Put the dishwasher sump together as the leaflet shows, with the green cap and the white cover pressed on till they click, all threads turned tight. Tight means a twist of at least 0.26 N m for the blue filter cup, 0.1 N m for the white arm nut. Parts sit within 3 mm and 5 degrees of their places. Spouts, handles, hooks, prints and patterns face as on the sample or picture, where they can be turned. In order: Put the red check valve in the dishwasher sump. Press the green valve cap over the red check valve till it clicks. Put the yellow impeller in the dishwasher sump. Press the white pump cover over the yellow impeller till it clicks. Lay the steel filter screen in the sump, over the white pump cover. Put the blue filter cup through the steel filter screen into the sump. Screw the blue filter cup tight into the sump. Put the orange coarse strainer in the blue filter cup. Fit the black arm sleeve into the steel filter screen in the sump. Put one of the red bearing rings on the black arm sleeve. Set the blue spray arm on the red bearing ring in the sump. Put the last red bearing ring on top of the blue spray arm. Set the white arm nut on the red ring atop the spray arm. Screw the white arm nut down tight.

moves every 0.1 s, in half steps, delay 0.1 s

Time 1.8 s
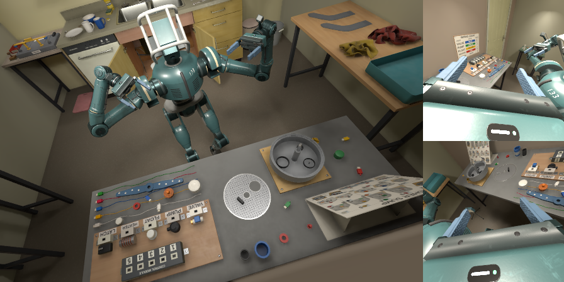C555 R396652425576550459443520420110e321682413 L514624445430507429430513570110e553694500

hold
R500496500 L500496500
R500484500e500484500 L500486500e500484500
R500470500e502470499 L500470500e500470500
R500458500e498458501 L500458500e500458500
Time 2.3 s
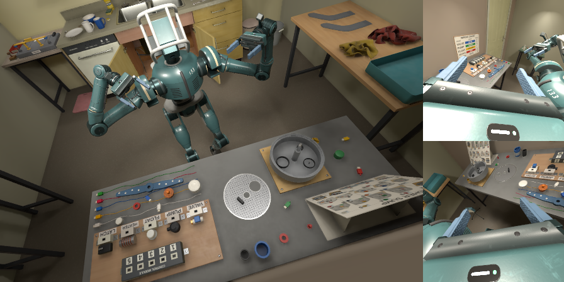C555 R396647425576550459443520420110e320678413 L514619445430507429430513570110e553690500

R500448500e490448510 L500448500e501448497
R500448500e493448508 L500448500e502448499
R500456500e500456500 L500456500e500456500
R500458500e502458499 L502458499e500458500
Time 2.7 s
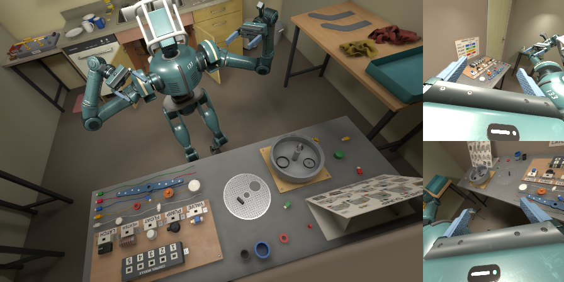C555 R396637425576550459443520420110e319668415 L514610445430507429430513570110e553679500

R500460500e502460499 L500460500e500460500
R500462500e502462499 L498462501e500462500
R500462500e500462500 L500462500e500462500
R500462500e502462499 L502462499e500462500
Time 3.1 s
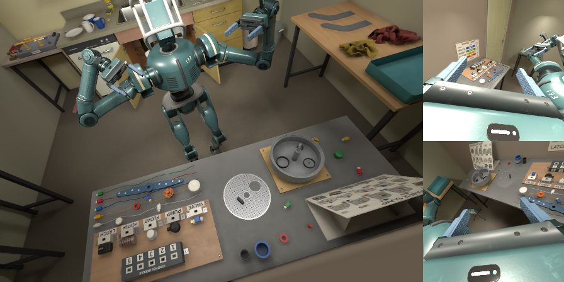C555 R396629425576550459443520420110e319659415 L514601445430507429430513570110e553671500

R500462500e502462499 L500462500e500462500
R500468500e506466494 L500468500e499468503
R500478500e511478487 L500478500e497478504
hold
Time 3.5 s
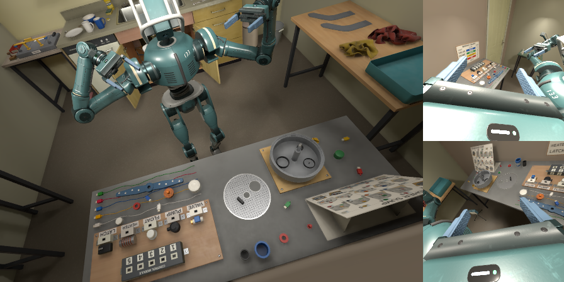C555 R396622425576550459443520420110e320652413 L514594445430507429430513570110e553664500

hold
hold
hold
hold
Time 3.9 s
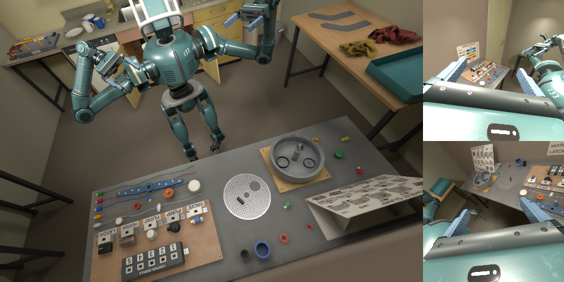C555 R396622425576550459443520420110e321652413 L514594445430507429430513570110e553664500

B501501500
B504503500
B509507499
B514511498
B519516498
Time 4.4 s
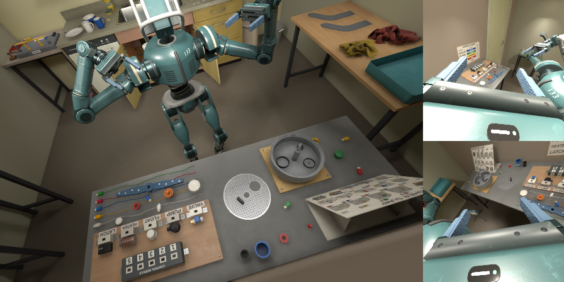C555 R398622424576550458443520420110e324652411 L516594444430507429430513570110e557664498

B524520498
B529523497
B533526496
B536529496
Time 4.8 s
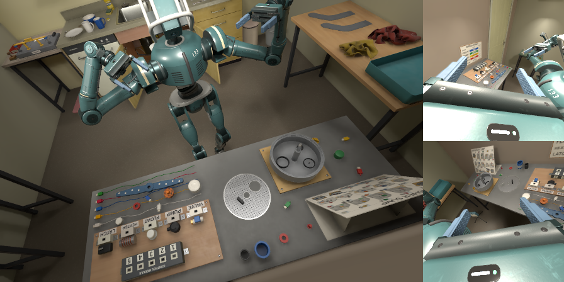C555 R411622418576550458443520421110e338652406 L529594438429507430431513571110e571664491

B539532496
B542534496
B544535495
B546537495
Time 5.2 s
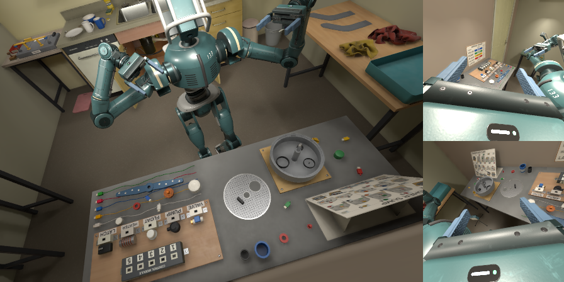C555 R430622410575550457442520421110e358652398 L549594428428507431432513572110e592664480

B547538495
B547538495
B547538495
B546537495
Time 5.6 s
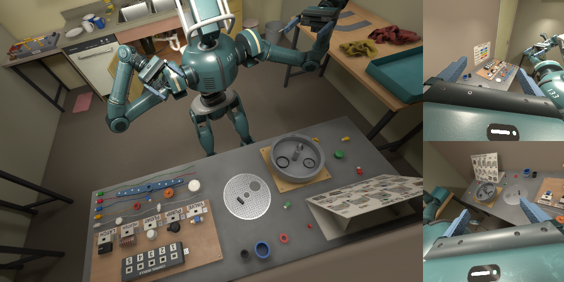C555 R453622399574550456440520422110e380652389 L572594415427507432433513573110e616664467

B545536495
B543534495
B540532496
B537530496
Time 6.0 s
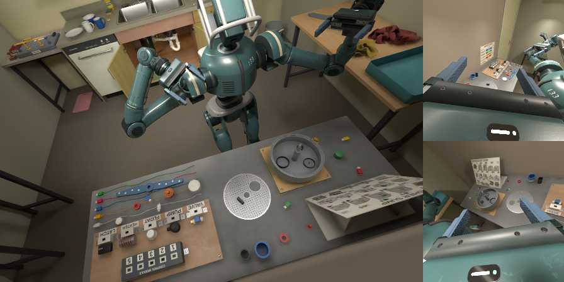C555 R474622389574550455439520423110e401652380 L593594404426507433434512574110e638664455

B534528497
B530524497
B526521497
B521517497
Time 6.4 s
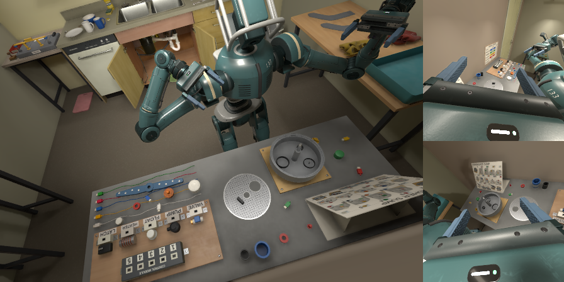C555 R490622382573550454438520424110e416652374 L609594395426507434434512575110e653664446

B516513498
B511509499
B506505500
hold
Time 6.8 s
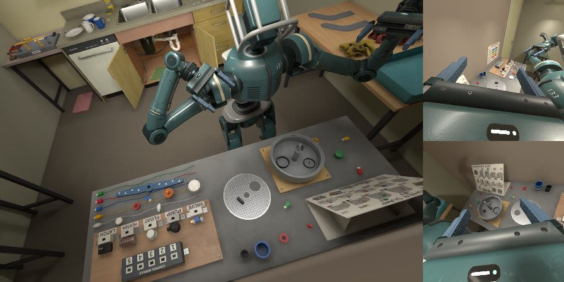C555 R497622378573550454438520424110e422652371 L616594391425507434435512575110e659664443

hold
hold
hold
hold
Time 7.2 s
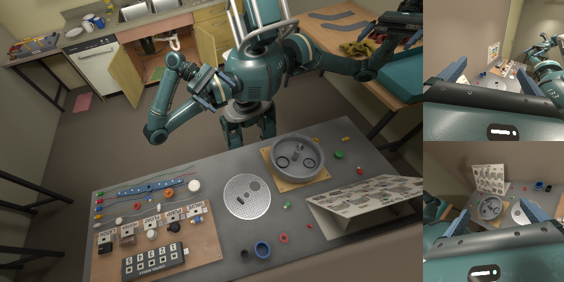C555 R497622378573550454438520424110e421652371 L616594391425507434435513575110e659664443

R508510482501496506460 L501506497505494502460
R517520461502490512460 L500514496513488502460
R528530439504484519460 L502524492520482503460
R534536426504480523460 L503530489524478503460
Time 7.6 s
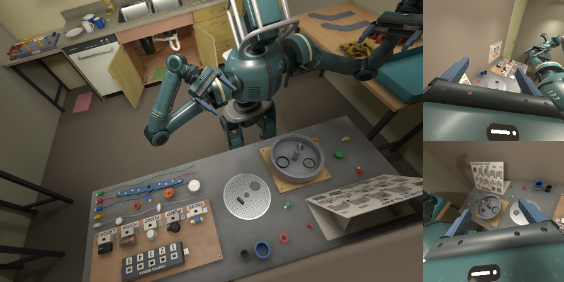C555 R500625372572555458441517421095e423655369 L616596390429510430430507571093e661663447

R538542417503478526460e502500499 L503532489527476503468
R536542413503478526460e504484495 L502532492527474503500
R536542412503480526460e523490471 L502532492527474503500
R536542412503480526464e554500445 L502534492527474503500
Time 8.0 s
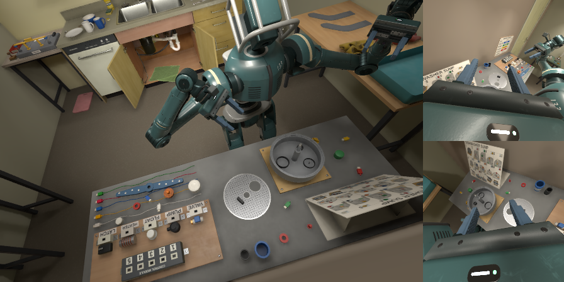C555 R508634354565570471452509413059e426654367 L617603388443524421418492557057e663660454

R539542410502478529500e562502438 L504534491527474503500
R539542410502478529500e552488450 L504534491527474503500
R537542411502480529500e555480455 L502534492527476503500
R536540412504480528500e553476459 L502532495527476503500
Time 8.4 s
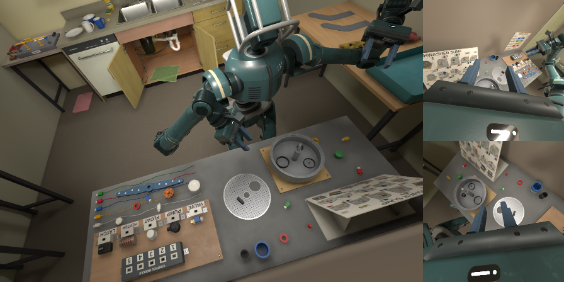C555 R516644335553583484466503406027e439653355 L618611386458539418409480537056e664655458

R536542409504478528500e555468463 L504534495527474503500
R535542407503478526500 L503534494529474502500
R536540409501478527500 L502532495527474503500
R536542409501478527500 L503534496527474503500
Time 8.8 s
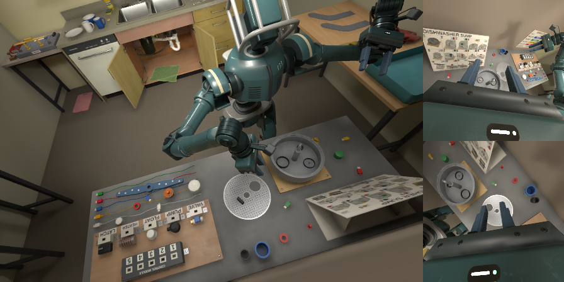C555 R524654316537593494482501402027e454648347 L618618385472555421405472514056e664649457

R540544411502478529500 L505534497527474503500
R542548415502480529500 L503534498527476503500
R547554424502480529500e590438489 L503534496527476503500
R552562432502480524500 L503532496529474502500
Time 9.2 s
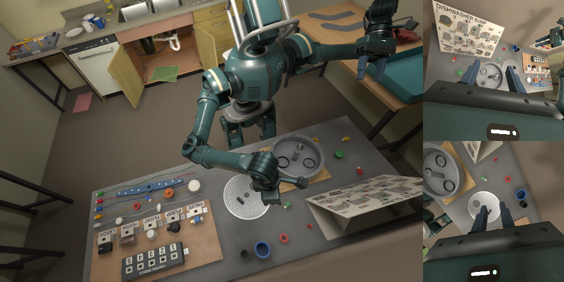C555 R533664298516599502498502400027e475641341 L619625384485570430405469490056e664645451

R555566442500494512500 L503532498529474502500e499458503
R566574459500506496500 L503532498527474503500e501450518
R571578475498516485500 L504532503527474503500e499458510
R573580487496520481500 L501532502527476503500e494462497
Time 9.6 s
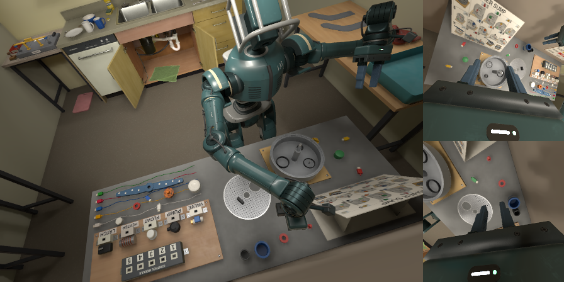C555 R546680288511599504501504400027e492642341 L620633383496583444411471465056e663636451

R572582499496522480500 L503532501527476503500e494466497
R573582508496522480500 L503532501527474503500e492466493
R571582513496524480500 L504532503527474503500e491466491
R570582514495522478500 L504530503527474503500e491466491
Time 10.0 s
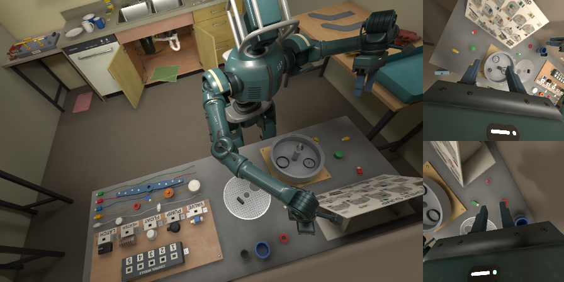C555 R561698288525597498485501401027e493654342 L620640384502592462420479444056e661629450

R564586512495522478500 L504530503527474503500e489464492
R556588510496522480500 L503534501526478502500e489468492
R542592506495520482500 L504554495518490499500e496488497
R529590502493518483500 L508578489510504497500e505516502
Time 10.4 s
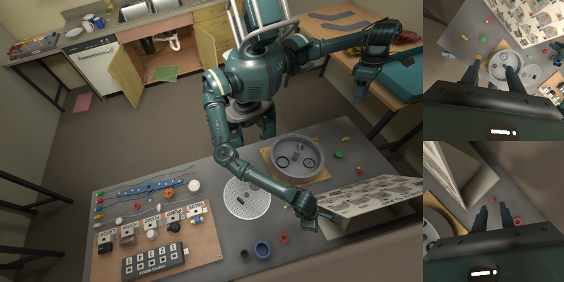C555 R574717291538592489470501405027e494666344 L621647384505598481432490428056e660623449

R514572501493514488500 L511596487503516496500e511534508
R504550500496508493500 L516604487500522496500
R499524498 L518606488497524495500
L518608488497524495500
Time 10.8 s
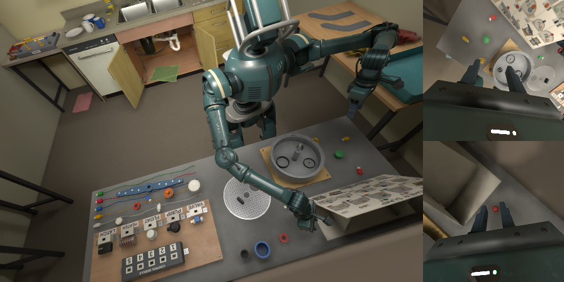C555 R577731291544588482462500408027e493673346 L624668381506598483423494436056e662632451

L521606488497524495500
L524606489497522495500
L524604489497522495500
L524606489494524494500
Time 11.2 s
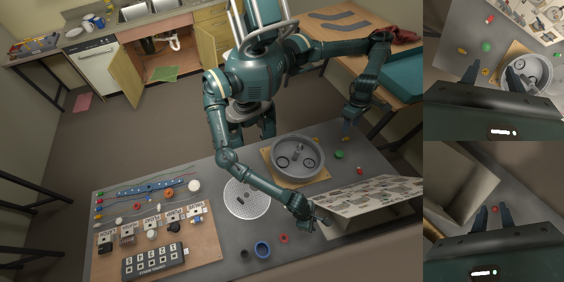C555 R577731291544588482462500408027e493673346 L629692378507598480413496450056e664642453

L524606489494524494500
L524604489495522496500
L522602490495522496500
L517596493495520496500
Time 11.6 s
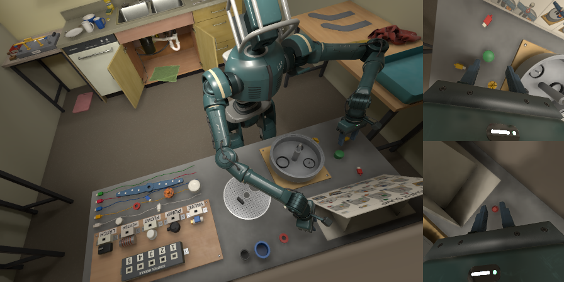C555 R577731291544588482462500408027e493673346 L634715376507597476406499466056e664651455

L509576495496514497500
L503550498497508499500
L500526500
hold
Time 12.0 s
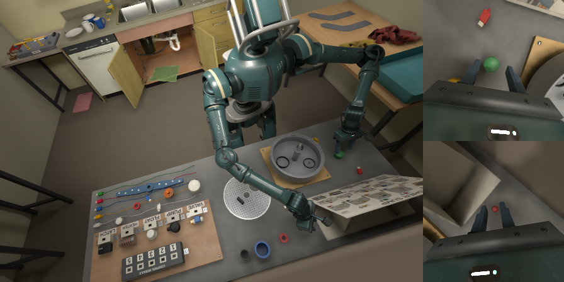C555 R577731291544588482462500408027e493673346 L636729375506596473403500475056e664655454

hold
hold
hold
R501514502
R502528503
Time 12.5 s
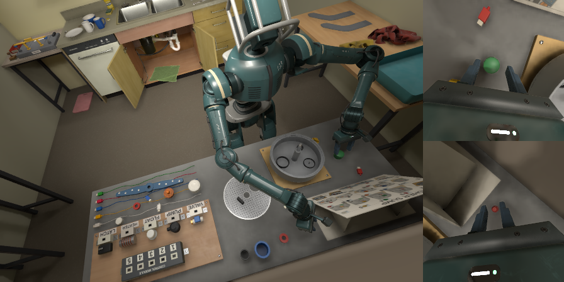C555 R577731291544588482462500408027e493673346 L636730375507596473403500475056e664655454

R501536502
R500532500
R500526500
R500518500
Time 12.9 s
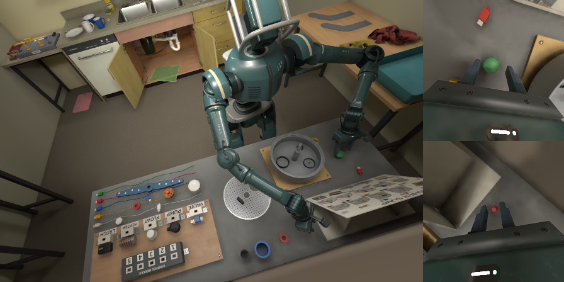C555 R577738292544588482462500408027e495676348 L636730375507596473403500475056e664655454

R500510500
hold
hold
R500500500500502500483
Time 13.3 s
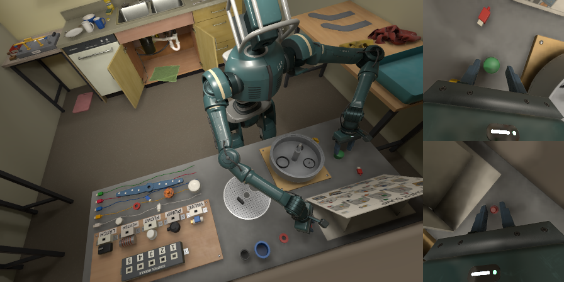C555 R577740292544588482462500408027e496676348 L636730375507596473403500475056e664655454

hold
hold
hold
R500500500500500500497
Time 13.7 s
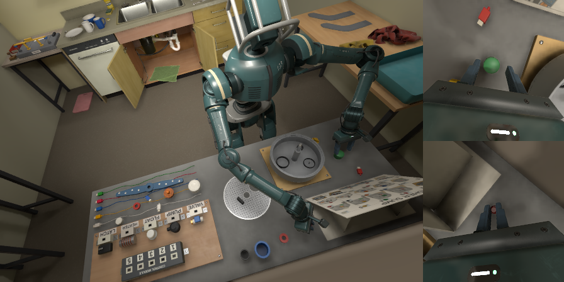C555 R577740292543588482461500408011e495677348 L636730375507596473403500475056e664655454

hold
R500496500
R496478497
R494456494
R492430490
R491410491501498502500
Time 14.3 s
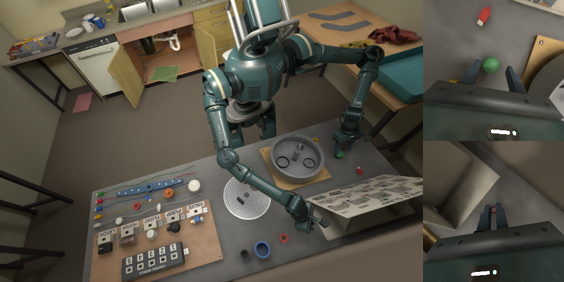C555 R576734291543588482461500408011e493673346 L636730375507596473403500475056e664655454

R489398492501500502500
R491396496500502500500
R492396507
R497400523500504500500
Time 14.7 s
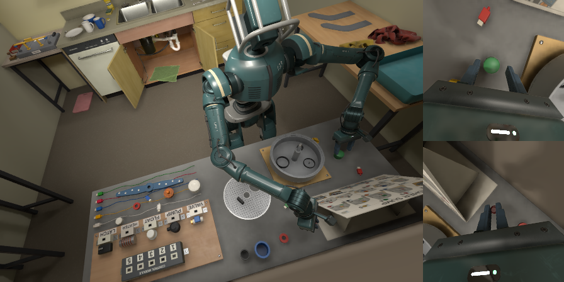C555 R574712289543588481460500408011e488663343 L636730375507596473403500475056e664655454

R504414548
R511434569501504502500
R519458588
R523478599502504499500
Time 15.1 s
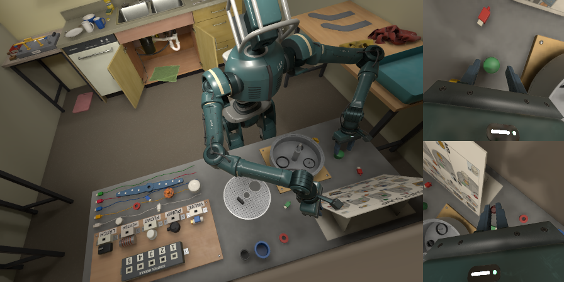C555 R575695301542588480457499410011e483657341 L636730375507596473403500475056e664655454

R522498602
R524510601503504501500
R527516602
R527516602501502502500
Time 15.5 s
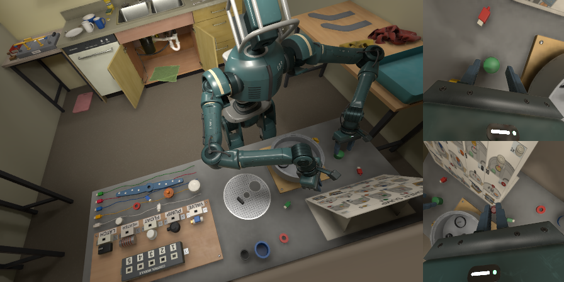C555 R580694323542588479455500411011e484659342 L636730375507596473403500475056e664655454

R525516603500504500500
R526516600502504499500
R526516600503504501500
R526516600
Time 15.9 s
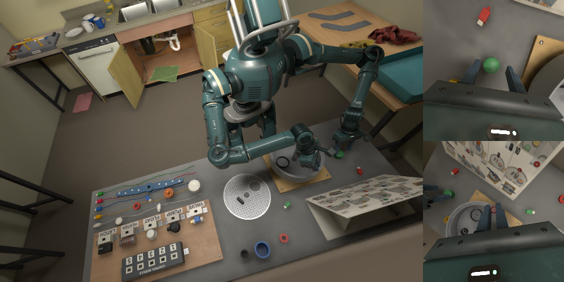C555 R586698345541588478452500412011e491661343 L636730375507596473403500475056e664655454

R526516600500502500500
R524516601500504500500
R521518600501504502500
R518524598501504502500
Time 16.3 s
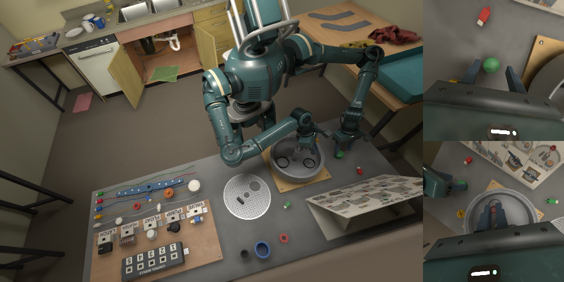C555 R591701367541588476450500414011e504665346 L636730375507596473403500475056e664655454

R498542583500504500500
R481554565500504500500
R476550543
R479538523
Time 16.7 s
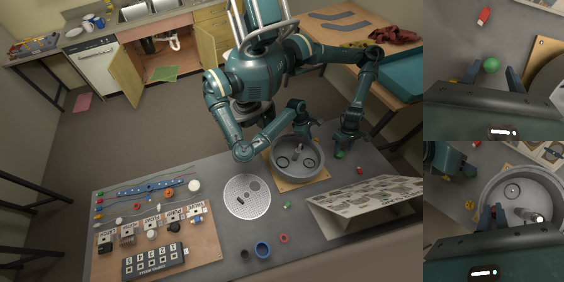C555 R590710383540588475447500415011e510671350 L636730375507596473403500475056e664655454

R487520510
hold
hold
hold
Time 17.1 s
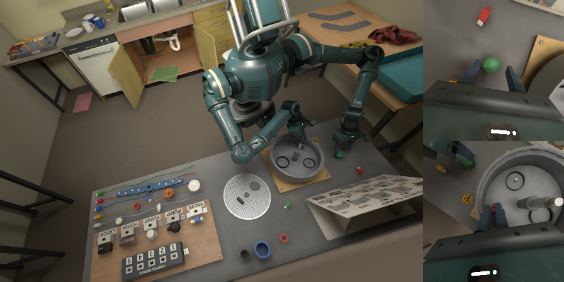C555 R588714385540588475447500415011e509673350 L636730375507596473403500475056e664655454

R500504496
R502508495497500499500
R502514495
R502520499
R500528500
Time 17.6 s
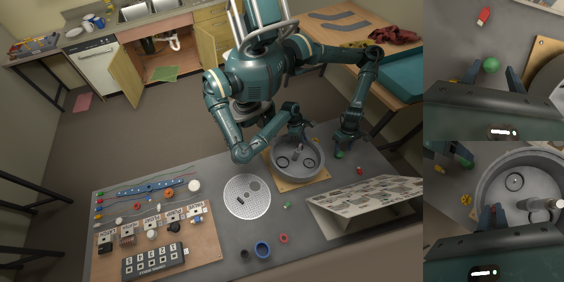C555 R588716384540588474447499415011e508674350 L636730375507596473403500475056e664655454

R498532501
R497536499
R499536498
R499530498
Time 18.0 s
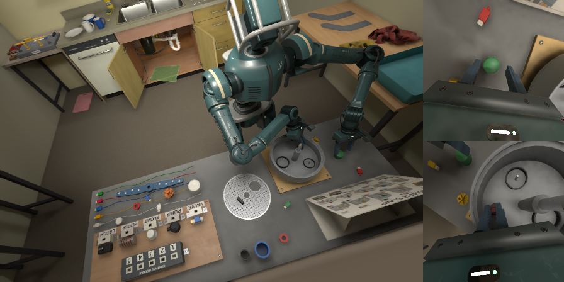C555 R588723384540588474447499415011e507678351 L636730375507596473403500475056e664655454

R500522500
R500518500
R502516499
hold
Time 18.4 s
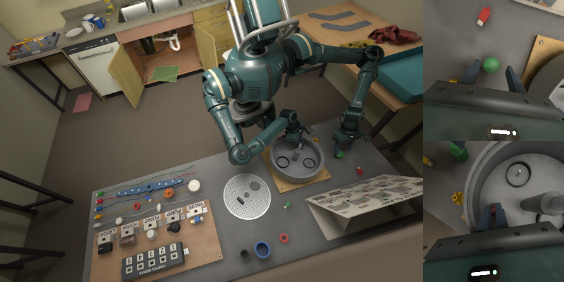C555 R588727384540588474448499415011e506679352 L636730375507596473403500475056e664655454

R499506498
hold
hold
R500500500500500500500
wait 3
R500500500500500500508
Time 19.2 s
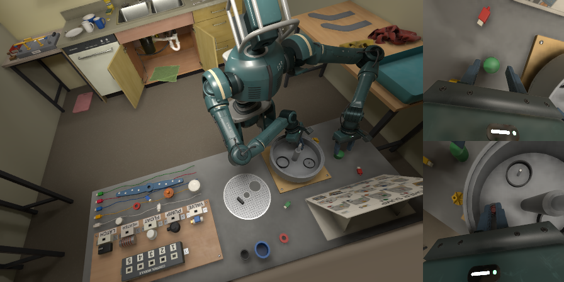C555 R588727384541588474448499415011e506679352 L636730375507596473403500475056e664655454

hold
hold
hold
R500494500 L500506500
R499476498501500502500 L501522502502500499500
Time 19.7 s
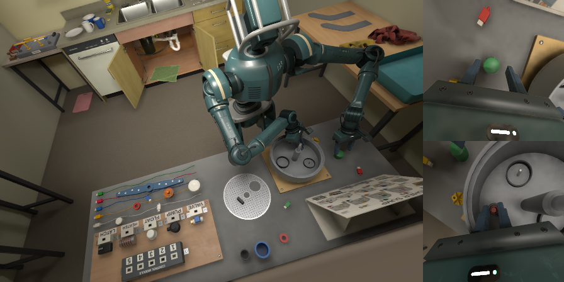C555 R588727384541588474448499415019e506679352 L636730375507596473403500475056e664655454

R499450498 L502536503
R500424500 L499542503
R500406500500502500500 L501538502
R496396497501506502500 L500530500
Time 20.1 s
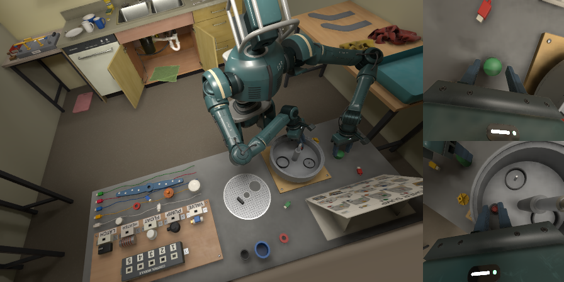C555 R588715384540588474447499415019e508673350 L636737376507596474403500475056e663659453

R487396489503512505500 L500518500500500500478
R474404478504516507500e501438481 L500508500
R456420463504516507540e474428473
R438448445503516505540e441448471
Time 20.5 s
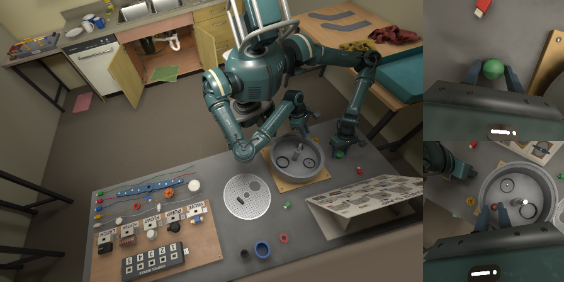C555 R584693381535590473440499420019e508659346 L636741376507596474403500475042e663660452

R426478433505516504540e411460472
R423506431506516506540e401474478
R423522431506518506539e399498487 L498500501500500500492
R421532432506518506500e401514498
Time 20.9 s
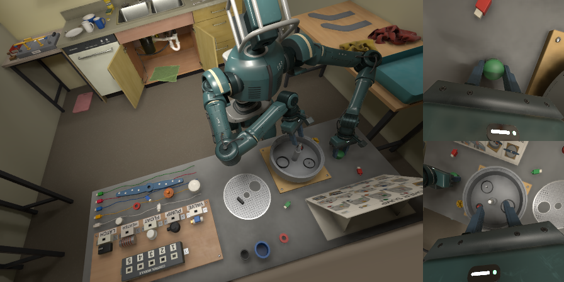C555 R568690367528592473431500428052e488655341 L636741376507596474403500475040e663660452

R421534432505516504500e398516506 L500492500
R419534437505516504500e397514512 L502474499
R417534441505516504500e401510519 L500450500500504500500
R414534447506516506500e399506524 L498428501500510500500
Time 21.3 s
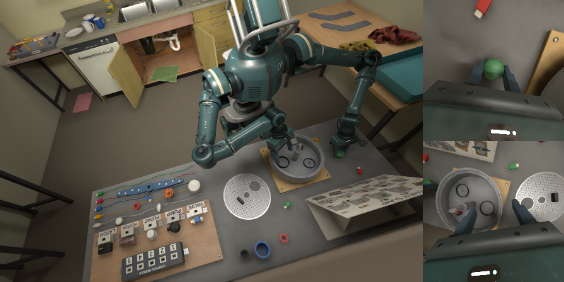C555 R550697352521594473422500437077e465658344 L636737376507596474403500475040e663657454

R409534452507518505500 L492416502500520500500
R406534458506518503500 L477414504500528500500
R403532465505516504500 L458422507500534500500
R400532473505516504500 L440436511500534500500
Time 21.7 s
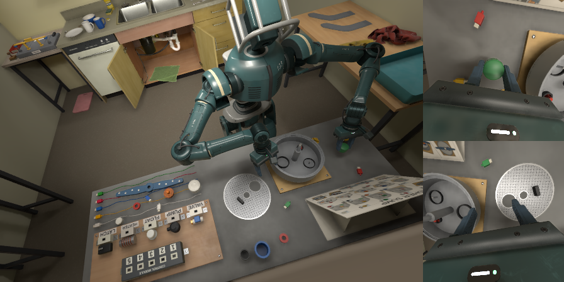C555 R530705342515596476415500448077e444658352 L632719376502596472400500492040e664651457

R400532480506516503500 L425452514502534499500e498482480
R398532486506516503500 L416468517502536499500e495486471
R398530493506516503500e426482569 L411478517500536500500e495490466
R397530500506518503500e431482573 L409484518501534502500
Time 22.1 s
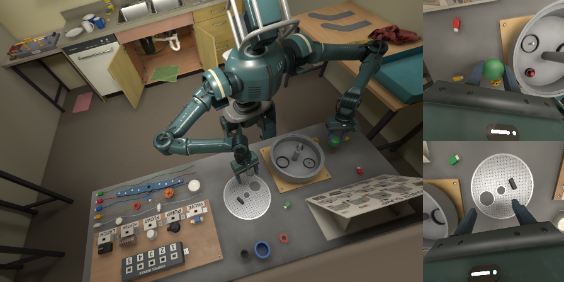C555 R508712338510597479409500458077e426654366 L616709379496596473402501518040e664648452

R398528506506518503500e438472573 L409486518501534502500
R398526506506516503500 L409482518500536500500
R397528509508516502500 L414492518500536500500
R396530510508516502500 L428516515501532502500
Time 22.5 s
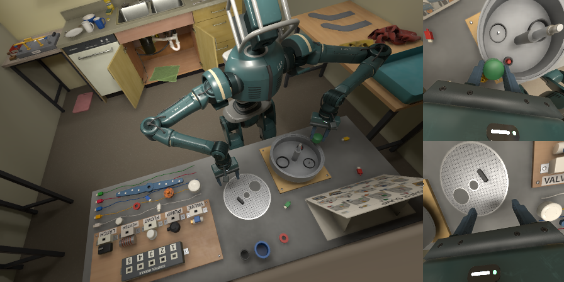C555 R486718339506598483405500470077e414647382 L596706383489596475410501544040e661647441

R396528510505516502500 L447536511501526502500
R397528509505518502500 L473542506500516500500
R399528508507516501500 L494532501498508501500
R401526507507516501500 L500518500
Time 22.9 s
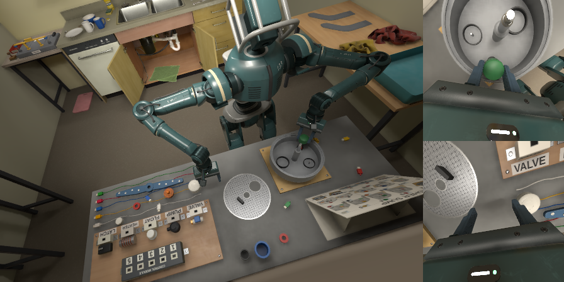C555 R463724342503599487402501482077e409639396 L587713385485596478418500558040e659652436

R413522507505514502500e493480536
R433518507504510503500e496490525
R458512503503508501500
R480506502
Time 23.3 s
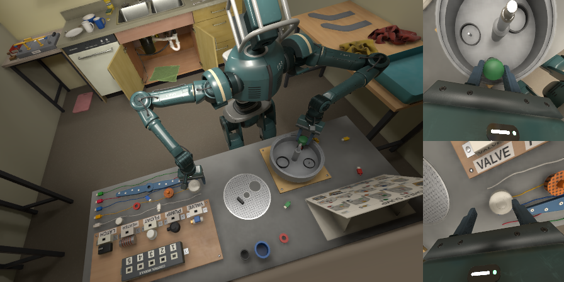C555 R446729343501600491400500491077e408635402 L587715385484596478419500558040e659653436

hold
hold
L502504499
L502508499
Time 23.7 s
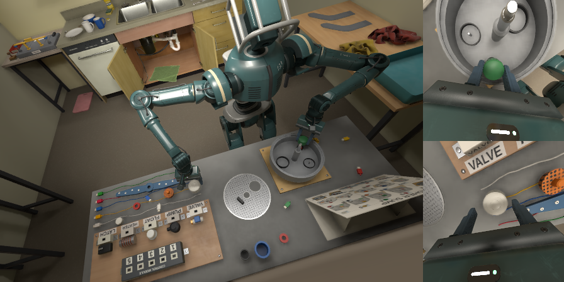C555 R445729343501600492400500492077e408635402 L587715385484596478419500558040e659653436

L502514499
L500520500
L500528500e499506498
L498532501
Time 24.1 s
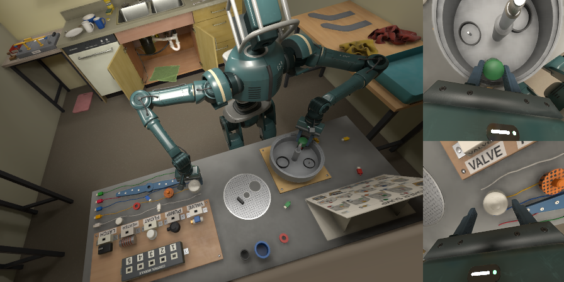C555 R445729343501600492400500492077e408635402 L587719385484596478419500558040e659654436

L500534500
L500536500
L500530500
L498522501
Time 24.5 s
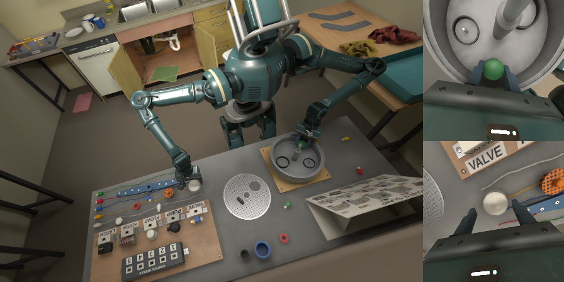C555 R445729343501600492400500492077e408635402 L587726385484596478419500558040e658658435

L498516501
L500512500
L500512500
L500514500
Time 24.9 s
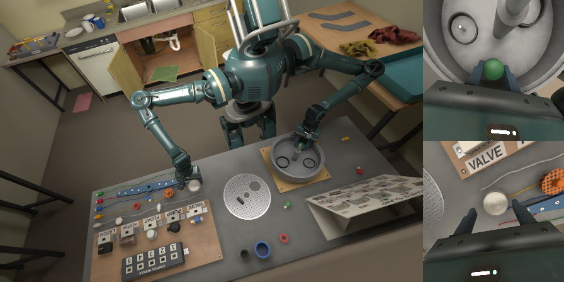C555 R445729343501600491400500492077e408635402 L587729385484596477419501558040e658659435

L500518500
L500522500503500501500
hold
hold
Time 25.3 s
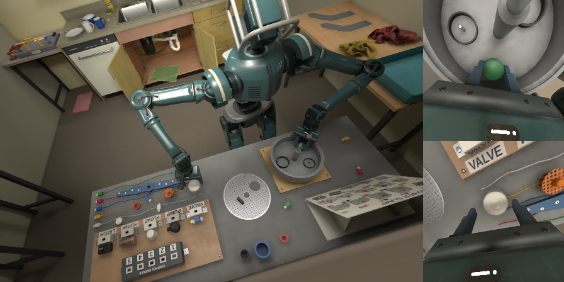C555 R445729343501600491400501492077e408635402 L587729385484596477419500558040e658659436

hold
L500512500
L500504500
L500500500
L500498500
L500496500
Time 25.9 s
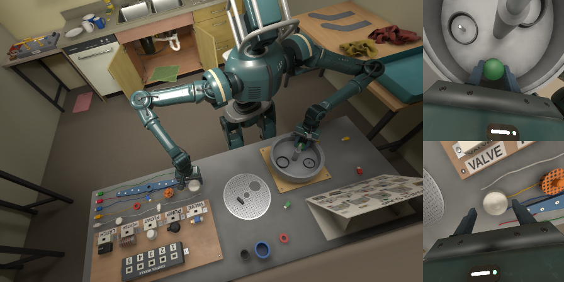C555 R445729343501600492400500492077e408635402 L587729385484596477419500558040e658660436

hold
hold
L500500500500500500500
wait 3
L500500500500500500510
L500500500500500500509
hold
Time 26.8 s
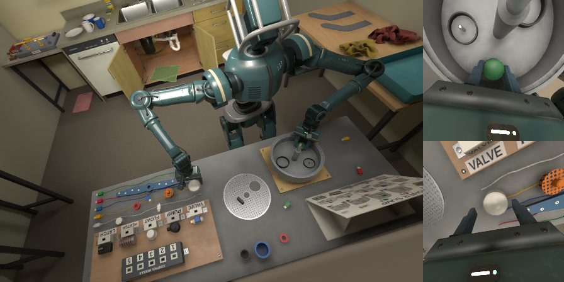C555 R445729343501600492400500492077e408635402 L587729385484596477419500558049e658660436

hold
L500492500
L500474500
L501452502502500499500
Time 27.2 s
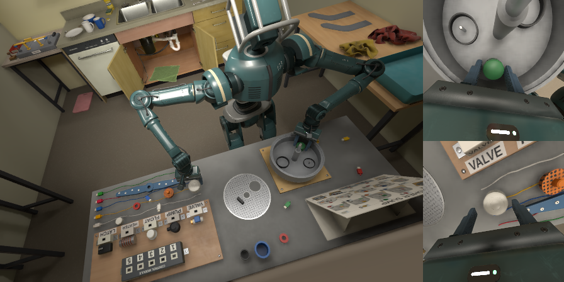C555 R445729343501600492400500492077e408635402 L587726385484596477419500558049e658658436

L501436502
L510432506500504500480
L534438520499508503500
L556460535499510503500
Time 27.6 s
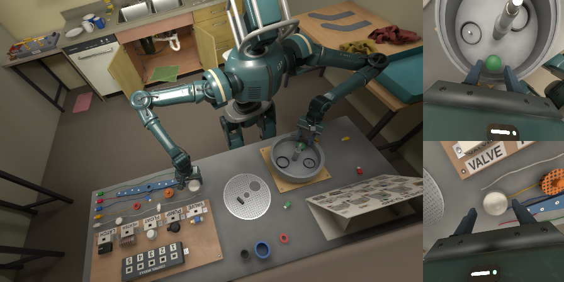C555 R445729343501600492400501492077e408635402 L590712387483596478420500561038e661651441

L573494544498510501500
L578522546498512501500
L579538548498512501500
L567550543498510501500
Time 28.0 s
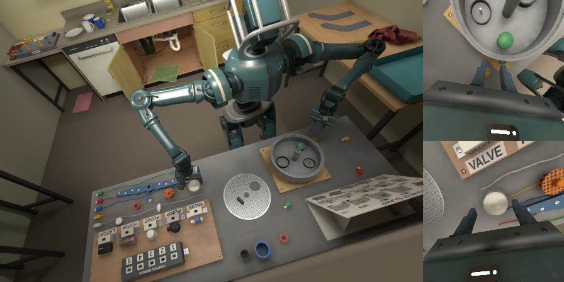C555 R445729343501600492400501492077e408635402 L606715397480595478426500567029e665651466

L546568529498510501500
L524574514500510500500
L509560504e500510491
L501538502
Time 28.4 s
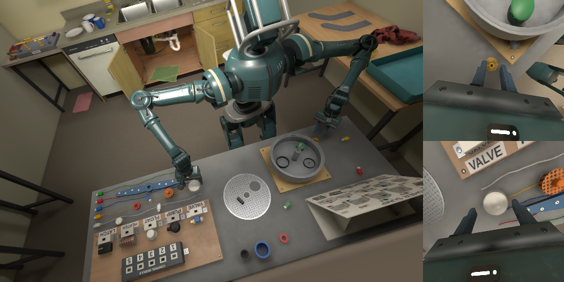C555 R445729343501600492400500492077e408635402 L613729401478595479430500572029e664653472

L500518500
hold
hold
L503512501499500503500
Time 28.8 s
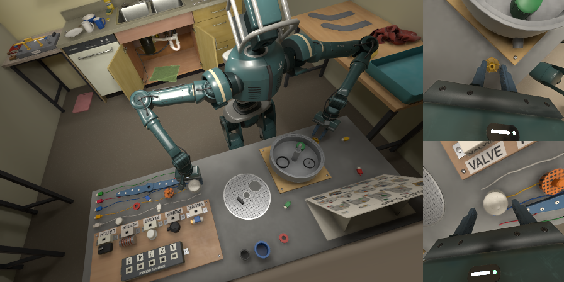C555 R445729343501600492400500492077e408635402 L613731401479595479430500571029e664654471

L504524503
L504530503
L500530500
L500524500
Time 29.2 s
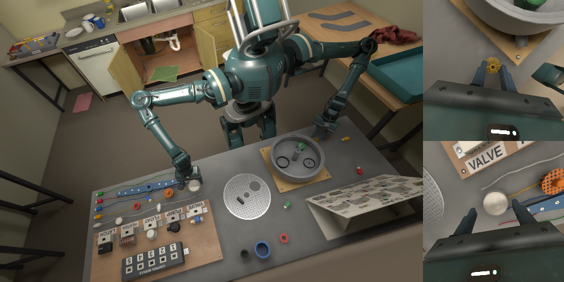C555 R445729343501600492400500492077e408635402 L614737401477595478430500571029e664656471

L500516500
L500508500
hold
hold
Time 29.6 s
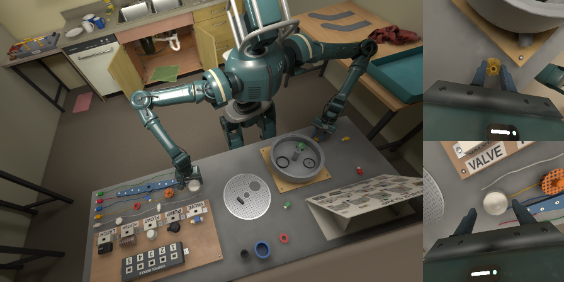C555 R445729343501600492400500492077e408635402 L614739401477595478430500571029e664657470

L500500500500500500483
hold
hold
hold
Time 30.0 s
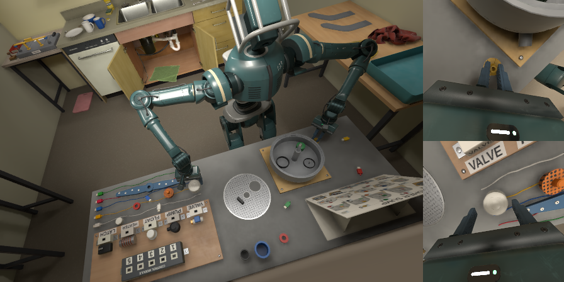C555 R445729343501600492400500492077e408635402 L614739401477595478430500571015e664657470

L500496500
L500478500500500500496
L500456500
L500428500500498500500
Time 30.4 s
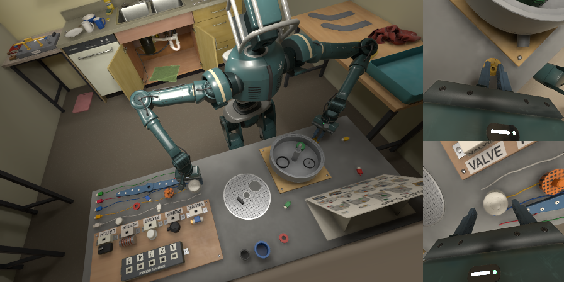C555 R445729343501600492400500492077e408635402 L614735401477595478430500571015e664655472

L498408497
L494402485502494499500
L486406471502492499500e504474475
L473426447500492500500e502480435
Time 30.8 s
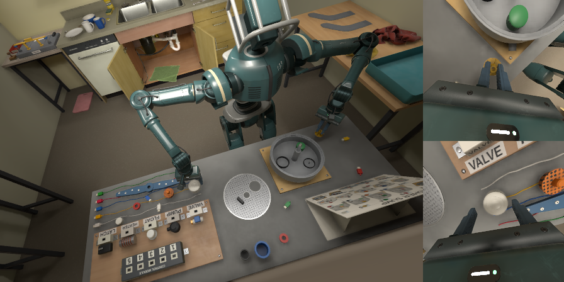C555 R445729343501600492400500492077e408635402 L612714398479595478427500568015e665650472

L459450427500492500500e501484403
L451478413500492500500
L450496406500492500500
L450508406498492501500
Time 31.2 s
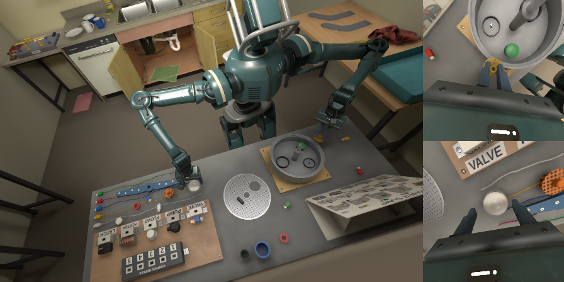C555 R445729343501600492400500492077e408636402 L602708380480595477423499564015e663648448

L450516411498490501500
L456534421498490501500
L465550437497492499500
L481554465
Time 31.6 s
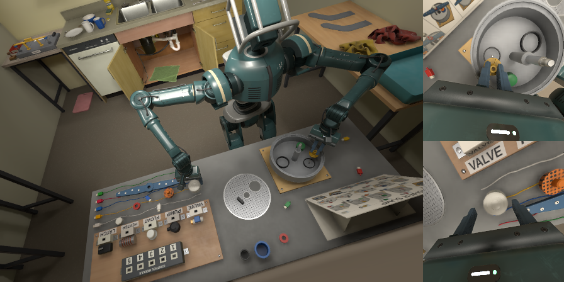C555 R445729343501600492400500492077e408636402 L593714363481595475419499559015e656652429

L496546489
L503528501
hold
hold
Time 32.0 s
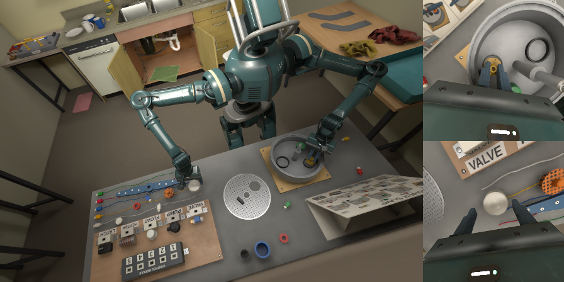C555 R445729343501600492400500492077e408636402 L592720362482595475419500558015e655655428

hold
L498504501
L497508499501498502500
L497514499
L500520500
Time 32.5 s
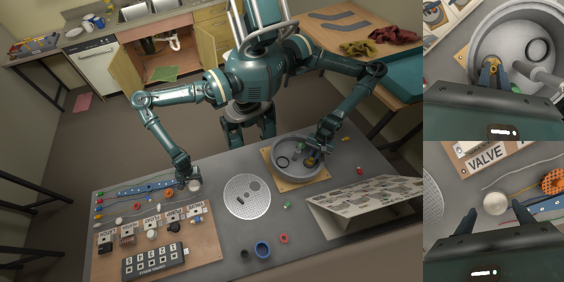C555 R445729343501600492400500492077e408636402 L592722362481595475418499558015e654656428

L500522500
L500522500
L500518500e499500498
L500514500
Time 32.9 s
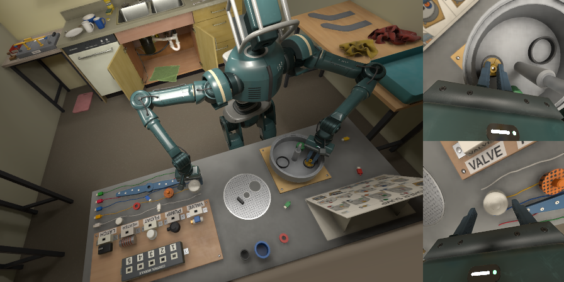C555 R445729343501600492400500492077e408636402 L592726362481595475418499558015e654658427

hold
hold
L500502500500502500510
L500502500500502500507
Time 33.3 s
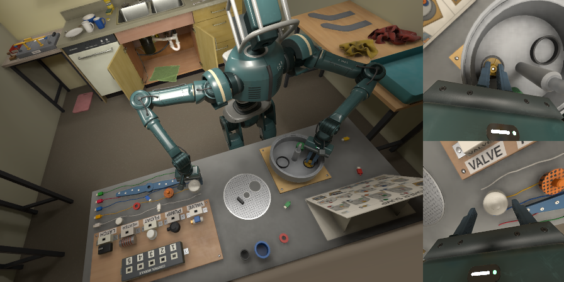C555 R445729343501600492400500492077e408635402 L592727362481595475418499558015e654658427

hold
hold
R500502500 L500496500
R496518505 L501478502
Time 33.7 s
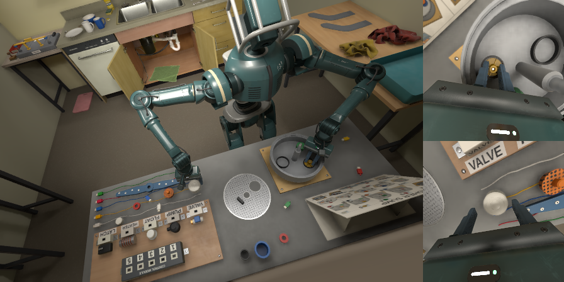C555 R445729343501600492400500492077e408635402 L592728362481595475419499558022e654658427

R493536508 L504456503500498500500
R495544507 L514434508
R499544503 L531424519500496500540
R500534500 L556436535500494500540
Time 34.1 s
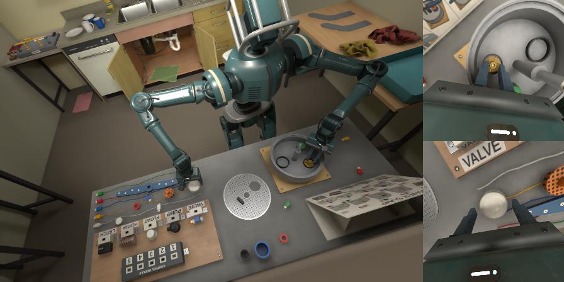C555 R444737344501600492400501492077e409637398 L594717363481595474418499558022e657652432

R500524500498500501479 L575454548500494500540
R500512500 L585462554500494500537
L586464555500494500500
R500500500 L586464553500494500500e520482601
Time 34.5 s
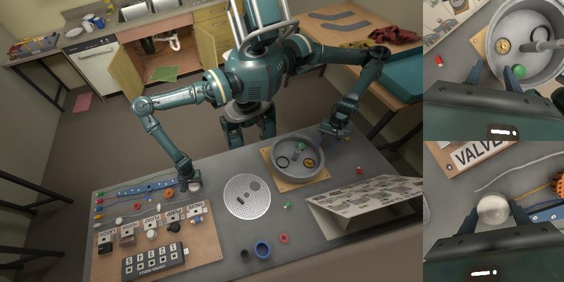C555 R444741344501600491400500492063e409638397 L610706374483595473415500553055e664648452

L585464554500496500500e512484599
R500500500500500500492 L585464554500494500500e502490598
L585466554500494500500e494494592
L585464554500494500500
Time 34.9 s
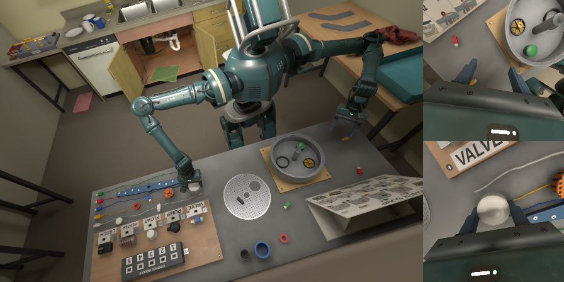C555 R444741344501600491400500492062e409638396 L629698386483594471413500550069e665645474

R502498499 L586464553500494500500
R513486499501496502500 L586464553500494500500
R530472500501492502500 L586464553500494500500
R559464499500490500500 L584466552500494500500
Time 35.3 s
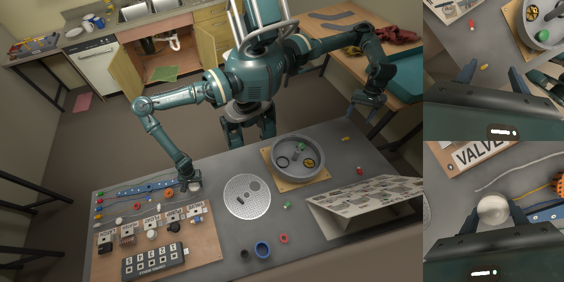C555 R446739344500600491400499490062e409638397 L647690397484594470411500546069e661645490

R585460501500486500500 L577468549
R598460500502484499500 L560474538502496499500
R600462499502484499500 L541484525
R601462501500484500500 L521492513500498500500
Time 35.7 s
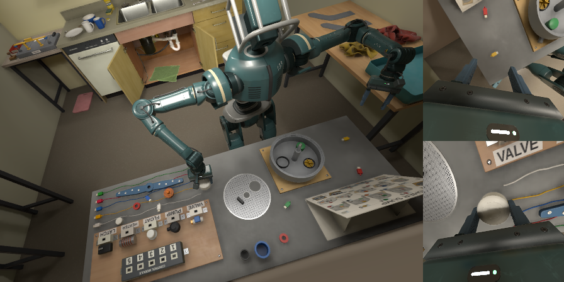C555 R464731344501600492402500480062e411643390 L662684407485594469410500543069e658646497

R601462501500482500500
R601462501502484499500
R600460499502484499500
R599460502500484500500e552534425
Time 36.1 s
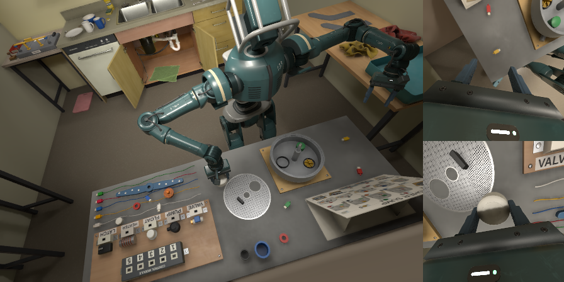C555 R486722344502600492405500468062e418652376 L664683408485594469410500543069e658646497

R600462504500484500500
R600460504500482500500
R600460506500482500500
R598460507499484498500
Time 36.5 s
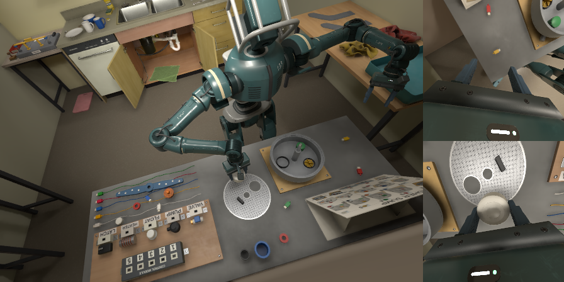C555 R508713345503600492410499456062e434658359 L664683408485594469410500543069e658646497

R599460509499484498500
R600458511500484500500e600500442
R600458515502484499500e603492450
R598458516502484499500 L502500499
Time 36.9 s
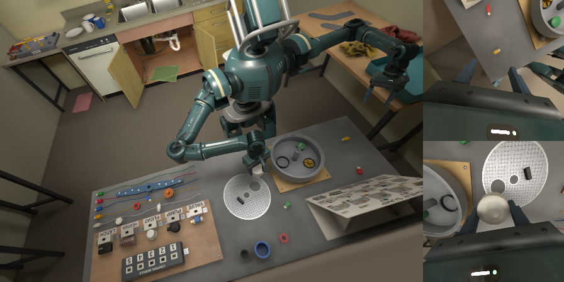C555 R530704347504600492416499446062e455658347 L663683408485594469410500543069e658646497

R597458517500484500500
R598458519499484498500
R597458522499484498500
R597456522500484500500
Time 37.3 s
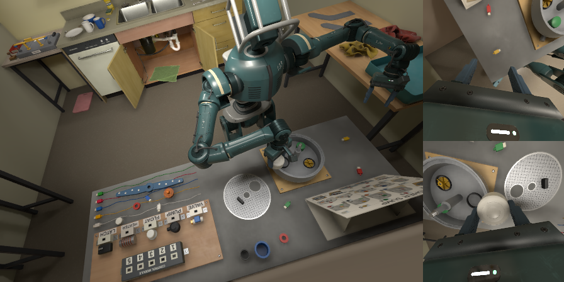C555 R551695351505600493423500436062e478655341 L664683408485594469410500543069e658645497

R596458524500484500500e599450497
R598458523499482498500e594442505
R598460523499482498500
R598474523501484497500
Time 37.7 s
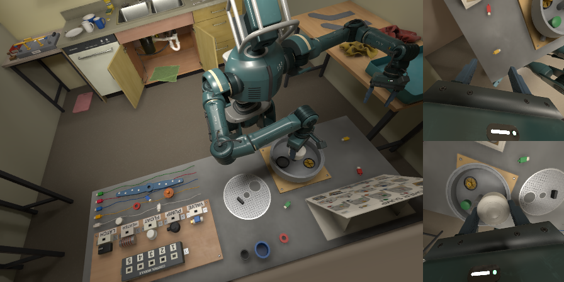C555 R572686357506600494432499427062e500645343 L664683408485594469410500543069e658646497

R595498523501484497500
R576540517500484500500
R550580511500484500500
R525604504499484498500
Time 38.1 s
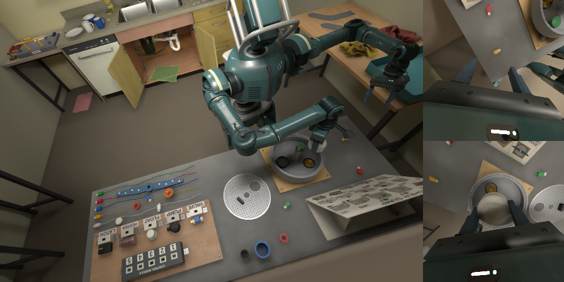C555 R591689362506600495441499419062e515648348 L664683408485594469410500543069e658646497

R507608501499486498500
R500606500501490497500
R500598500
R500578500500498500500
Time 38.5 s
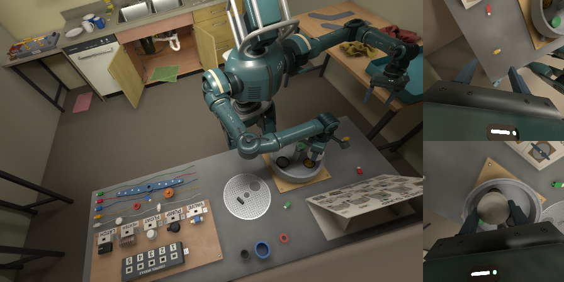C555 R593712362508600496449500414062e514659348 L664683408485594469410500543069e658646497

R498552501
R498526501
hold
hold
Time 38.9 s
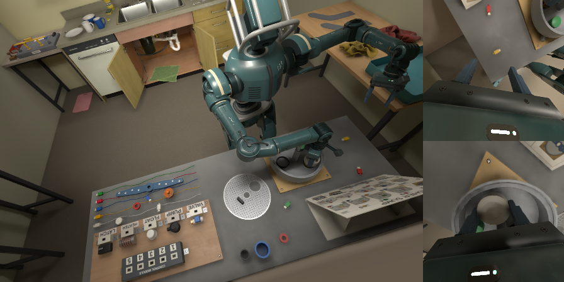C555 R592722362507600496449500414062e514663349 L664683408485594469410500543069e658646497

hold
R498504501
R498508501
R498512501
R498516501
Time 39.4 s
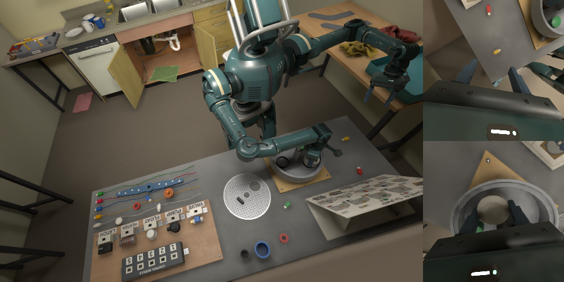C555 R592723362507600496449500414062e514664349 L664683408485594469410500543069e658646497

R500518500
R499516498
R500516500
R500516500
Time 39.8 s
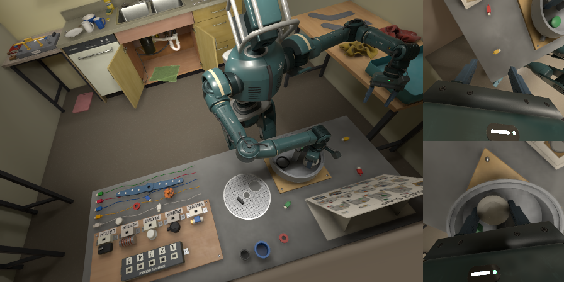C555 R592726362507600496449500414062e514665350 L664683408485594469410500543069e658646497

R500514500
R500512500
R499512498
R499516498
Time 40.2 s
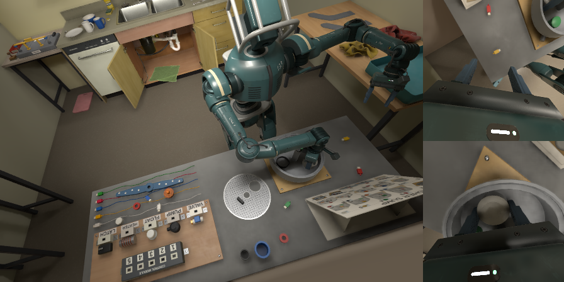C555 R592729362508600495449500414062e514666350 L664683408485594469410500543069e658646497

R499518498
R499522498
R499524498
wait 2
R499514498
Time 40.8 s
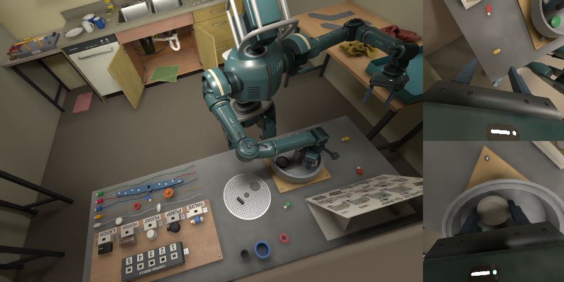C555 R592729362508600495449500414062e514667350 L663683408485594469410500543069e658646497

R499506498
R499500498
R499498498
hold
hold
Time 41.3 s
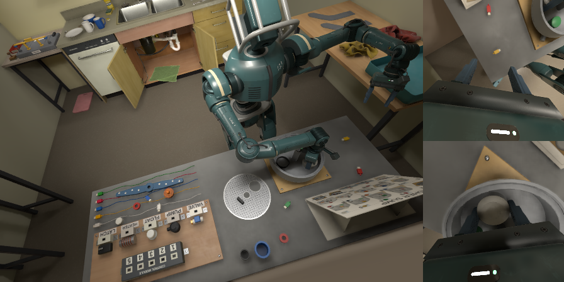C555 R592729362508600495449500414062e514666350 L664683408485594469410500543069e658646497

R499496498500500500510
R499496498500500500509
hold
hold
R500490500
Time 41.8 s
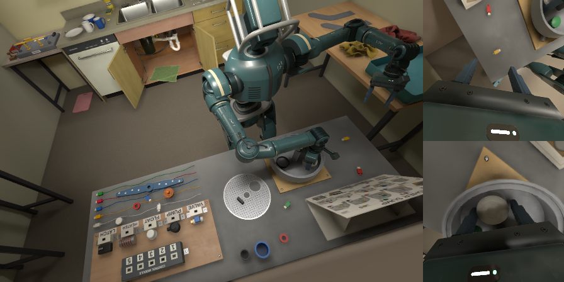C555 R592728362508600495449500414071e514666350 L664683408485594469410500543069e658646497

R500470500
R500448500
R500430500
R500416500500500500460
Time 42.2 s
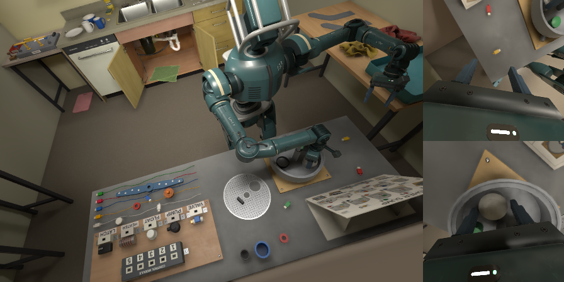C555 R592720362508600495449500414071e514661348 L664683408485594469410500543069e658646497

R497402499500502500460
R483402494500504500460
R463408484499506498466
R442436473499508498500
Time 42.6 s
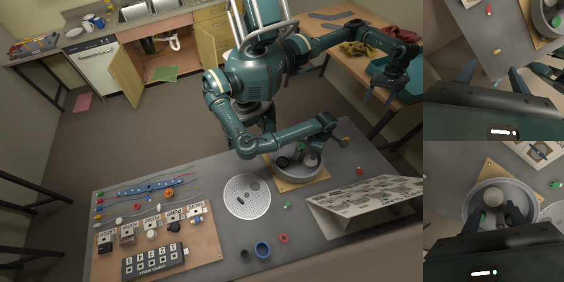C555 R589700361508600495447500415048e510651346 L664683408485594469410500543069e658646497

R421474464497508499500
R409510459499508498500
R406530458499508498500
R409540459500508500500
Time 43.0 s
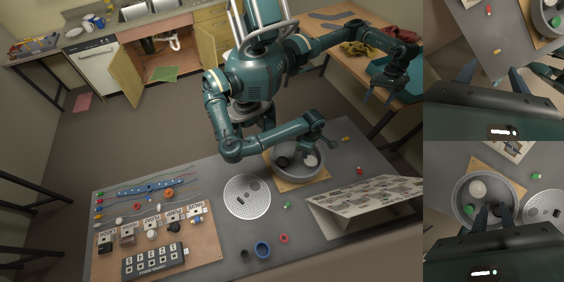C555 R572696353510599493442500418027e490652341 L664683408485594469410500543069e658646497

R411542460500508500500
R411542460499508498500
R411542460497506499500
R409542459497506499500
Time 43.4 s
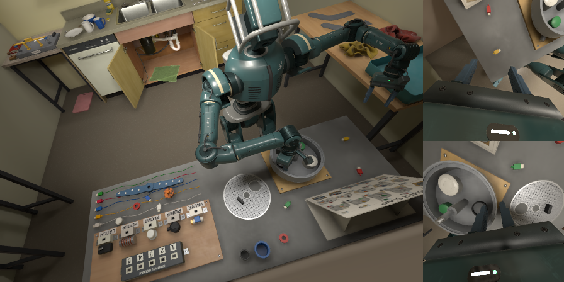C555 R553705344511599492438500422027e469656343 L664683408485594469410500543069e658646497

R411542460499508498500
R411540460499508498500
R410540458497508499500
R410540458497508499500
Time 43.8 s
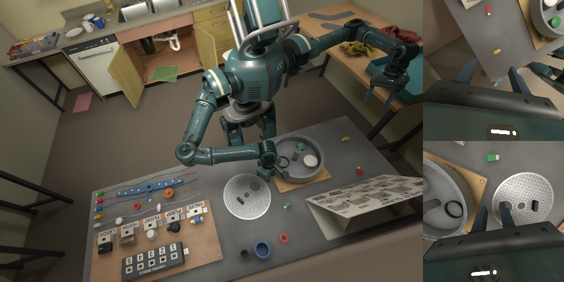C555 R533714335511599490433500425027e449658349 L664683408485594469410500543069e658646497

R410542458499508498500
R413540459499508498500
R417538462497508499500
R429532466497506499500
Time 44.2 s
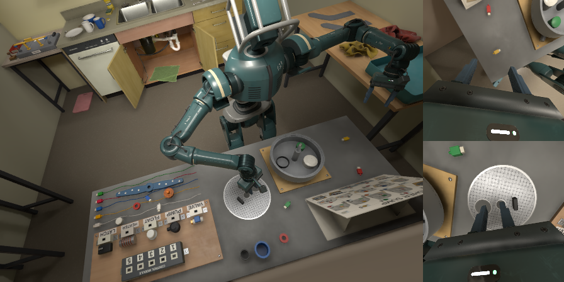C555 R514723326512599488429500429027e435658358 L664683408485594469410500543069e658646497

R447524475499504498500
R469514485
R488504495500502500500
R497500499
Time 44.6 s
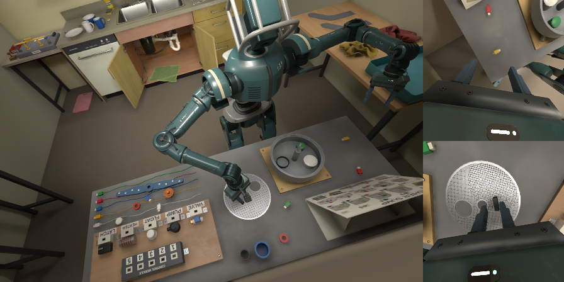C555 R504727322513598488428501431027e431658362 L664683408485594469410500543069e658646497

hold
hold
R497520502
R494540506498498501500e503502498
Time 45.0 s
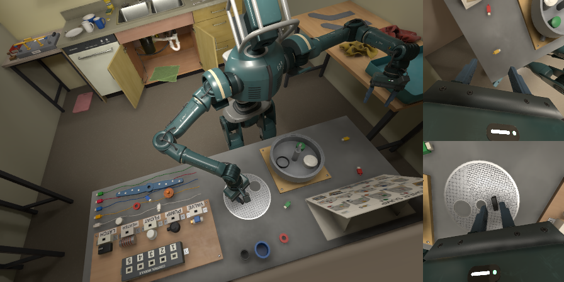C555 R503729322512598487427500432027e431658362 L664683408485594469410500543069e658646497

R496548505e505506497
R500544500500500500500
R500538500
R500526500
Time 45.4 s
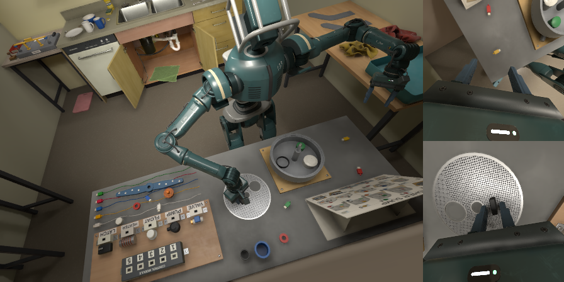C555 R503738322512598487428500431027e432660361 L664683408485594469410500543069e658645497

R500514500
hold
hold
R500500500500500500481
hold
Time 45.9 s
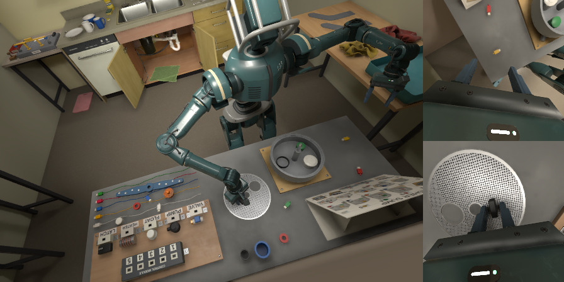C555 R503740322512598487428500431027e432661361 L664683408485594469410500543069e658645497

hold
hold
hold
hold
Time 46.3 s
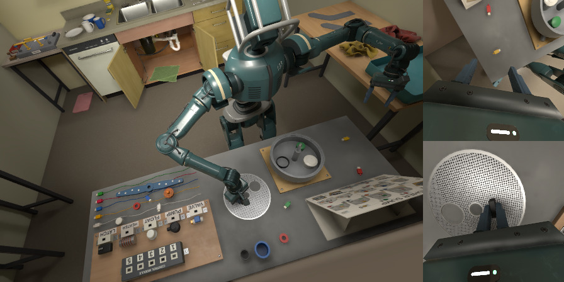C555 R503740322512598487428500431012e432661361 L664683408485594469410500543069e658645497

R500496500500500500496
R500476500
R500452500
R500430500500494500500
R501418502500484500500
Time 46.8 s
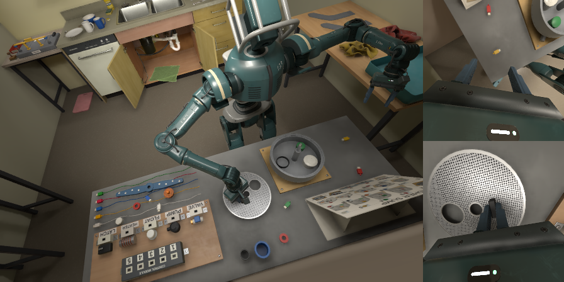C555 R503731322512599487429500430012e431658362 L664683408485594469410500543069e658645497

R506422503500474500500
R510432506500466500500
R514438508500464500500
R518440513499462498500
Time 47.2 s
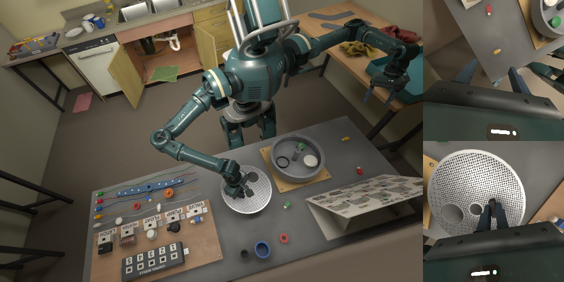C555 R505716323514599491447499415012e430654363 L664683408485594469410500543069e658645497

R526446518499462498500
R533450518500464500500
R538454523500464500500
R544460526500462500500
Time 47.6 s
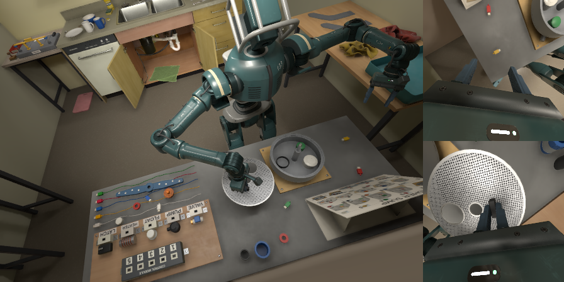C555 R511705327516598495473499404012e432652360 L664683408485594469410500543069e658645497

R545466528500462500500e528488476
R548470528500462500500
R551474529500462500500
R552480533500464500500
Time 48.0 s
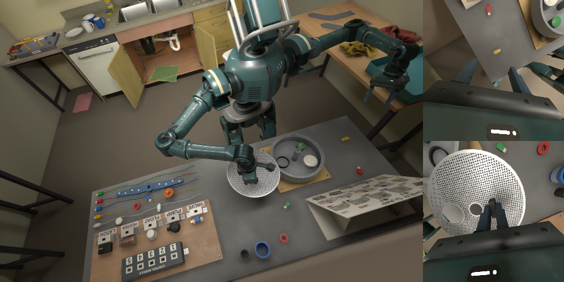C555 R522698334517599499502499400012e440651354 L664683408485594469410500543069e658646497

R552480533502464499500
R551480531502462499500
R551480531500462500500
R551480531500464500500
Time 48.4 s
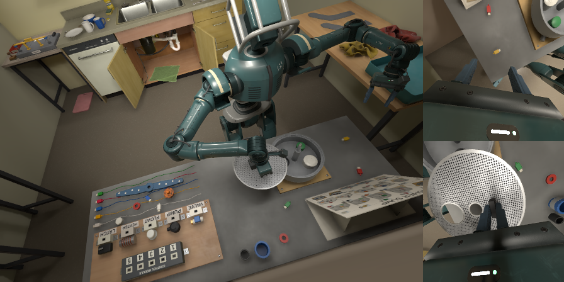C555 R533694340516599504530499405012e450650348 L664683408485594469410500543069e658646497

R550480532502464499500
R550482532502462499500
R550482532500462500500
R551480531499462498500
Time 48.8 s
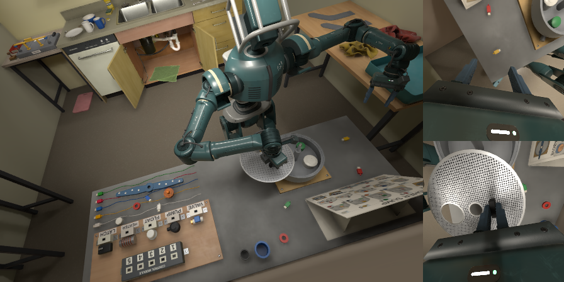C555 R544690347514599510555500417012e462650344 L664683408485594469410500543069e658646497

R551478531499464498500
R551480531500464500500
R551480531500462500500e563486490
R549480530500462500500e562482493
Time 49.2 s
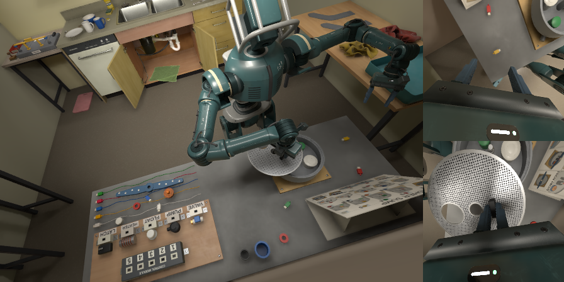C555 R555686354512598513577499436012e475648341 L664683408485594469410500543069e658645497

R549480530500464500500
R550482532500464500500
R551480531500462500500
R551480529500462500500
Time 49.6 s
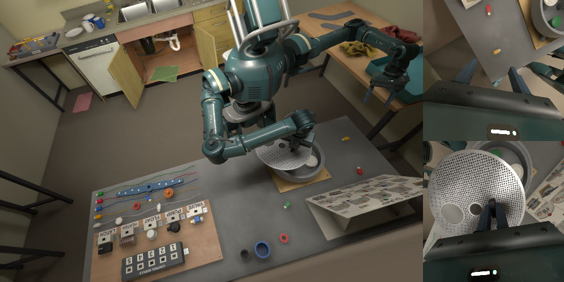C555 R566682361507599516592500460012e489645341 L664683408485594469410500543069e658645497

R551480529500464500500
R551480529500464500500
R551480531499462498500
R549484530499462498500
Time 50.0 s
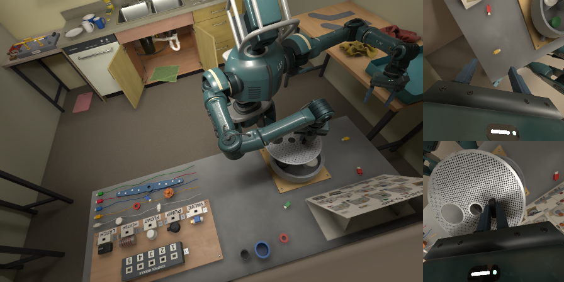C555 R577678367503599517599500487012e504642344 L664683408485594469410500543069e658645497

R548496528500464500500
R547510527500464500500
R533530518500464500500
R517546511500466500500
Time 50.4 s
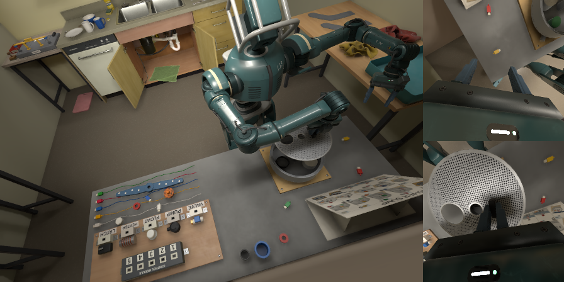C555 R587680373498599517599500515012e515642348 L664683408485594469410500543069e658645497

R505550504500480500500
R500542500500494500500
R500524500
hold
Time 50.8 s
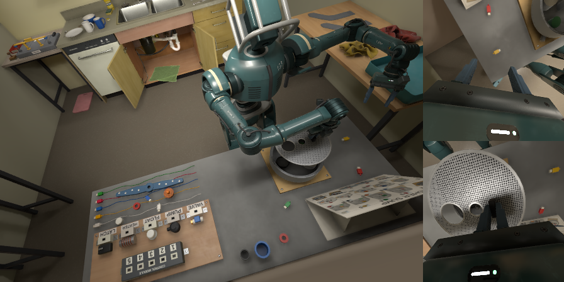C555 R587689374496598517597499524012e516647348 L664683408485594469410500543069e658645497

hold
hold
R499502498500498504500
R498506497499498507500
R498514497498500505500
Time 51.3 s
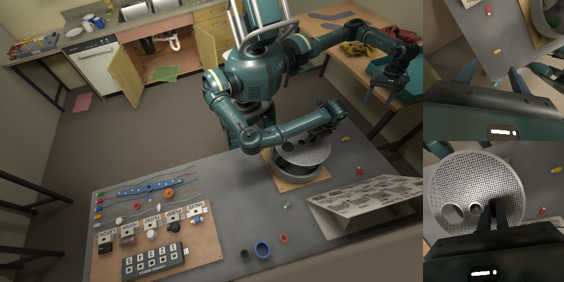C555 R587690373494598517597502525012e517647349 L664683408485594469410500543069e658645497

R499522498
R498530501
R497534499
R499542498
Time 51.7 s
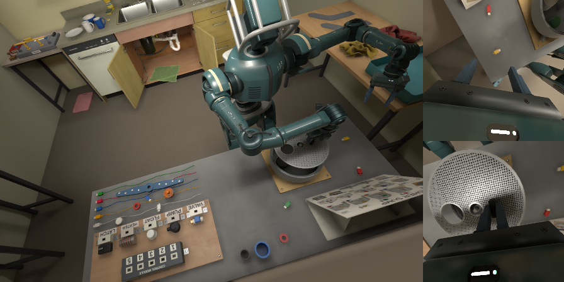C555 R587696373493598516597503525012e517650349 L664683408485594469410500543069e658645497

R499550498
R500552500
R500550500
R500544500
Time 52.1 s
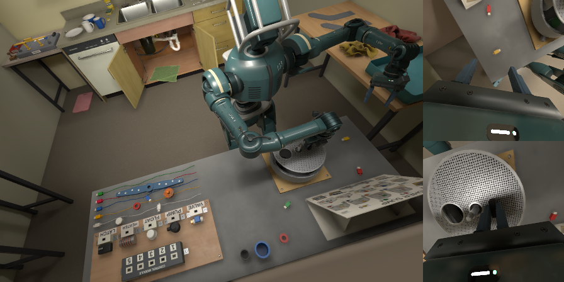C555 R587708373493598517597503525012e516656349 L664683408485594469410500543069e658645497

R499538498
R499530498
R499524498
R499516498
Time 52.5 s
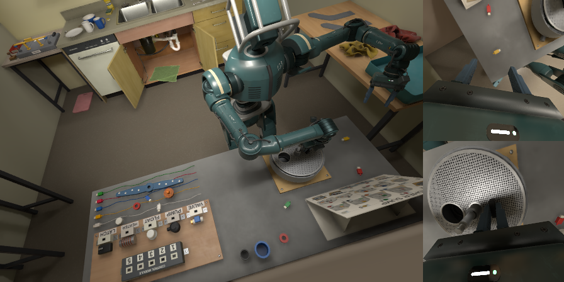C555 R587715373493598517597502525012e516660349 L664683408485594469410500543069e658645497

R500512500
hold
hold
hold
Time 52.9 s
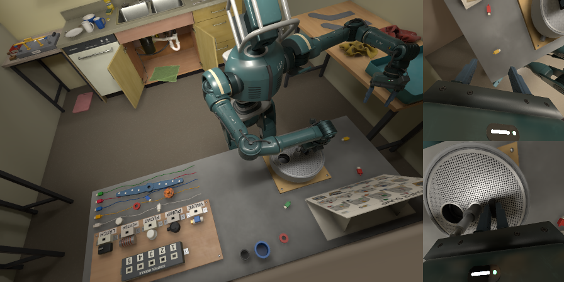C555 R587717373493598517597503525012e516660350 L664683408485594469410500543069e658645497

R499500498500500500510
R499500498500500500508
hold
hold
R501490502
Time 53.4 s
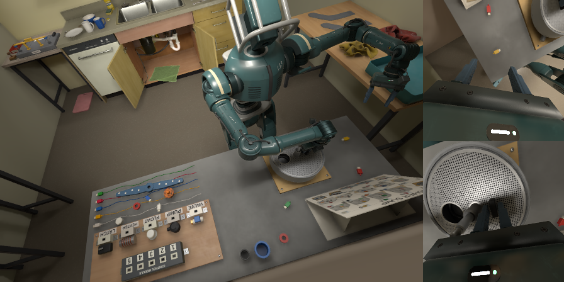C555 R587717372493598517597502525020e516660349 L664683408485594469410500543069e658645497

R501472502
R500450500
R498432501
R497418499498500501500
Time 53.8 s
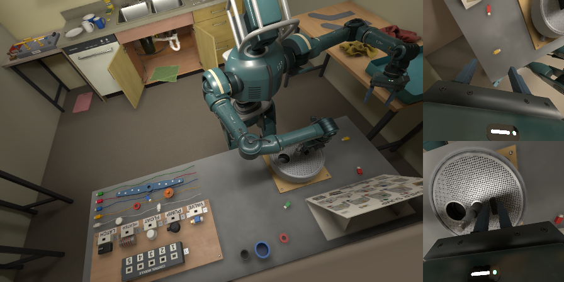C555 R587709372493598516597502525020e516655349 L664683408485594469410500543069e658645497

R496408493496504500500
R486412476492506498540
R470430450491506496540
R457462430490506499540
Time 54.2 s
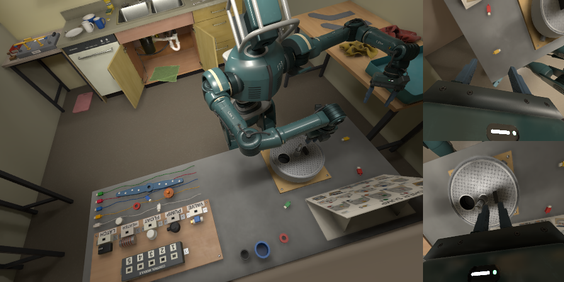C555 R585690369495599512598502522026e512645346 L664683408485594469410500543069e658645497

R447498417490508499540
R447522413490508499536
R447530413490508499500
R446532416489508497500
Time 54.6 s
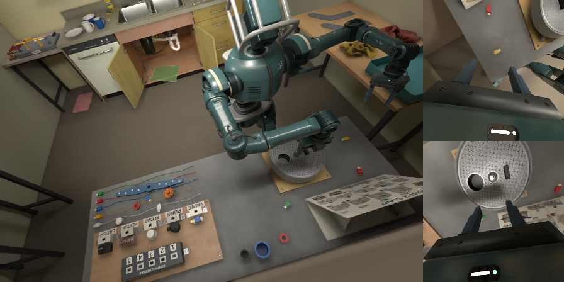C555 R574690351497600505599502516062e499646342 L664683408485594469410500543069e658645497

R446532416489508497500
R448530415490506499500
R447532413488508500500
R446532416488508500500
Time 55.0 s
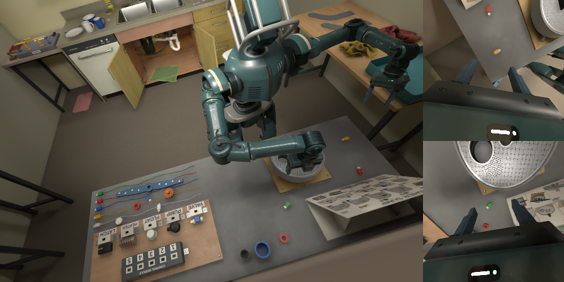C555 R562697332499600498599502511076e486648341 L664683408485594469410500543069e658645497

R446530416488508500500
R447530413490508499500
R447530413490508499500
R445530414488508500500
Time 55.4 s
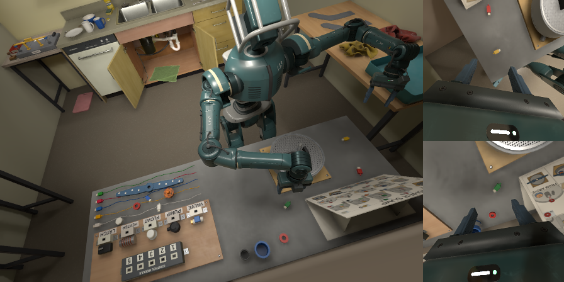C555 R550704314499600491600502504076e478651341 L664683408485594469410500543069e658645497

R445530414487508498500
R446530416487506498500
R445532414488508500500
R445530414489508501500
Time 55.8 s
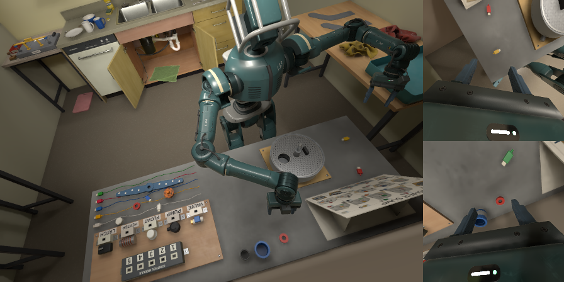C555 R538710295499598482600501499076e473653342 L664683408485594469410500543069e658645497

R447530413488508500500
R449528416488508500500
R449528421488508500500
R459522434491506500500
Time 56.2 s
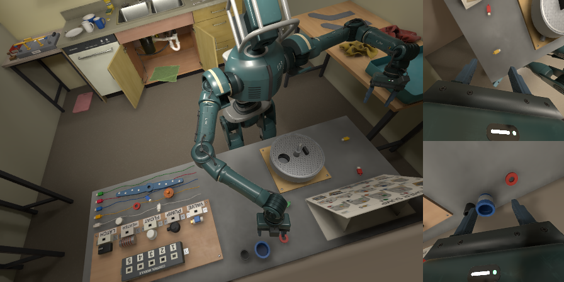C555 R527717277498597475600501493076e473656342 L664683408485594469410500543069e658645497

R470518450494504501500
R483510470496502500500
R493504488
hold
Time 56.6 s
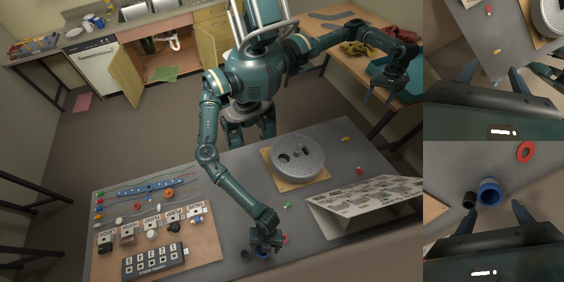C555 R521720268497596471600501490076e476657342 L664683408485594469410500543069e658645497

hold
R497512504
R495526507497500499500
R497534506
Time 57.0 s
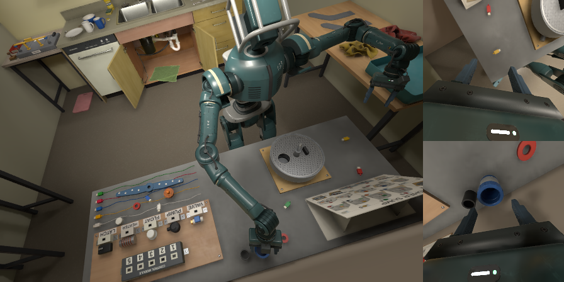C555 R520722268497596471600500491076e475658342 L664683408485594469410500543069e658645497

R499532503
R502526499
R500518500
R500510500
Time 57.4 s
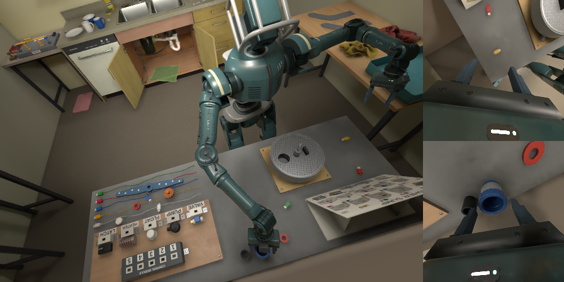C555 R520728268497595470600500491076e475661342 L664683408485594469410500543069e658645497

hold
hold
R500500500500500500482
hold
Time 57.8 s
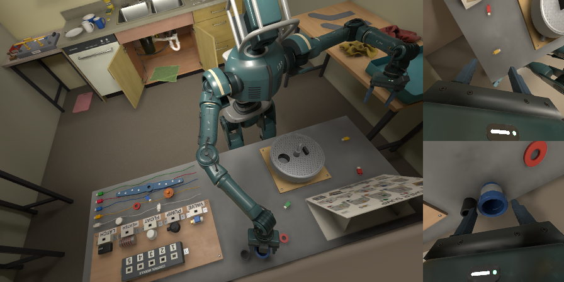C555 R520729268497595470600500491076e475661343 L664683408485594469410500543069e658645497

hold
hold
R501496502
R504484511500496500500
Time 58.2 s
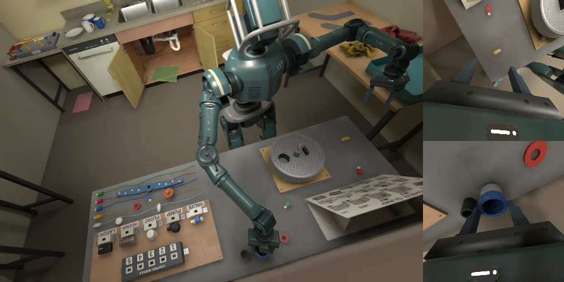C555 R520729269497595470600500491060e475661343 L664683408485594469410500543069e658645497

R510472526500492500497
R522466552500486500500
R533464576500482500500
R538464589502478499500
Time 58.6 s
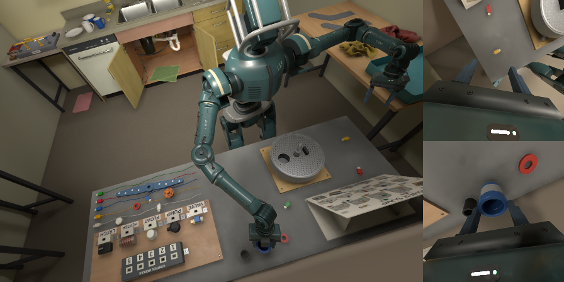C555 R524723277500595470600500498060e467658343 L664683408485594469410500543069e658645497

R538464593503478501500
R538464593501478502500
R540462592500478500500
R540462592502476499500
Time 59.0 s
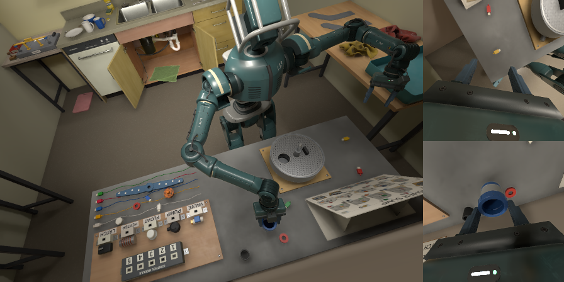C555 R532715296504595470599500515060e461654344 L664683408485594469410500543069e658645497

R540464592502476499500
R540464592500478500500
R540464592501478502500
R541464594503476501500e517478493
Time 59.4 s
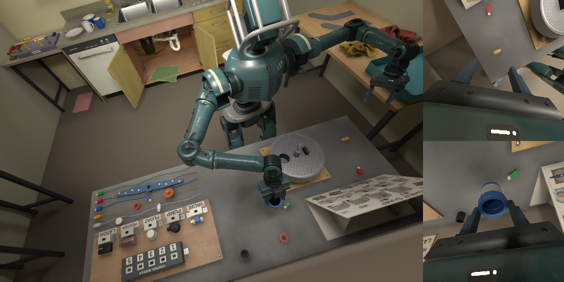C555 R541706318510595471594500533060e461652344 L664683408485594469410500543069e658645497

R540462592502476499500
R539464591500478500500
R540464592500478500500
R540464592501478502500
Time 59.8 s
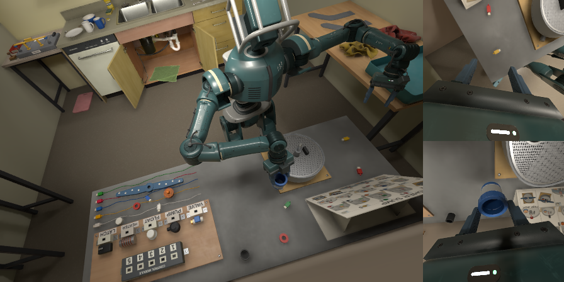C555 R549699336514595473588500547060e467648342 L664683408485594469410500543069e658646497

R539464591503478501500
R537466591502478499500
R536478590500478500500
R531514572500478500500
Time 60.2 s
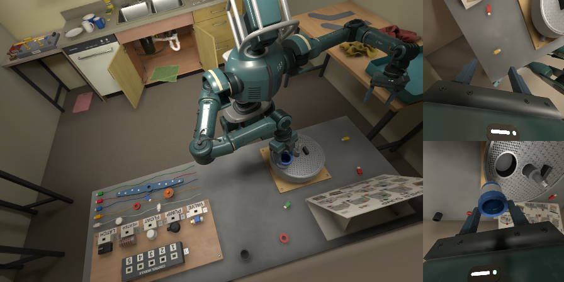C555 R557692356518595476579500561060e479644341 L664683408485594469410500543069e658646497

R521550550500480500500
R509558525502488499500
R502546508
R500526500
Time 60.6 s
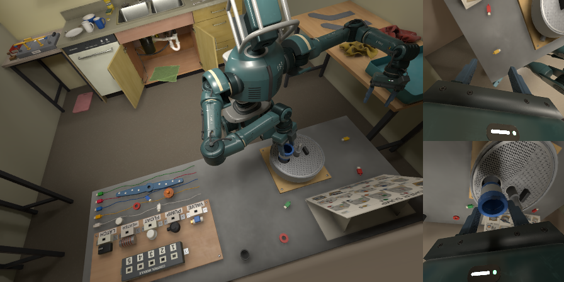C555 R561701365521595479572500570060e483650341 L664683408485594469410500543069e658646497

R502508499500500500500
hold
hold
R500502500
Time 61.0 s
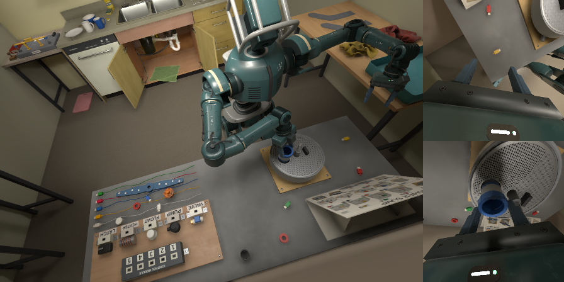C555 R561703365521595479571500570060e483650341 L664683408485594469410500543069e658646497

R500508500498500501500
R500514500
R500518500
R500524500
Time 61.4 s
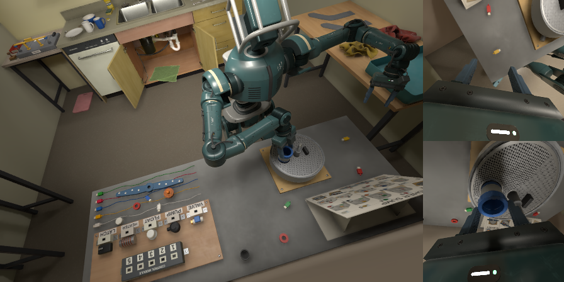C555 R561706365521595478571501570060e483652341 L664683408485594469410500543069e658646497

R500530500
R501534497
R499534498
R500528500
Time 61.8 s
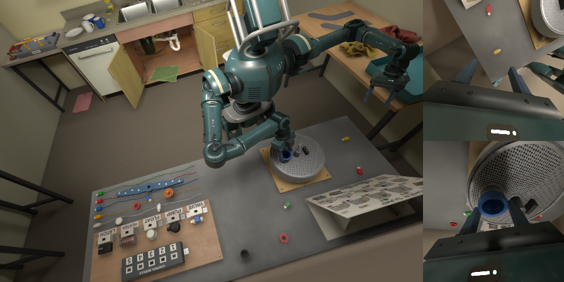C555 R561713365521595478571501570060e483655341 L664683408485594469410500543069e658646497

R500520500
R500514500
R500510500
hold
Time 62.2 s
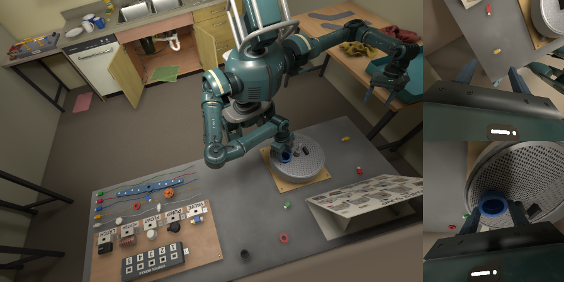C555 R561716365521595478571501570060e483657341 L664683408485594469410500543069e658646497

hold
R500500500
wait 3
R500500500500500500509
hold
hold
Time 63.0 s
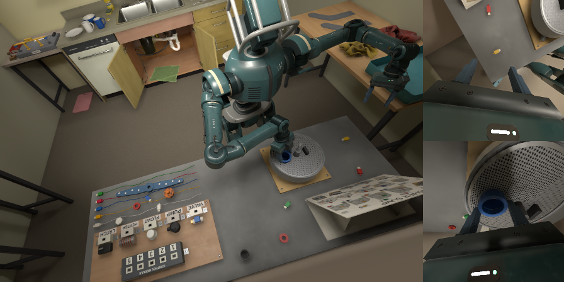C555 R561716365521595478571500570065e483657341 L664683408485594469410500543069e658646497

hold
R499502498501500502500
R499502498506500506500
R497502499510500510500
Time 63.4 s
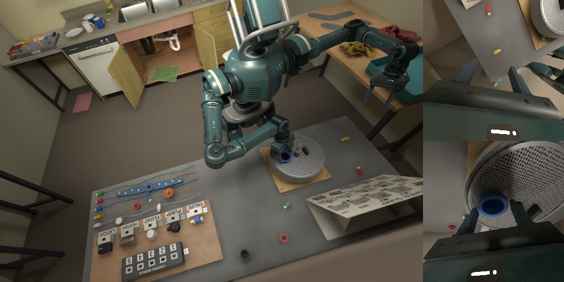C555 R561716365520596479571501570069e484657341 L664683408485594469410500543069e658646497

R498502501516500516500
R499500503518500520500
R499498503520500519500
R499498503516500516500
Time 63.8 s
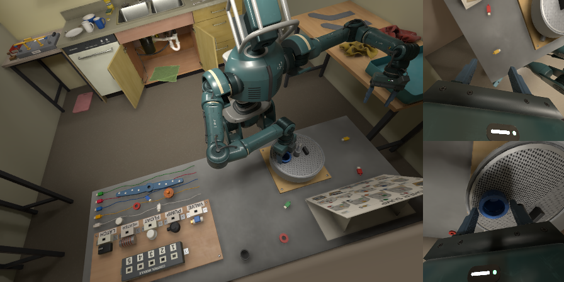C555 R561716365508599490571501570069e487656341 L664683408485594469410500543069e658646497

R499498503512500514500
R500498500508500510500
hold
hold
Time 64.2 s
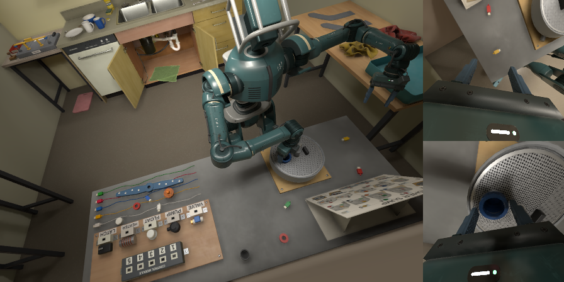C555 R561716365499600499571502570069e490656342 L664683408485594469410500543069e658646497

R500500500500500500489
hold
hold
hold
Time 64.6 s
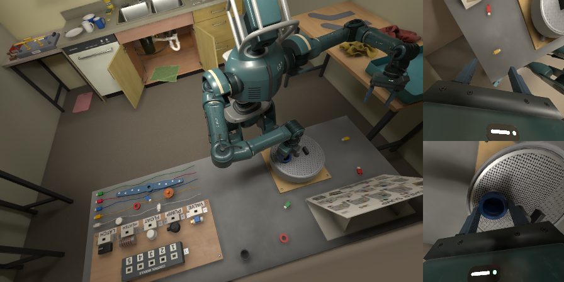C555 R561716366499600499571502570060e490656342 L664683408485594469410500543069e658646497

hold
R499502498500500500497
hold
R499504498
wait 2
R499504498500542500500
R499504498500586500500
R499504498500602500500
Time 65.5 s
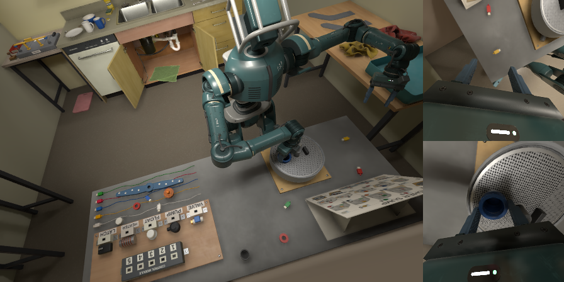C555 R561716366499600499584502554060e490657342 L664683408485594469410500543069e658646497

R499504498500604500500
R499504498499604498500
R499504498499606498500
R499504498500606500500
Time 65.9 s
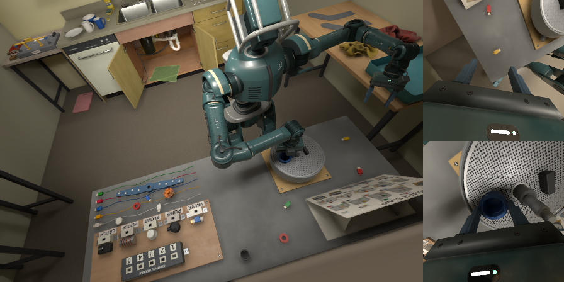C555 R561716366499600499598501481060e489660342 L664683408485594469410500543069e658646497

R499504498499604498500
R501504497499604498500
R501504497500604500500
R501504497499606498500
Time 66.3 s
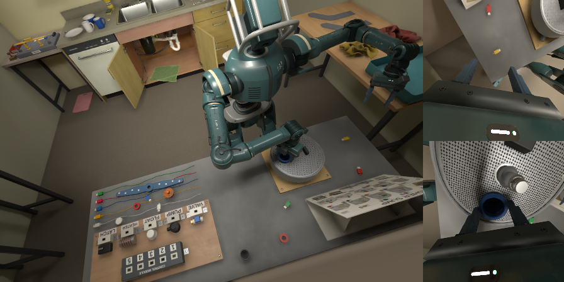C555 R560716366499600499558500418060e489663343 L664683408485594469410500543069e658646497

R501504497499606498500
R501504497499604498500
R501504497499604498500
R503504496499604498500
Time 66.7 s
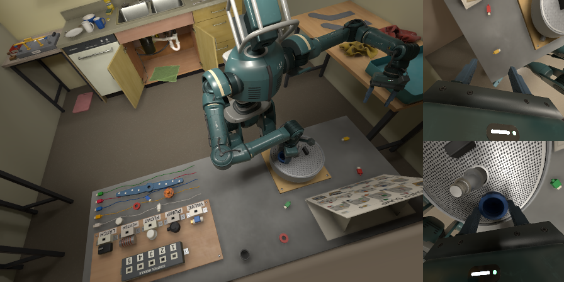C555 R560716366499600499485499401060e489666343 L664683408485594469410500543069e658646497

R503504496499598498500
R502504495499562498500
R502504495499524498500
hold
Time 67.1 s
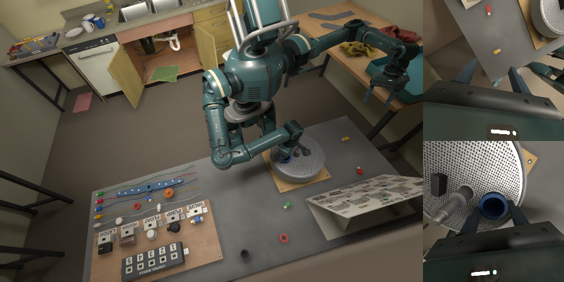C555 R560716366499600499435498424060e489668344 L664683408485594469410500543069e658646497

hold
R500500500500500500500
hold
hold
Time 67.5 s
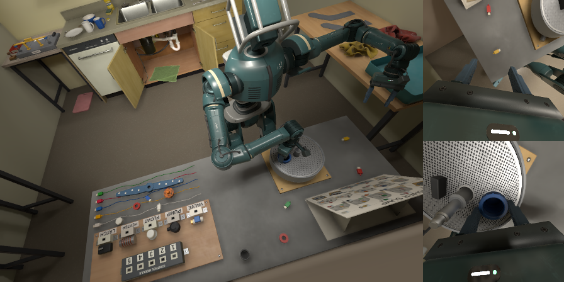C555 R560716366499600499435498424060e489668344 L664683408485594469410500543069e658646497

hold
R501500497500500500507
hold
hold
hold
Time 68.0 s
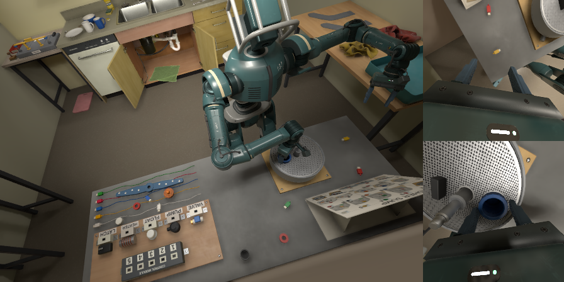C555 R561716366499600499435498424067e489668344 L664683408485594469410500543069e658646497

R500500500500498500500
R500502500499466498500
R501504497499426498500
R501502497500404500500
R500500500501396502500
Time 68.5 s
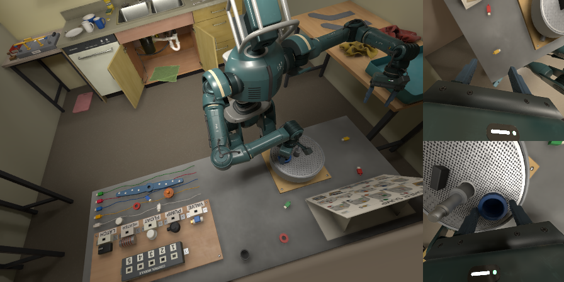C555 R561717365500600499466499406067e489666343 L664683408485594469410500543069e658646497

R501500502500396500500
R501500502500396500500
R500500500498396501500
R500500500500396500500
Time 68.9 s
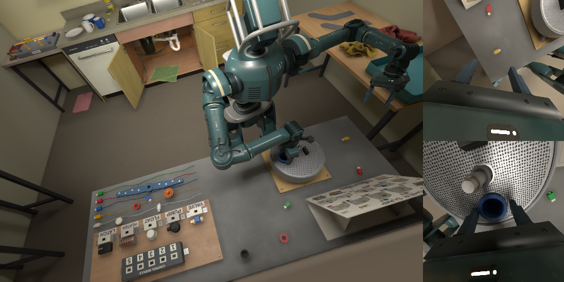C555 R561717365499600499541499409067e489663343 L664683408485594469410500543069e658646497

R500500500500396500500
R500500500500398500500
R500500500500432500500
R500500500500472500500
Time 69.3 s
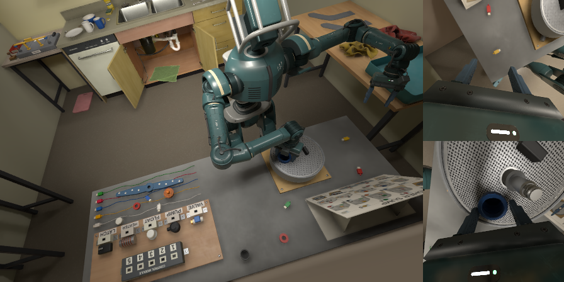C555 R561717365499600499592500460067e489661342 L664683408485594469410500543069e658646497

hold
R500500500500500500491
hold
hold
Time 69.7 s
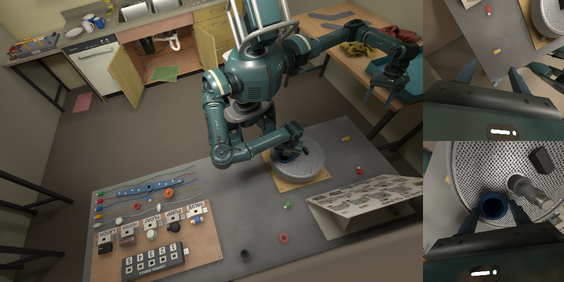C555 R561717365499600499594500466061e489661342 L664683408485594469410500543069e658646497

hold
R500500500500504500500
R500500500500536500497
R500500500500578500500
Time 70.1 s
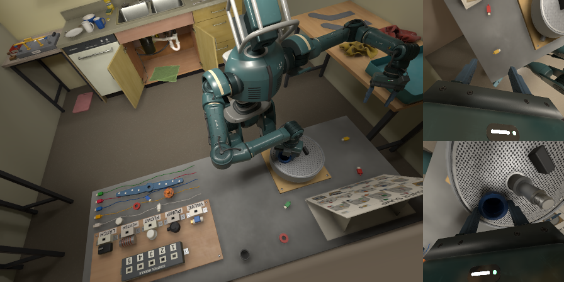C555 R560717365499600499590500456060e489661342 L664683408485594469410500543069e658646497

R502500499500602500500
R502500499500606500500
R502500499500606500500
R502500499499606498500
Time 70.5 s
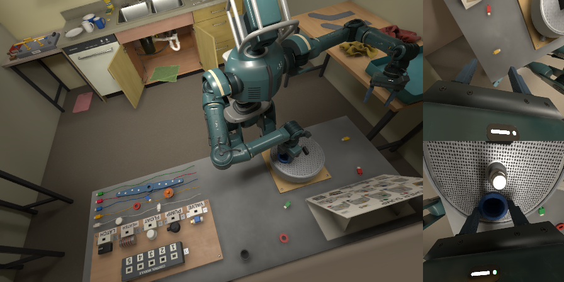C555 R560717366499600499534499406060e489664343 L664683408485594469410500543069e658646497

R503500498499608498500
R503500496501608497500
R503500496499608498500
R503500496500606500500
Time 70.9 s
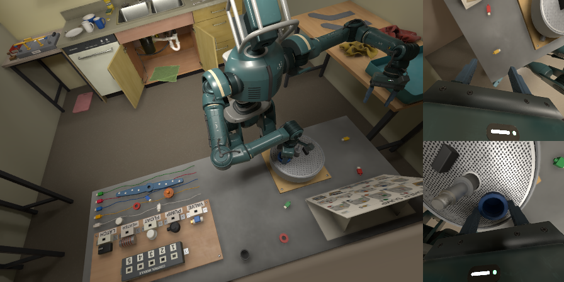C555 R560717366499600499457498410060e489668344 L664683408485594469410500543069e658646497

R502500495499606498500
R502500495499608498500
R502500495499608498500
R501502493500608500500
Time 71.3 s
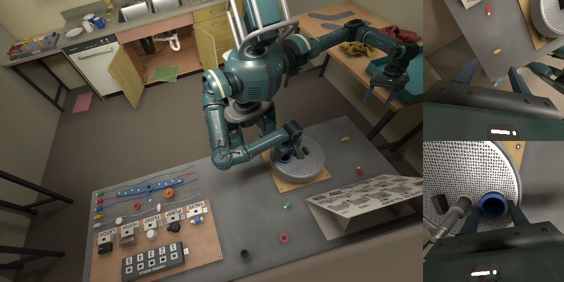C555 R560717366499600499405499467060e489672345 L664683408485594469410500543069e658646497

R501502493499608498500
R501502493499606498500e497498499
R501502493499590498500
R500502491501570502500e499496498
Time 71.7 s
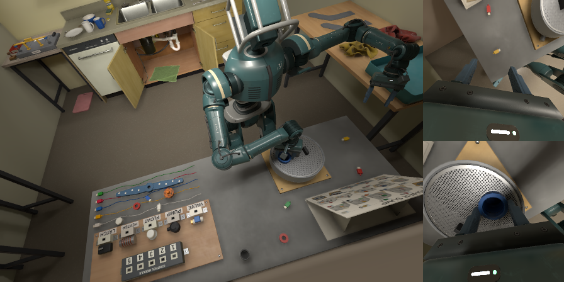C555 R561717366500600498408501539060e489673346 L664683408485594469410500543069e658646497

R498502492501552502500
R498502492500540500500
R499502494498526501500
R500502496498514501505
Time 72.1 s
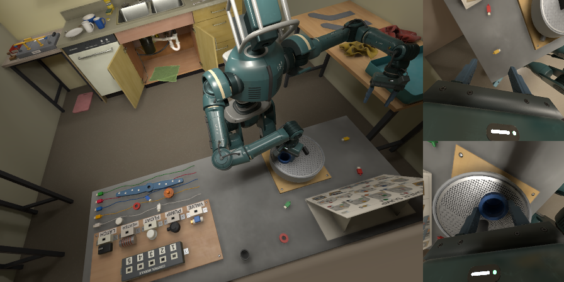C555 R561717366499600499422500563061e489674346 L664683408485594469410500543069e658646497

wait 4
R500500500500500500500
hold
hold
hold
R500500500500500500510
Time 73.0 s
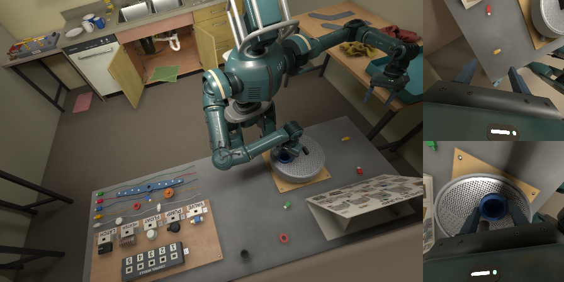C555 R560717366499600498422500563061e489674346 L664683408485594469410500543069e658646497

R500500500500500500508
hold
hold
R500496500
R501476497500504500500
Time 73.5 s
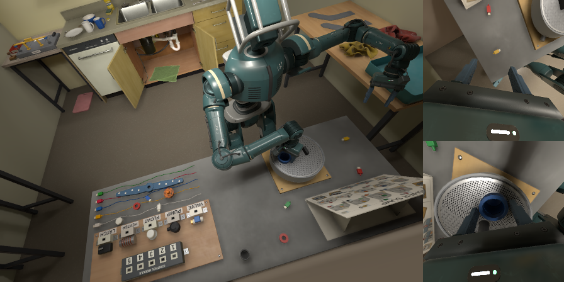C555 R560717366499600498422500563069e489674346 L664683408485594469410500543069e658646497

R493458495500504500461
R464460488498500501500e469458485
R433474478497496502500e435456486
R410492470496494505500e410472495
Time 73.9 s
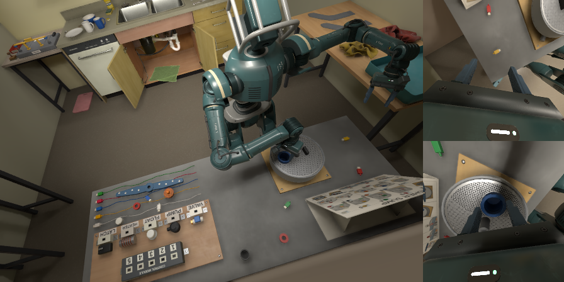C555 R555710364498600497423501564046e482667343 L664683408485594469410500543069e658646497

R399506467496494505500
R396512466496496505500
R397512468496496505500
R398512465496494505500
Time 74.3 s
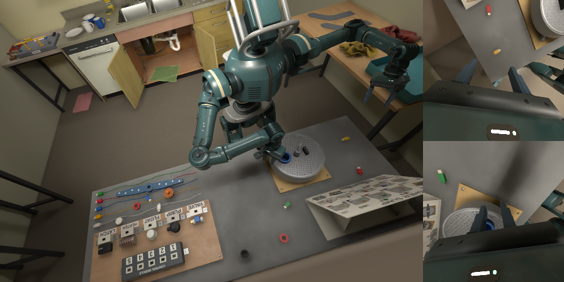C555 R534711356496600494421500561030e459664347 L664683408485594469410500543069e658646497

R398512465495494503500
R396514466493494504500
R397512468493496504500
R397512471496496505500
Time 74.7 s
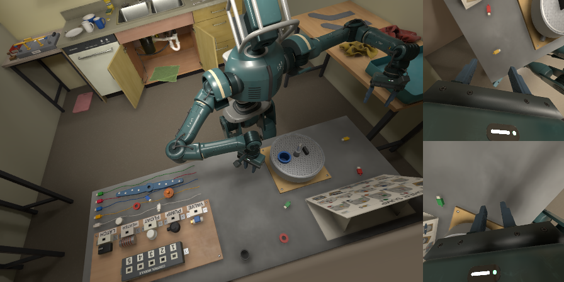C555 R511714349494599490418501557030e437660358 L664683408485594469410500543069e658646497

R395512471496494505500
R396512473495494503500
R395512476493496504500
R394512479494496506500
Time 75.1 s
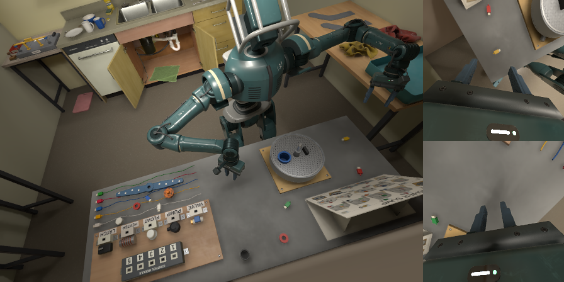C555 R488716343492599486416501554030e419652374 L664683408485594469410500543069e658646497

R394512481496496505500
R394512481495496503500
R395512483493494504500
R394510486493494504500
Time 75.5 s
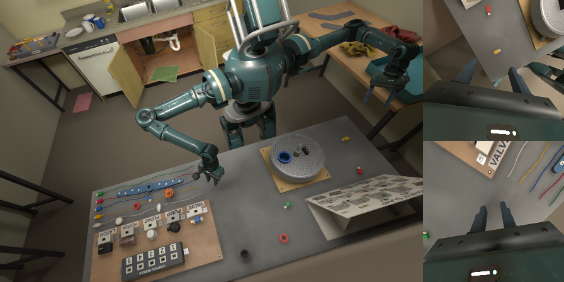C555 R465719339490598482414500551030e410642391 L664683408485594469410500543069e658646497

R393512489495496503500e480462571
R392512491495496503500e488470561
R394512490495494503500e492474552
R392512491493494504500
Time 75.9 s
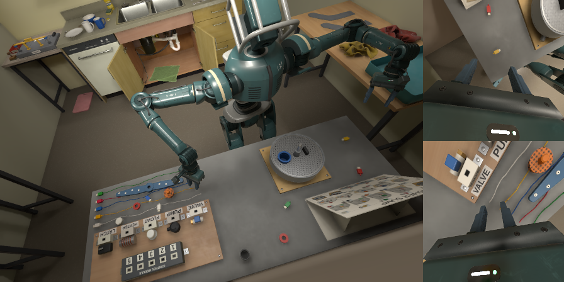C555 R442722336488597478412500548030e408635404 L664683408485594469410500543069e658646497

R394510490493496504500
R395510492495496503500
R404510492495496503500
R426508495495496503500
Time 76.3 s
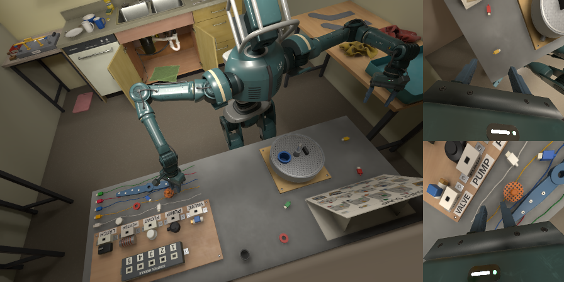C555 R419724335487596474410500544030e407631410 L664683408485594469410500543069e658646497

R451506495
R476502497
hold
hold
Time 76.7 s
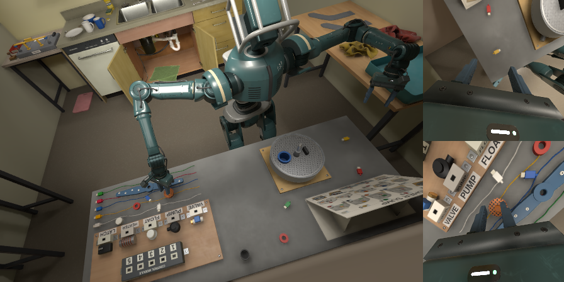C555 R410725334487595472410500543030e407630411 L664683408485594469410500543069e658646497

R501502502
R500508504
R499516510
R500522512
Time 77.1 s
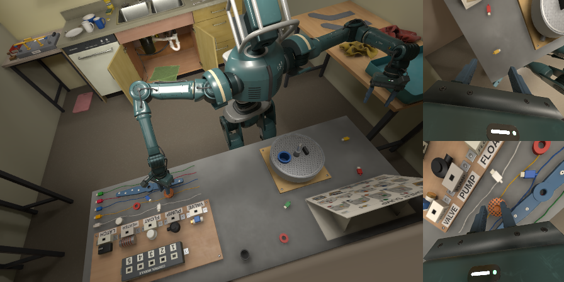C555 R410727335487595472410500543030e407630411 L664683408485594469410500543069e658646497

R499526510
R499530507
R499532503
R500528500
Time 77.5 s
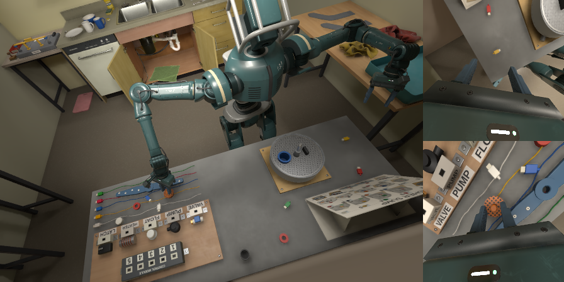C555 R409733336487595472410500543030e407632409 L664683408485594469410500543069e658646497

R500520500
R502510499
R500504500
hold
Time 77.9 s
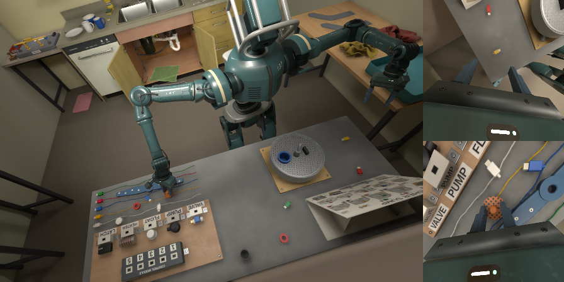C555 R410736336487595472410500543030e407633407 L664683408485594469410500543069e658646497

R500500500500500500482
hold
hold
hold
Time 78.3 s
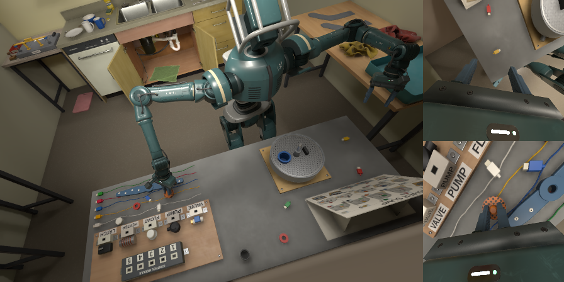C555 R409736336487595472410500543015e407633407 L664683408485594469410500543069e658646497

R500496500
R500478500500500500496e498498517
R500454500
R508430498500492500500
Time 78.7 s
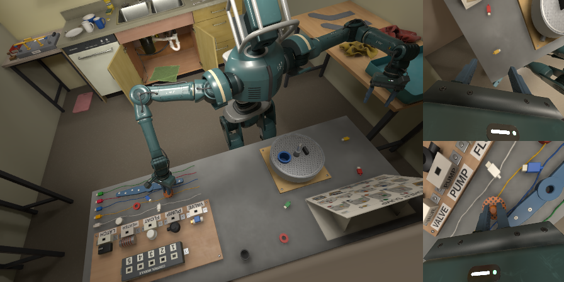C555 R409731336487595472410500543015e407632410 L664683408485594469410500543069e658646497

R522416495500480500500
R552426487500474500500
R579444481500472500500
R597468476500472500500e497512483
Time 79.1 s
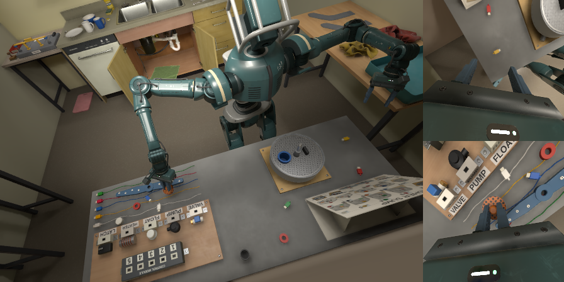C555 R420716334492595470404500527015e408628415 L664683408485594469410500543069e658646497

R603484475500472500500e498522467
R604490474500472500500e500524454
R605490476500472500500e501528449
R604490477500474500500
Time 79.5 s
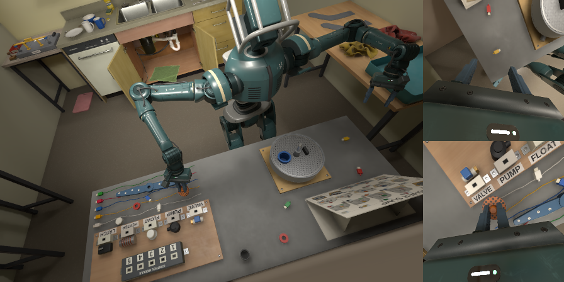C555 R442713328498595469400500506015e408633406 L664683408485594469410500543069e658646497

R604490477500472500500
R606490480500472500500
R607490486499472498500
R606490494499472498500
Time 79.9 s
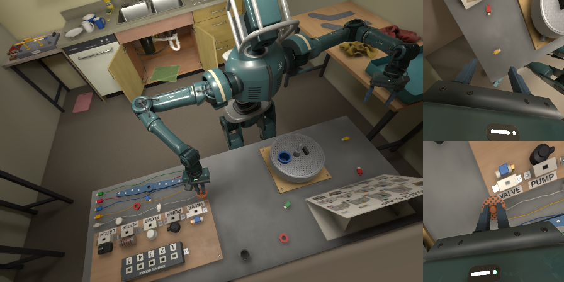C555 R465710324504595469401500486015e410641392 L664683408485594469410500543069e658646497

R606488501500472500500
R605488508500472500500
R604490513500472500500
R604490522500472500500
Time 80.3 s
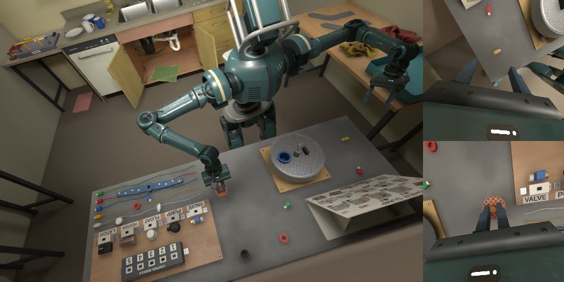C555 R488708326511595471406500465015e417650378 L664683408485594469410500543069e658646497

R602490528500474500500
R600490536500474500500e550528438
R598490544499472498500e553524443
R593490549500472500500
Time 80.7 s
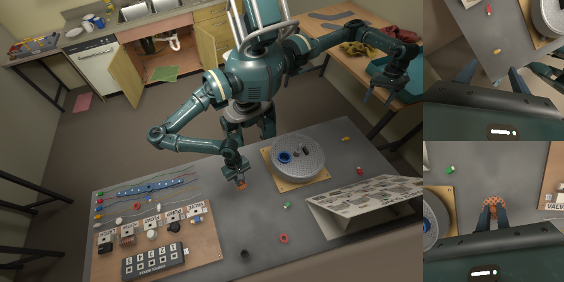C555 R510706333516595473415499447015e428656365 L664683408485594469410500543069e658646497

R592492554502472499500
R593492556502472499500
R591492557500472500500
R589490558500472500500
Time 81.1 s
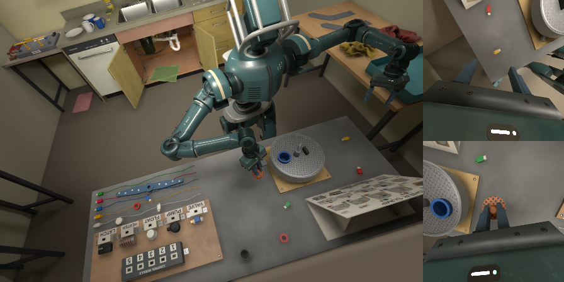C555 R531704345522595477428500430015e444663353 L664683408485594469410500543069e658646497

R588490556500472500500
R588492556502472499500e597508464
R591492557502472499500
R587494554499474498500
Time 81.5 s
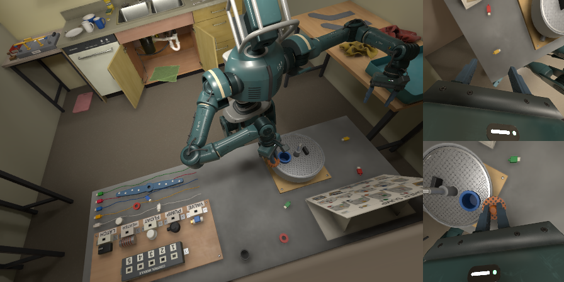C555 R550702358526595483445500417015e465665345 L664683408485594469410500543069e658646497

R577498549499476498500
R550514532500482500500
R522528515502490499500
R505522504502496499500
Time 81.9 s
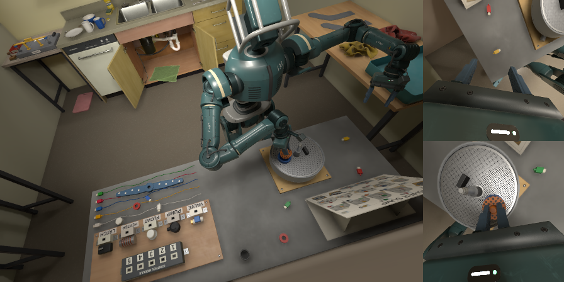C555 R562705365528595486456500410015e478668344 L664683408485594469410500543069e658646497

hold
hold
R499504503
R497510504
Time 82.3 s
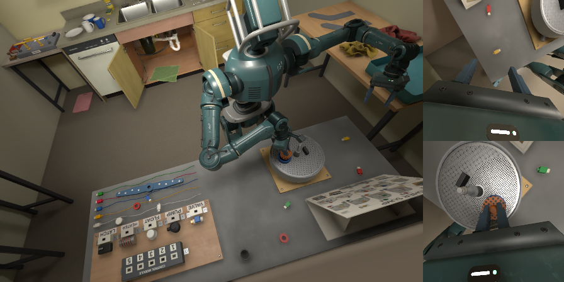C555 R562706365528595487457500410015e478669344 L664683408485594469410500543069e658646497

R499514503
R500518500
R500520500
R499520498
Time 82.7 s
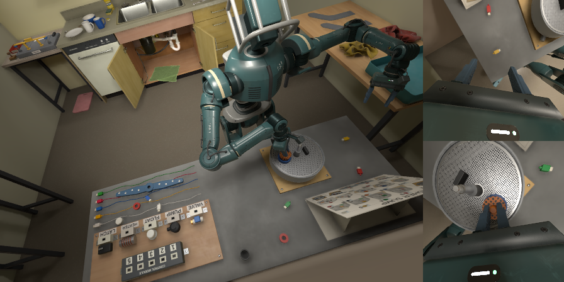C555 R561709366528595487457500410015e477671345 L664683408485594469410500543069e658646497

R499520498
R500520500
R500516500
R500512500
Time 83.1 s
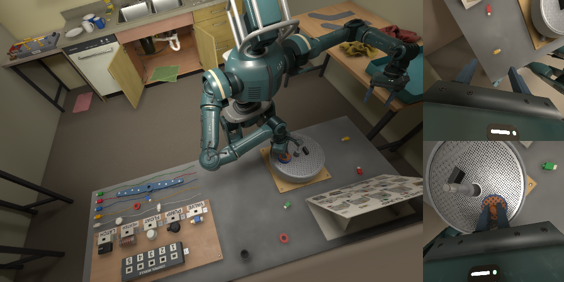C555 R561714366528595487457500410015e476673345 L664683408485594469410500543069e658646497

hold
hold
R500502500498500501510
R500502500498500501508
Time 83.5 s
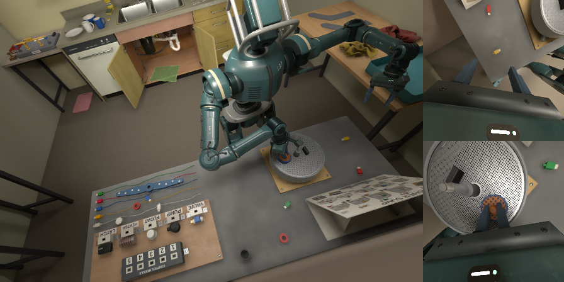C555 R561714366528595486457500410017e476673346 L664683408485594469410500543069e658646497

R500502500500500500500
hold
R499498498
R499480498
R499458498
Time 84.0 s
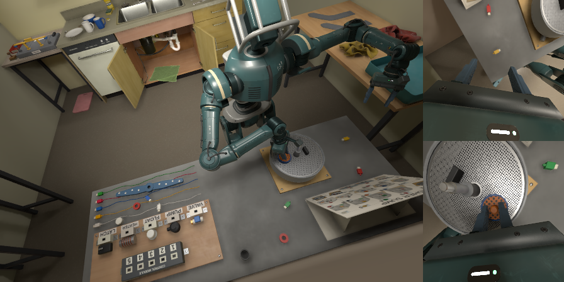C555 R561714366528595486457500410023e477672345 L664683408485594469410500543069e658646497

R499434498500504500500
R494422490499508498531
R479440462499514498500
R461472430499518498500
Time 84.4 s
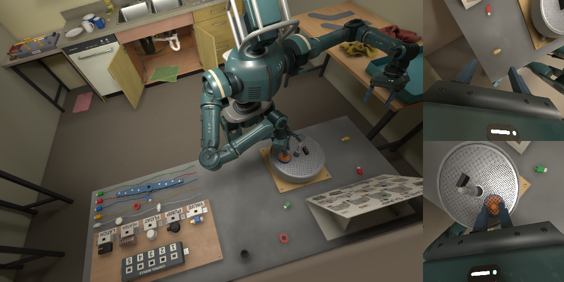C555 R560699363528595485453500412031e476665343 L664683408485594469410500543069e658646497

R451502413499522498500
R449520409499522498500
R449528409499522498500
R451528408496522497500e439496518
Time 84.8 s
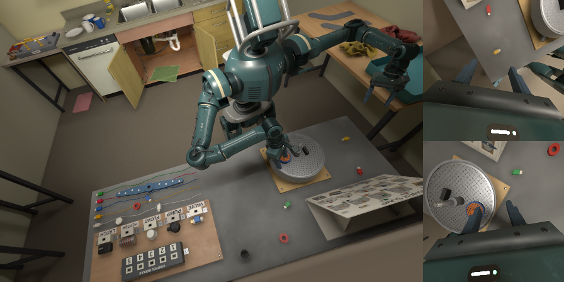C555 R550701345526594480440500420054e460665346 L664683408485594469410500543069e658646497

R449526409496522497500
R449526409497522499500
R449528409497520499500
R448528407496520497500
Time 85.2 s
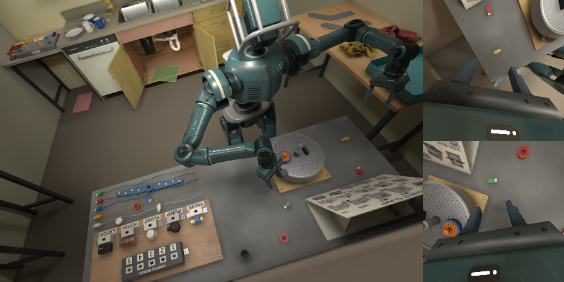C555 R539707325524594474427500431054e451665350 L664683408485594469410500543069e658646497

R448526407498522497500
R449526409499522498500
R449526409497522499500
R449526409497522499500
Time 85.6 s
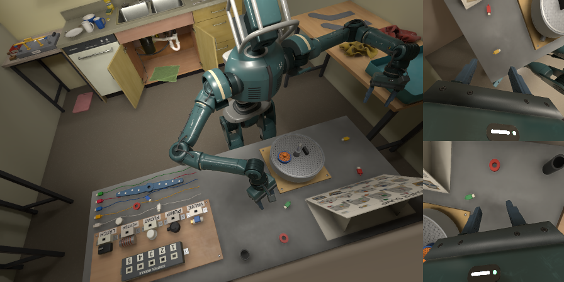C555 R528713305521593470417500444054e447665352 L664683408485594469410500543069e658646497

R447528408496522497500
R449528409496522497500
R449526409496522500500
R449526409496522500500
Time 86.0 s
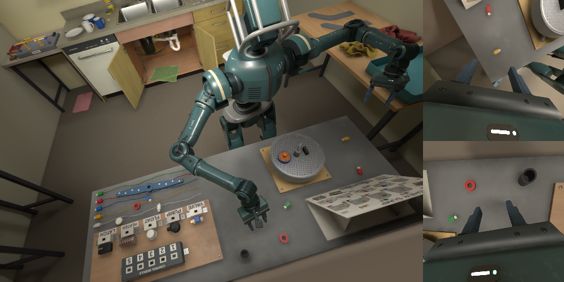C555 R515720283515592465408500460054e449667351 L664683408485594469410500543069e658646497

R450524411497520499500
R454524418497518499500
R465518437497516499500
R477512458497512499500
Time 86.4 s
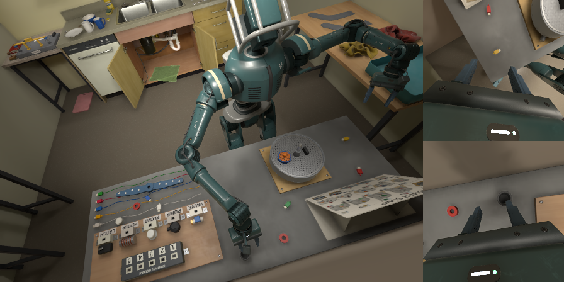C555 R506725267511592462404500472054e456668349 L664683408485594469410500543069e658646497

R490504478
R498500492
hold
hold
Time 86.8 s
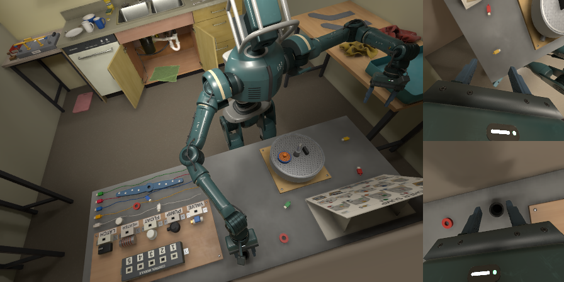C555 R504726263510591461403500475054e458668348 L664683408485594469410500543069e658646497

R499510503
R496520505
R494526506
R495528507
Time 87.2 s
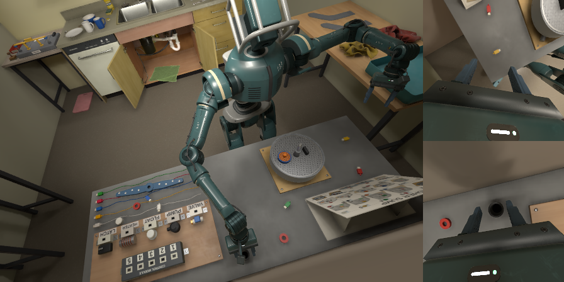C555 R503729264510591461403500475054e457670349 L664683408485594469410500543069e658646497

R497534504
R500536500
R500534500
R500524500
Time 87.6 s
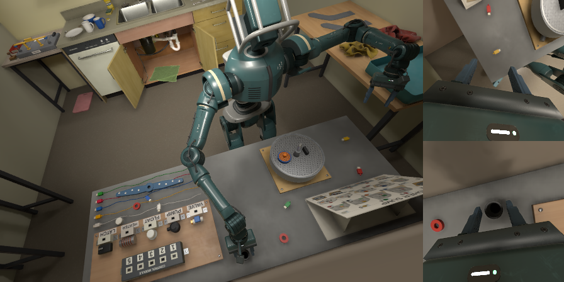C555 R503736264510591461403500475054e458673349 L664683408485594469410500543069e658646497

R501512502
R500504500498500501500
hold
R500500500500500500481
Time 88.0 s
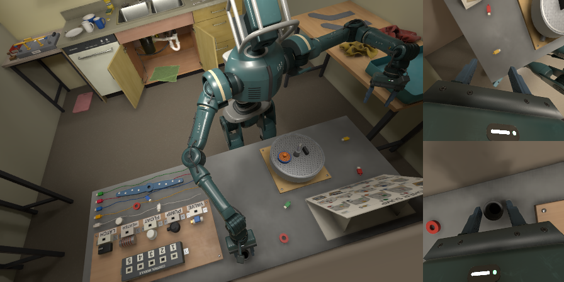C555 R503738264510591460403499475054e458673350 L664683408485594469410500543069e658646497

hold
hold
R500500500
R501498502
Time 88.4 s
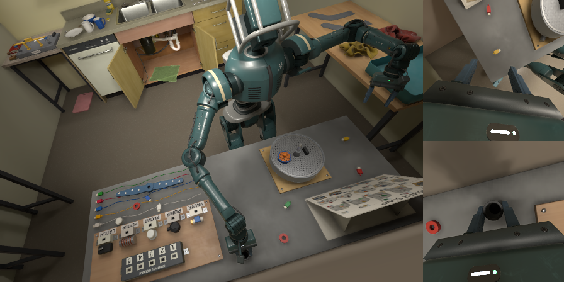C555 R503738265510591460403500475038e458673350 L664683408485594469410500543069e658646497

R508484510500496500500
R517470523500492500500
R534460545500486500500
R547458568500480500500e462480510
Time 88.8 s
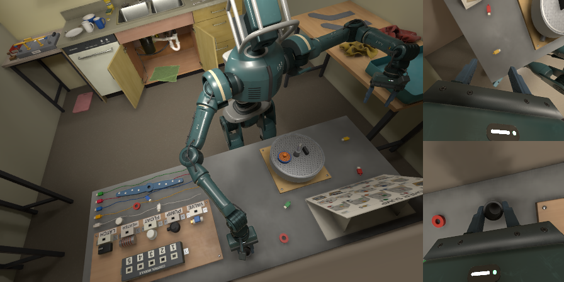C555 R507732270512591461405499469038e454671351 L664683408485594469410500543069e658646497

R555458579500478500500
R558458580502478499500
R561456581502478499500
R561456581500478500500
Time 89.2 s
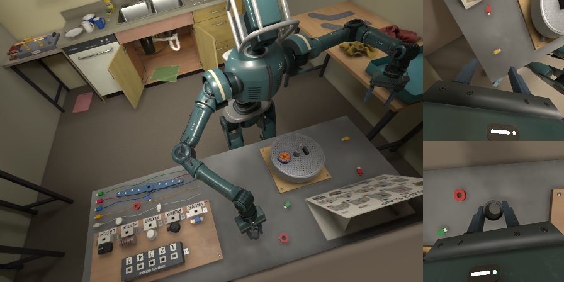C555 R519723287519591463411500454038e448668352 L664683408485594469410500543069e658646497

R559456582500476500500
R558456580502476499500
R558456580503478501500
R559456582501478502500
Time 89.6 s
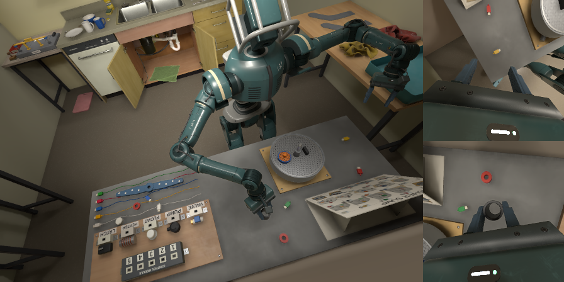C555 R531713304524591467420500440038e448666352 L664683408485594469410500543069e658646497

R558456580500478500500
R558456580502476499500
R558456580502476499500e531486483
R559458582500478500500
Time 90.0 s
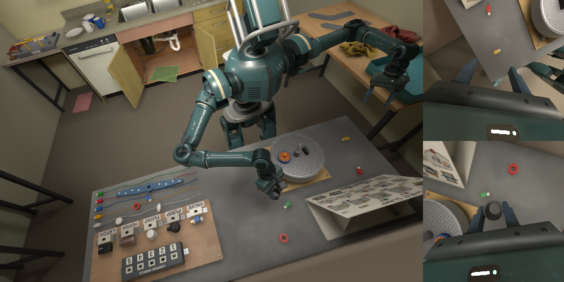C555 R544704322530591472432500427038e454664349 L664683408485594469410500543069e658646497

R556458581500478500500
R556458581500478500500
R555456579500478500500
R555456579500478500500
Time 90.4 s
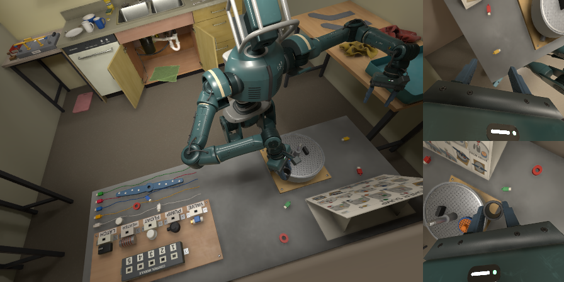C555 R556694339534591476444499417038e465662345 L664683408485594469410500543069e658646497

R558456580501476502500
R558458580503476501500
R556458581502478499500
R555460579500478500500
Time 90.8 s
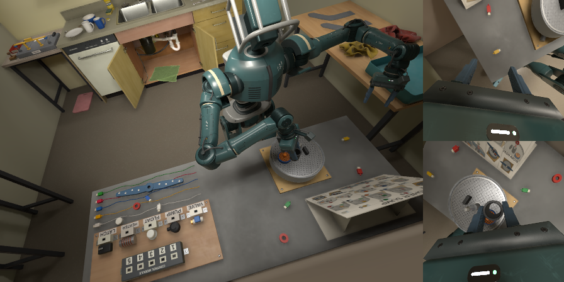C555 R570684359538591484461500408038e481659342 L664683408485594469410500543069e658646497

R552480572500478500500
R544504563500480500500
R526526538501488497500
R510534513501494497500
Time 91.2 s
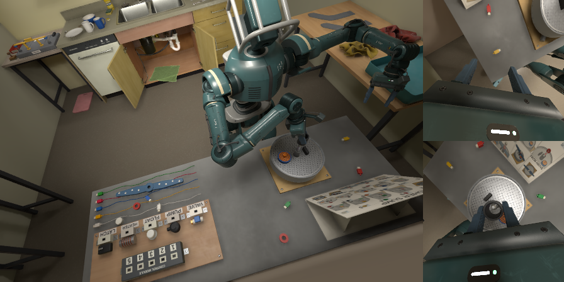C555 R578684370539591488472499404038e493658342 L664683408485594469410500543069e658646497

R500524500
hold
hold
R500500500
hold
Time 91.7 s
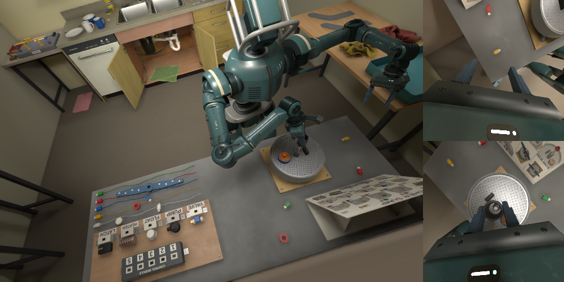C555 R578687370540591489473500404038e492660342 L664683408485594469410500543069e658646497

R499504498
R499508498
R500516500
R498522501
R498528501
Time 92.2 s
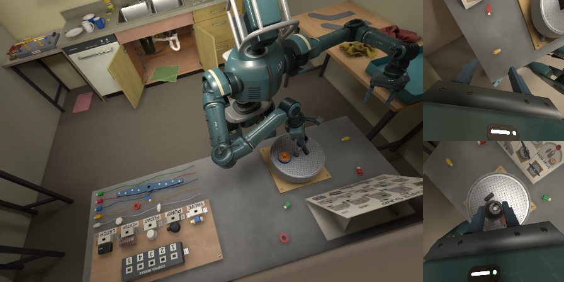C555 R578690369540591489473500404038e491662343 L664683408485594469410500543069e658646497

R500534500
R500542500
R499548498
R499550498
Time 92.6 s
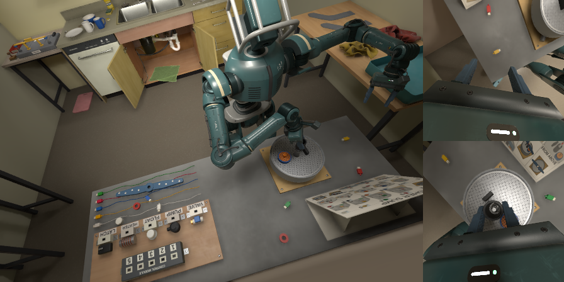C555 R577698370540591489473500404038e489667344 L664683408485594469410500543069e658646497

R499548498
R500544500
R500538500
R500532500
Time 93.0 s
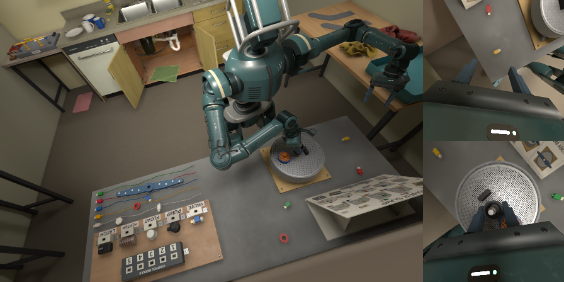C555 R577708369540591489473500404038e487672345 L664683408485594469410500543069e658646497

R500524500
R500518500e500498500
R499512498e497498499
hold
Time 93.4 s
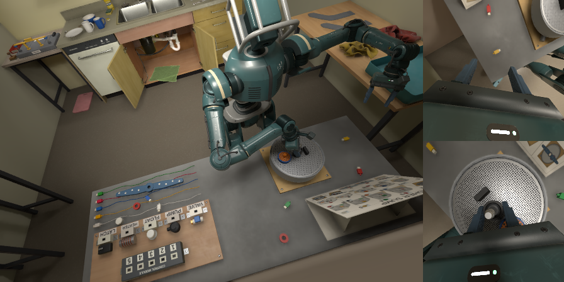C555 R577713369540591488473499404038e487673345 L664683408485594469410500543069e658646497

R500502500501500502500
hold
hold
R500502500500500500510
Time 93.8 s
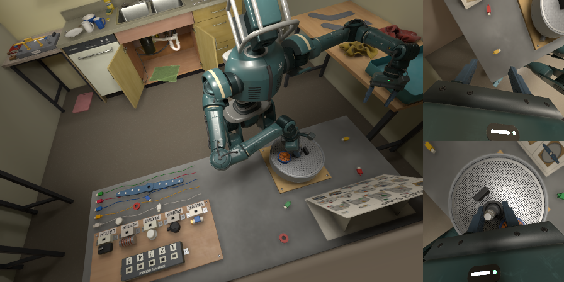C555 R577713369539591489473500404038e487673345 L664683408485594469410500543069e658646497

R499502498500500500508
hold
R500500500
R501496502
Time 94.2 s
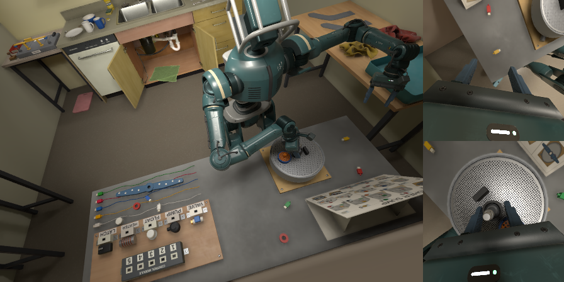C555 R577714369539591489473500404046e487673345 L664683408485594469410500543069e658646497

R499478503
R498456501
R500436500
R502418499500500500503
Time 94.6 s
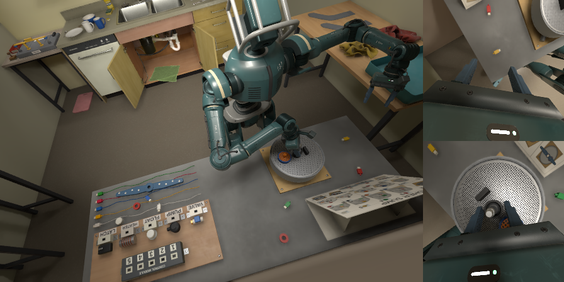C555 R577707369539591489473500404046e488669344 L664683408485594469410500543069e658646497

R500404500500502500500
R498396497500506500500
R495394487501512502500
R491404471501516502500
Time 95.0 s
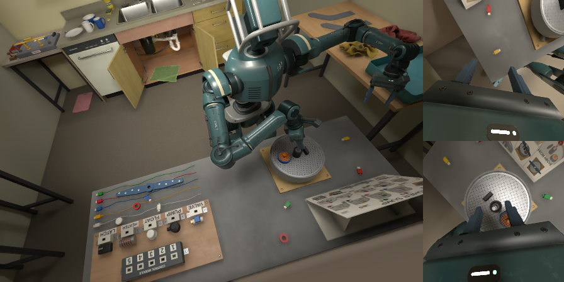C555 R577686369539591487470500405049e492657342 L664683408485594469410500543069e658646497

R481438442501516502500
R474478416500516500500
R471518406500518500500
R470548409500518500500
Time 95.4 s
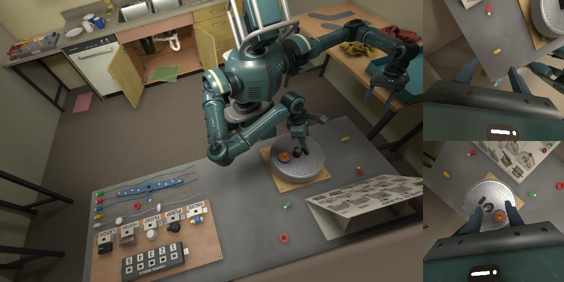C555 R573675355537592483458500409049e485654341 L664683408485594469410500543069e658646497

R472564413501518502500
R473566414498518501500
R473566414498518501500
R471566415500516500500
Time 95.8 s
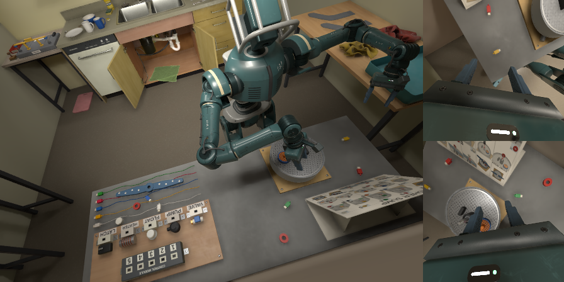C555 R566689336533592479447500415049e475661342 L664683408485594469410500543069e658646497

R472568417500516500500
R472568417500518500500
R472566417501518502500
R473566414501518502500
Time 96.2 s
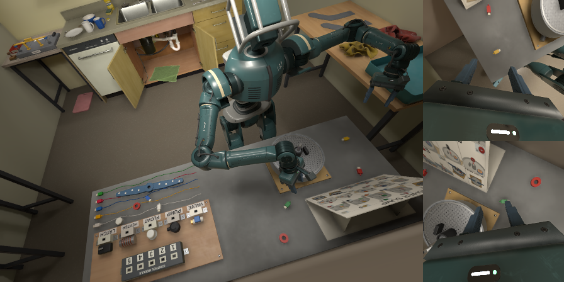C555 R560704318530592476436500423049e470666344 L664683408485594469410500543069e658646497

R474566416500518500500
R472566417500518500500
R472566417500518500500
R474566416498518501500
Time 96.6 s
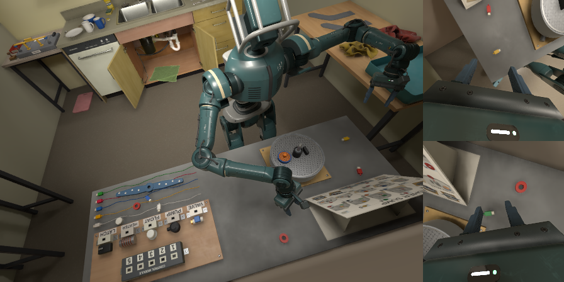C555 R554718300526593473427500432049e472670345 L664683408485594469410500543069e658646497

R475564418498516501500
R477560426500516500500
R481546442500512500500
R488530458499508498500
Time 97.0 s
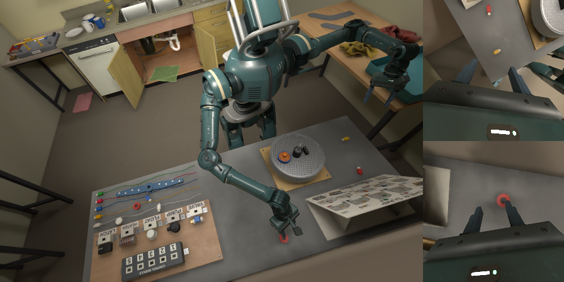C555 R549732283521593470419500441049e478674346 L664683408485594469410500543069e658646497

R496514480
R499504494500502500500
hold
hold
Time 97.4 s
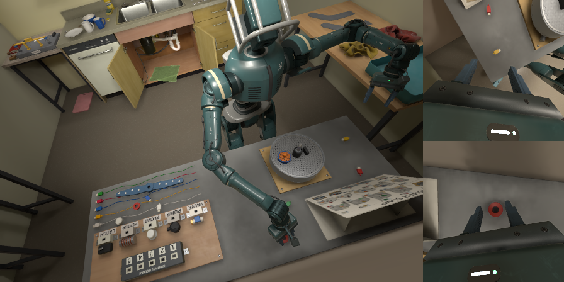C555 R547735279521593470418500443049e480674346 L664683408485594469410500543069e658646497

R499506503497500499500
R496512505
R497518506
R498520505
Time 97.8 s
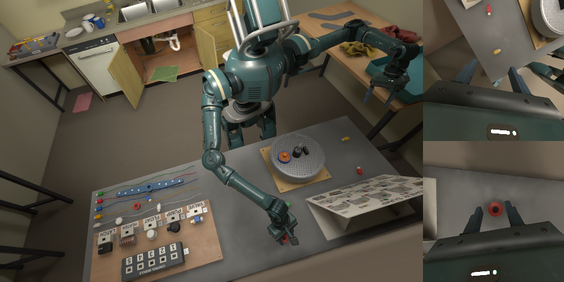C555 R547737280521593469418500443049e479675346 L664683408485594469410500543069e658646497

R499524503
R498524501
R500522500
R500516500
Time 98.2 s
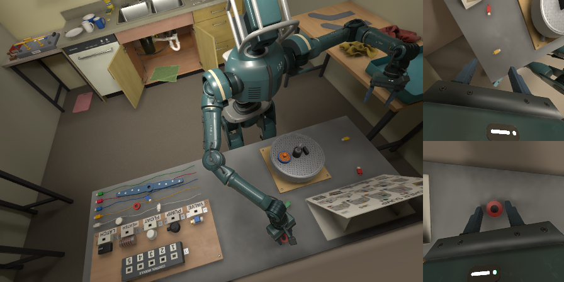C555 R547742280521593469418500443049e480677347 L664683408485594469410500543069e658646497

R500508500
hold
R500500500
R500500500500500500484
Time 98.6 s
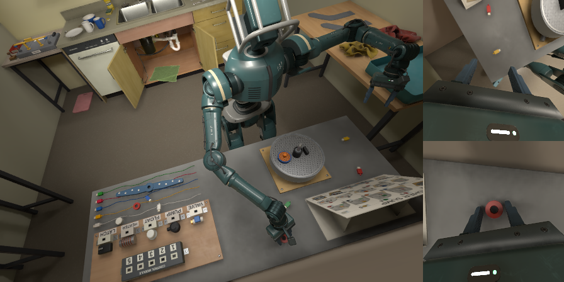C555 R547743280521593469418500443049e480678347 L664683408485594469410500543069e658646497

hold
hold
hold
R501498502
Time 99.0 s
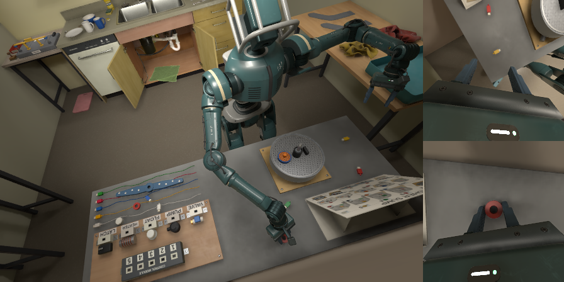C555 R547743280521593469418500443037e480678347 L664683408485594469410500543069e658646497

R504482511500498500495
R507464526500492500500
R518452552500486500500
R527448577500484500500
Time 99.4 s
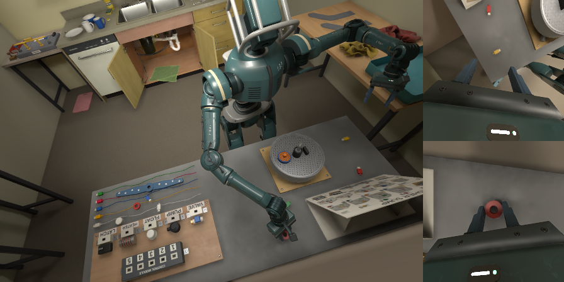C555 R549737286523592470421500439037e475676347 L664683408485594469410500543069e658646497

R532444590500482500500
R533444592501480502500
R533444592501480502500
R531442593503480501500
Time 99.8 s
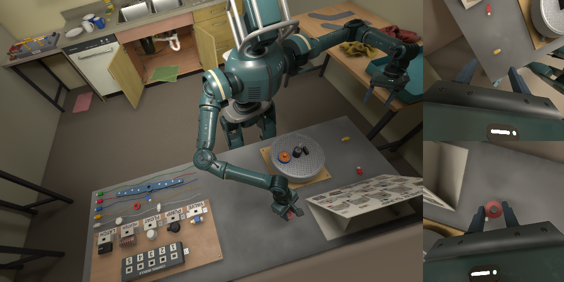C555 R556724305527592472430499429037e470673347 L664683408485594469410500543069e658646497

R531442593503480501500
R533442592500480500500e507478492
R533442592500480500500
R533444592503478501500
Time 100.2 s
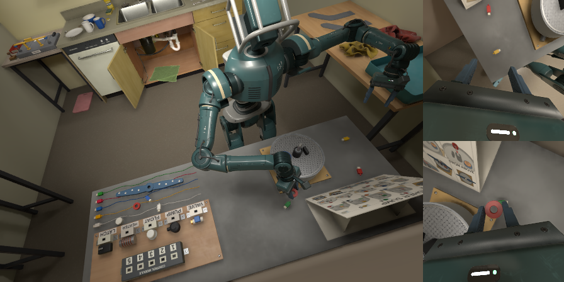C555 R562712325530592477441499419037e471669345 L664683408485594469410500543069e658646497

R532444590503478501500
R532442590500480500500
R533442592500480500500
R532442590500480500500
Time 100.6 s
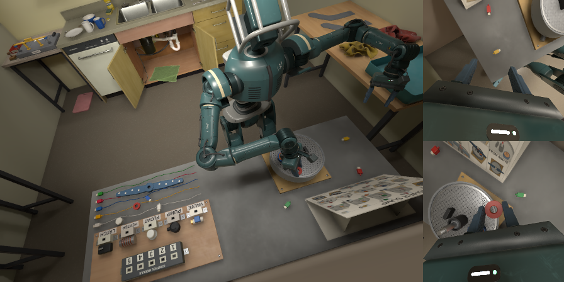C555 R569699345534592482454499411037e478665343 L664683408485594469410500543069e658646497

R530444591500482500500
R529446589501482502500
R528466583501480502500
R526490575502482499500
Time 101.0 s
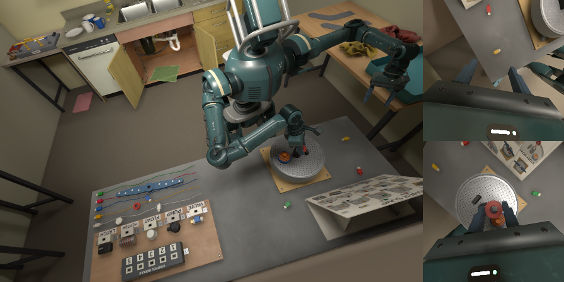C555 R575688364535593487467499405037e490660342 L664683408485594469410500543069e658646497

R516518546502488499500
R507532517
R501526502500498500500
hold
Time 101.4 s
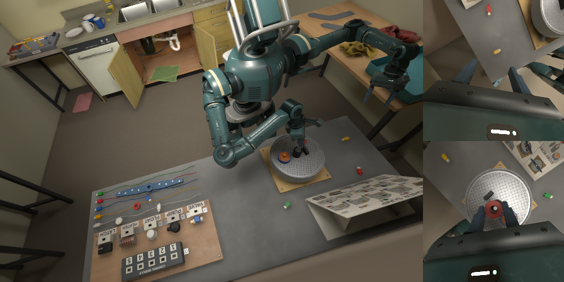C555 R578693370536593489473499404037e493663343 L664683408485594469410500543069e658646497

hold
hold
R499504498
R499508498
R499514498
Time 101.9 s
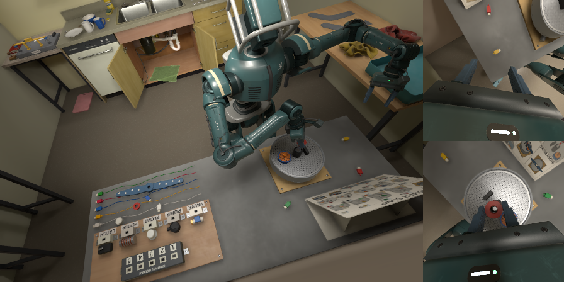C555 R577694370536593489473499404037e493664343 L664683408485594469410500543069e658646497

R499520498
R500528500
R500534500
R500536500
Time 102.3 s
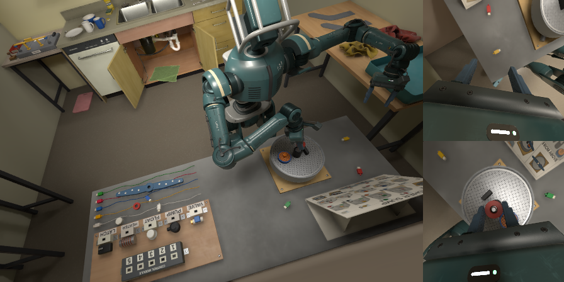C555 R577699370536593489473499404037e491667344 L664683408485594469410500543069e658646497

R500534500
R499530498
R500522500
R500516500
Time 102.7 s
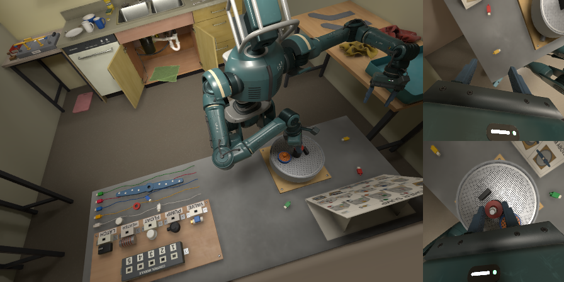C555 R577706369536593489473499404037e490670345 L664683408485594469410500543069e658646497

R500512500
R500506500
R500502500
hold
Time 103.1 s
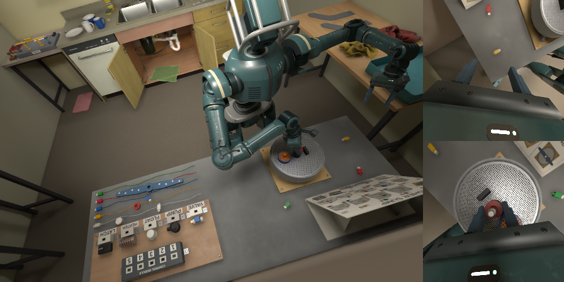C555 R577707369536593489473499404037e490671345 L664683408485594469410500543069e658646497

hold
R500502500500500500510
R500502500500500500508
hold
hold
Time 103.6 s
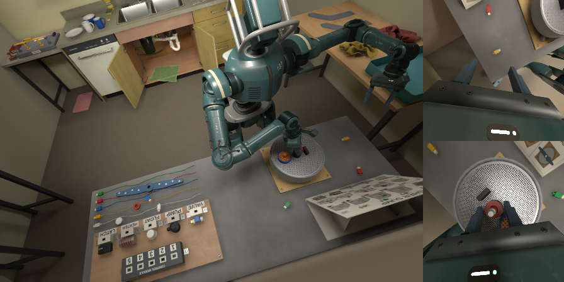C555 R577708369536593489473499404045e490671345 L664683408485594469410500543069e658646497

R500486500
R500466500
R500440500
R500414500500504500500
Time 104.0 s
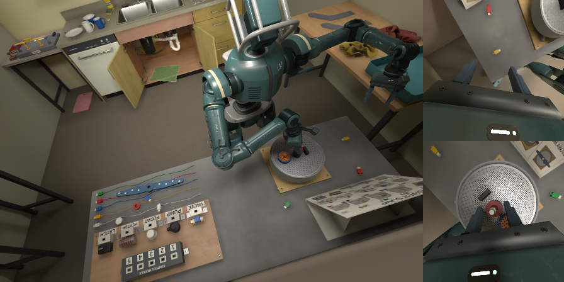C555 R577701369536592489473499404045e491667344 L664683408485594469410500543069e658646497

R494400497501512502515
R483398489501522502500
R462412477501530502500
R437436464501534502500e450442489
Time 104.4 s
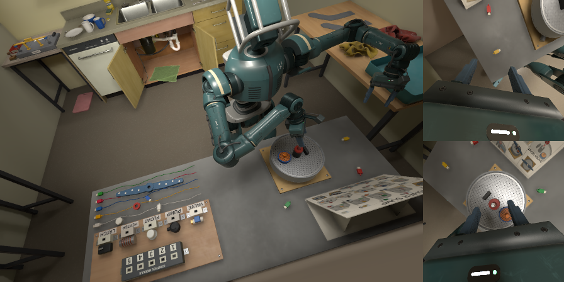C555 R573679367534593484459500409060e493656342 L664683408485594469410500543069e658646497

R416468453501534502500e415450492
R407498449500534500500
R405520448501532502500
R406528447501532502500
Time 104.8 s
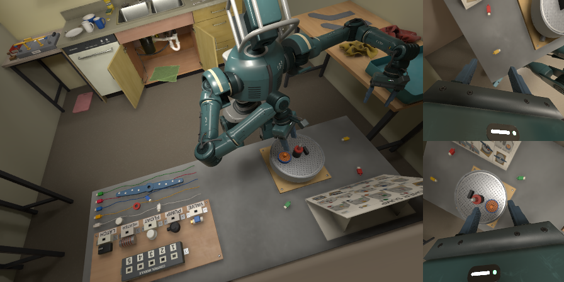C555 R554677356529593477437500422060e472651342 L664683408485594469410500543069e658645497

R406528447501534502500 L500500500
R407528449501534502500
R407528449501534502500
R407528449501532502500
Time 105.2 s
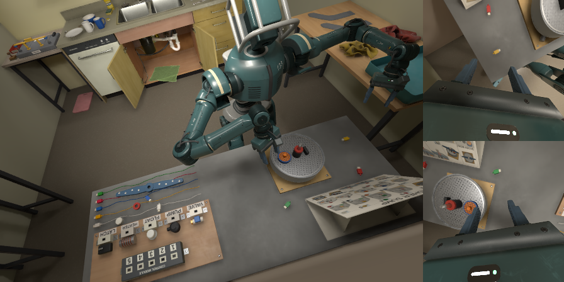C555 R534683345521593471420500441060e451654348 L664683408485594469410500543069e658645497

R407528449500532500500
R406530450500534500500
R406528450501534502500
R407528449501534502500
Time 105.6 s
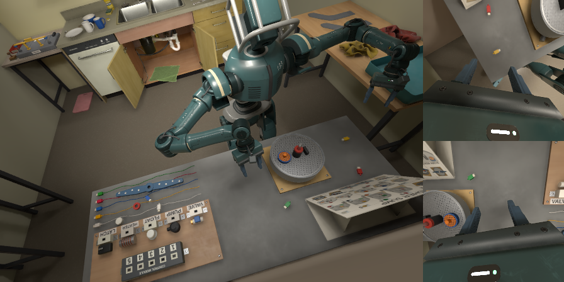C555 R513690333513594467407500462060e432654360 L664683408485594469410500543069e658645497

R407528451500534500500
R404528455500532500500
R401530461501532502500
R400530469501534502500
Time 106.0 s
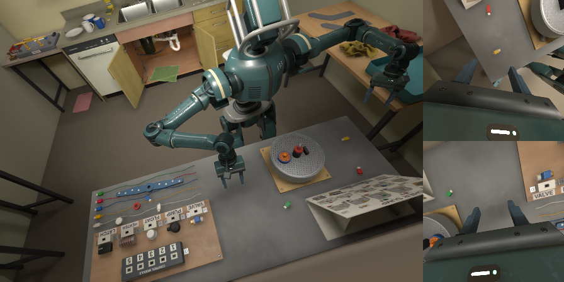C555 R492696324505594466401500486060e420650373 L664683408485594469410500543069e658645497

R399532474500534500500
R396532482502534499500
R395532492502534499500
R394534499500534500500e475474558
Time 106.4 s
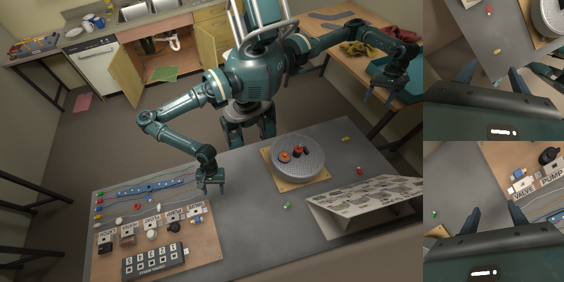C555 R469703320496594467401500512060e413644385 L664683408485594469410500543069e658645497

R396534507500532500500e477476558
R399532515502532499500
R398532522502534499500
R399534529500534500500
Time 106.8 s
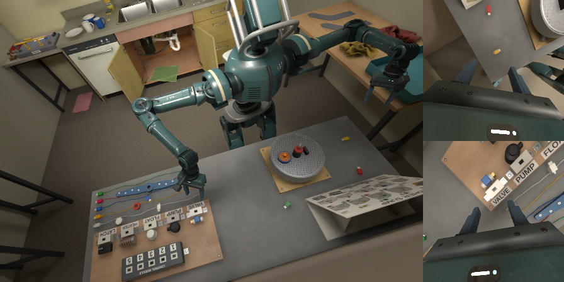C555 R447710323489594469407501536060e409638397 L664683408485594469410500543069e658646497

R399534533500534500500
R401532537502534499500
R402532538502532499500
R401532537500532500500
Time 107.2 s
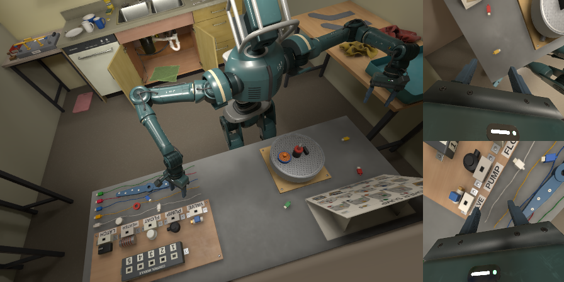C555 R425718330482595473419501558060e408632407 L664683408485594469410500543069e658646497

R401532537501534502500
R402532538502534499500
R402534538502534499500
R401534537500534500500e498504513
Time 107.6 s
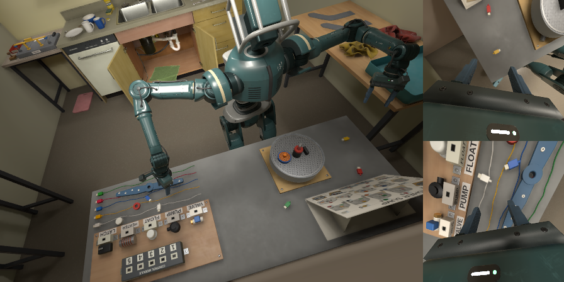C555 R403725339476595479436500577060e408629411 L664683408485594469410500543069e658646497

R403532536500532500500
R408530535502532499500
R421526530502526499500
R442520523500520500500
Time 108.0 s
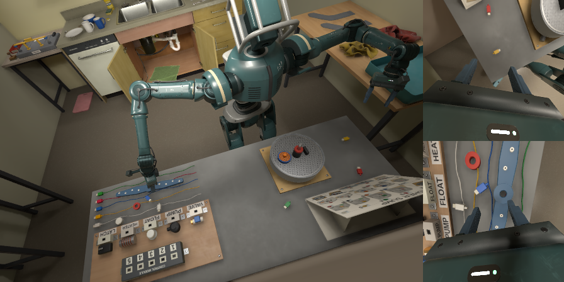C555 R384731346473595486455500589060e407630411 L664683408485594469410500543069e658646497

R466512512500512500500
R487504505
R498500501
hold
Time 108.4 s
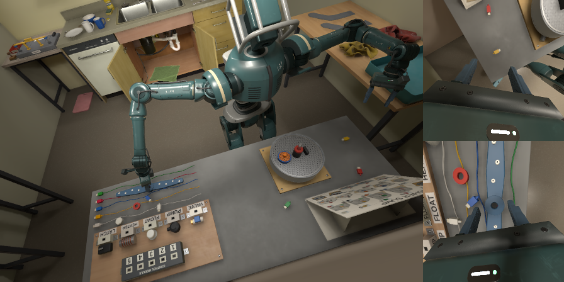C555 R379733348472595487460500592060e407631411 L664683408485594469410500543069e658646497

hold
R497516499
R496532497
R499538498
R500536500
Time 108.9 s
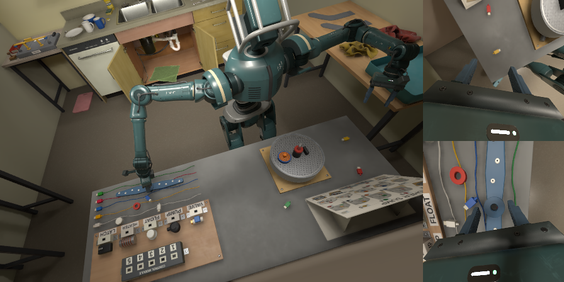C555 R379738348472595488460500591060e407633407 L664683408485594469410500543069e658646497

R500528500
R500522500
hold
hold
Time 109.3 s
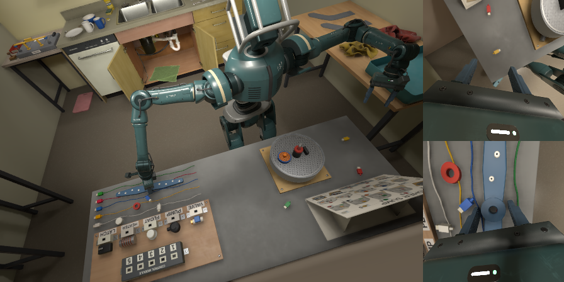C555 R379743348472595487460500591060e407635404 L664683408485594469410500543069e658646497

R500500500501500502486
hold
R502500499500500500500
hold
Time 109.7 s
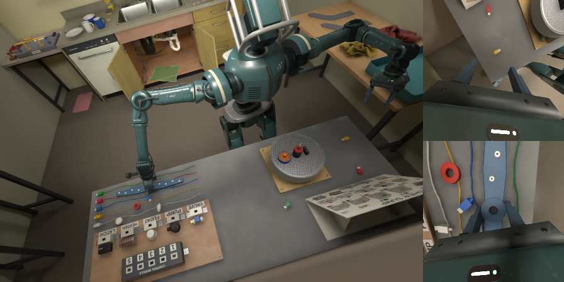C555 R379743348471595488460500591050e407635404 L664683408485594469410500543069e658646497

R500496500
R500478500500500500495
R502454499498496501500
R511434496498484501500e498474547
R527426494500470500500e500474550
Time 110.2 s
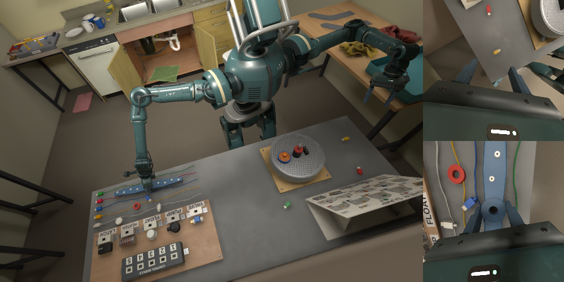C555 R380735347472595486455500589049e407632410 L664683408485594469410500543069e658646497

R550438486500464500500e503476537
R570456482500464500500e504480523
R581470478500464500500e502488512
R582476479500464500500
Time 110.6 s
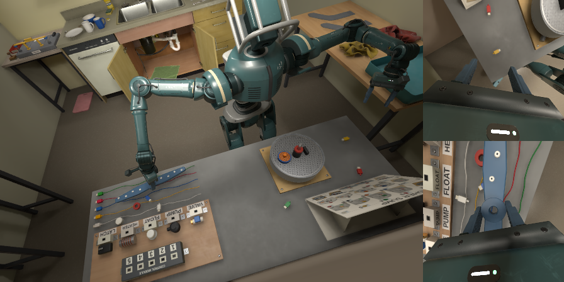C555 R393725344477595479432500574049e408627416 L664683408485594469410500543069e658646497

R586478477498464501500
R587480479500464500500
R587480479500462500500
R585480480500462500500
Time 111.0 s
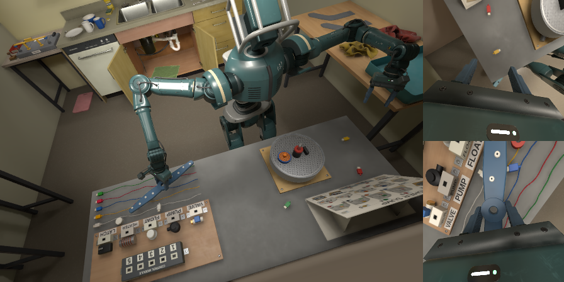C555 R412720339483595473415500552049e408626415 L664683408485594469410500543069e658646497

R585480480500464500500
R585478480499464498500
R586478482499464498500e499514482
R588478481500464500500e498520476
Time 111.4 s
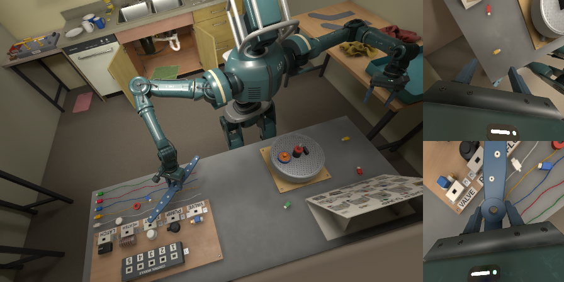C555 R430716335492595470404500527049e408628412 L664683408485594469410500543069e658646497

R588478481500462500500e498522471
R586478482500462500500
R585480485500464500500
R585480489500464500500
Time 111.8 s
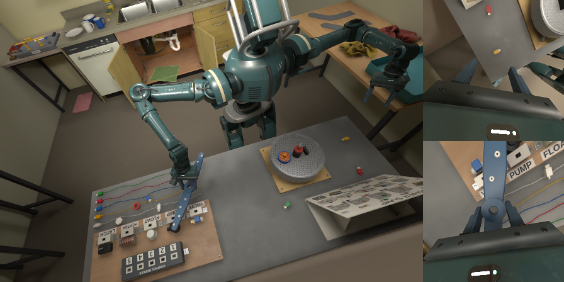C555 R449712331500595469400500499049e408632405 L664683408485594469410500543069e658646497

R587478493499464498500
R588478497499464498500
R587478500498464501500
R586478502498462501500
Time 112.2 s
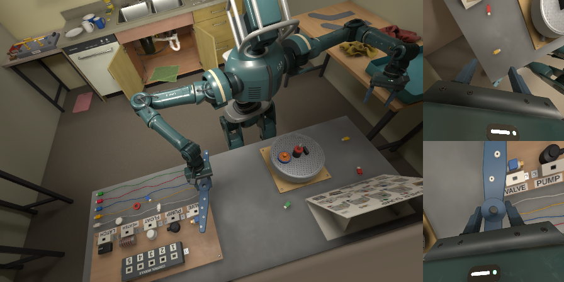C555 R468707330508595470404500472049e409638396 L664683408485594469410500543069e658646497

R588478506500462500500
R586480511500464500500
R587480516499464498500
R586480519499464498500
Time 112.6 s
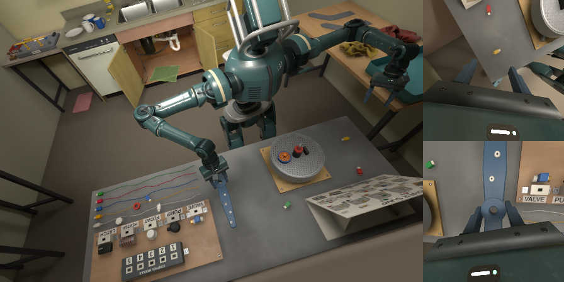C555 R487703332517595474416500446049e413645385 L664683408485594469410500543069e658646497

R583480522500464500500
R583480525500464500500
R583480529500462500500
R582480532500462500500
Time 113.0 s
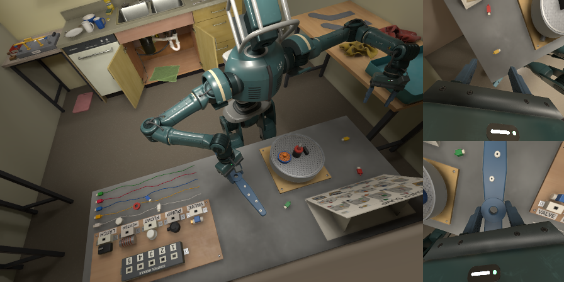C555 R505699337523595480434500425049e421653372 L664683408485594469410500543069e658646497

R580480533499464498500e553522443
R579482536499464498500e554516445
R579482536500464500500
R579480536500464500500
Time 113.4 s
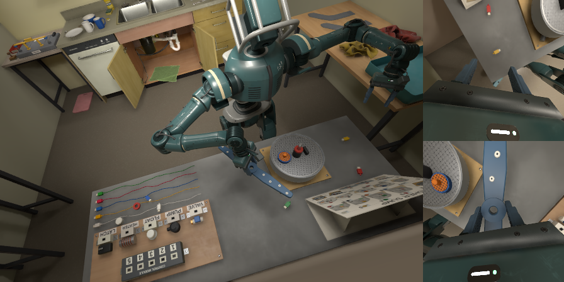C555 R523695345528595486457500410049e434658359 L664683408485594469410500543069e658646497

R579480536499464498500
R578482537499464498500
R578480537500462500500
R578480537500462500500
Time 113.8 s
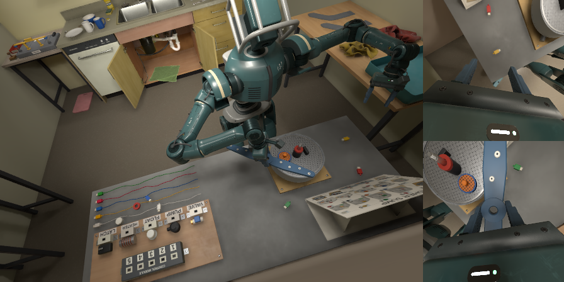C555 R540691353530595495484500401049e451661349 L664683408485594469410500543069e658646497

R579480536501464497500
R578480537501464497500
R577480535500464500500
R577480535500464500500
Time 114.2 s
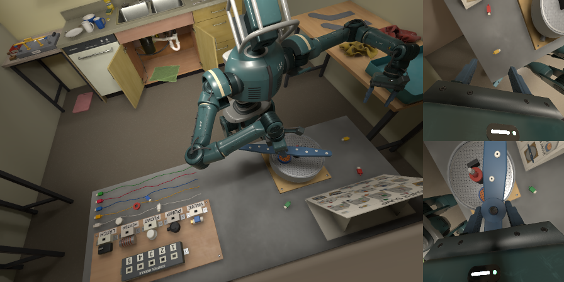C555 R557687361531595504512500401049e471661343 L664683408485594469410500543069e658646497

R577480535499464498500
R575484536499464498500
R568504531499466498500
R555526524499468498500
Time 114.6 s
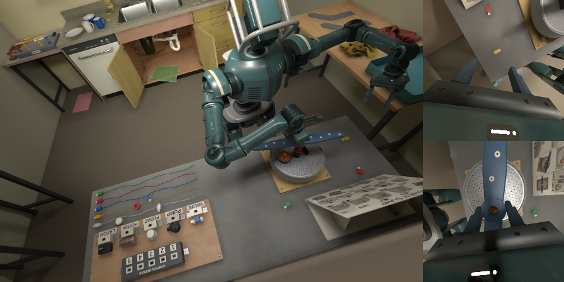C555 R573686368529595512538500408049e490659342 L664683408485594469410500543069e658646497

R528538514501478497500
R507536505502490499500
R499522498
R499506498
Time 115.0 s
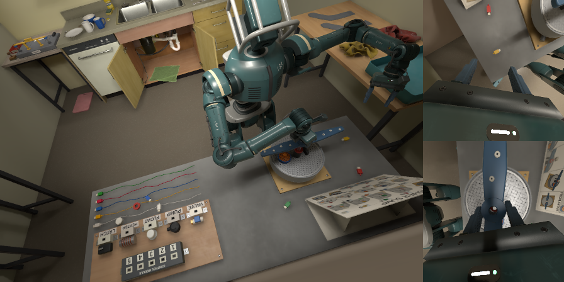C555 R577693370528595515548500412049e492663343 L664683408485594469410500543069e658646497

hold
hold
R500502500
R500506500499500503500
R500516500
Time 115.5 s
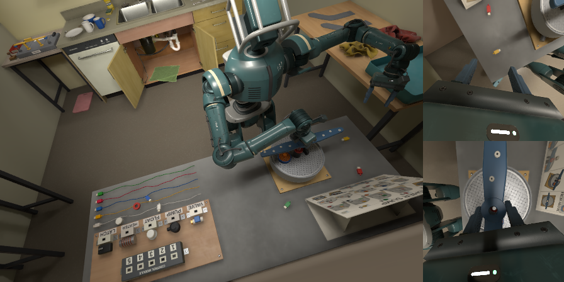C555 R577694370527595515548500412049e493663343 L664683408485594469410500543069e658646497

R500526500
R500530500
R500528500
R498530501
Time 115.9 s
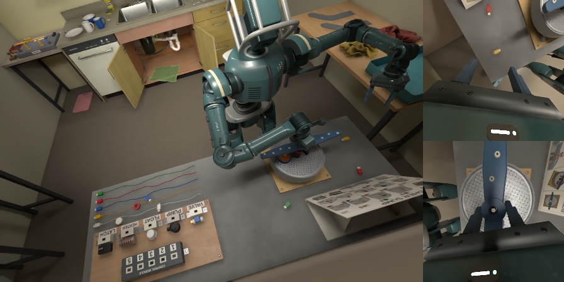C555 R577699370526595515548501412050e492666344 L664683408485594469410500543069e658646497

R499532498
R499520498
R500510500
R500504500
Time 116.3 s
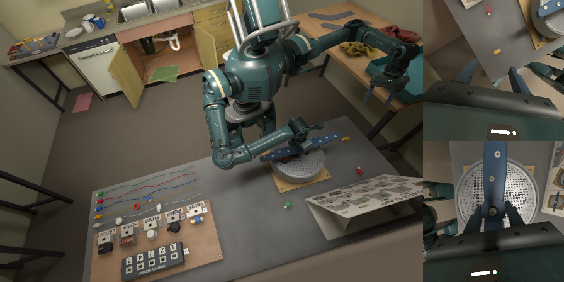C555 R577705370526595515548501412049e491669344 L664683408485594469410500543069e658646497

hold
hold
R500500500500500500510
R500500500500500500508
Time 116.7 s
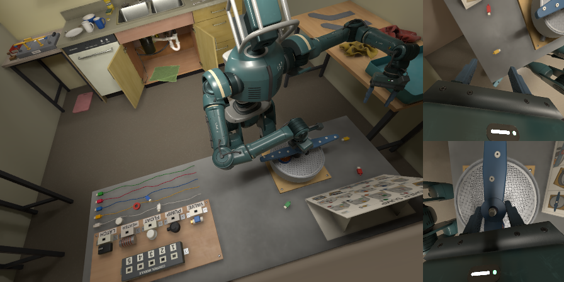C555 R577705370526595515548501412049e491669344 L664683408485594469410500543069e658646497

hold
hold
R500490500
R498470501
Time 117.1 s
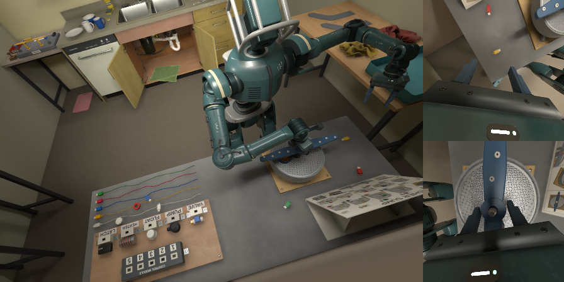C555 R577705370526595515548501412057e491669344 L664683408485594469410500543069e658646497

R497444499500504500500
R494424497502512499500
R473428488500522500492
R441456476500530500500
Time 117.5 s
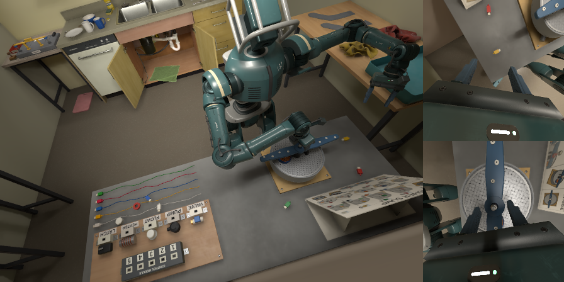C555 R576692370528595514542501409057e490662342 L664683408485594469410500543069e658646497

R414484465502534499500
R405506461502536499500
R405518461500536500500
R405522461500536500500
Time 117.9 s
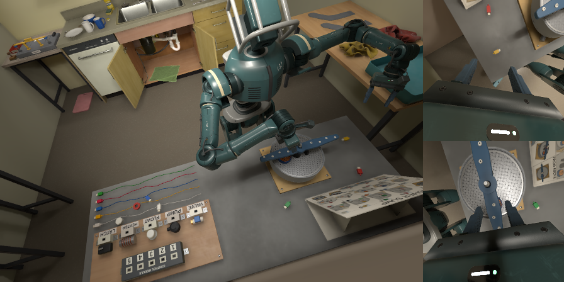C555 R558690362531595506517501402049e468662344 L664683408485594469410500543069e658646497

R402522460500536500500
R402520460500534500500
R404520459500534500500
R404520459500536500500
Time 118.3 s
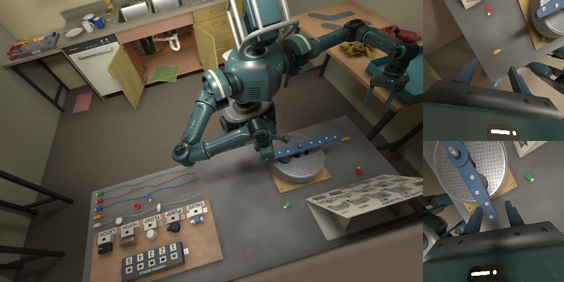C555 R537694353532595497491501400049e443662353 L664683408485594469410500543069e658646497

R404520459500536500500
R404520459500536500500
R402520460500536500500
R402520460500536500500
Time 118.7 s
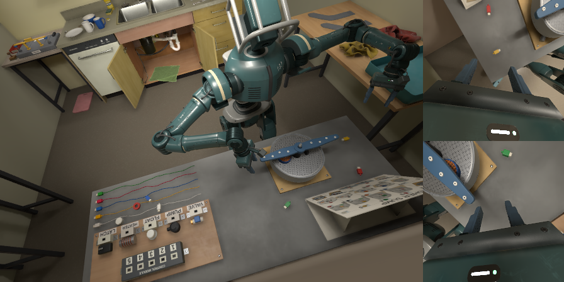C555 R516699344531594489464501407049e423655369 L664683408485594469410500543069e658646497

R402520460500536500500
R402520460498536501500
R399520462498536501500
R398520465499536498500
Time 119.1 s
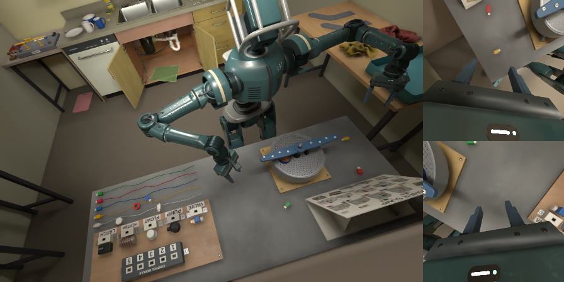C555 R494703336527594480440500420049e413644385 L664683408485594469410500543069e658646497

R398520470499536498500e479458562
R398520472500536500500e484468554
R397520475500536500500e487474551
R396522478498536501500e492472543
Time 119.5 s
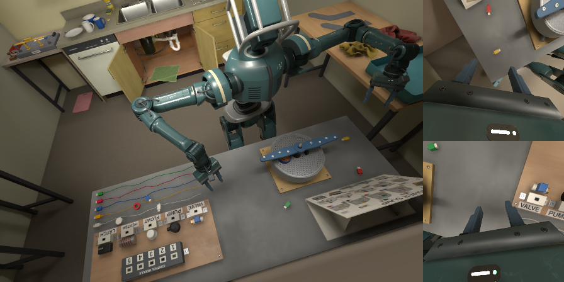C555 R472707329521594474421501439049e409636398 L664683408485594469410500543069e658646497

R395522480498536501500
R395522483500536500500
R394522486500538500500
R394522490498538501500
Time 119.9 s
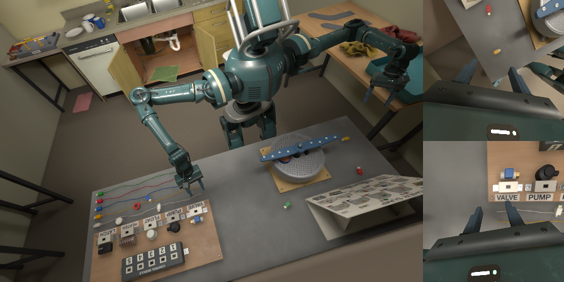C555 R449712325513594468407500462049e408631405 L664683408485594469410500543069e658646497

R395522492497536499500
R394522495498536501500
R392522496500536500500e499502510
R393522498500536500500e498506508
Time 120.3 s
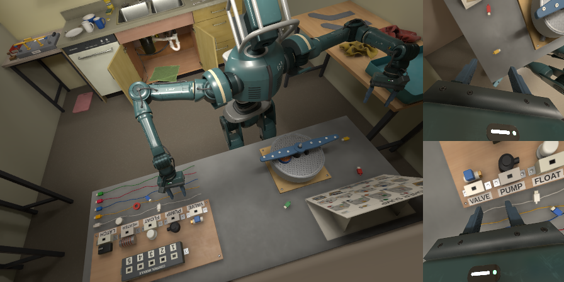C555 R426717324504594465401500489049e408629408 L664683408485594469410500543069e658646497

R393522498498536501500
R393522498498536501500
R392522498500536500500
R392522498500536500500
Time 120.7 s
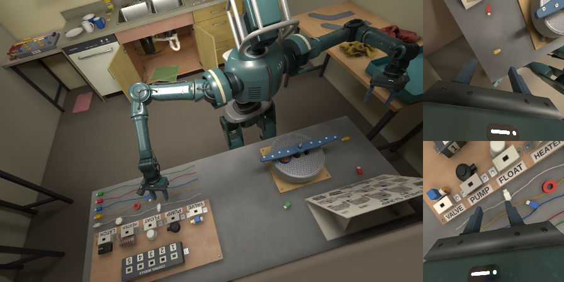C555 R402722324495593464401500516049e408631407 L664683408485594469410500543069e658646497

R393524498498536501500
R392522498498536501500
R396524498499534503500
R400526501499534503500
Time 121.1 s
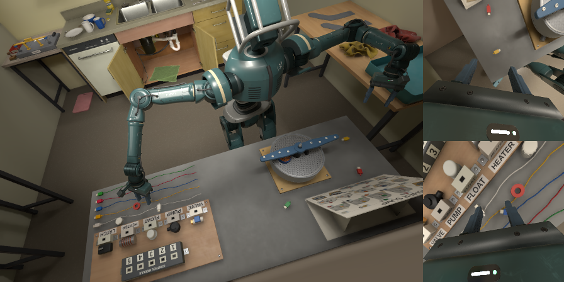C555 R379727323485593467409501542049e408636401 L664683408485594469410500543069e658646497

R422530500500528500500
R459536500500518500500
R487532501501510502500
hold
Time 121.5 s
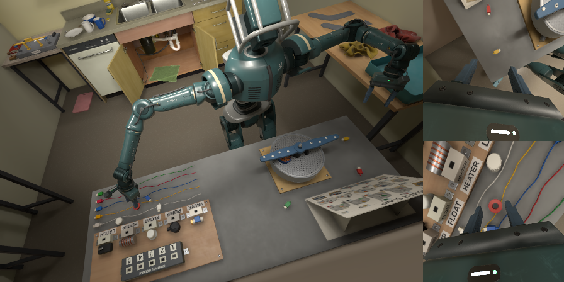C555 R366734323479593470418500557049e409642394 L664683408485594469410500543069e658646497

hold
R500500500
hold
hold
R501514497497502499500
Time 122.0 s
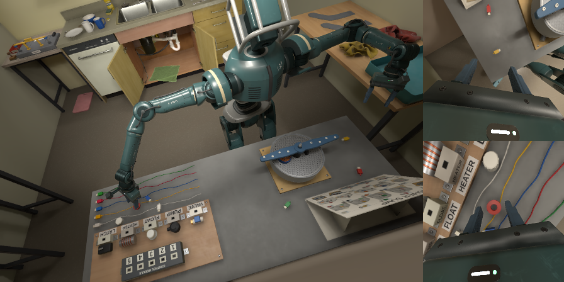C555 R365735323478593470418500558049e410642394 L664683408485594469410500543069e658646497

R503526496
R503532496
R500530500
R500524500
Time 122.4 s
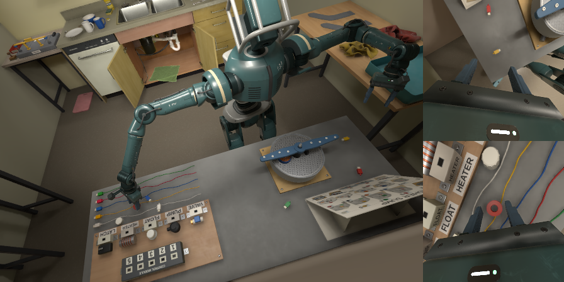C555 R366740323479593469419501558049e411645391 L664683408485594469410500543069e658646497

R500518500
hold
hold
R498502501500500500484
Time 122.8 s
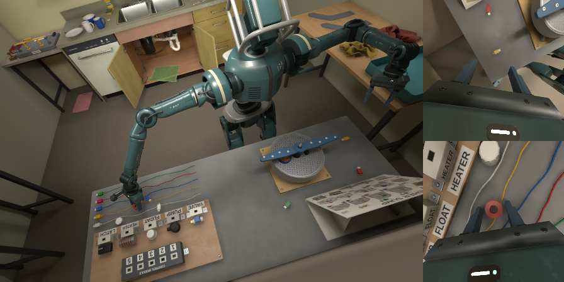C555 R366743323478593469419501558049e411646389 L664683408485594469410500543069e658646497

hold
hold
hold
R502498499
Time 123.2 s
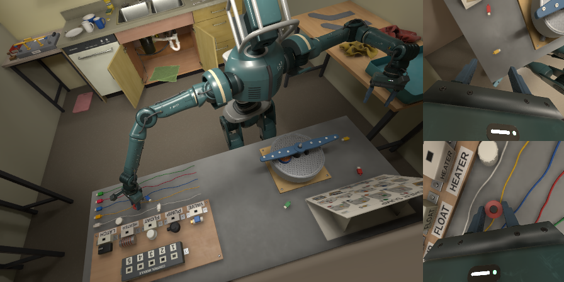C555 R366743323478593469419500558037e411646389 L664683408485594469410500543069e658646497

R502480499500500500496
R503456498500498500500
R520430496500490500500e485470543
R543420490500482500500e486466553
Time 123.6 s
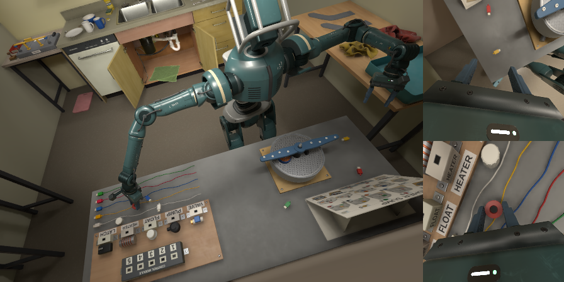C555 R367737323479593469418500557037e409641395 L664683408485594469410500543069e658646497

R571436483500478500500
R593460478500476500500
R604474474500476500500
R607478475499476498500
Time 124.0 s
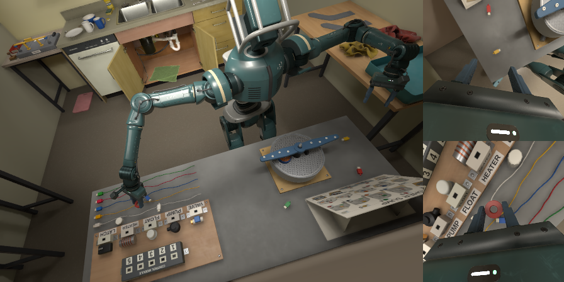C555 R383725319483592466410500543037e408635401 L664683408485594469410500543069e658646497

R606480477501476497500
R606480477502476499500
R608480476500478500500e501506493
R607480475500478500500e500512488
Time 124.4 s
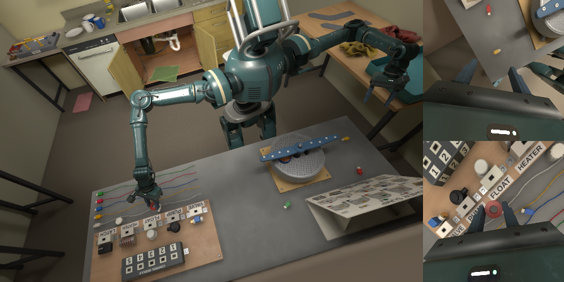C555 R406720314490593464404500527037e408634400 L664683408485594469410500543069e658646497

R605478476500476500500e502514483
R606478477500476500500
R606480480499478498500
R605480483499478498500
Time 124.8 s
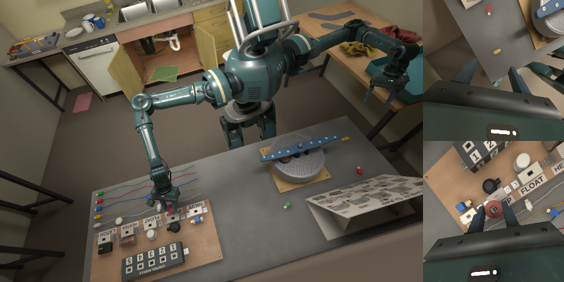C555 R429715308496593462400500510037e409638396 L664683408485594469410500543069e658646497

R606480489502476499500
R609480494502476499500
R608480502500476500500
R608480509500478500500
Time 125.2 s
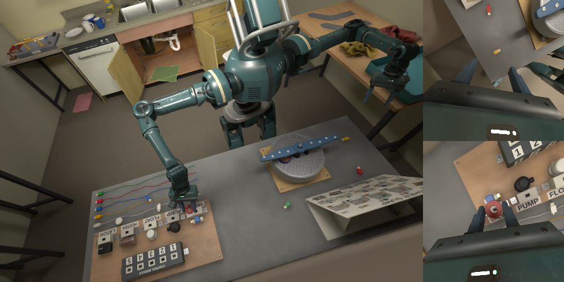C555 R452711306503593463400500493037e412643388 L664683408485594469410500543069e658646497

R605480517500478500500
R605480524500476500500
R604482531500476500500
R603482537500478500500
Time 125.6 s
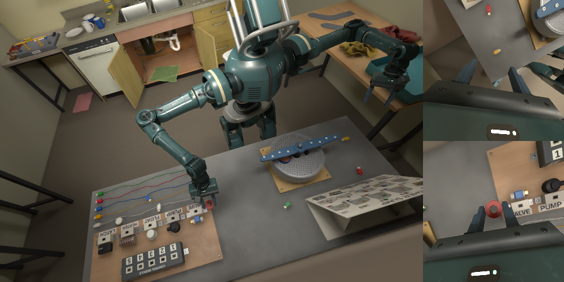C555 R475706311509593463403500475037e415648380 L664683408485594469410500543069e658646497

R599482543500478500500
R595484548502476499500
R594484553502476499500e531518457
R595484555500476500500e537514452
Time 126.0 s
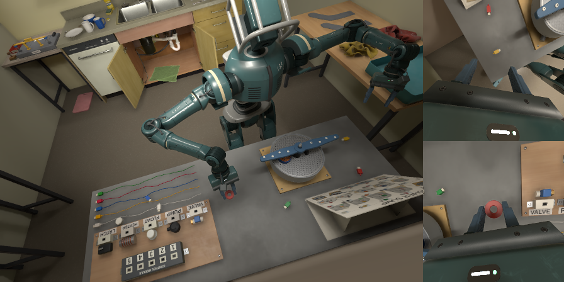C555 R497703320515593466409500459037e422653371 L664683408485594469410500543069e658646497

R593484556500478500500e547522449
R593486556502478499500e555528447
R593486556502476499500e561524445
R593484556500476500500
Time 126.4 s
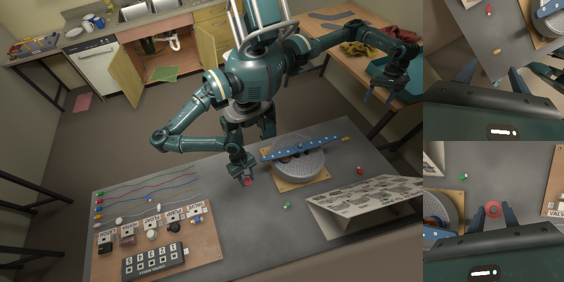C555 R517699332521593469417500444037e434658360 L664683408485594469410500543069e658646497

R594484558500478500500
R594484558500478500500
R593484556500476500500
R593484556502476499500
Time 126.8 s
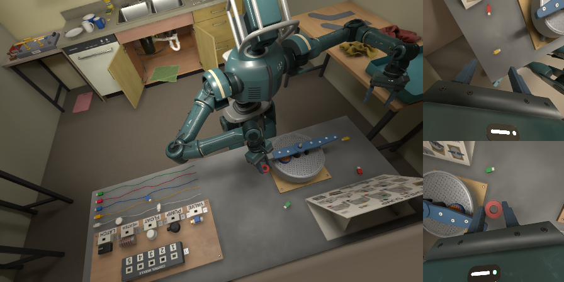C555 R538695345526593473428500431037e454662348 L664683408485594469410500543069e658646497

R593484556502478499500
R593484556500478500500
R593484556500476500500
R591484557499476498500
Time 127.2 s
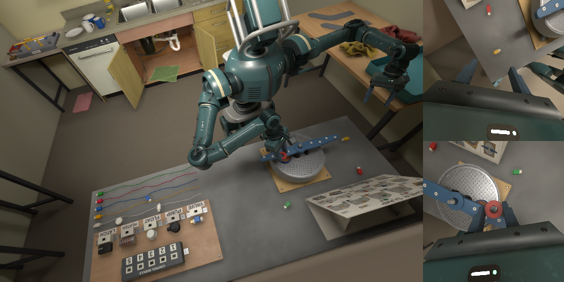C555 R558692357530593478441500419037e477663343 L664683408485594469410500543069e658646497

R588486556501478497500
R582492548502480499500
R554510532500486500500
R525526516499492498500
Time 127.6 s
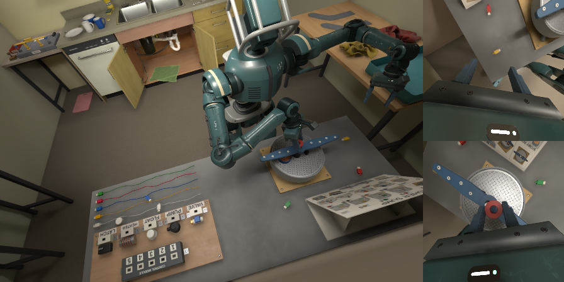C555 R576690369533593483454500411037e495662343 L664683408485594469410500543069e658646497

R505522504501496497500
hold
R500500500
hold
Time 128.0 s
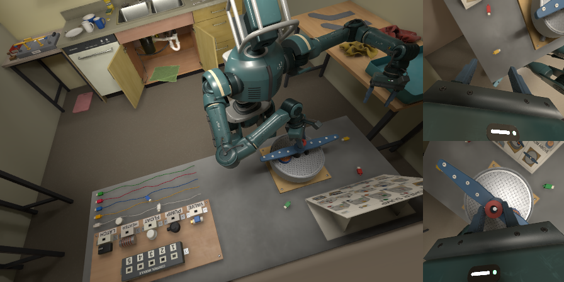C555 R578693370534593484457501410037e495664344 L664683408485594469410500543069e658646497

R500500500
R499504498
R498508497
R497512499
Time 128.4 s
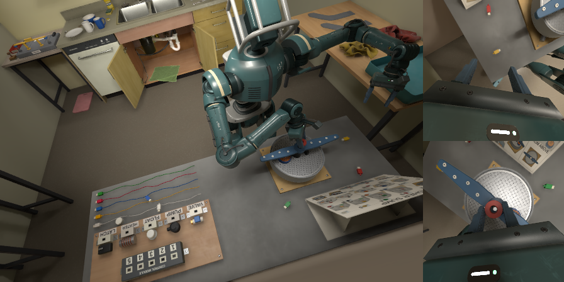C555 R578694369534593484457501410037e495664344 L664683408485594469410500543069e658646497

R498516501
R500516500
R499516498e496500500
R499516498
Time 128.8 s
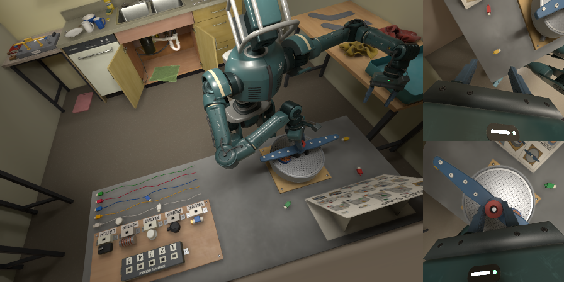C555 R577697369534593484457501410037e494666344 L664683408485594469410500543069e658646497

R500516500
R500516500
R500512500
hold
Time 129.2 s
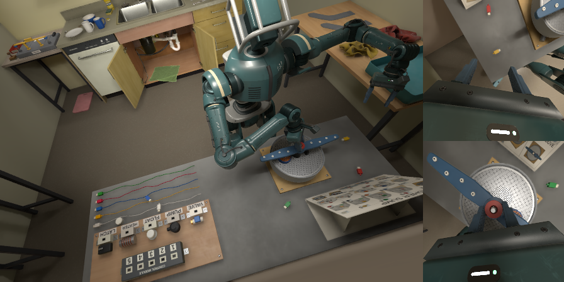C555 R577701369534593484457501410037e493667344 L664683408485594469410500543069e658646497

R500502500
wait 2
R500502500501500502510
R500502500501500502509
hold
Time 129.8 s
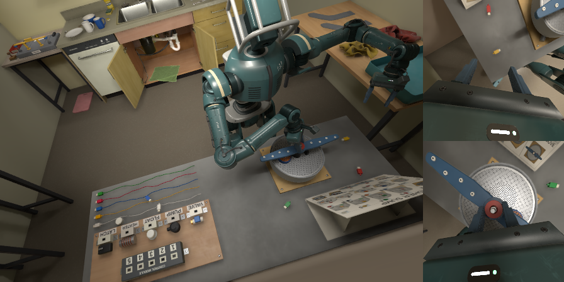C555 R577701369534593484457501410042e493667344 L664683408485594469410500543069e658646497

hold
R500488500
R500466500
R497438499500502500500
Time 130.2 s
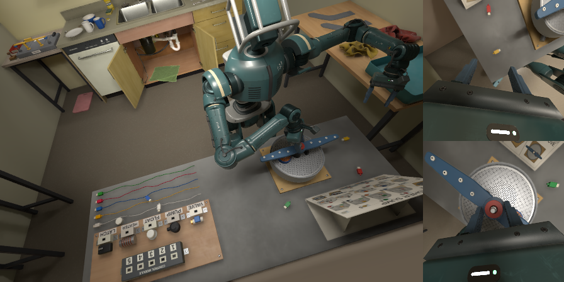C555 R577699369534593484456501410046e494665344 L664683408485594469410500543069e658646497

R491416496501506502500
R469420485500508504503
R436446471500512504500
R411478463503514505500e409468489
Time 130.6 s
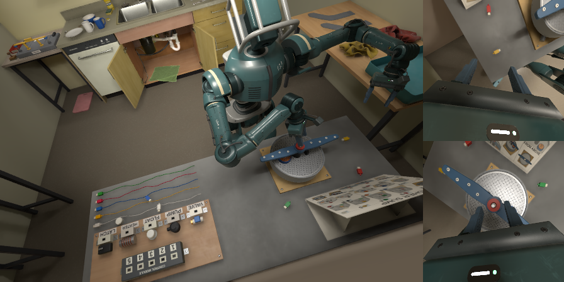C555 R573683367532593483452500412049e491657342 L664683408485594469410500543069e658646497

R400504460503514505500e391478497
R399516458503514505500e386498509
R401522457503516505500e384508519
R401524457503516505500
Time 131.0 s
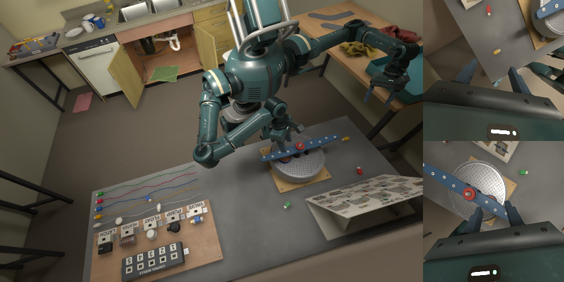C555 R551684358527595482443500418049e466655343 L664683408485594469410500543069e658646497

R399522458503514505500
R401522457505514504500
R401522457503514505500
R401520457503514505500
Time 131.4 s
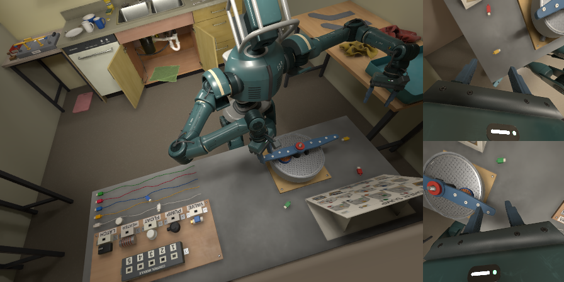C555 R529689348522596482434501425049e442655353 L664683408485594469410500543069e658646497

R401520457503516505500
R401522457505516504500
R401520457505514504500
R401520459502514503500
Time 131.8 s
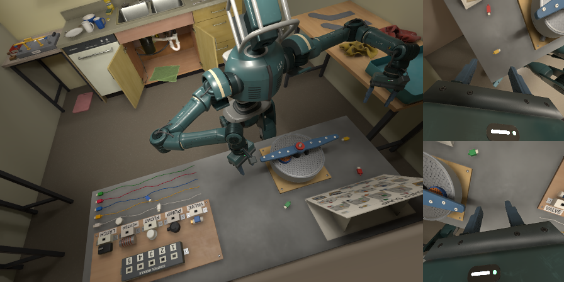C555 R507693339517597483426501433049e424652368 L664683408485594469410500543069e658646497

R398522461502514503500
R398522465505514504500
R397522468505516504500
R396522473504516503500
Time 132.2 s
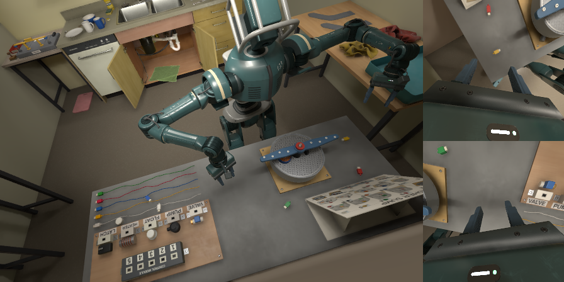C555 R485698331512598484419500441049e414646382 L664683408485594469410500543069e658646497

R394522479504514503500
R393524484505514504500
R393524489505516504500
R394524495504516503500e487482546
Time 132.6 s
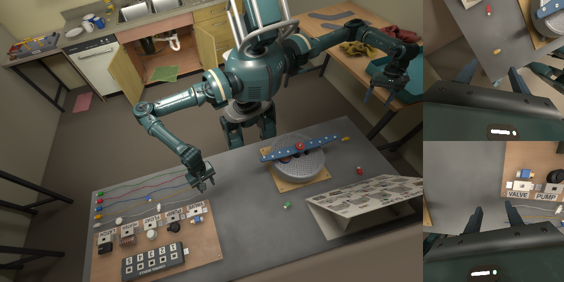C555 R462703327508599487413501450049e410639394 L664683408485594469410500543069e658646497

R393524500504514503500
R393524505504514503500
R393526509505514504500
R393526514505514504500
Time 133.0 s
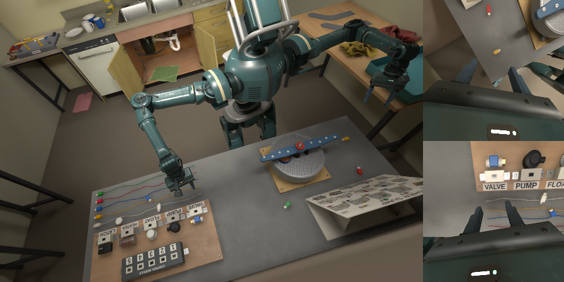C555 R438709327505599489408501460049e408635402 L664683408485594469410500543069e658646497

R393524518504514503500
R393524518504516503500
R393524518505516502500
R393526518505514502500e498504505
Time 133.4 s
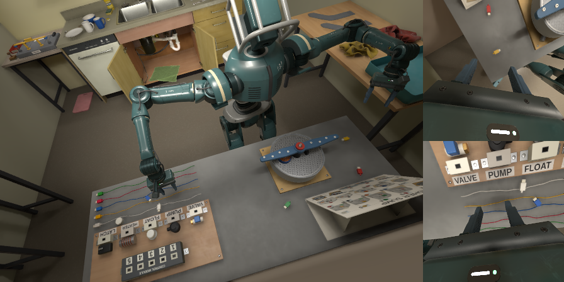C555 R415714331503600492404500470049e408633406 L664683408485594469410500543069e658646497

R393526518504514503500e498510497
R393526518505514504500e500512491
R393526518506514503500e501516486
R396524519505514502500
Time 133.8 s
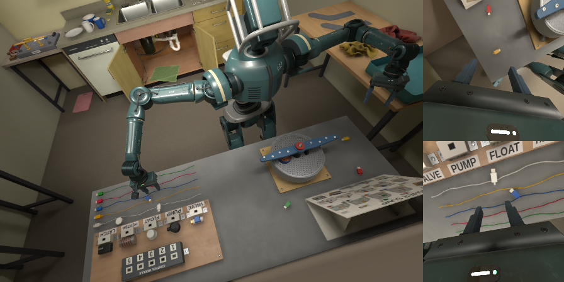C555 R392720335501600496402500481049e407636404 L664683408485594469410500543069e658646497

R400524517505514502500
R413522516504512503500
R435516511503510501500
R460508506
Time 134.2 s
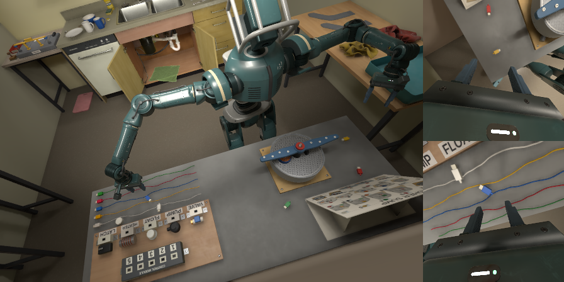C555 R371725339500600500400500491049e408640398 L664683408485594469410500543069e658646497

R485502502501502502500
hold
hold
R500500500
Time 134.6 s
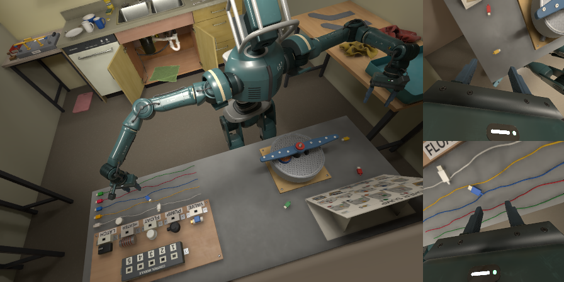C555 R369725339500600500400500492049e409641397 L664683408485594469410500543069e658646497

B500498501
B498494503
B496488507
B494482511
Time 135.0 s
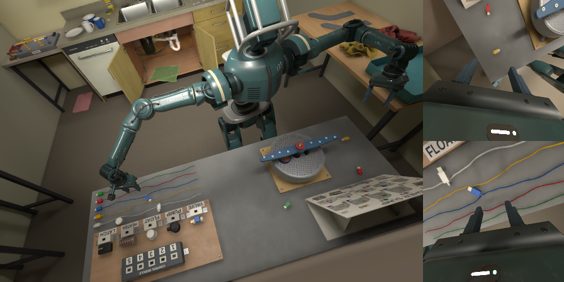C555 R368725337499600500400500491049e407641395 L662683409485594469409500542069e655646498

B492476515
B490472517
B490468519
B489466521
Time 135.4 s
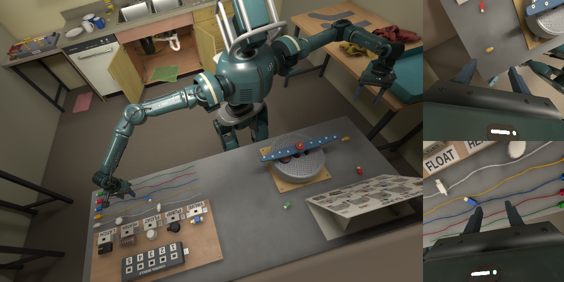C555 R361725328500600500401500486049e397641388 L651683414487594468407500537069e641646503

B489465522
B489465521
B489466520
B490469519
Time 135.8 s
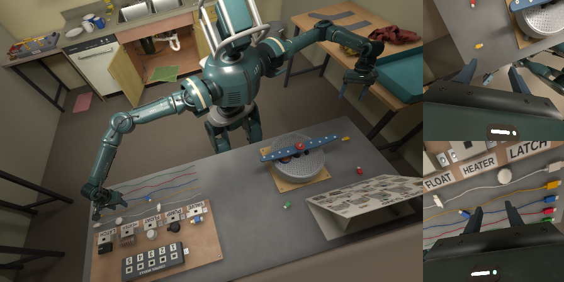C555 R354725315500600500402500480049e386641377 L638683420489594467405500531069e621646508

B491472517
B492476514
B494482511
B496488508
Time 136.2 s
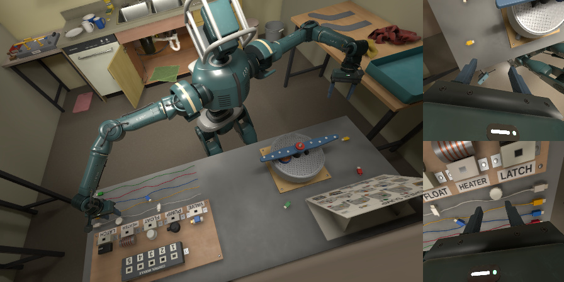C555 R349725306500600500403500475049e379641369 L628683424491594467404500527069e608646510

hold
hold
hold
hold
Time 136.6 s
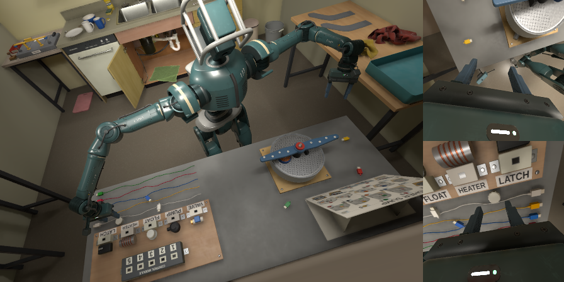C555 R349725305500600500403500475049e378641368 L627683424491594467404500526069e606646511

hold
R498518501
R497532502
R496538500
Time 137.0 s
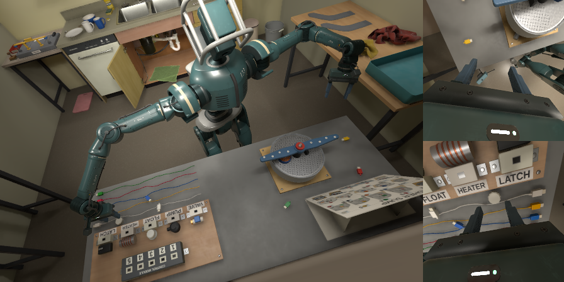C555 R348728305500600500403500475049e378642367 L627683424491594467404500526069e606646511

R496532500500502500500
R498518501
hold
hold
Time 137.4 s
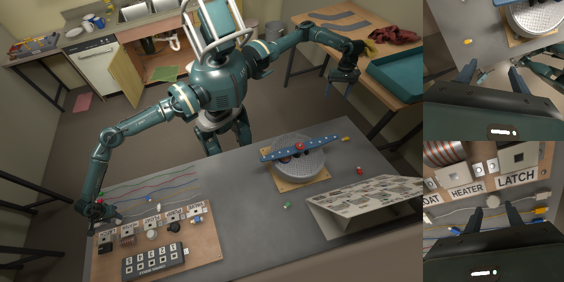C555 R348732305500600500403500475049e379644365 L627683424491594467404500526069e606646511

R500500500
R500504500
R500516500
R502530499
R501536497
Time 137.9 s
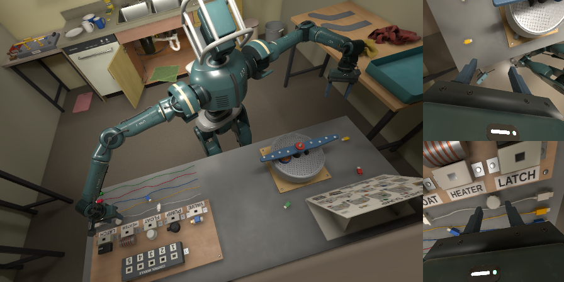C555 R348736305500600500403500475049e380645363 L627683424491594467404500526069e606646511

R500536500
R498530501
R498520501
R500510500
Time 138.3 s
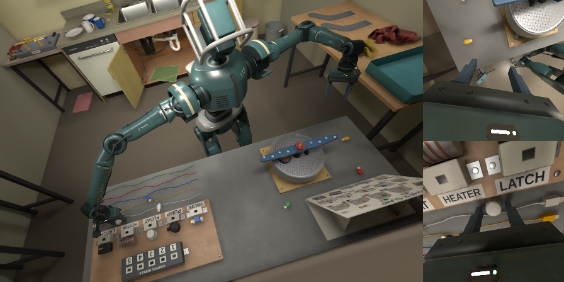C555 R348742305500600500403500475049e383648360 L627683424491594467404500526069e606646511

hold
R500500500
R500500500499500498482
R500500500
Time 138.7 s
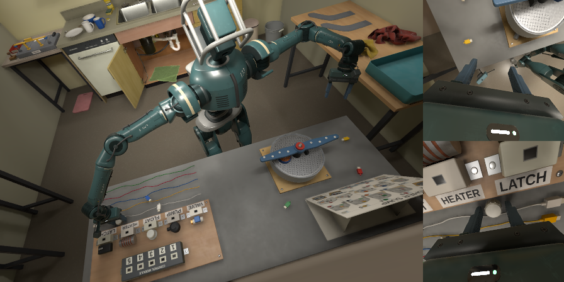C555 R348743305500600500403500475046e383649359 L627683424491594467404500526069e606646511

hold
hold
R500496500
R500478500
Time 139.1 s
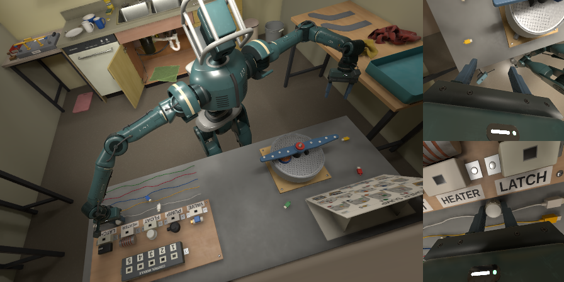C555 R348742305501600500403501475033e383648359 L627683424491594467404500526069e606646511

R503452501500498500497
R511426503500496500500
R525412504500492500500
R554422511500490500500e474458560
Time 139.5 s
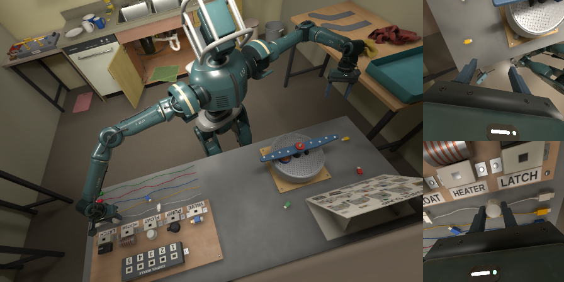C555 R350728306500600500404500472033e378641368 L627683424491594467404500526069e606646511

R582442516500488500500e478462560
R601464517500488500500
R607478520502490499500
R610486521502490499500
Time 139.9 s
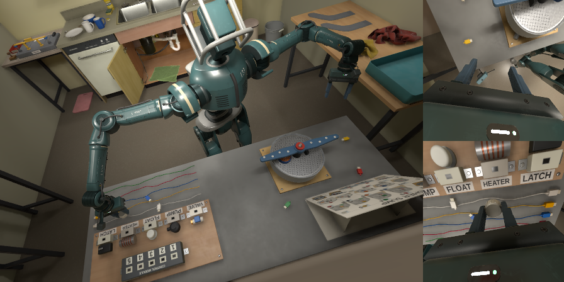C555 R370719309500600500407499464033e375633378 L627683424491594467404500526069e606646511

R608486522501488497500
R609486524501488497500e499492510
R608484522502490499500e498500505
R608484522502490499500
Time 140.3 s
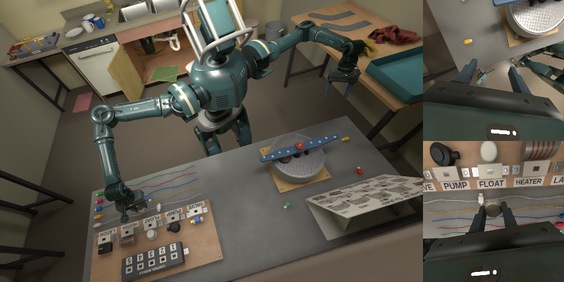C555 R393716314500600500410500457033e374631381 L627683424491594467404500526069e606646511

R607486520502488499500
R607486520502488499500
R608484522501490497500
R607486523502490499500
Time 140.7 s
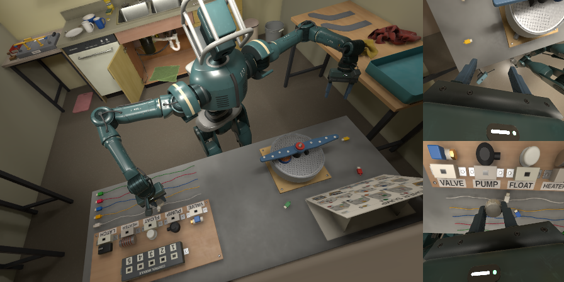C555 R417712318500600500414500449033e376632377 L627683424491594467404500526069e606646511

R604486522500488500500
R606484521500488500500
R607484523502488499500
R605486524502490499500
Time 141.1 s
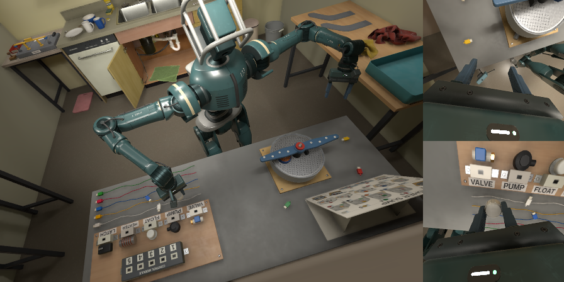C555 R440709323500600500418500442033e379638366 L627683424491594467404500526069e606646511

R605486524500490500500
R604484527500488500500
R605484529502488499500
R603484529502490499500e573550425
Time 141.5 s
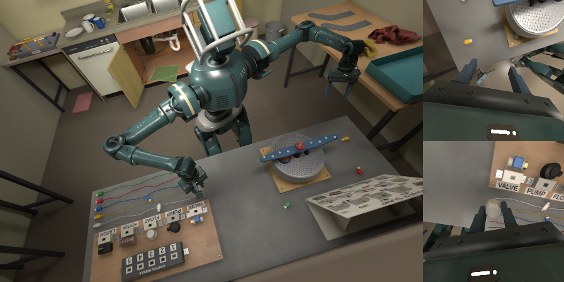C555 R463705329500600500423500436033e390651350 L627683424491594467404500526069e606646511

R603484529499490498500
R603484532499488498500
R602486535502488499500
R602486535500490500500
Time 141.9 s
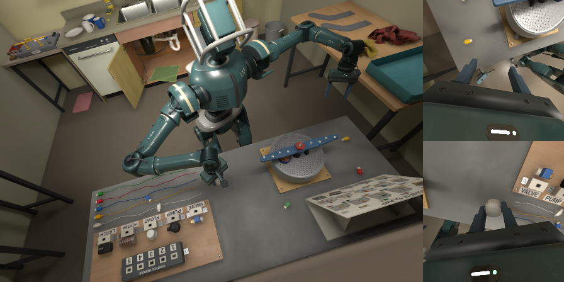C555 R488702337500600500430500429033e411660336 L627683424491594467404500526069e606646511

R602486535500490500500
R603484537502488499500e617496463
R604484538502488499500e611472468
R601484538500490500500e609470478
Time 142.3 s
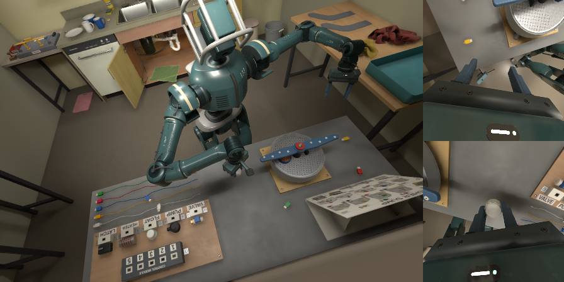C555 R508699344500600500435500424033e436660327 L627683424491594467404500526069e606646511

R601484538500490500500e611476489
R601484538502488499500e605464496
R601484538501488497500e604468506
R601482538499490498500
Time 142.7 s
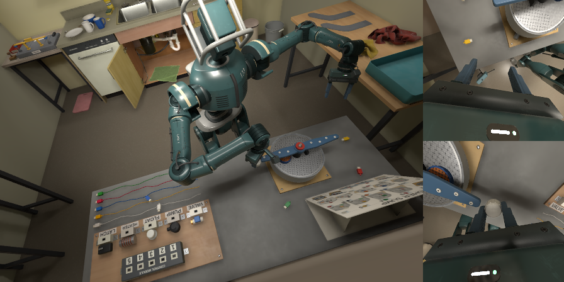C555 R530695352500600500441500419033e460653326 L627683424491594467404500526069e606646511

R601484538499490498500
R601486538500488500500
R603484537502488499500
R603482537501488497500
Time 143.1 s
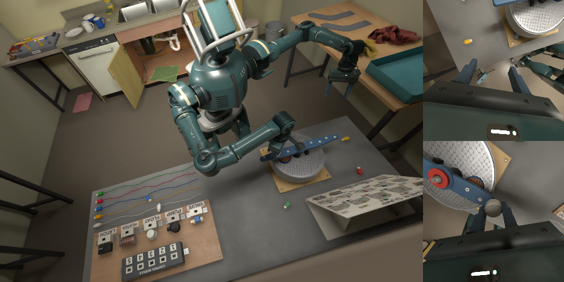C555 R552692361499600500448500414033e483650334 L627683424491594467404500526069e606646511

R603484537499490498500
R600486536499490498500
R591492532501490497500
R559510520501492497500
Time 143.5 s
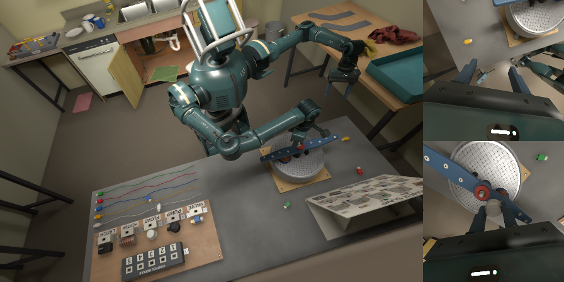C555 R573689369500600500455500411033e501646347 L627683424491594467404500526069e606646511

R527528508499496498500
R509524500
hold
hold
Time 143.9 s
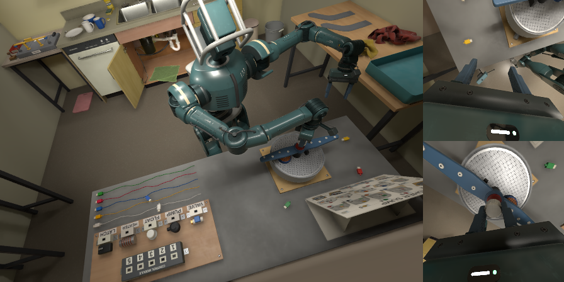C555 R576693370500600500457500410033e504647350 L627683424491594467404500526069e606646511

hold
R497504499
R495510498499500503500
R496516497
R499520498
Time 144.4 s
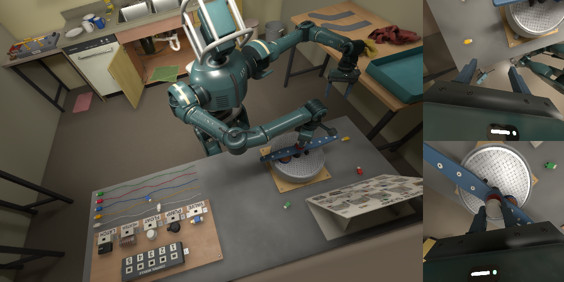C555 R576694370499600500457499410033e504648350 L627683424491594467404500526069e606646511

R500516500
R500512500
hold
hold
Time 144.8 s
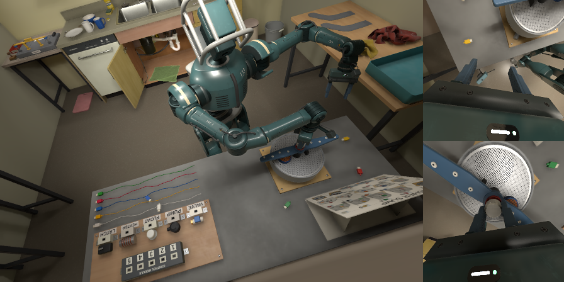C555 R576697370499600500457499410033e504649350 L627683424491594467404500526069e606646511

R499502498500544500500
R499502498500588500500
R499502498499606503500
R499502498499608503500
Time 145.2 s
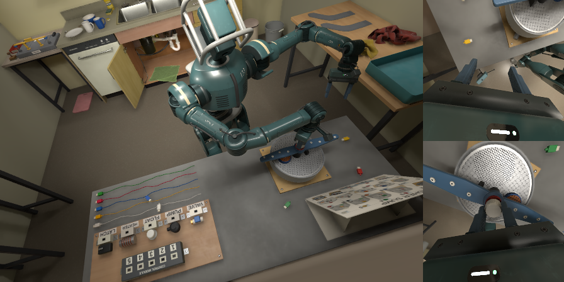C555 R576697370499600500424499435033e504650350 L627683424491594467404500526069e606646511

R498502497500610500500
R498502497500608500500
R498502497499608503500e502510503
R498502497499608503500
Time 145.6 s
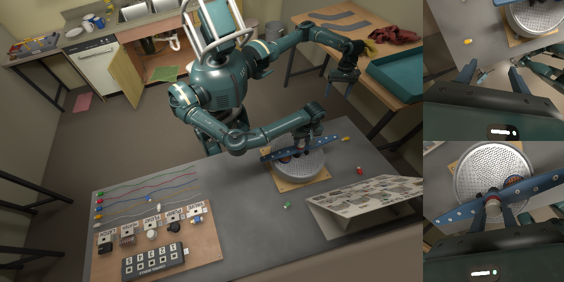C555 R576697370500600499400500510033e504651350 L627683424491594467404500526069e606646511

R498502497501608502500
R498502497501600502500
R496502497501564502500
hold
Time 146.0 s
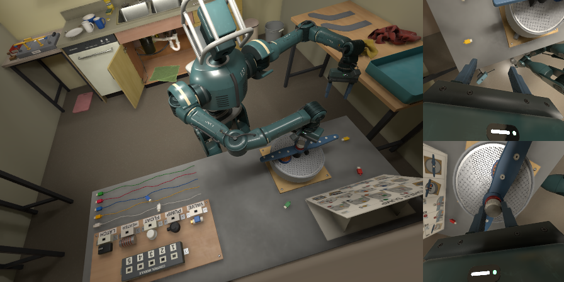C555 R576697370500600499433501574033e504652350 L627683424491594467404500526069e606646511

hold
hold
R500500500500500500500
hold
hold
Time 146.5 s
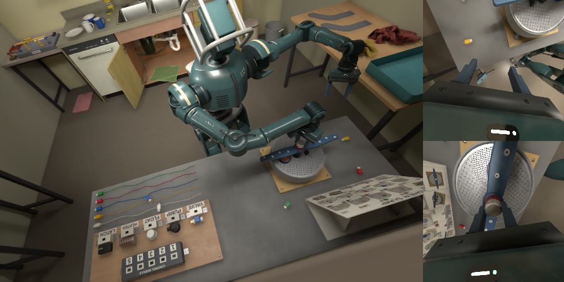C555 R576697370500600499437501578033e504652350 L627683424491594467404500526069e606646511

hold
R500500500500500500500
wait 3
R500500500500500500507
hold
hold
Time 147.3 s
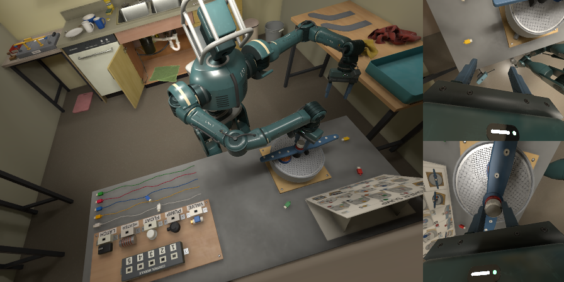C555 R576697370500600499437501578040e504652350 L627683424491594467404500526069e606646511

hold
R500500500500488500500
R499500498499448503500
R496502497499410503500
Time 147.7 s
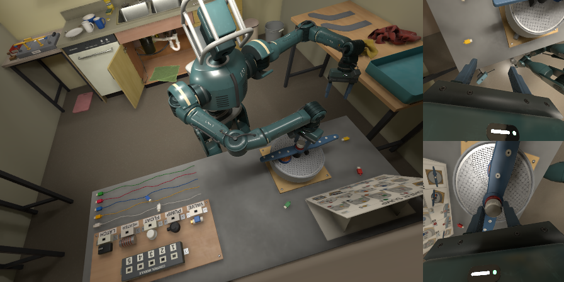C555 R576697370499600499425500566040e504651350 L627683424491594467404500526069e606646511

R497502499500394500500
R499500498501392497500
R500498500500392500500
R500500500500392500500
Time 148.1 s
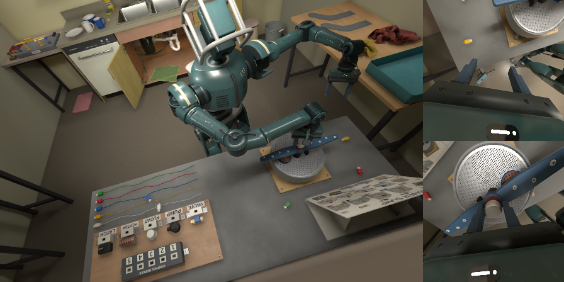C555 R576697370499600499400499493040e504650350 L627683424491594467404500526069e606646511

R501500502500390500500
R500500500499390498500
R500500500499390498500
R500500500500390500500
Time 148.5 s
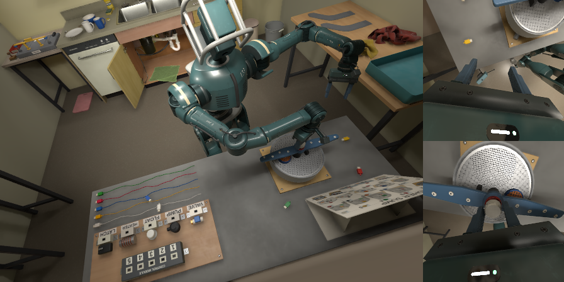C555 R576697370499600499437499422040e504649350 L627683424491594467404500526069e606646511

R500500500500390500500
R500500500500392500500
R500500500500392500500
R500500500500390500500
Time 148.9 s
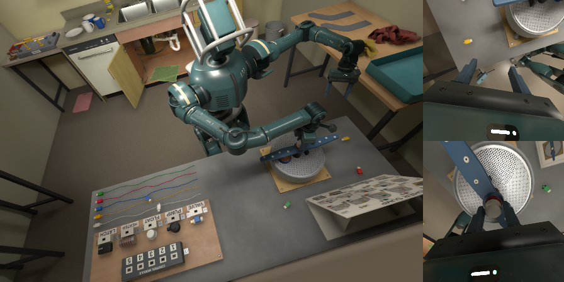C555 R576697370499600499514499401040e504648350 L627683424491594467404500526069e606646511

R500500500502390499500
R500500500502392499500
R500500500500392500500
R500500500499390498500
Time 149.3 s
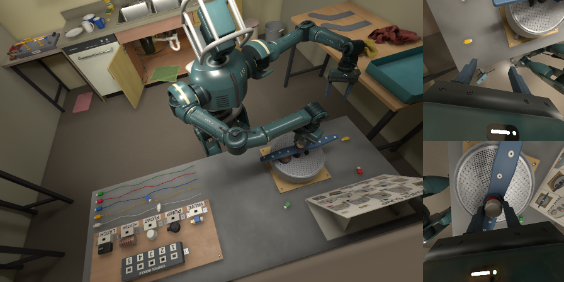C555 R576697370498600499581501442040e504647350 L627683424491594467404500526069e606646511

R500500500500390500500
R499500498500392500500
R500500500500392500500
R500500500500390500500
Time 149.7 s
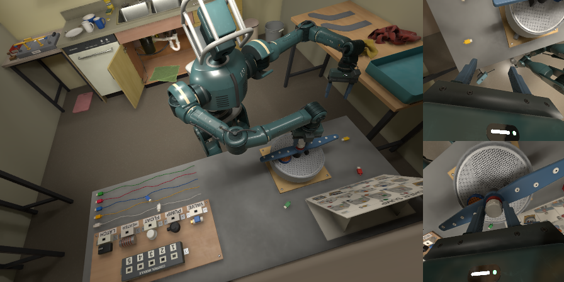C555 R576697370498600499598502519040e504646350 L627683424491594467404500526069e606646511

R501500502500390500500
R500500500502400499500
R500500500502440499500
R500500500500480500500
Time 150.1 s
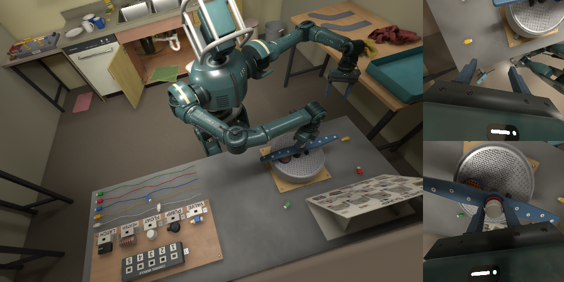C555 R576697370499600499565501576040e504646350 L627683424491594467404500526069e606646511

R500500500
R500500500500500500490
hold
hold
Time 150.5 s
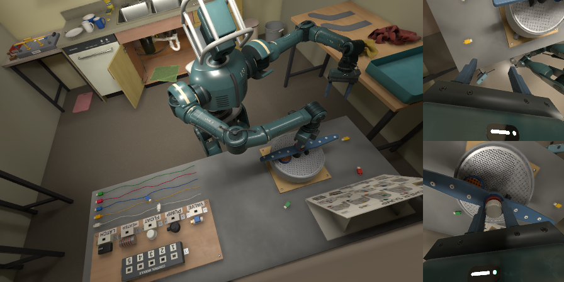C555 R576697370499600499564501577033e504646350 L627683424491594467404500526069e606646511

R499500498
R499500498500512500500
R499500498498550501500
R499500498498588501500e503506501
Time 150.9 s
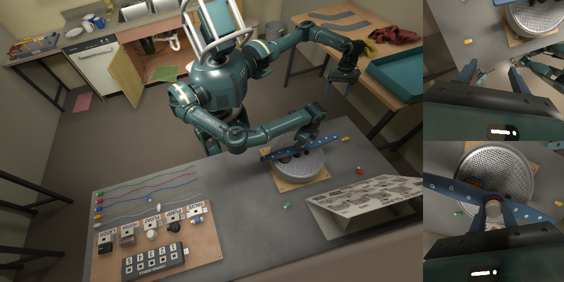C555 R576697370499600499581502558033e504646350 L627683424491594467404500526069e606646511

R499500498500606500500
R499500498501610502500
R499500498501610502500
R499500498499610503500
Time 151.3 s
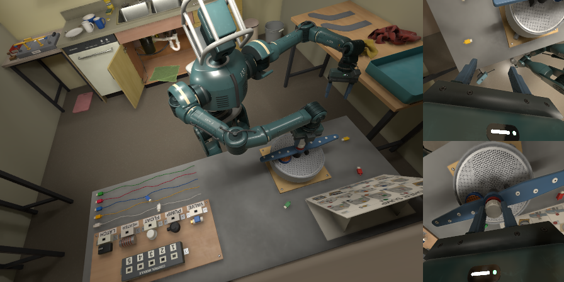C555 R576697370499600500600501491033e504647350 L627683424491594467404500526069e606646511

R499500498499610503500
R499500498501610502500
R499500498501610502500e500508500 Le500498500
R497500499501608502500
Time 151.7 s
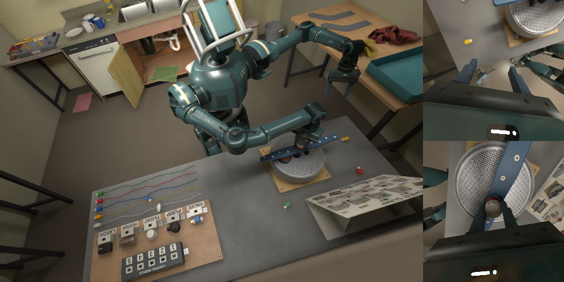C555 R576697370499600499562500421033e504648350 L627683424491594467404500526069e606646511

R497500499501610502500
R497500499501610502500
R497500499501608502500
R497500499501608502500
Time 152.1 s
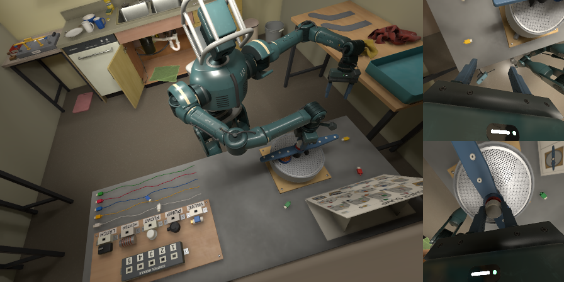C555 R576697370500600499486499401033e504648350 L627683424491594467404500526069e606646511

R497500499501610502500
R497500499501610502500
R497500499503610501500e500512500
R497500499503610501500
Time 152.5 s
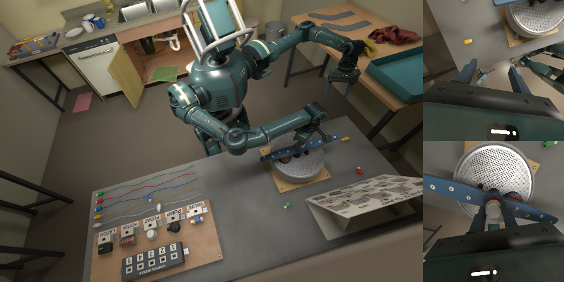C555 R576697370499600499418499443033e504649350 L627683424491594467404500526069e606646511

R497500499501610502500
R497500499500608500500
R499500498500608500500
R499500498501610502500
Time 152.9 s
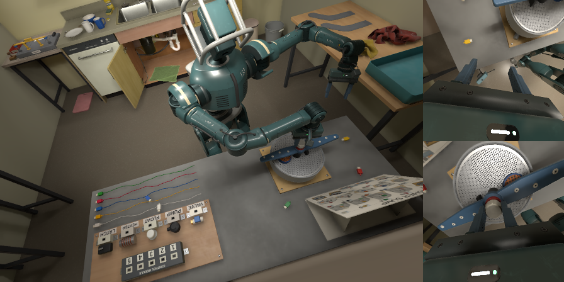C555 R576698370499600499402499520033e504650350 L627683424491594467404500526069e606646511

R499500498500610500500
R499500498500600500500
R499500498501560502500
hold
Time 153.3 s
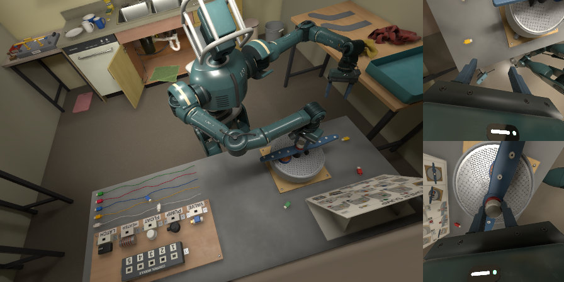C555 R576698370499600499436500576033e504651350 L627683424491594467404500526069e606646511

hold
R499500498500500500510
R499500498500500500507
hold
hold
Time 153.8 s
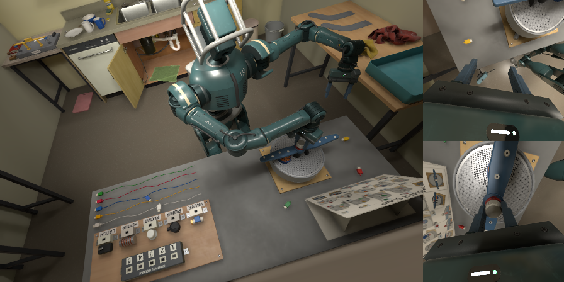C555 R576698370499600499437501578033e504651350 L627683424491594467404500526069e606646511

hold
hold
hold
R501500502500470500500
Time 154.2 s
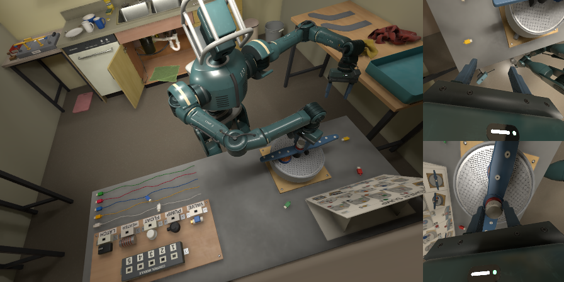C555 R576698370499600499437500577040e504651350 L627683424491594467404500526069e606646511

R501500502500426500500
R501500502500400500500
R500500500500392500500
R500500500500390500500
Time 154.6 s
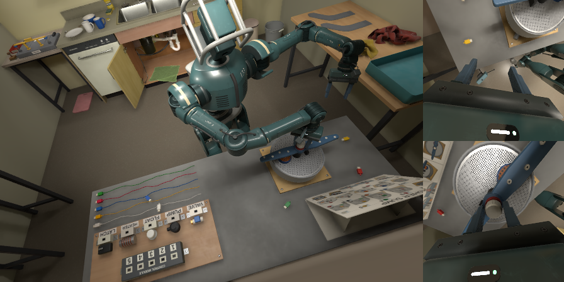C555 R576698370499600499403499522040e504650350 L627683424491594467404500526069e606646511

R500500500500392500500
R500500500500392500500
R500500500500390500500
R500500500502390499500
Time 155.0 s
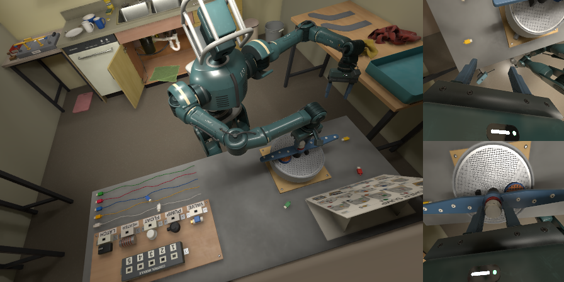C555 R576698370499600499417498445040e504649350 L627683424491594467404500526069e606646511

R500500500501390497500
R500500500499390498500
R500500500500390500500
R500500500500392500500
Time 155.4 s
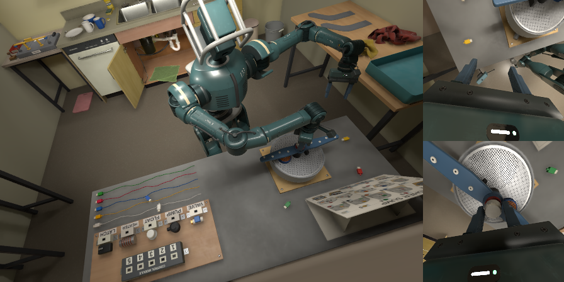C555 R576698370499600499483499401040e504648350 L627683424491594467404500526069e606646511

R500500500500392500500
R500500500500390500500
R500500500500390500500
R500500500502390499500
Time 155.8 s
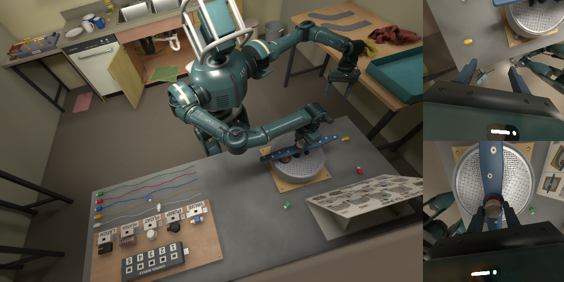C555 R576698370498600499560500420040e504647350 L627683424491594467404500526069e606646511

R500500500502390499500
R500500500499392498500
R500498500499392498500
R500498500500390500500
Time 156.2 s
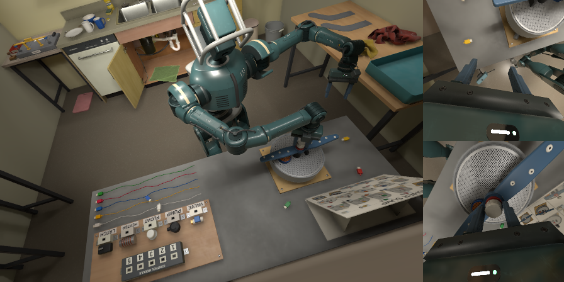C555 R576698370499600499599501489040e504647350 L627683424491594467404500526069e606646511

R500500500500390500500
R500502500500390500500
R500500500500392500500
R500500500500420500500
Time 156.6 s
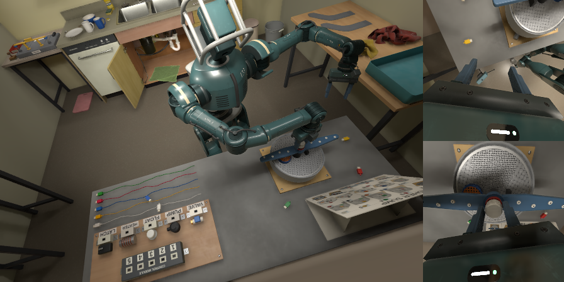C555 R576698370499600499576502565040e504646350 L627683424491594467404500526069e606646511

R500500500500462500500
hold
R500500500500500500490
hold
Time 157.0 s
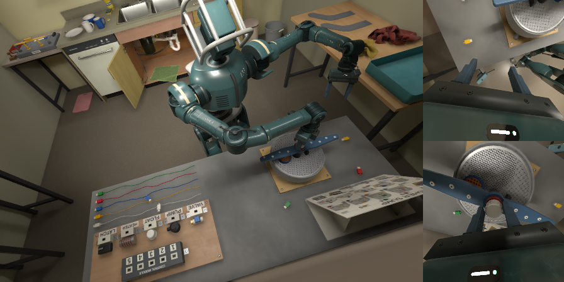C555 R576698370499600499564502577039e504646350 L627683424491594467404500526069e606646511

hold
hold
hold
R499500498500528500500
R499500498500572500500e502508499
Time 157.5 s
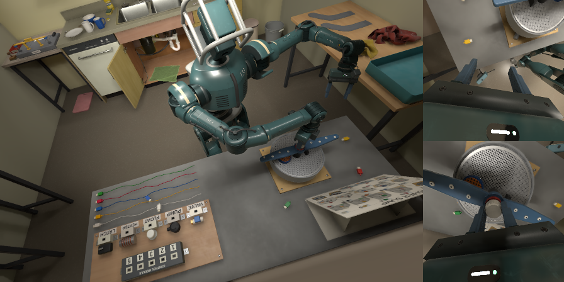C555 R576698370499600499566501575033e504646350 L627683424491594467404500526069e606646511

R499500498501600502500
R499500498501610502500
R499500498500610500500
R499500498498610501500
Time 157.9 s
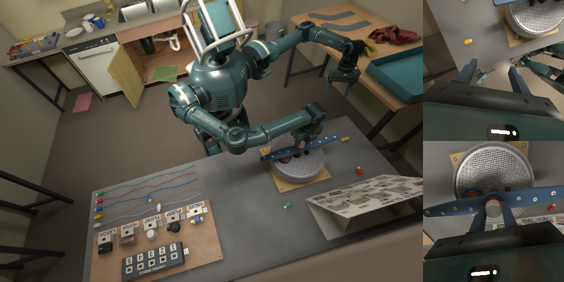C555 R576698370499600500599501511033e504647350 L627683424491594467404500526069e606646511

R499500498499610503500
R499500498501610502500
R499500498500608500500e497508499
R499500498501610502500
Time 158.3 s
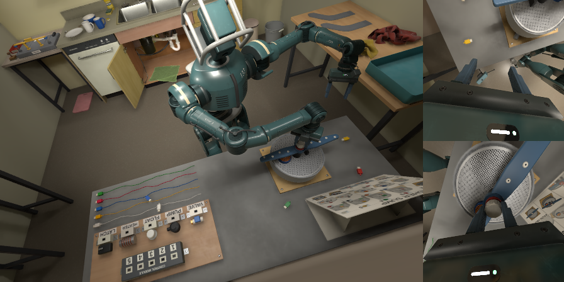C555 R576698370499600499576500436033e504648350 L627683424491594467404500526069e606646511

R499500498501610502500
R499500498501610502500
R499500498501608502500
R499500498501608502500
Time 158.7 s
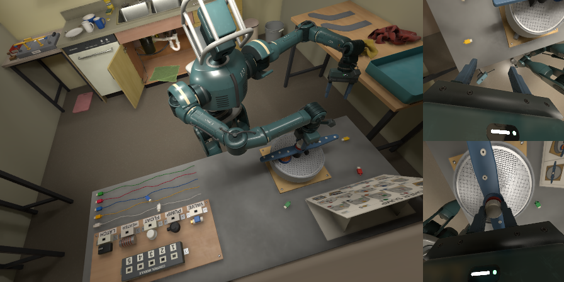C555 R576698370499600499506500400033e504648350 L627683424491594467404500526069e606646511

R499500498501610502500
R499500498501610502500
R499500498501610502500e501508502
R499500498501610502500
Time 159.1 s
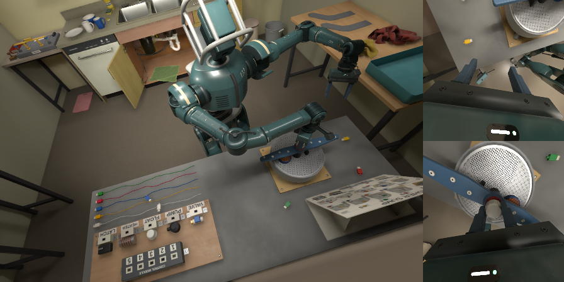C555 R576698370499600499431499427033e504649350 L627683424491594467404500526069e606646511

R499500498500610500500
R499500498500608500500
R499500498501608502500
R499500498501610502500
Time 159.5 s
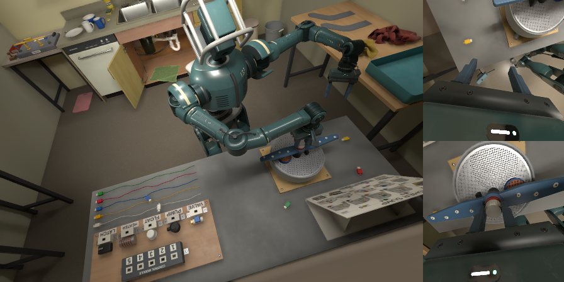C555 R576698370499600499400499500033e504650350 L627683424491594467404500526069e606646511

R499500498500610500500
R499500498500608500500e504512503
R499500498501582502500
R499500498501538502500
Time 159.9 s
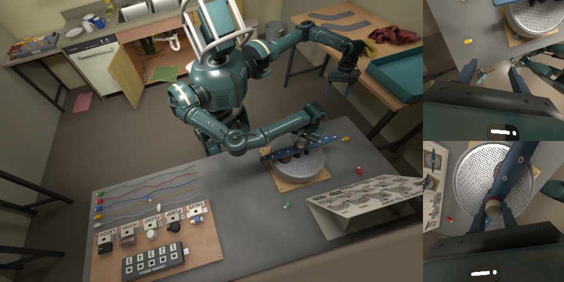C555 R576698370499600499430500571033e504652350 L627683424491594467404500526069e606646511

hold
hold
R499500498500498500507
hold
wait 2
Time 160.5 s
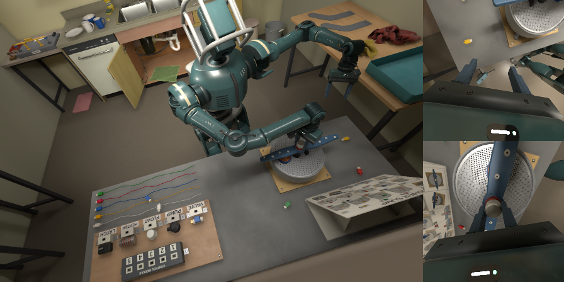C555 R576698370500600499437501577033e504652350 L627683424491594467404500526069e606646511

hold
hold
R501500502500490500500
R501500502500450500500
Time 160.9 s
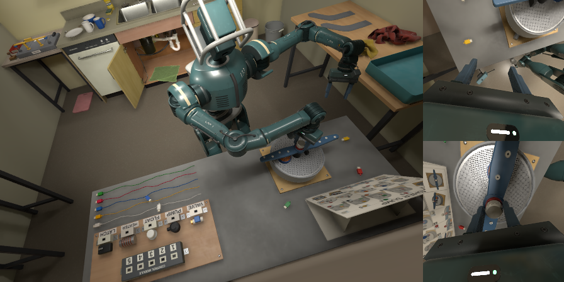C555 R576698370499600499436500577040e504652350 L627683424491594467404500526069e606646511

R500500500500410500500
R500500500500394500500
R500500500500392500500
R500500500500390500500
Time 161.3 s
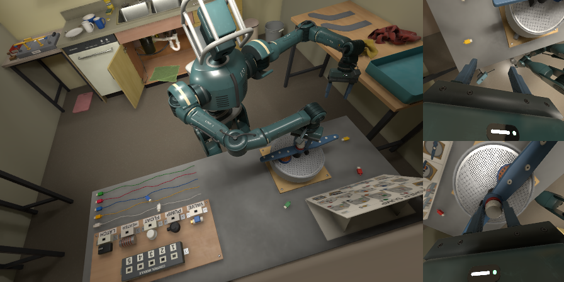C555 R576698370499600499403499523040e504651350 L627683424491594467404500526069e606646511

R500500500500390500500
R500500500499390498500
R501500502499390498500
R500500500500390500500
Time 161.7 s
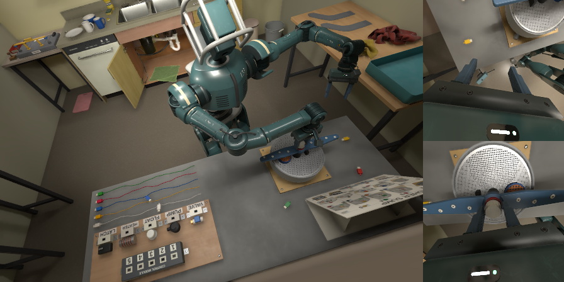C555 R576698370499600499417499445040e504649350 L627683424491594467404500526069e606646511

R498500501500392500500
R500500500500392500500
R500498500500390500500
R500498500502390499500
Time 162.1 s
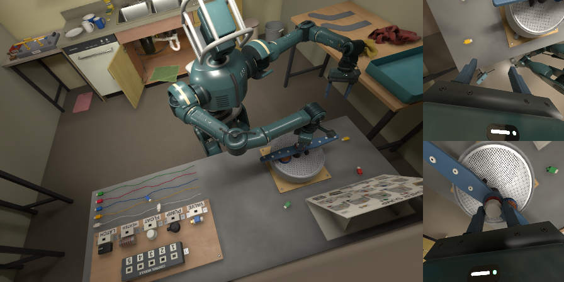C555 R576698370499600499483499401040e504648350 L627683424491594467404500526069e606646511

R500500500502390499500
R500502500500392500500
R500500500500392500500
R500500500500390500500
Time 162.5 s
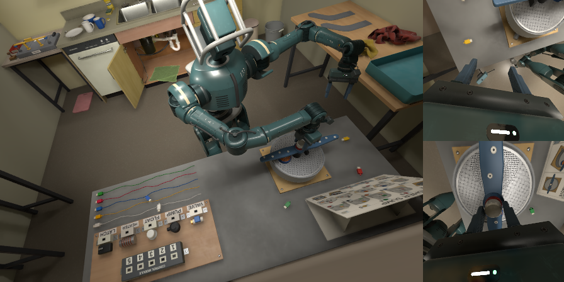C555 R576698370498600499560501420040e504648350 L627683424491594467404500526069e606646511

R500500500499390498500
R500500500501390497500
R500500500500392500500
R500500500500392500500
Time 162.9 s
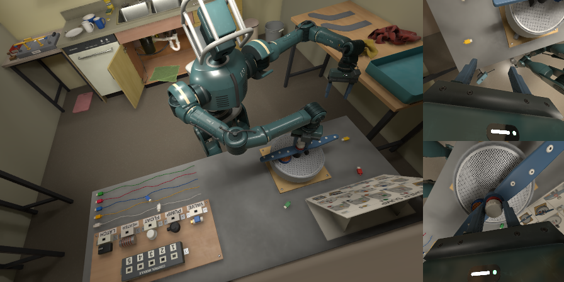C555 R576698370499600499599501489040e504647350 L627683424491594467404500526069e606646511

R500500500500390500500
R500500500500390500500
R500500500500400500500
R500500500500440500500
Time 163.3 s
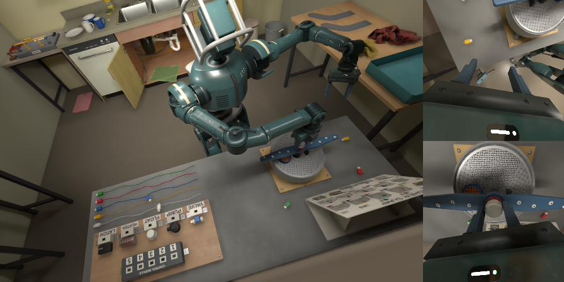C555 R576698370499600499577502564040e504646350 L627683424491594467404500526069e606646511

hold
hold
R500500500500500500491
hold
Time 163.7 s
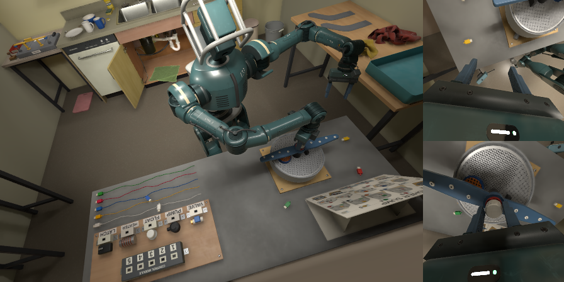C555 R576698370499600499564502576040e504646350 L627683424491594467404500526069e606646511

hold
hold
R499500498500512500500
R499500498500550500497
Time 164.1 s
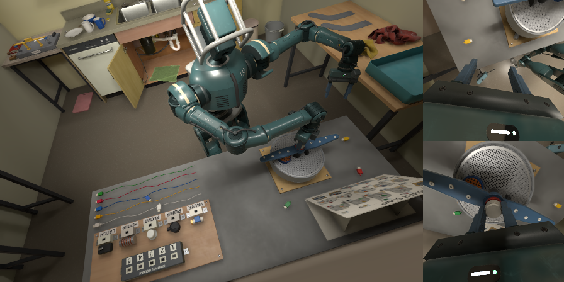C555 R576698370499600499565502576033e504646350 L627683424491594467404500526069e606646511

R499500498500588500500
R499500498500606500500e501508502
R499500498501610502500
R499500498501612502500
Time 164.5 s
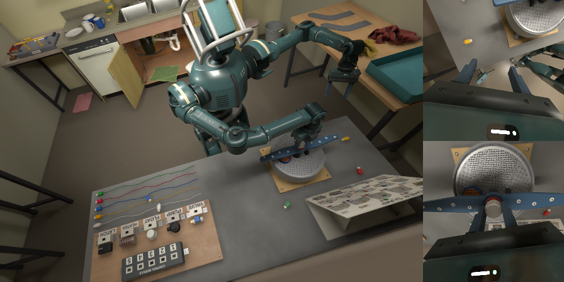C555 R576698370499600499597501522033e504647350 L627683424491594467404500526069e606646511

R499500498498610501500
R499500498498610501500
R499500498501610502500
R499500498501610502500
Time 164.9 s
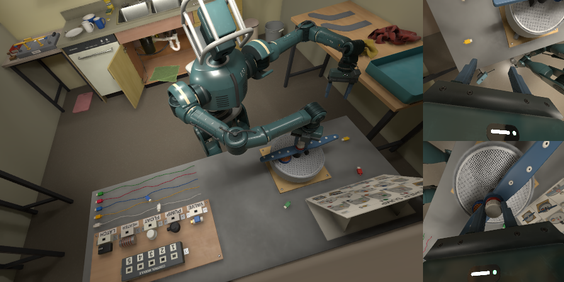C555 R576698370499600499583500444033e504648350 L627683424491594467404500526069e606646511

R497500499499610503500
R497500499499610503500
R497500499501610502500e500508500
R497500499501608502500
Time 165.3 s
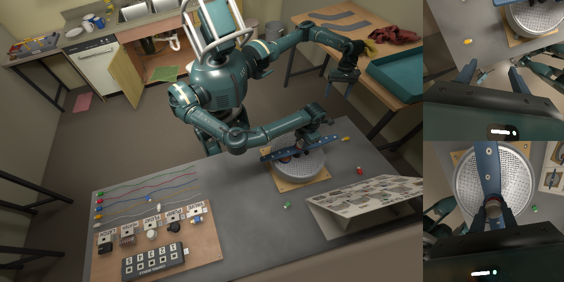C555 R576698370499600499515499401033e504648350 L627683424491594467404500526069e606646511

R497500499501608502500
R497500499501610502500
R497500499501610502500
R497500499501608502500
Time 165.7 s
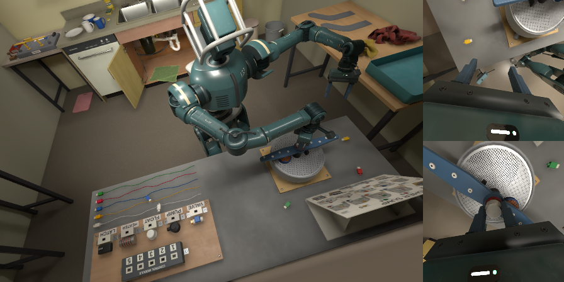C555 R576698370499600499439499421033e504649350 L627683424491594467404500526069e606646511

R497500499501608502500e504510503
R497500499501610502500
R499500498500610500500
R499500498500608500500
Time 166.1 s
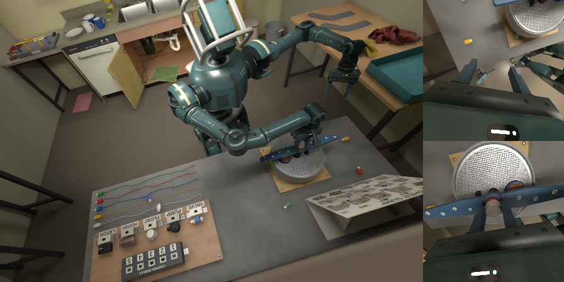C555 R576698370499600499400499490033e504651350 L627683424491594467404500526069e606646511

R499500498501610502500
R499500498501610502500
R500500500500600500507
R500500500500564500505
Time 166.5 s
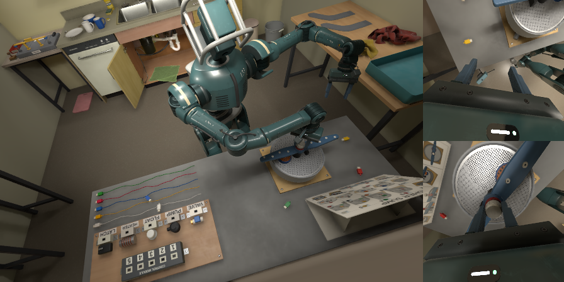C555 R576698370499600499423500564034e504651350 L627683424491594467404500526069e606646511

hold
hold
hold
hold
R503500501500502500510
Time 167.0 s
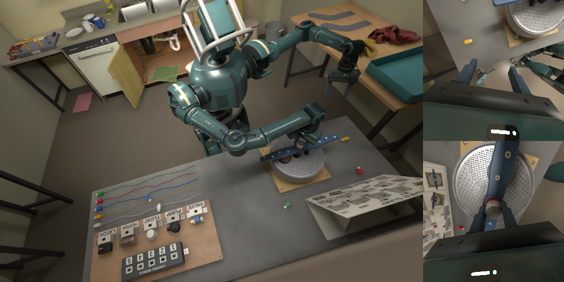C555 R576698370499600499436500576033e504651350 L627683424491594467404500526069e606646511

R503500501500502500508
hold
hold
R498494501
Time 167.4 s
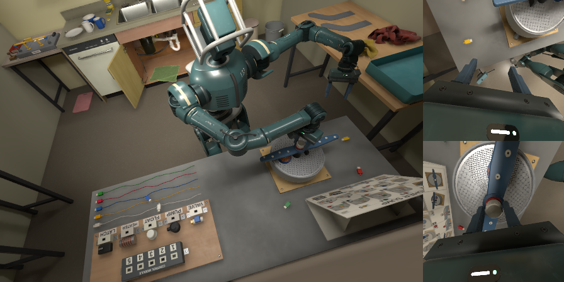C555 R576698370499600499436500577041e504651350 L627683424491594467404500526069e606646511

R498476501
R497452499500498500500
R495428498500492500500
R482418496500482500529e487446489
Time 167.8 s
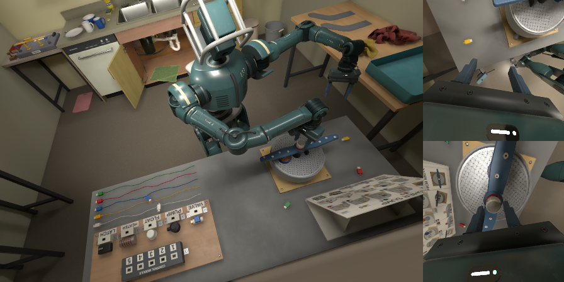C555 R575689370499600499434500575041e504646350 L627683424491594467404500526069e606646511

R449432490499472498500e455442461
R414458481499466498500e428456440
R396482478502464499500e408464434
R392496478503464501500e405480441
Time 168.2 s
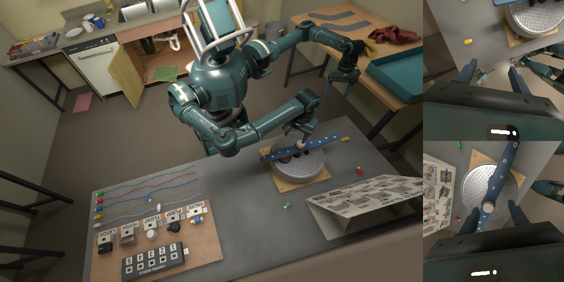C555 R560678366501600499419501558070e490636339 L627683424491594467404500526069e606646511

R394500479501464502500
R402502479501466502500
R422502484501474502500
R446502489501482502500
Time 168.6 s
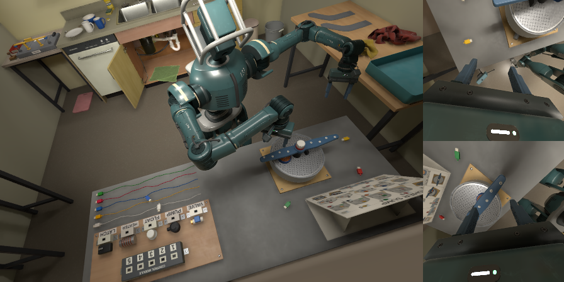C555 R540678362501600499407501537070e472636330 L627683424491594467404500526069e606646511

R475502496
hold
R500502500500500500500
hold
hold
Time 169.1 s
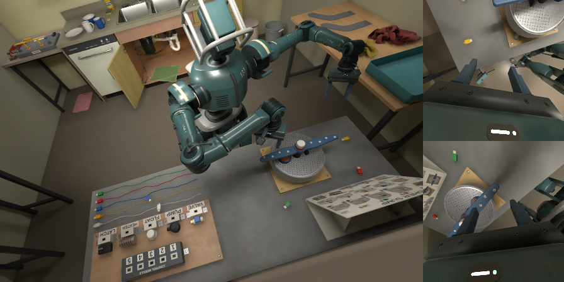C555 R537678361500600500406500534070e469637329 L627683424491594467404500526069e606646511

hold
hold
hold
hold
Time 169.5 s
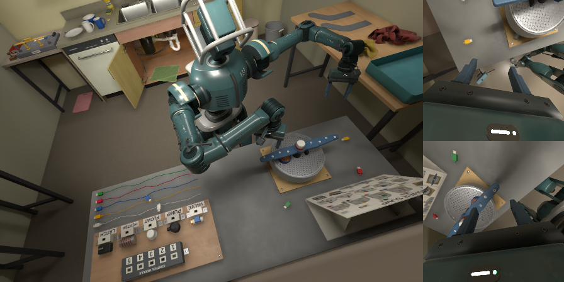C555 R537678361500600500406500534070e469637329 L627683424491594467404500526069e606646511

hold
hold
hold
hold
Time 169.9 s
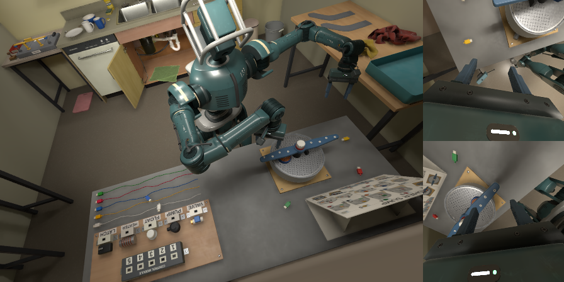C555 R537678361500600500406500534070e469637329 L627683424491594467404500526069e606646511

done
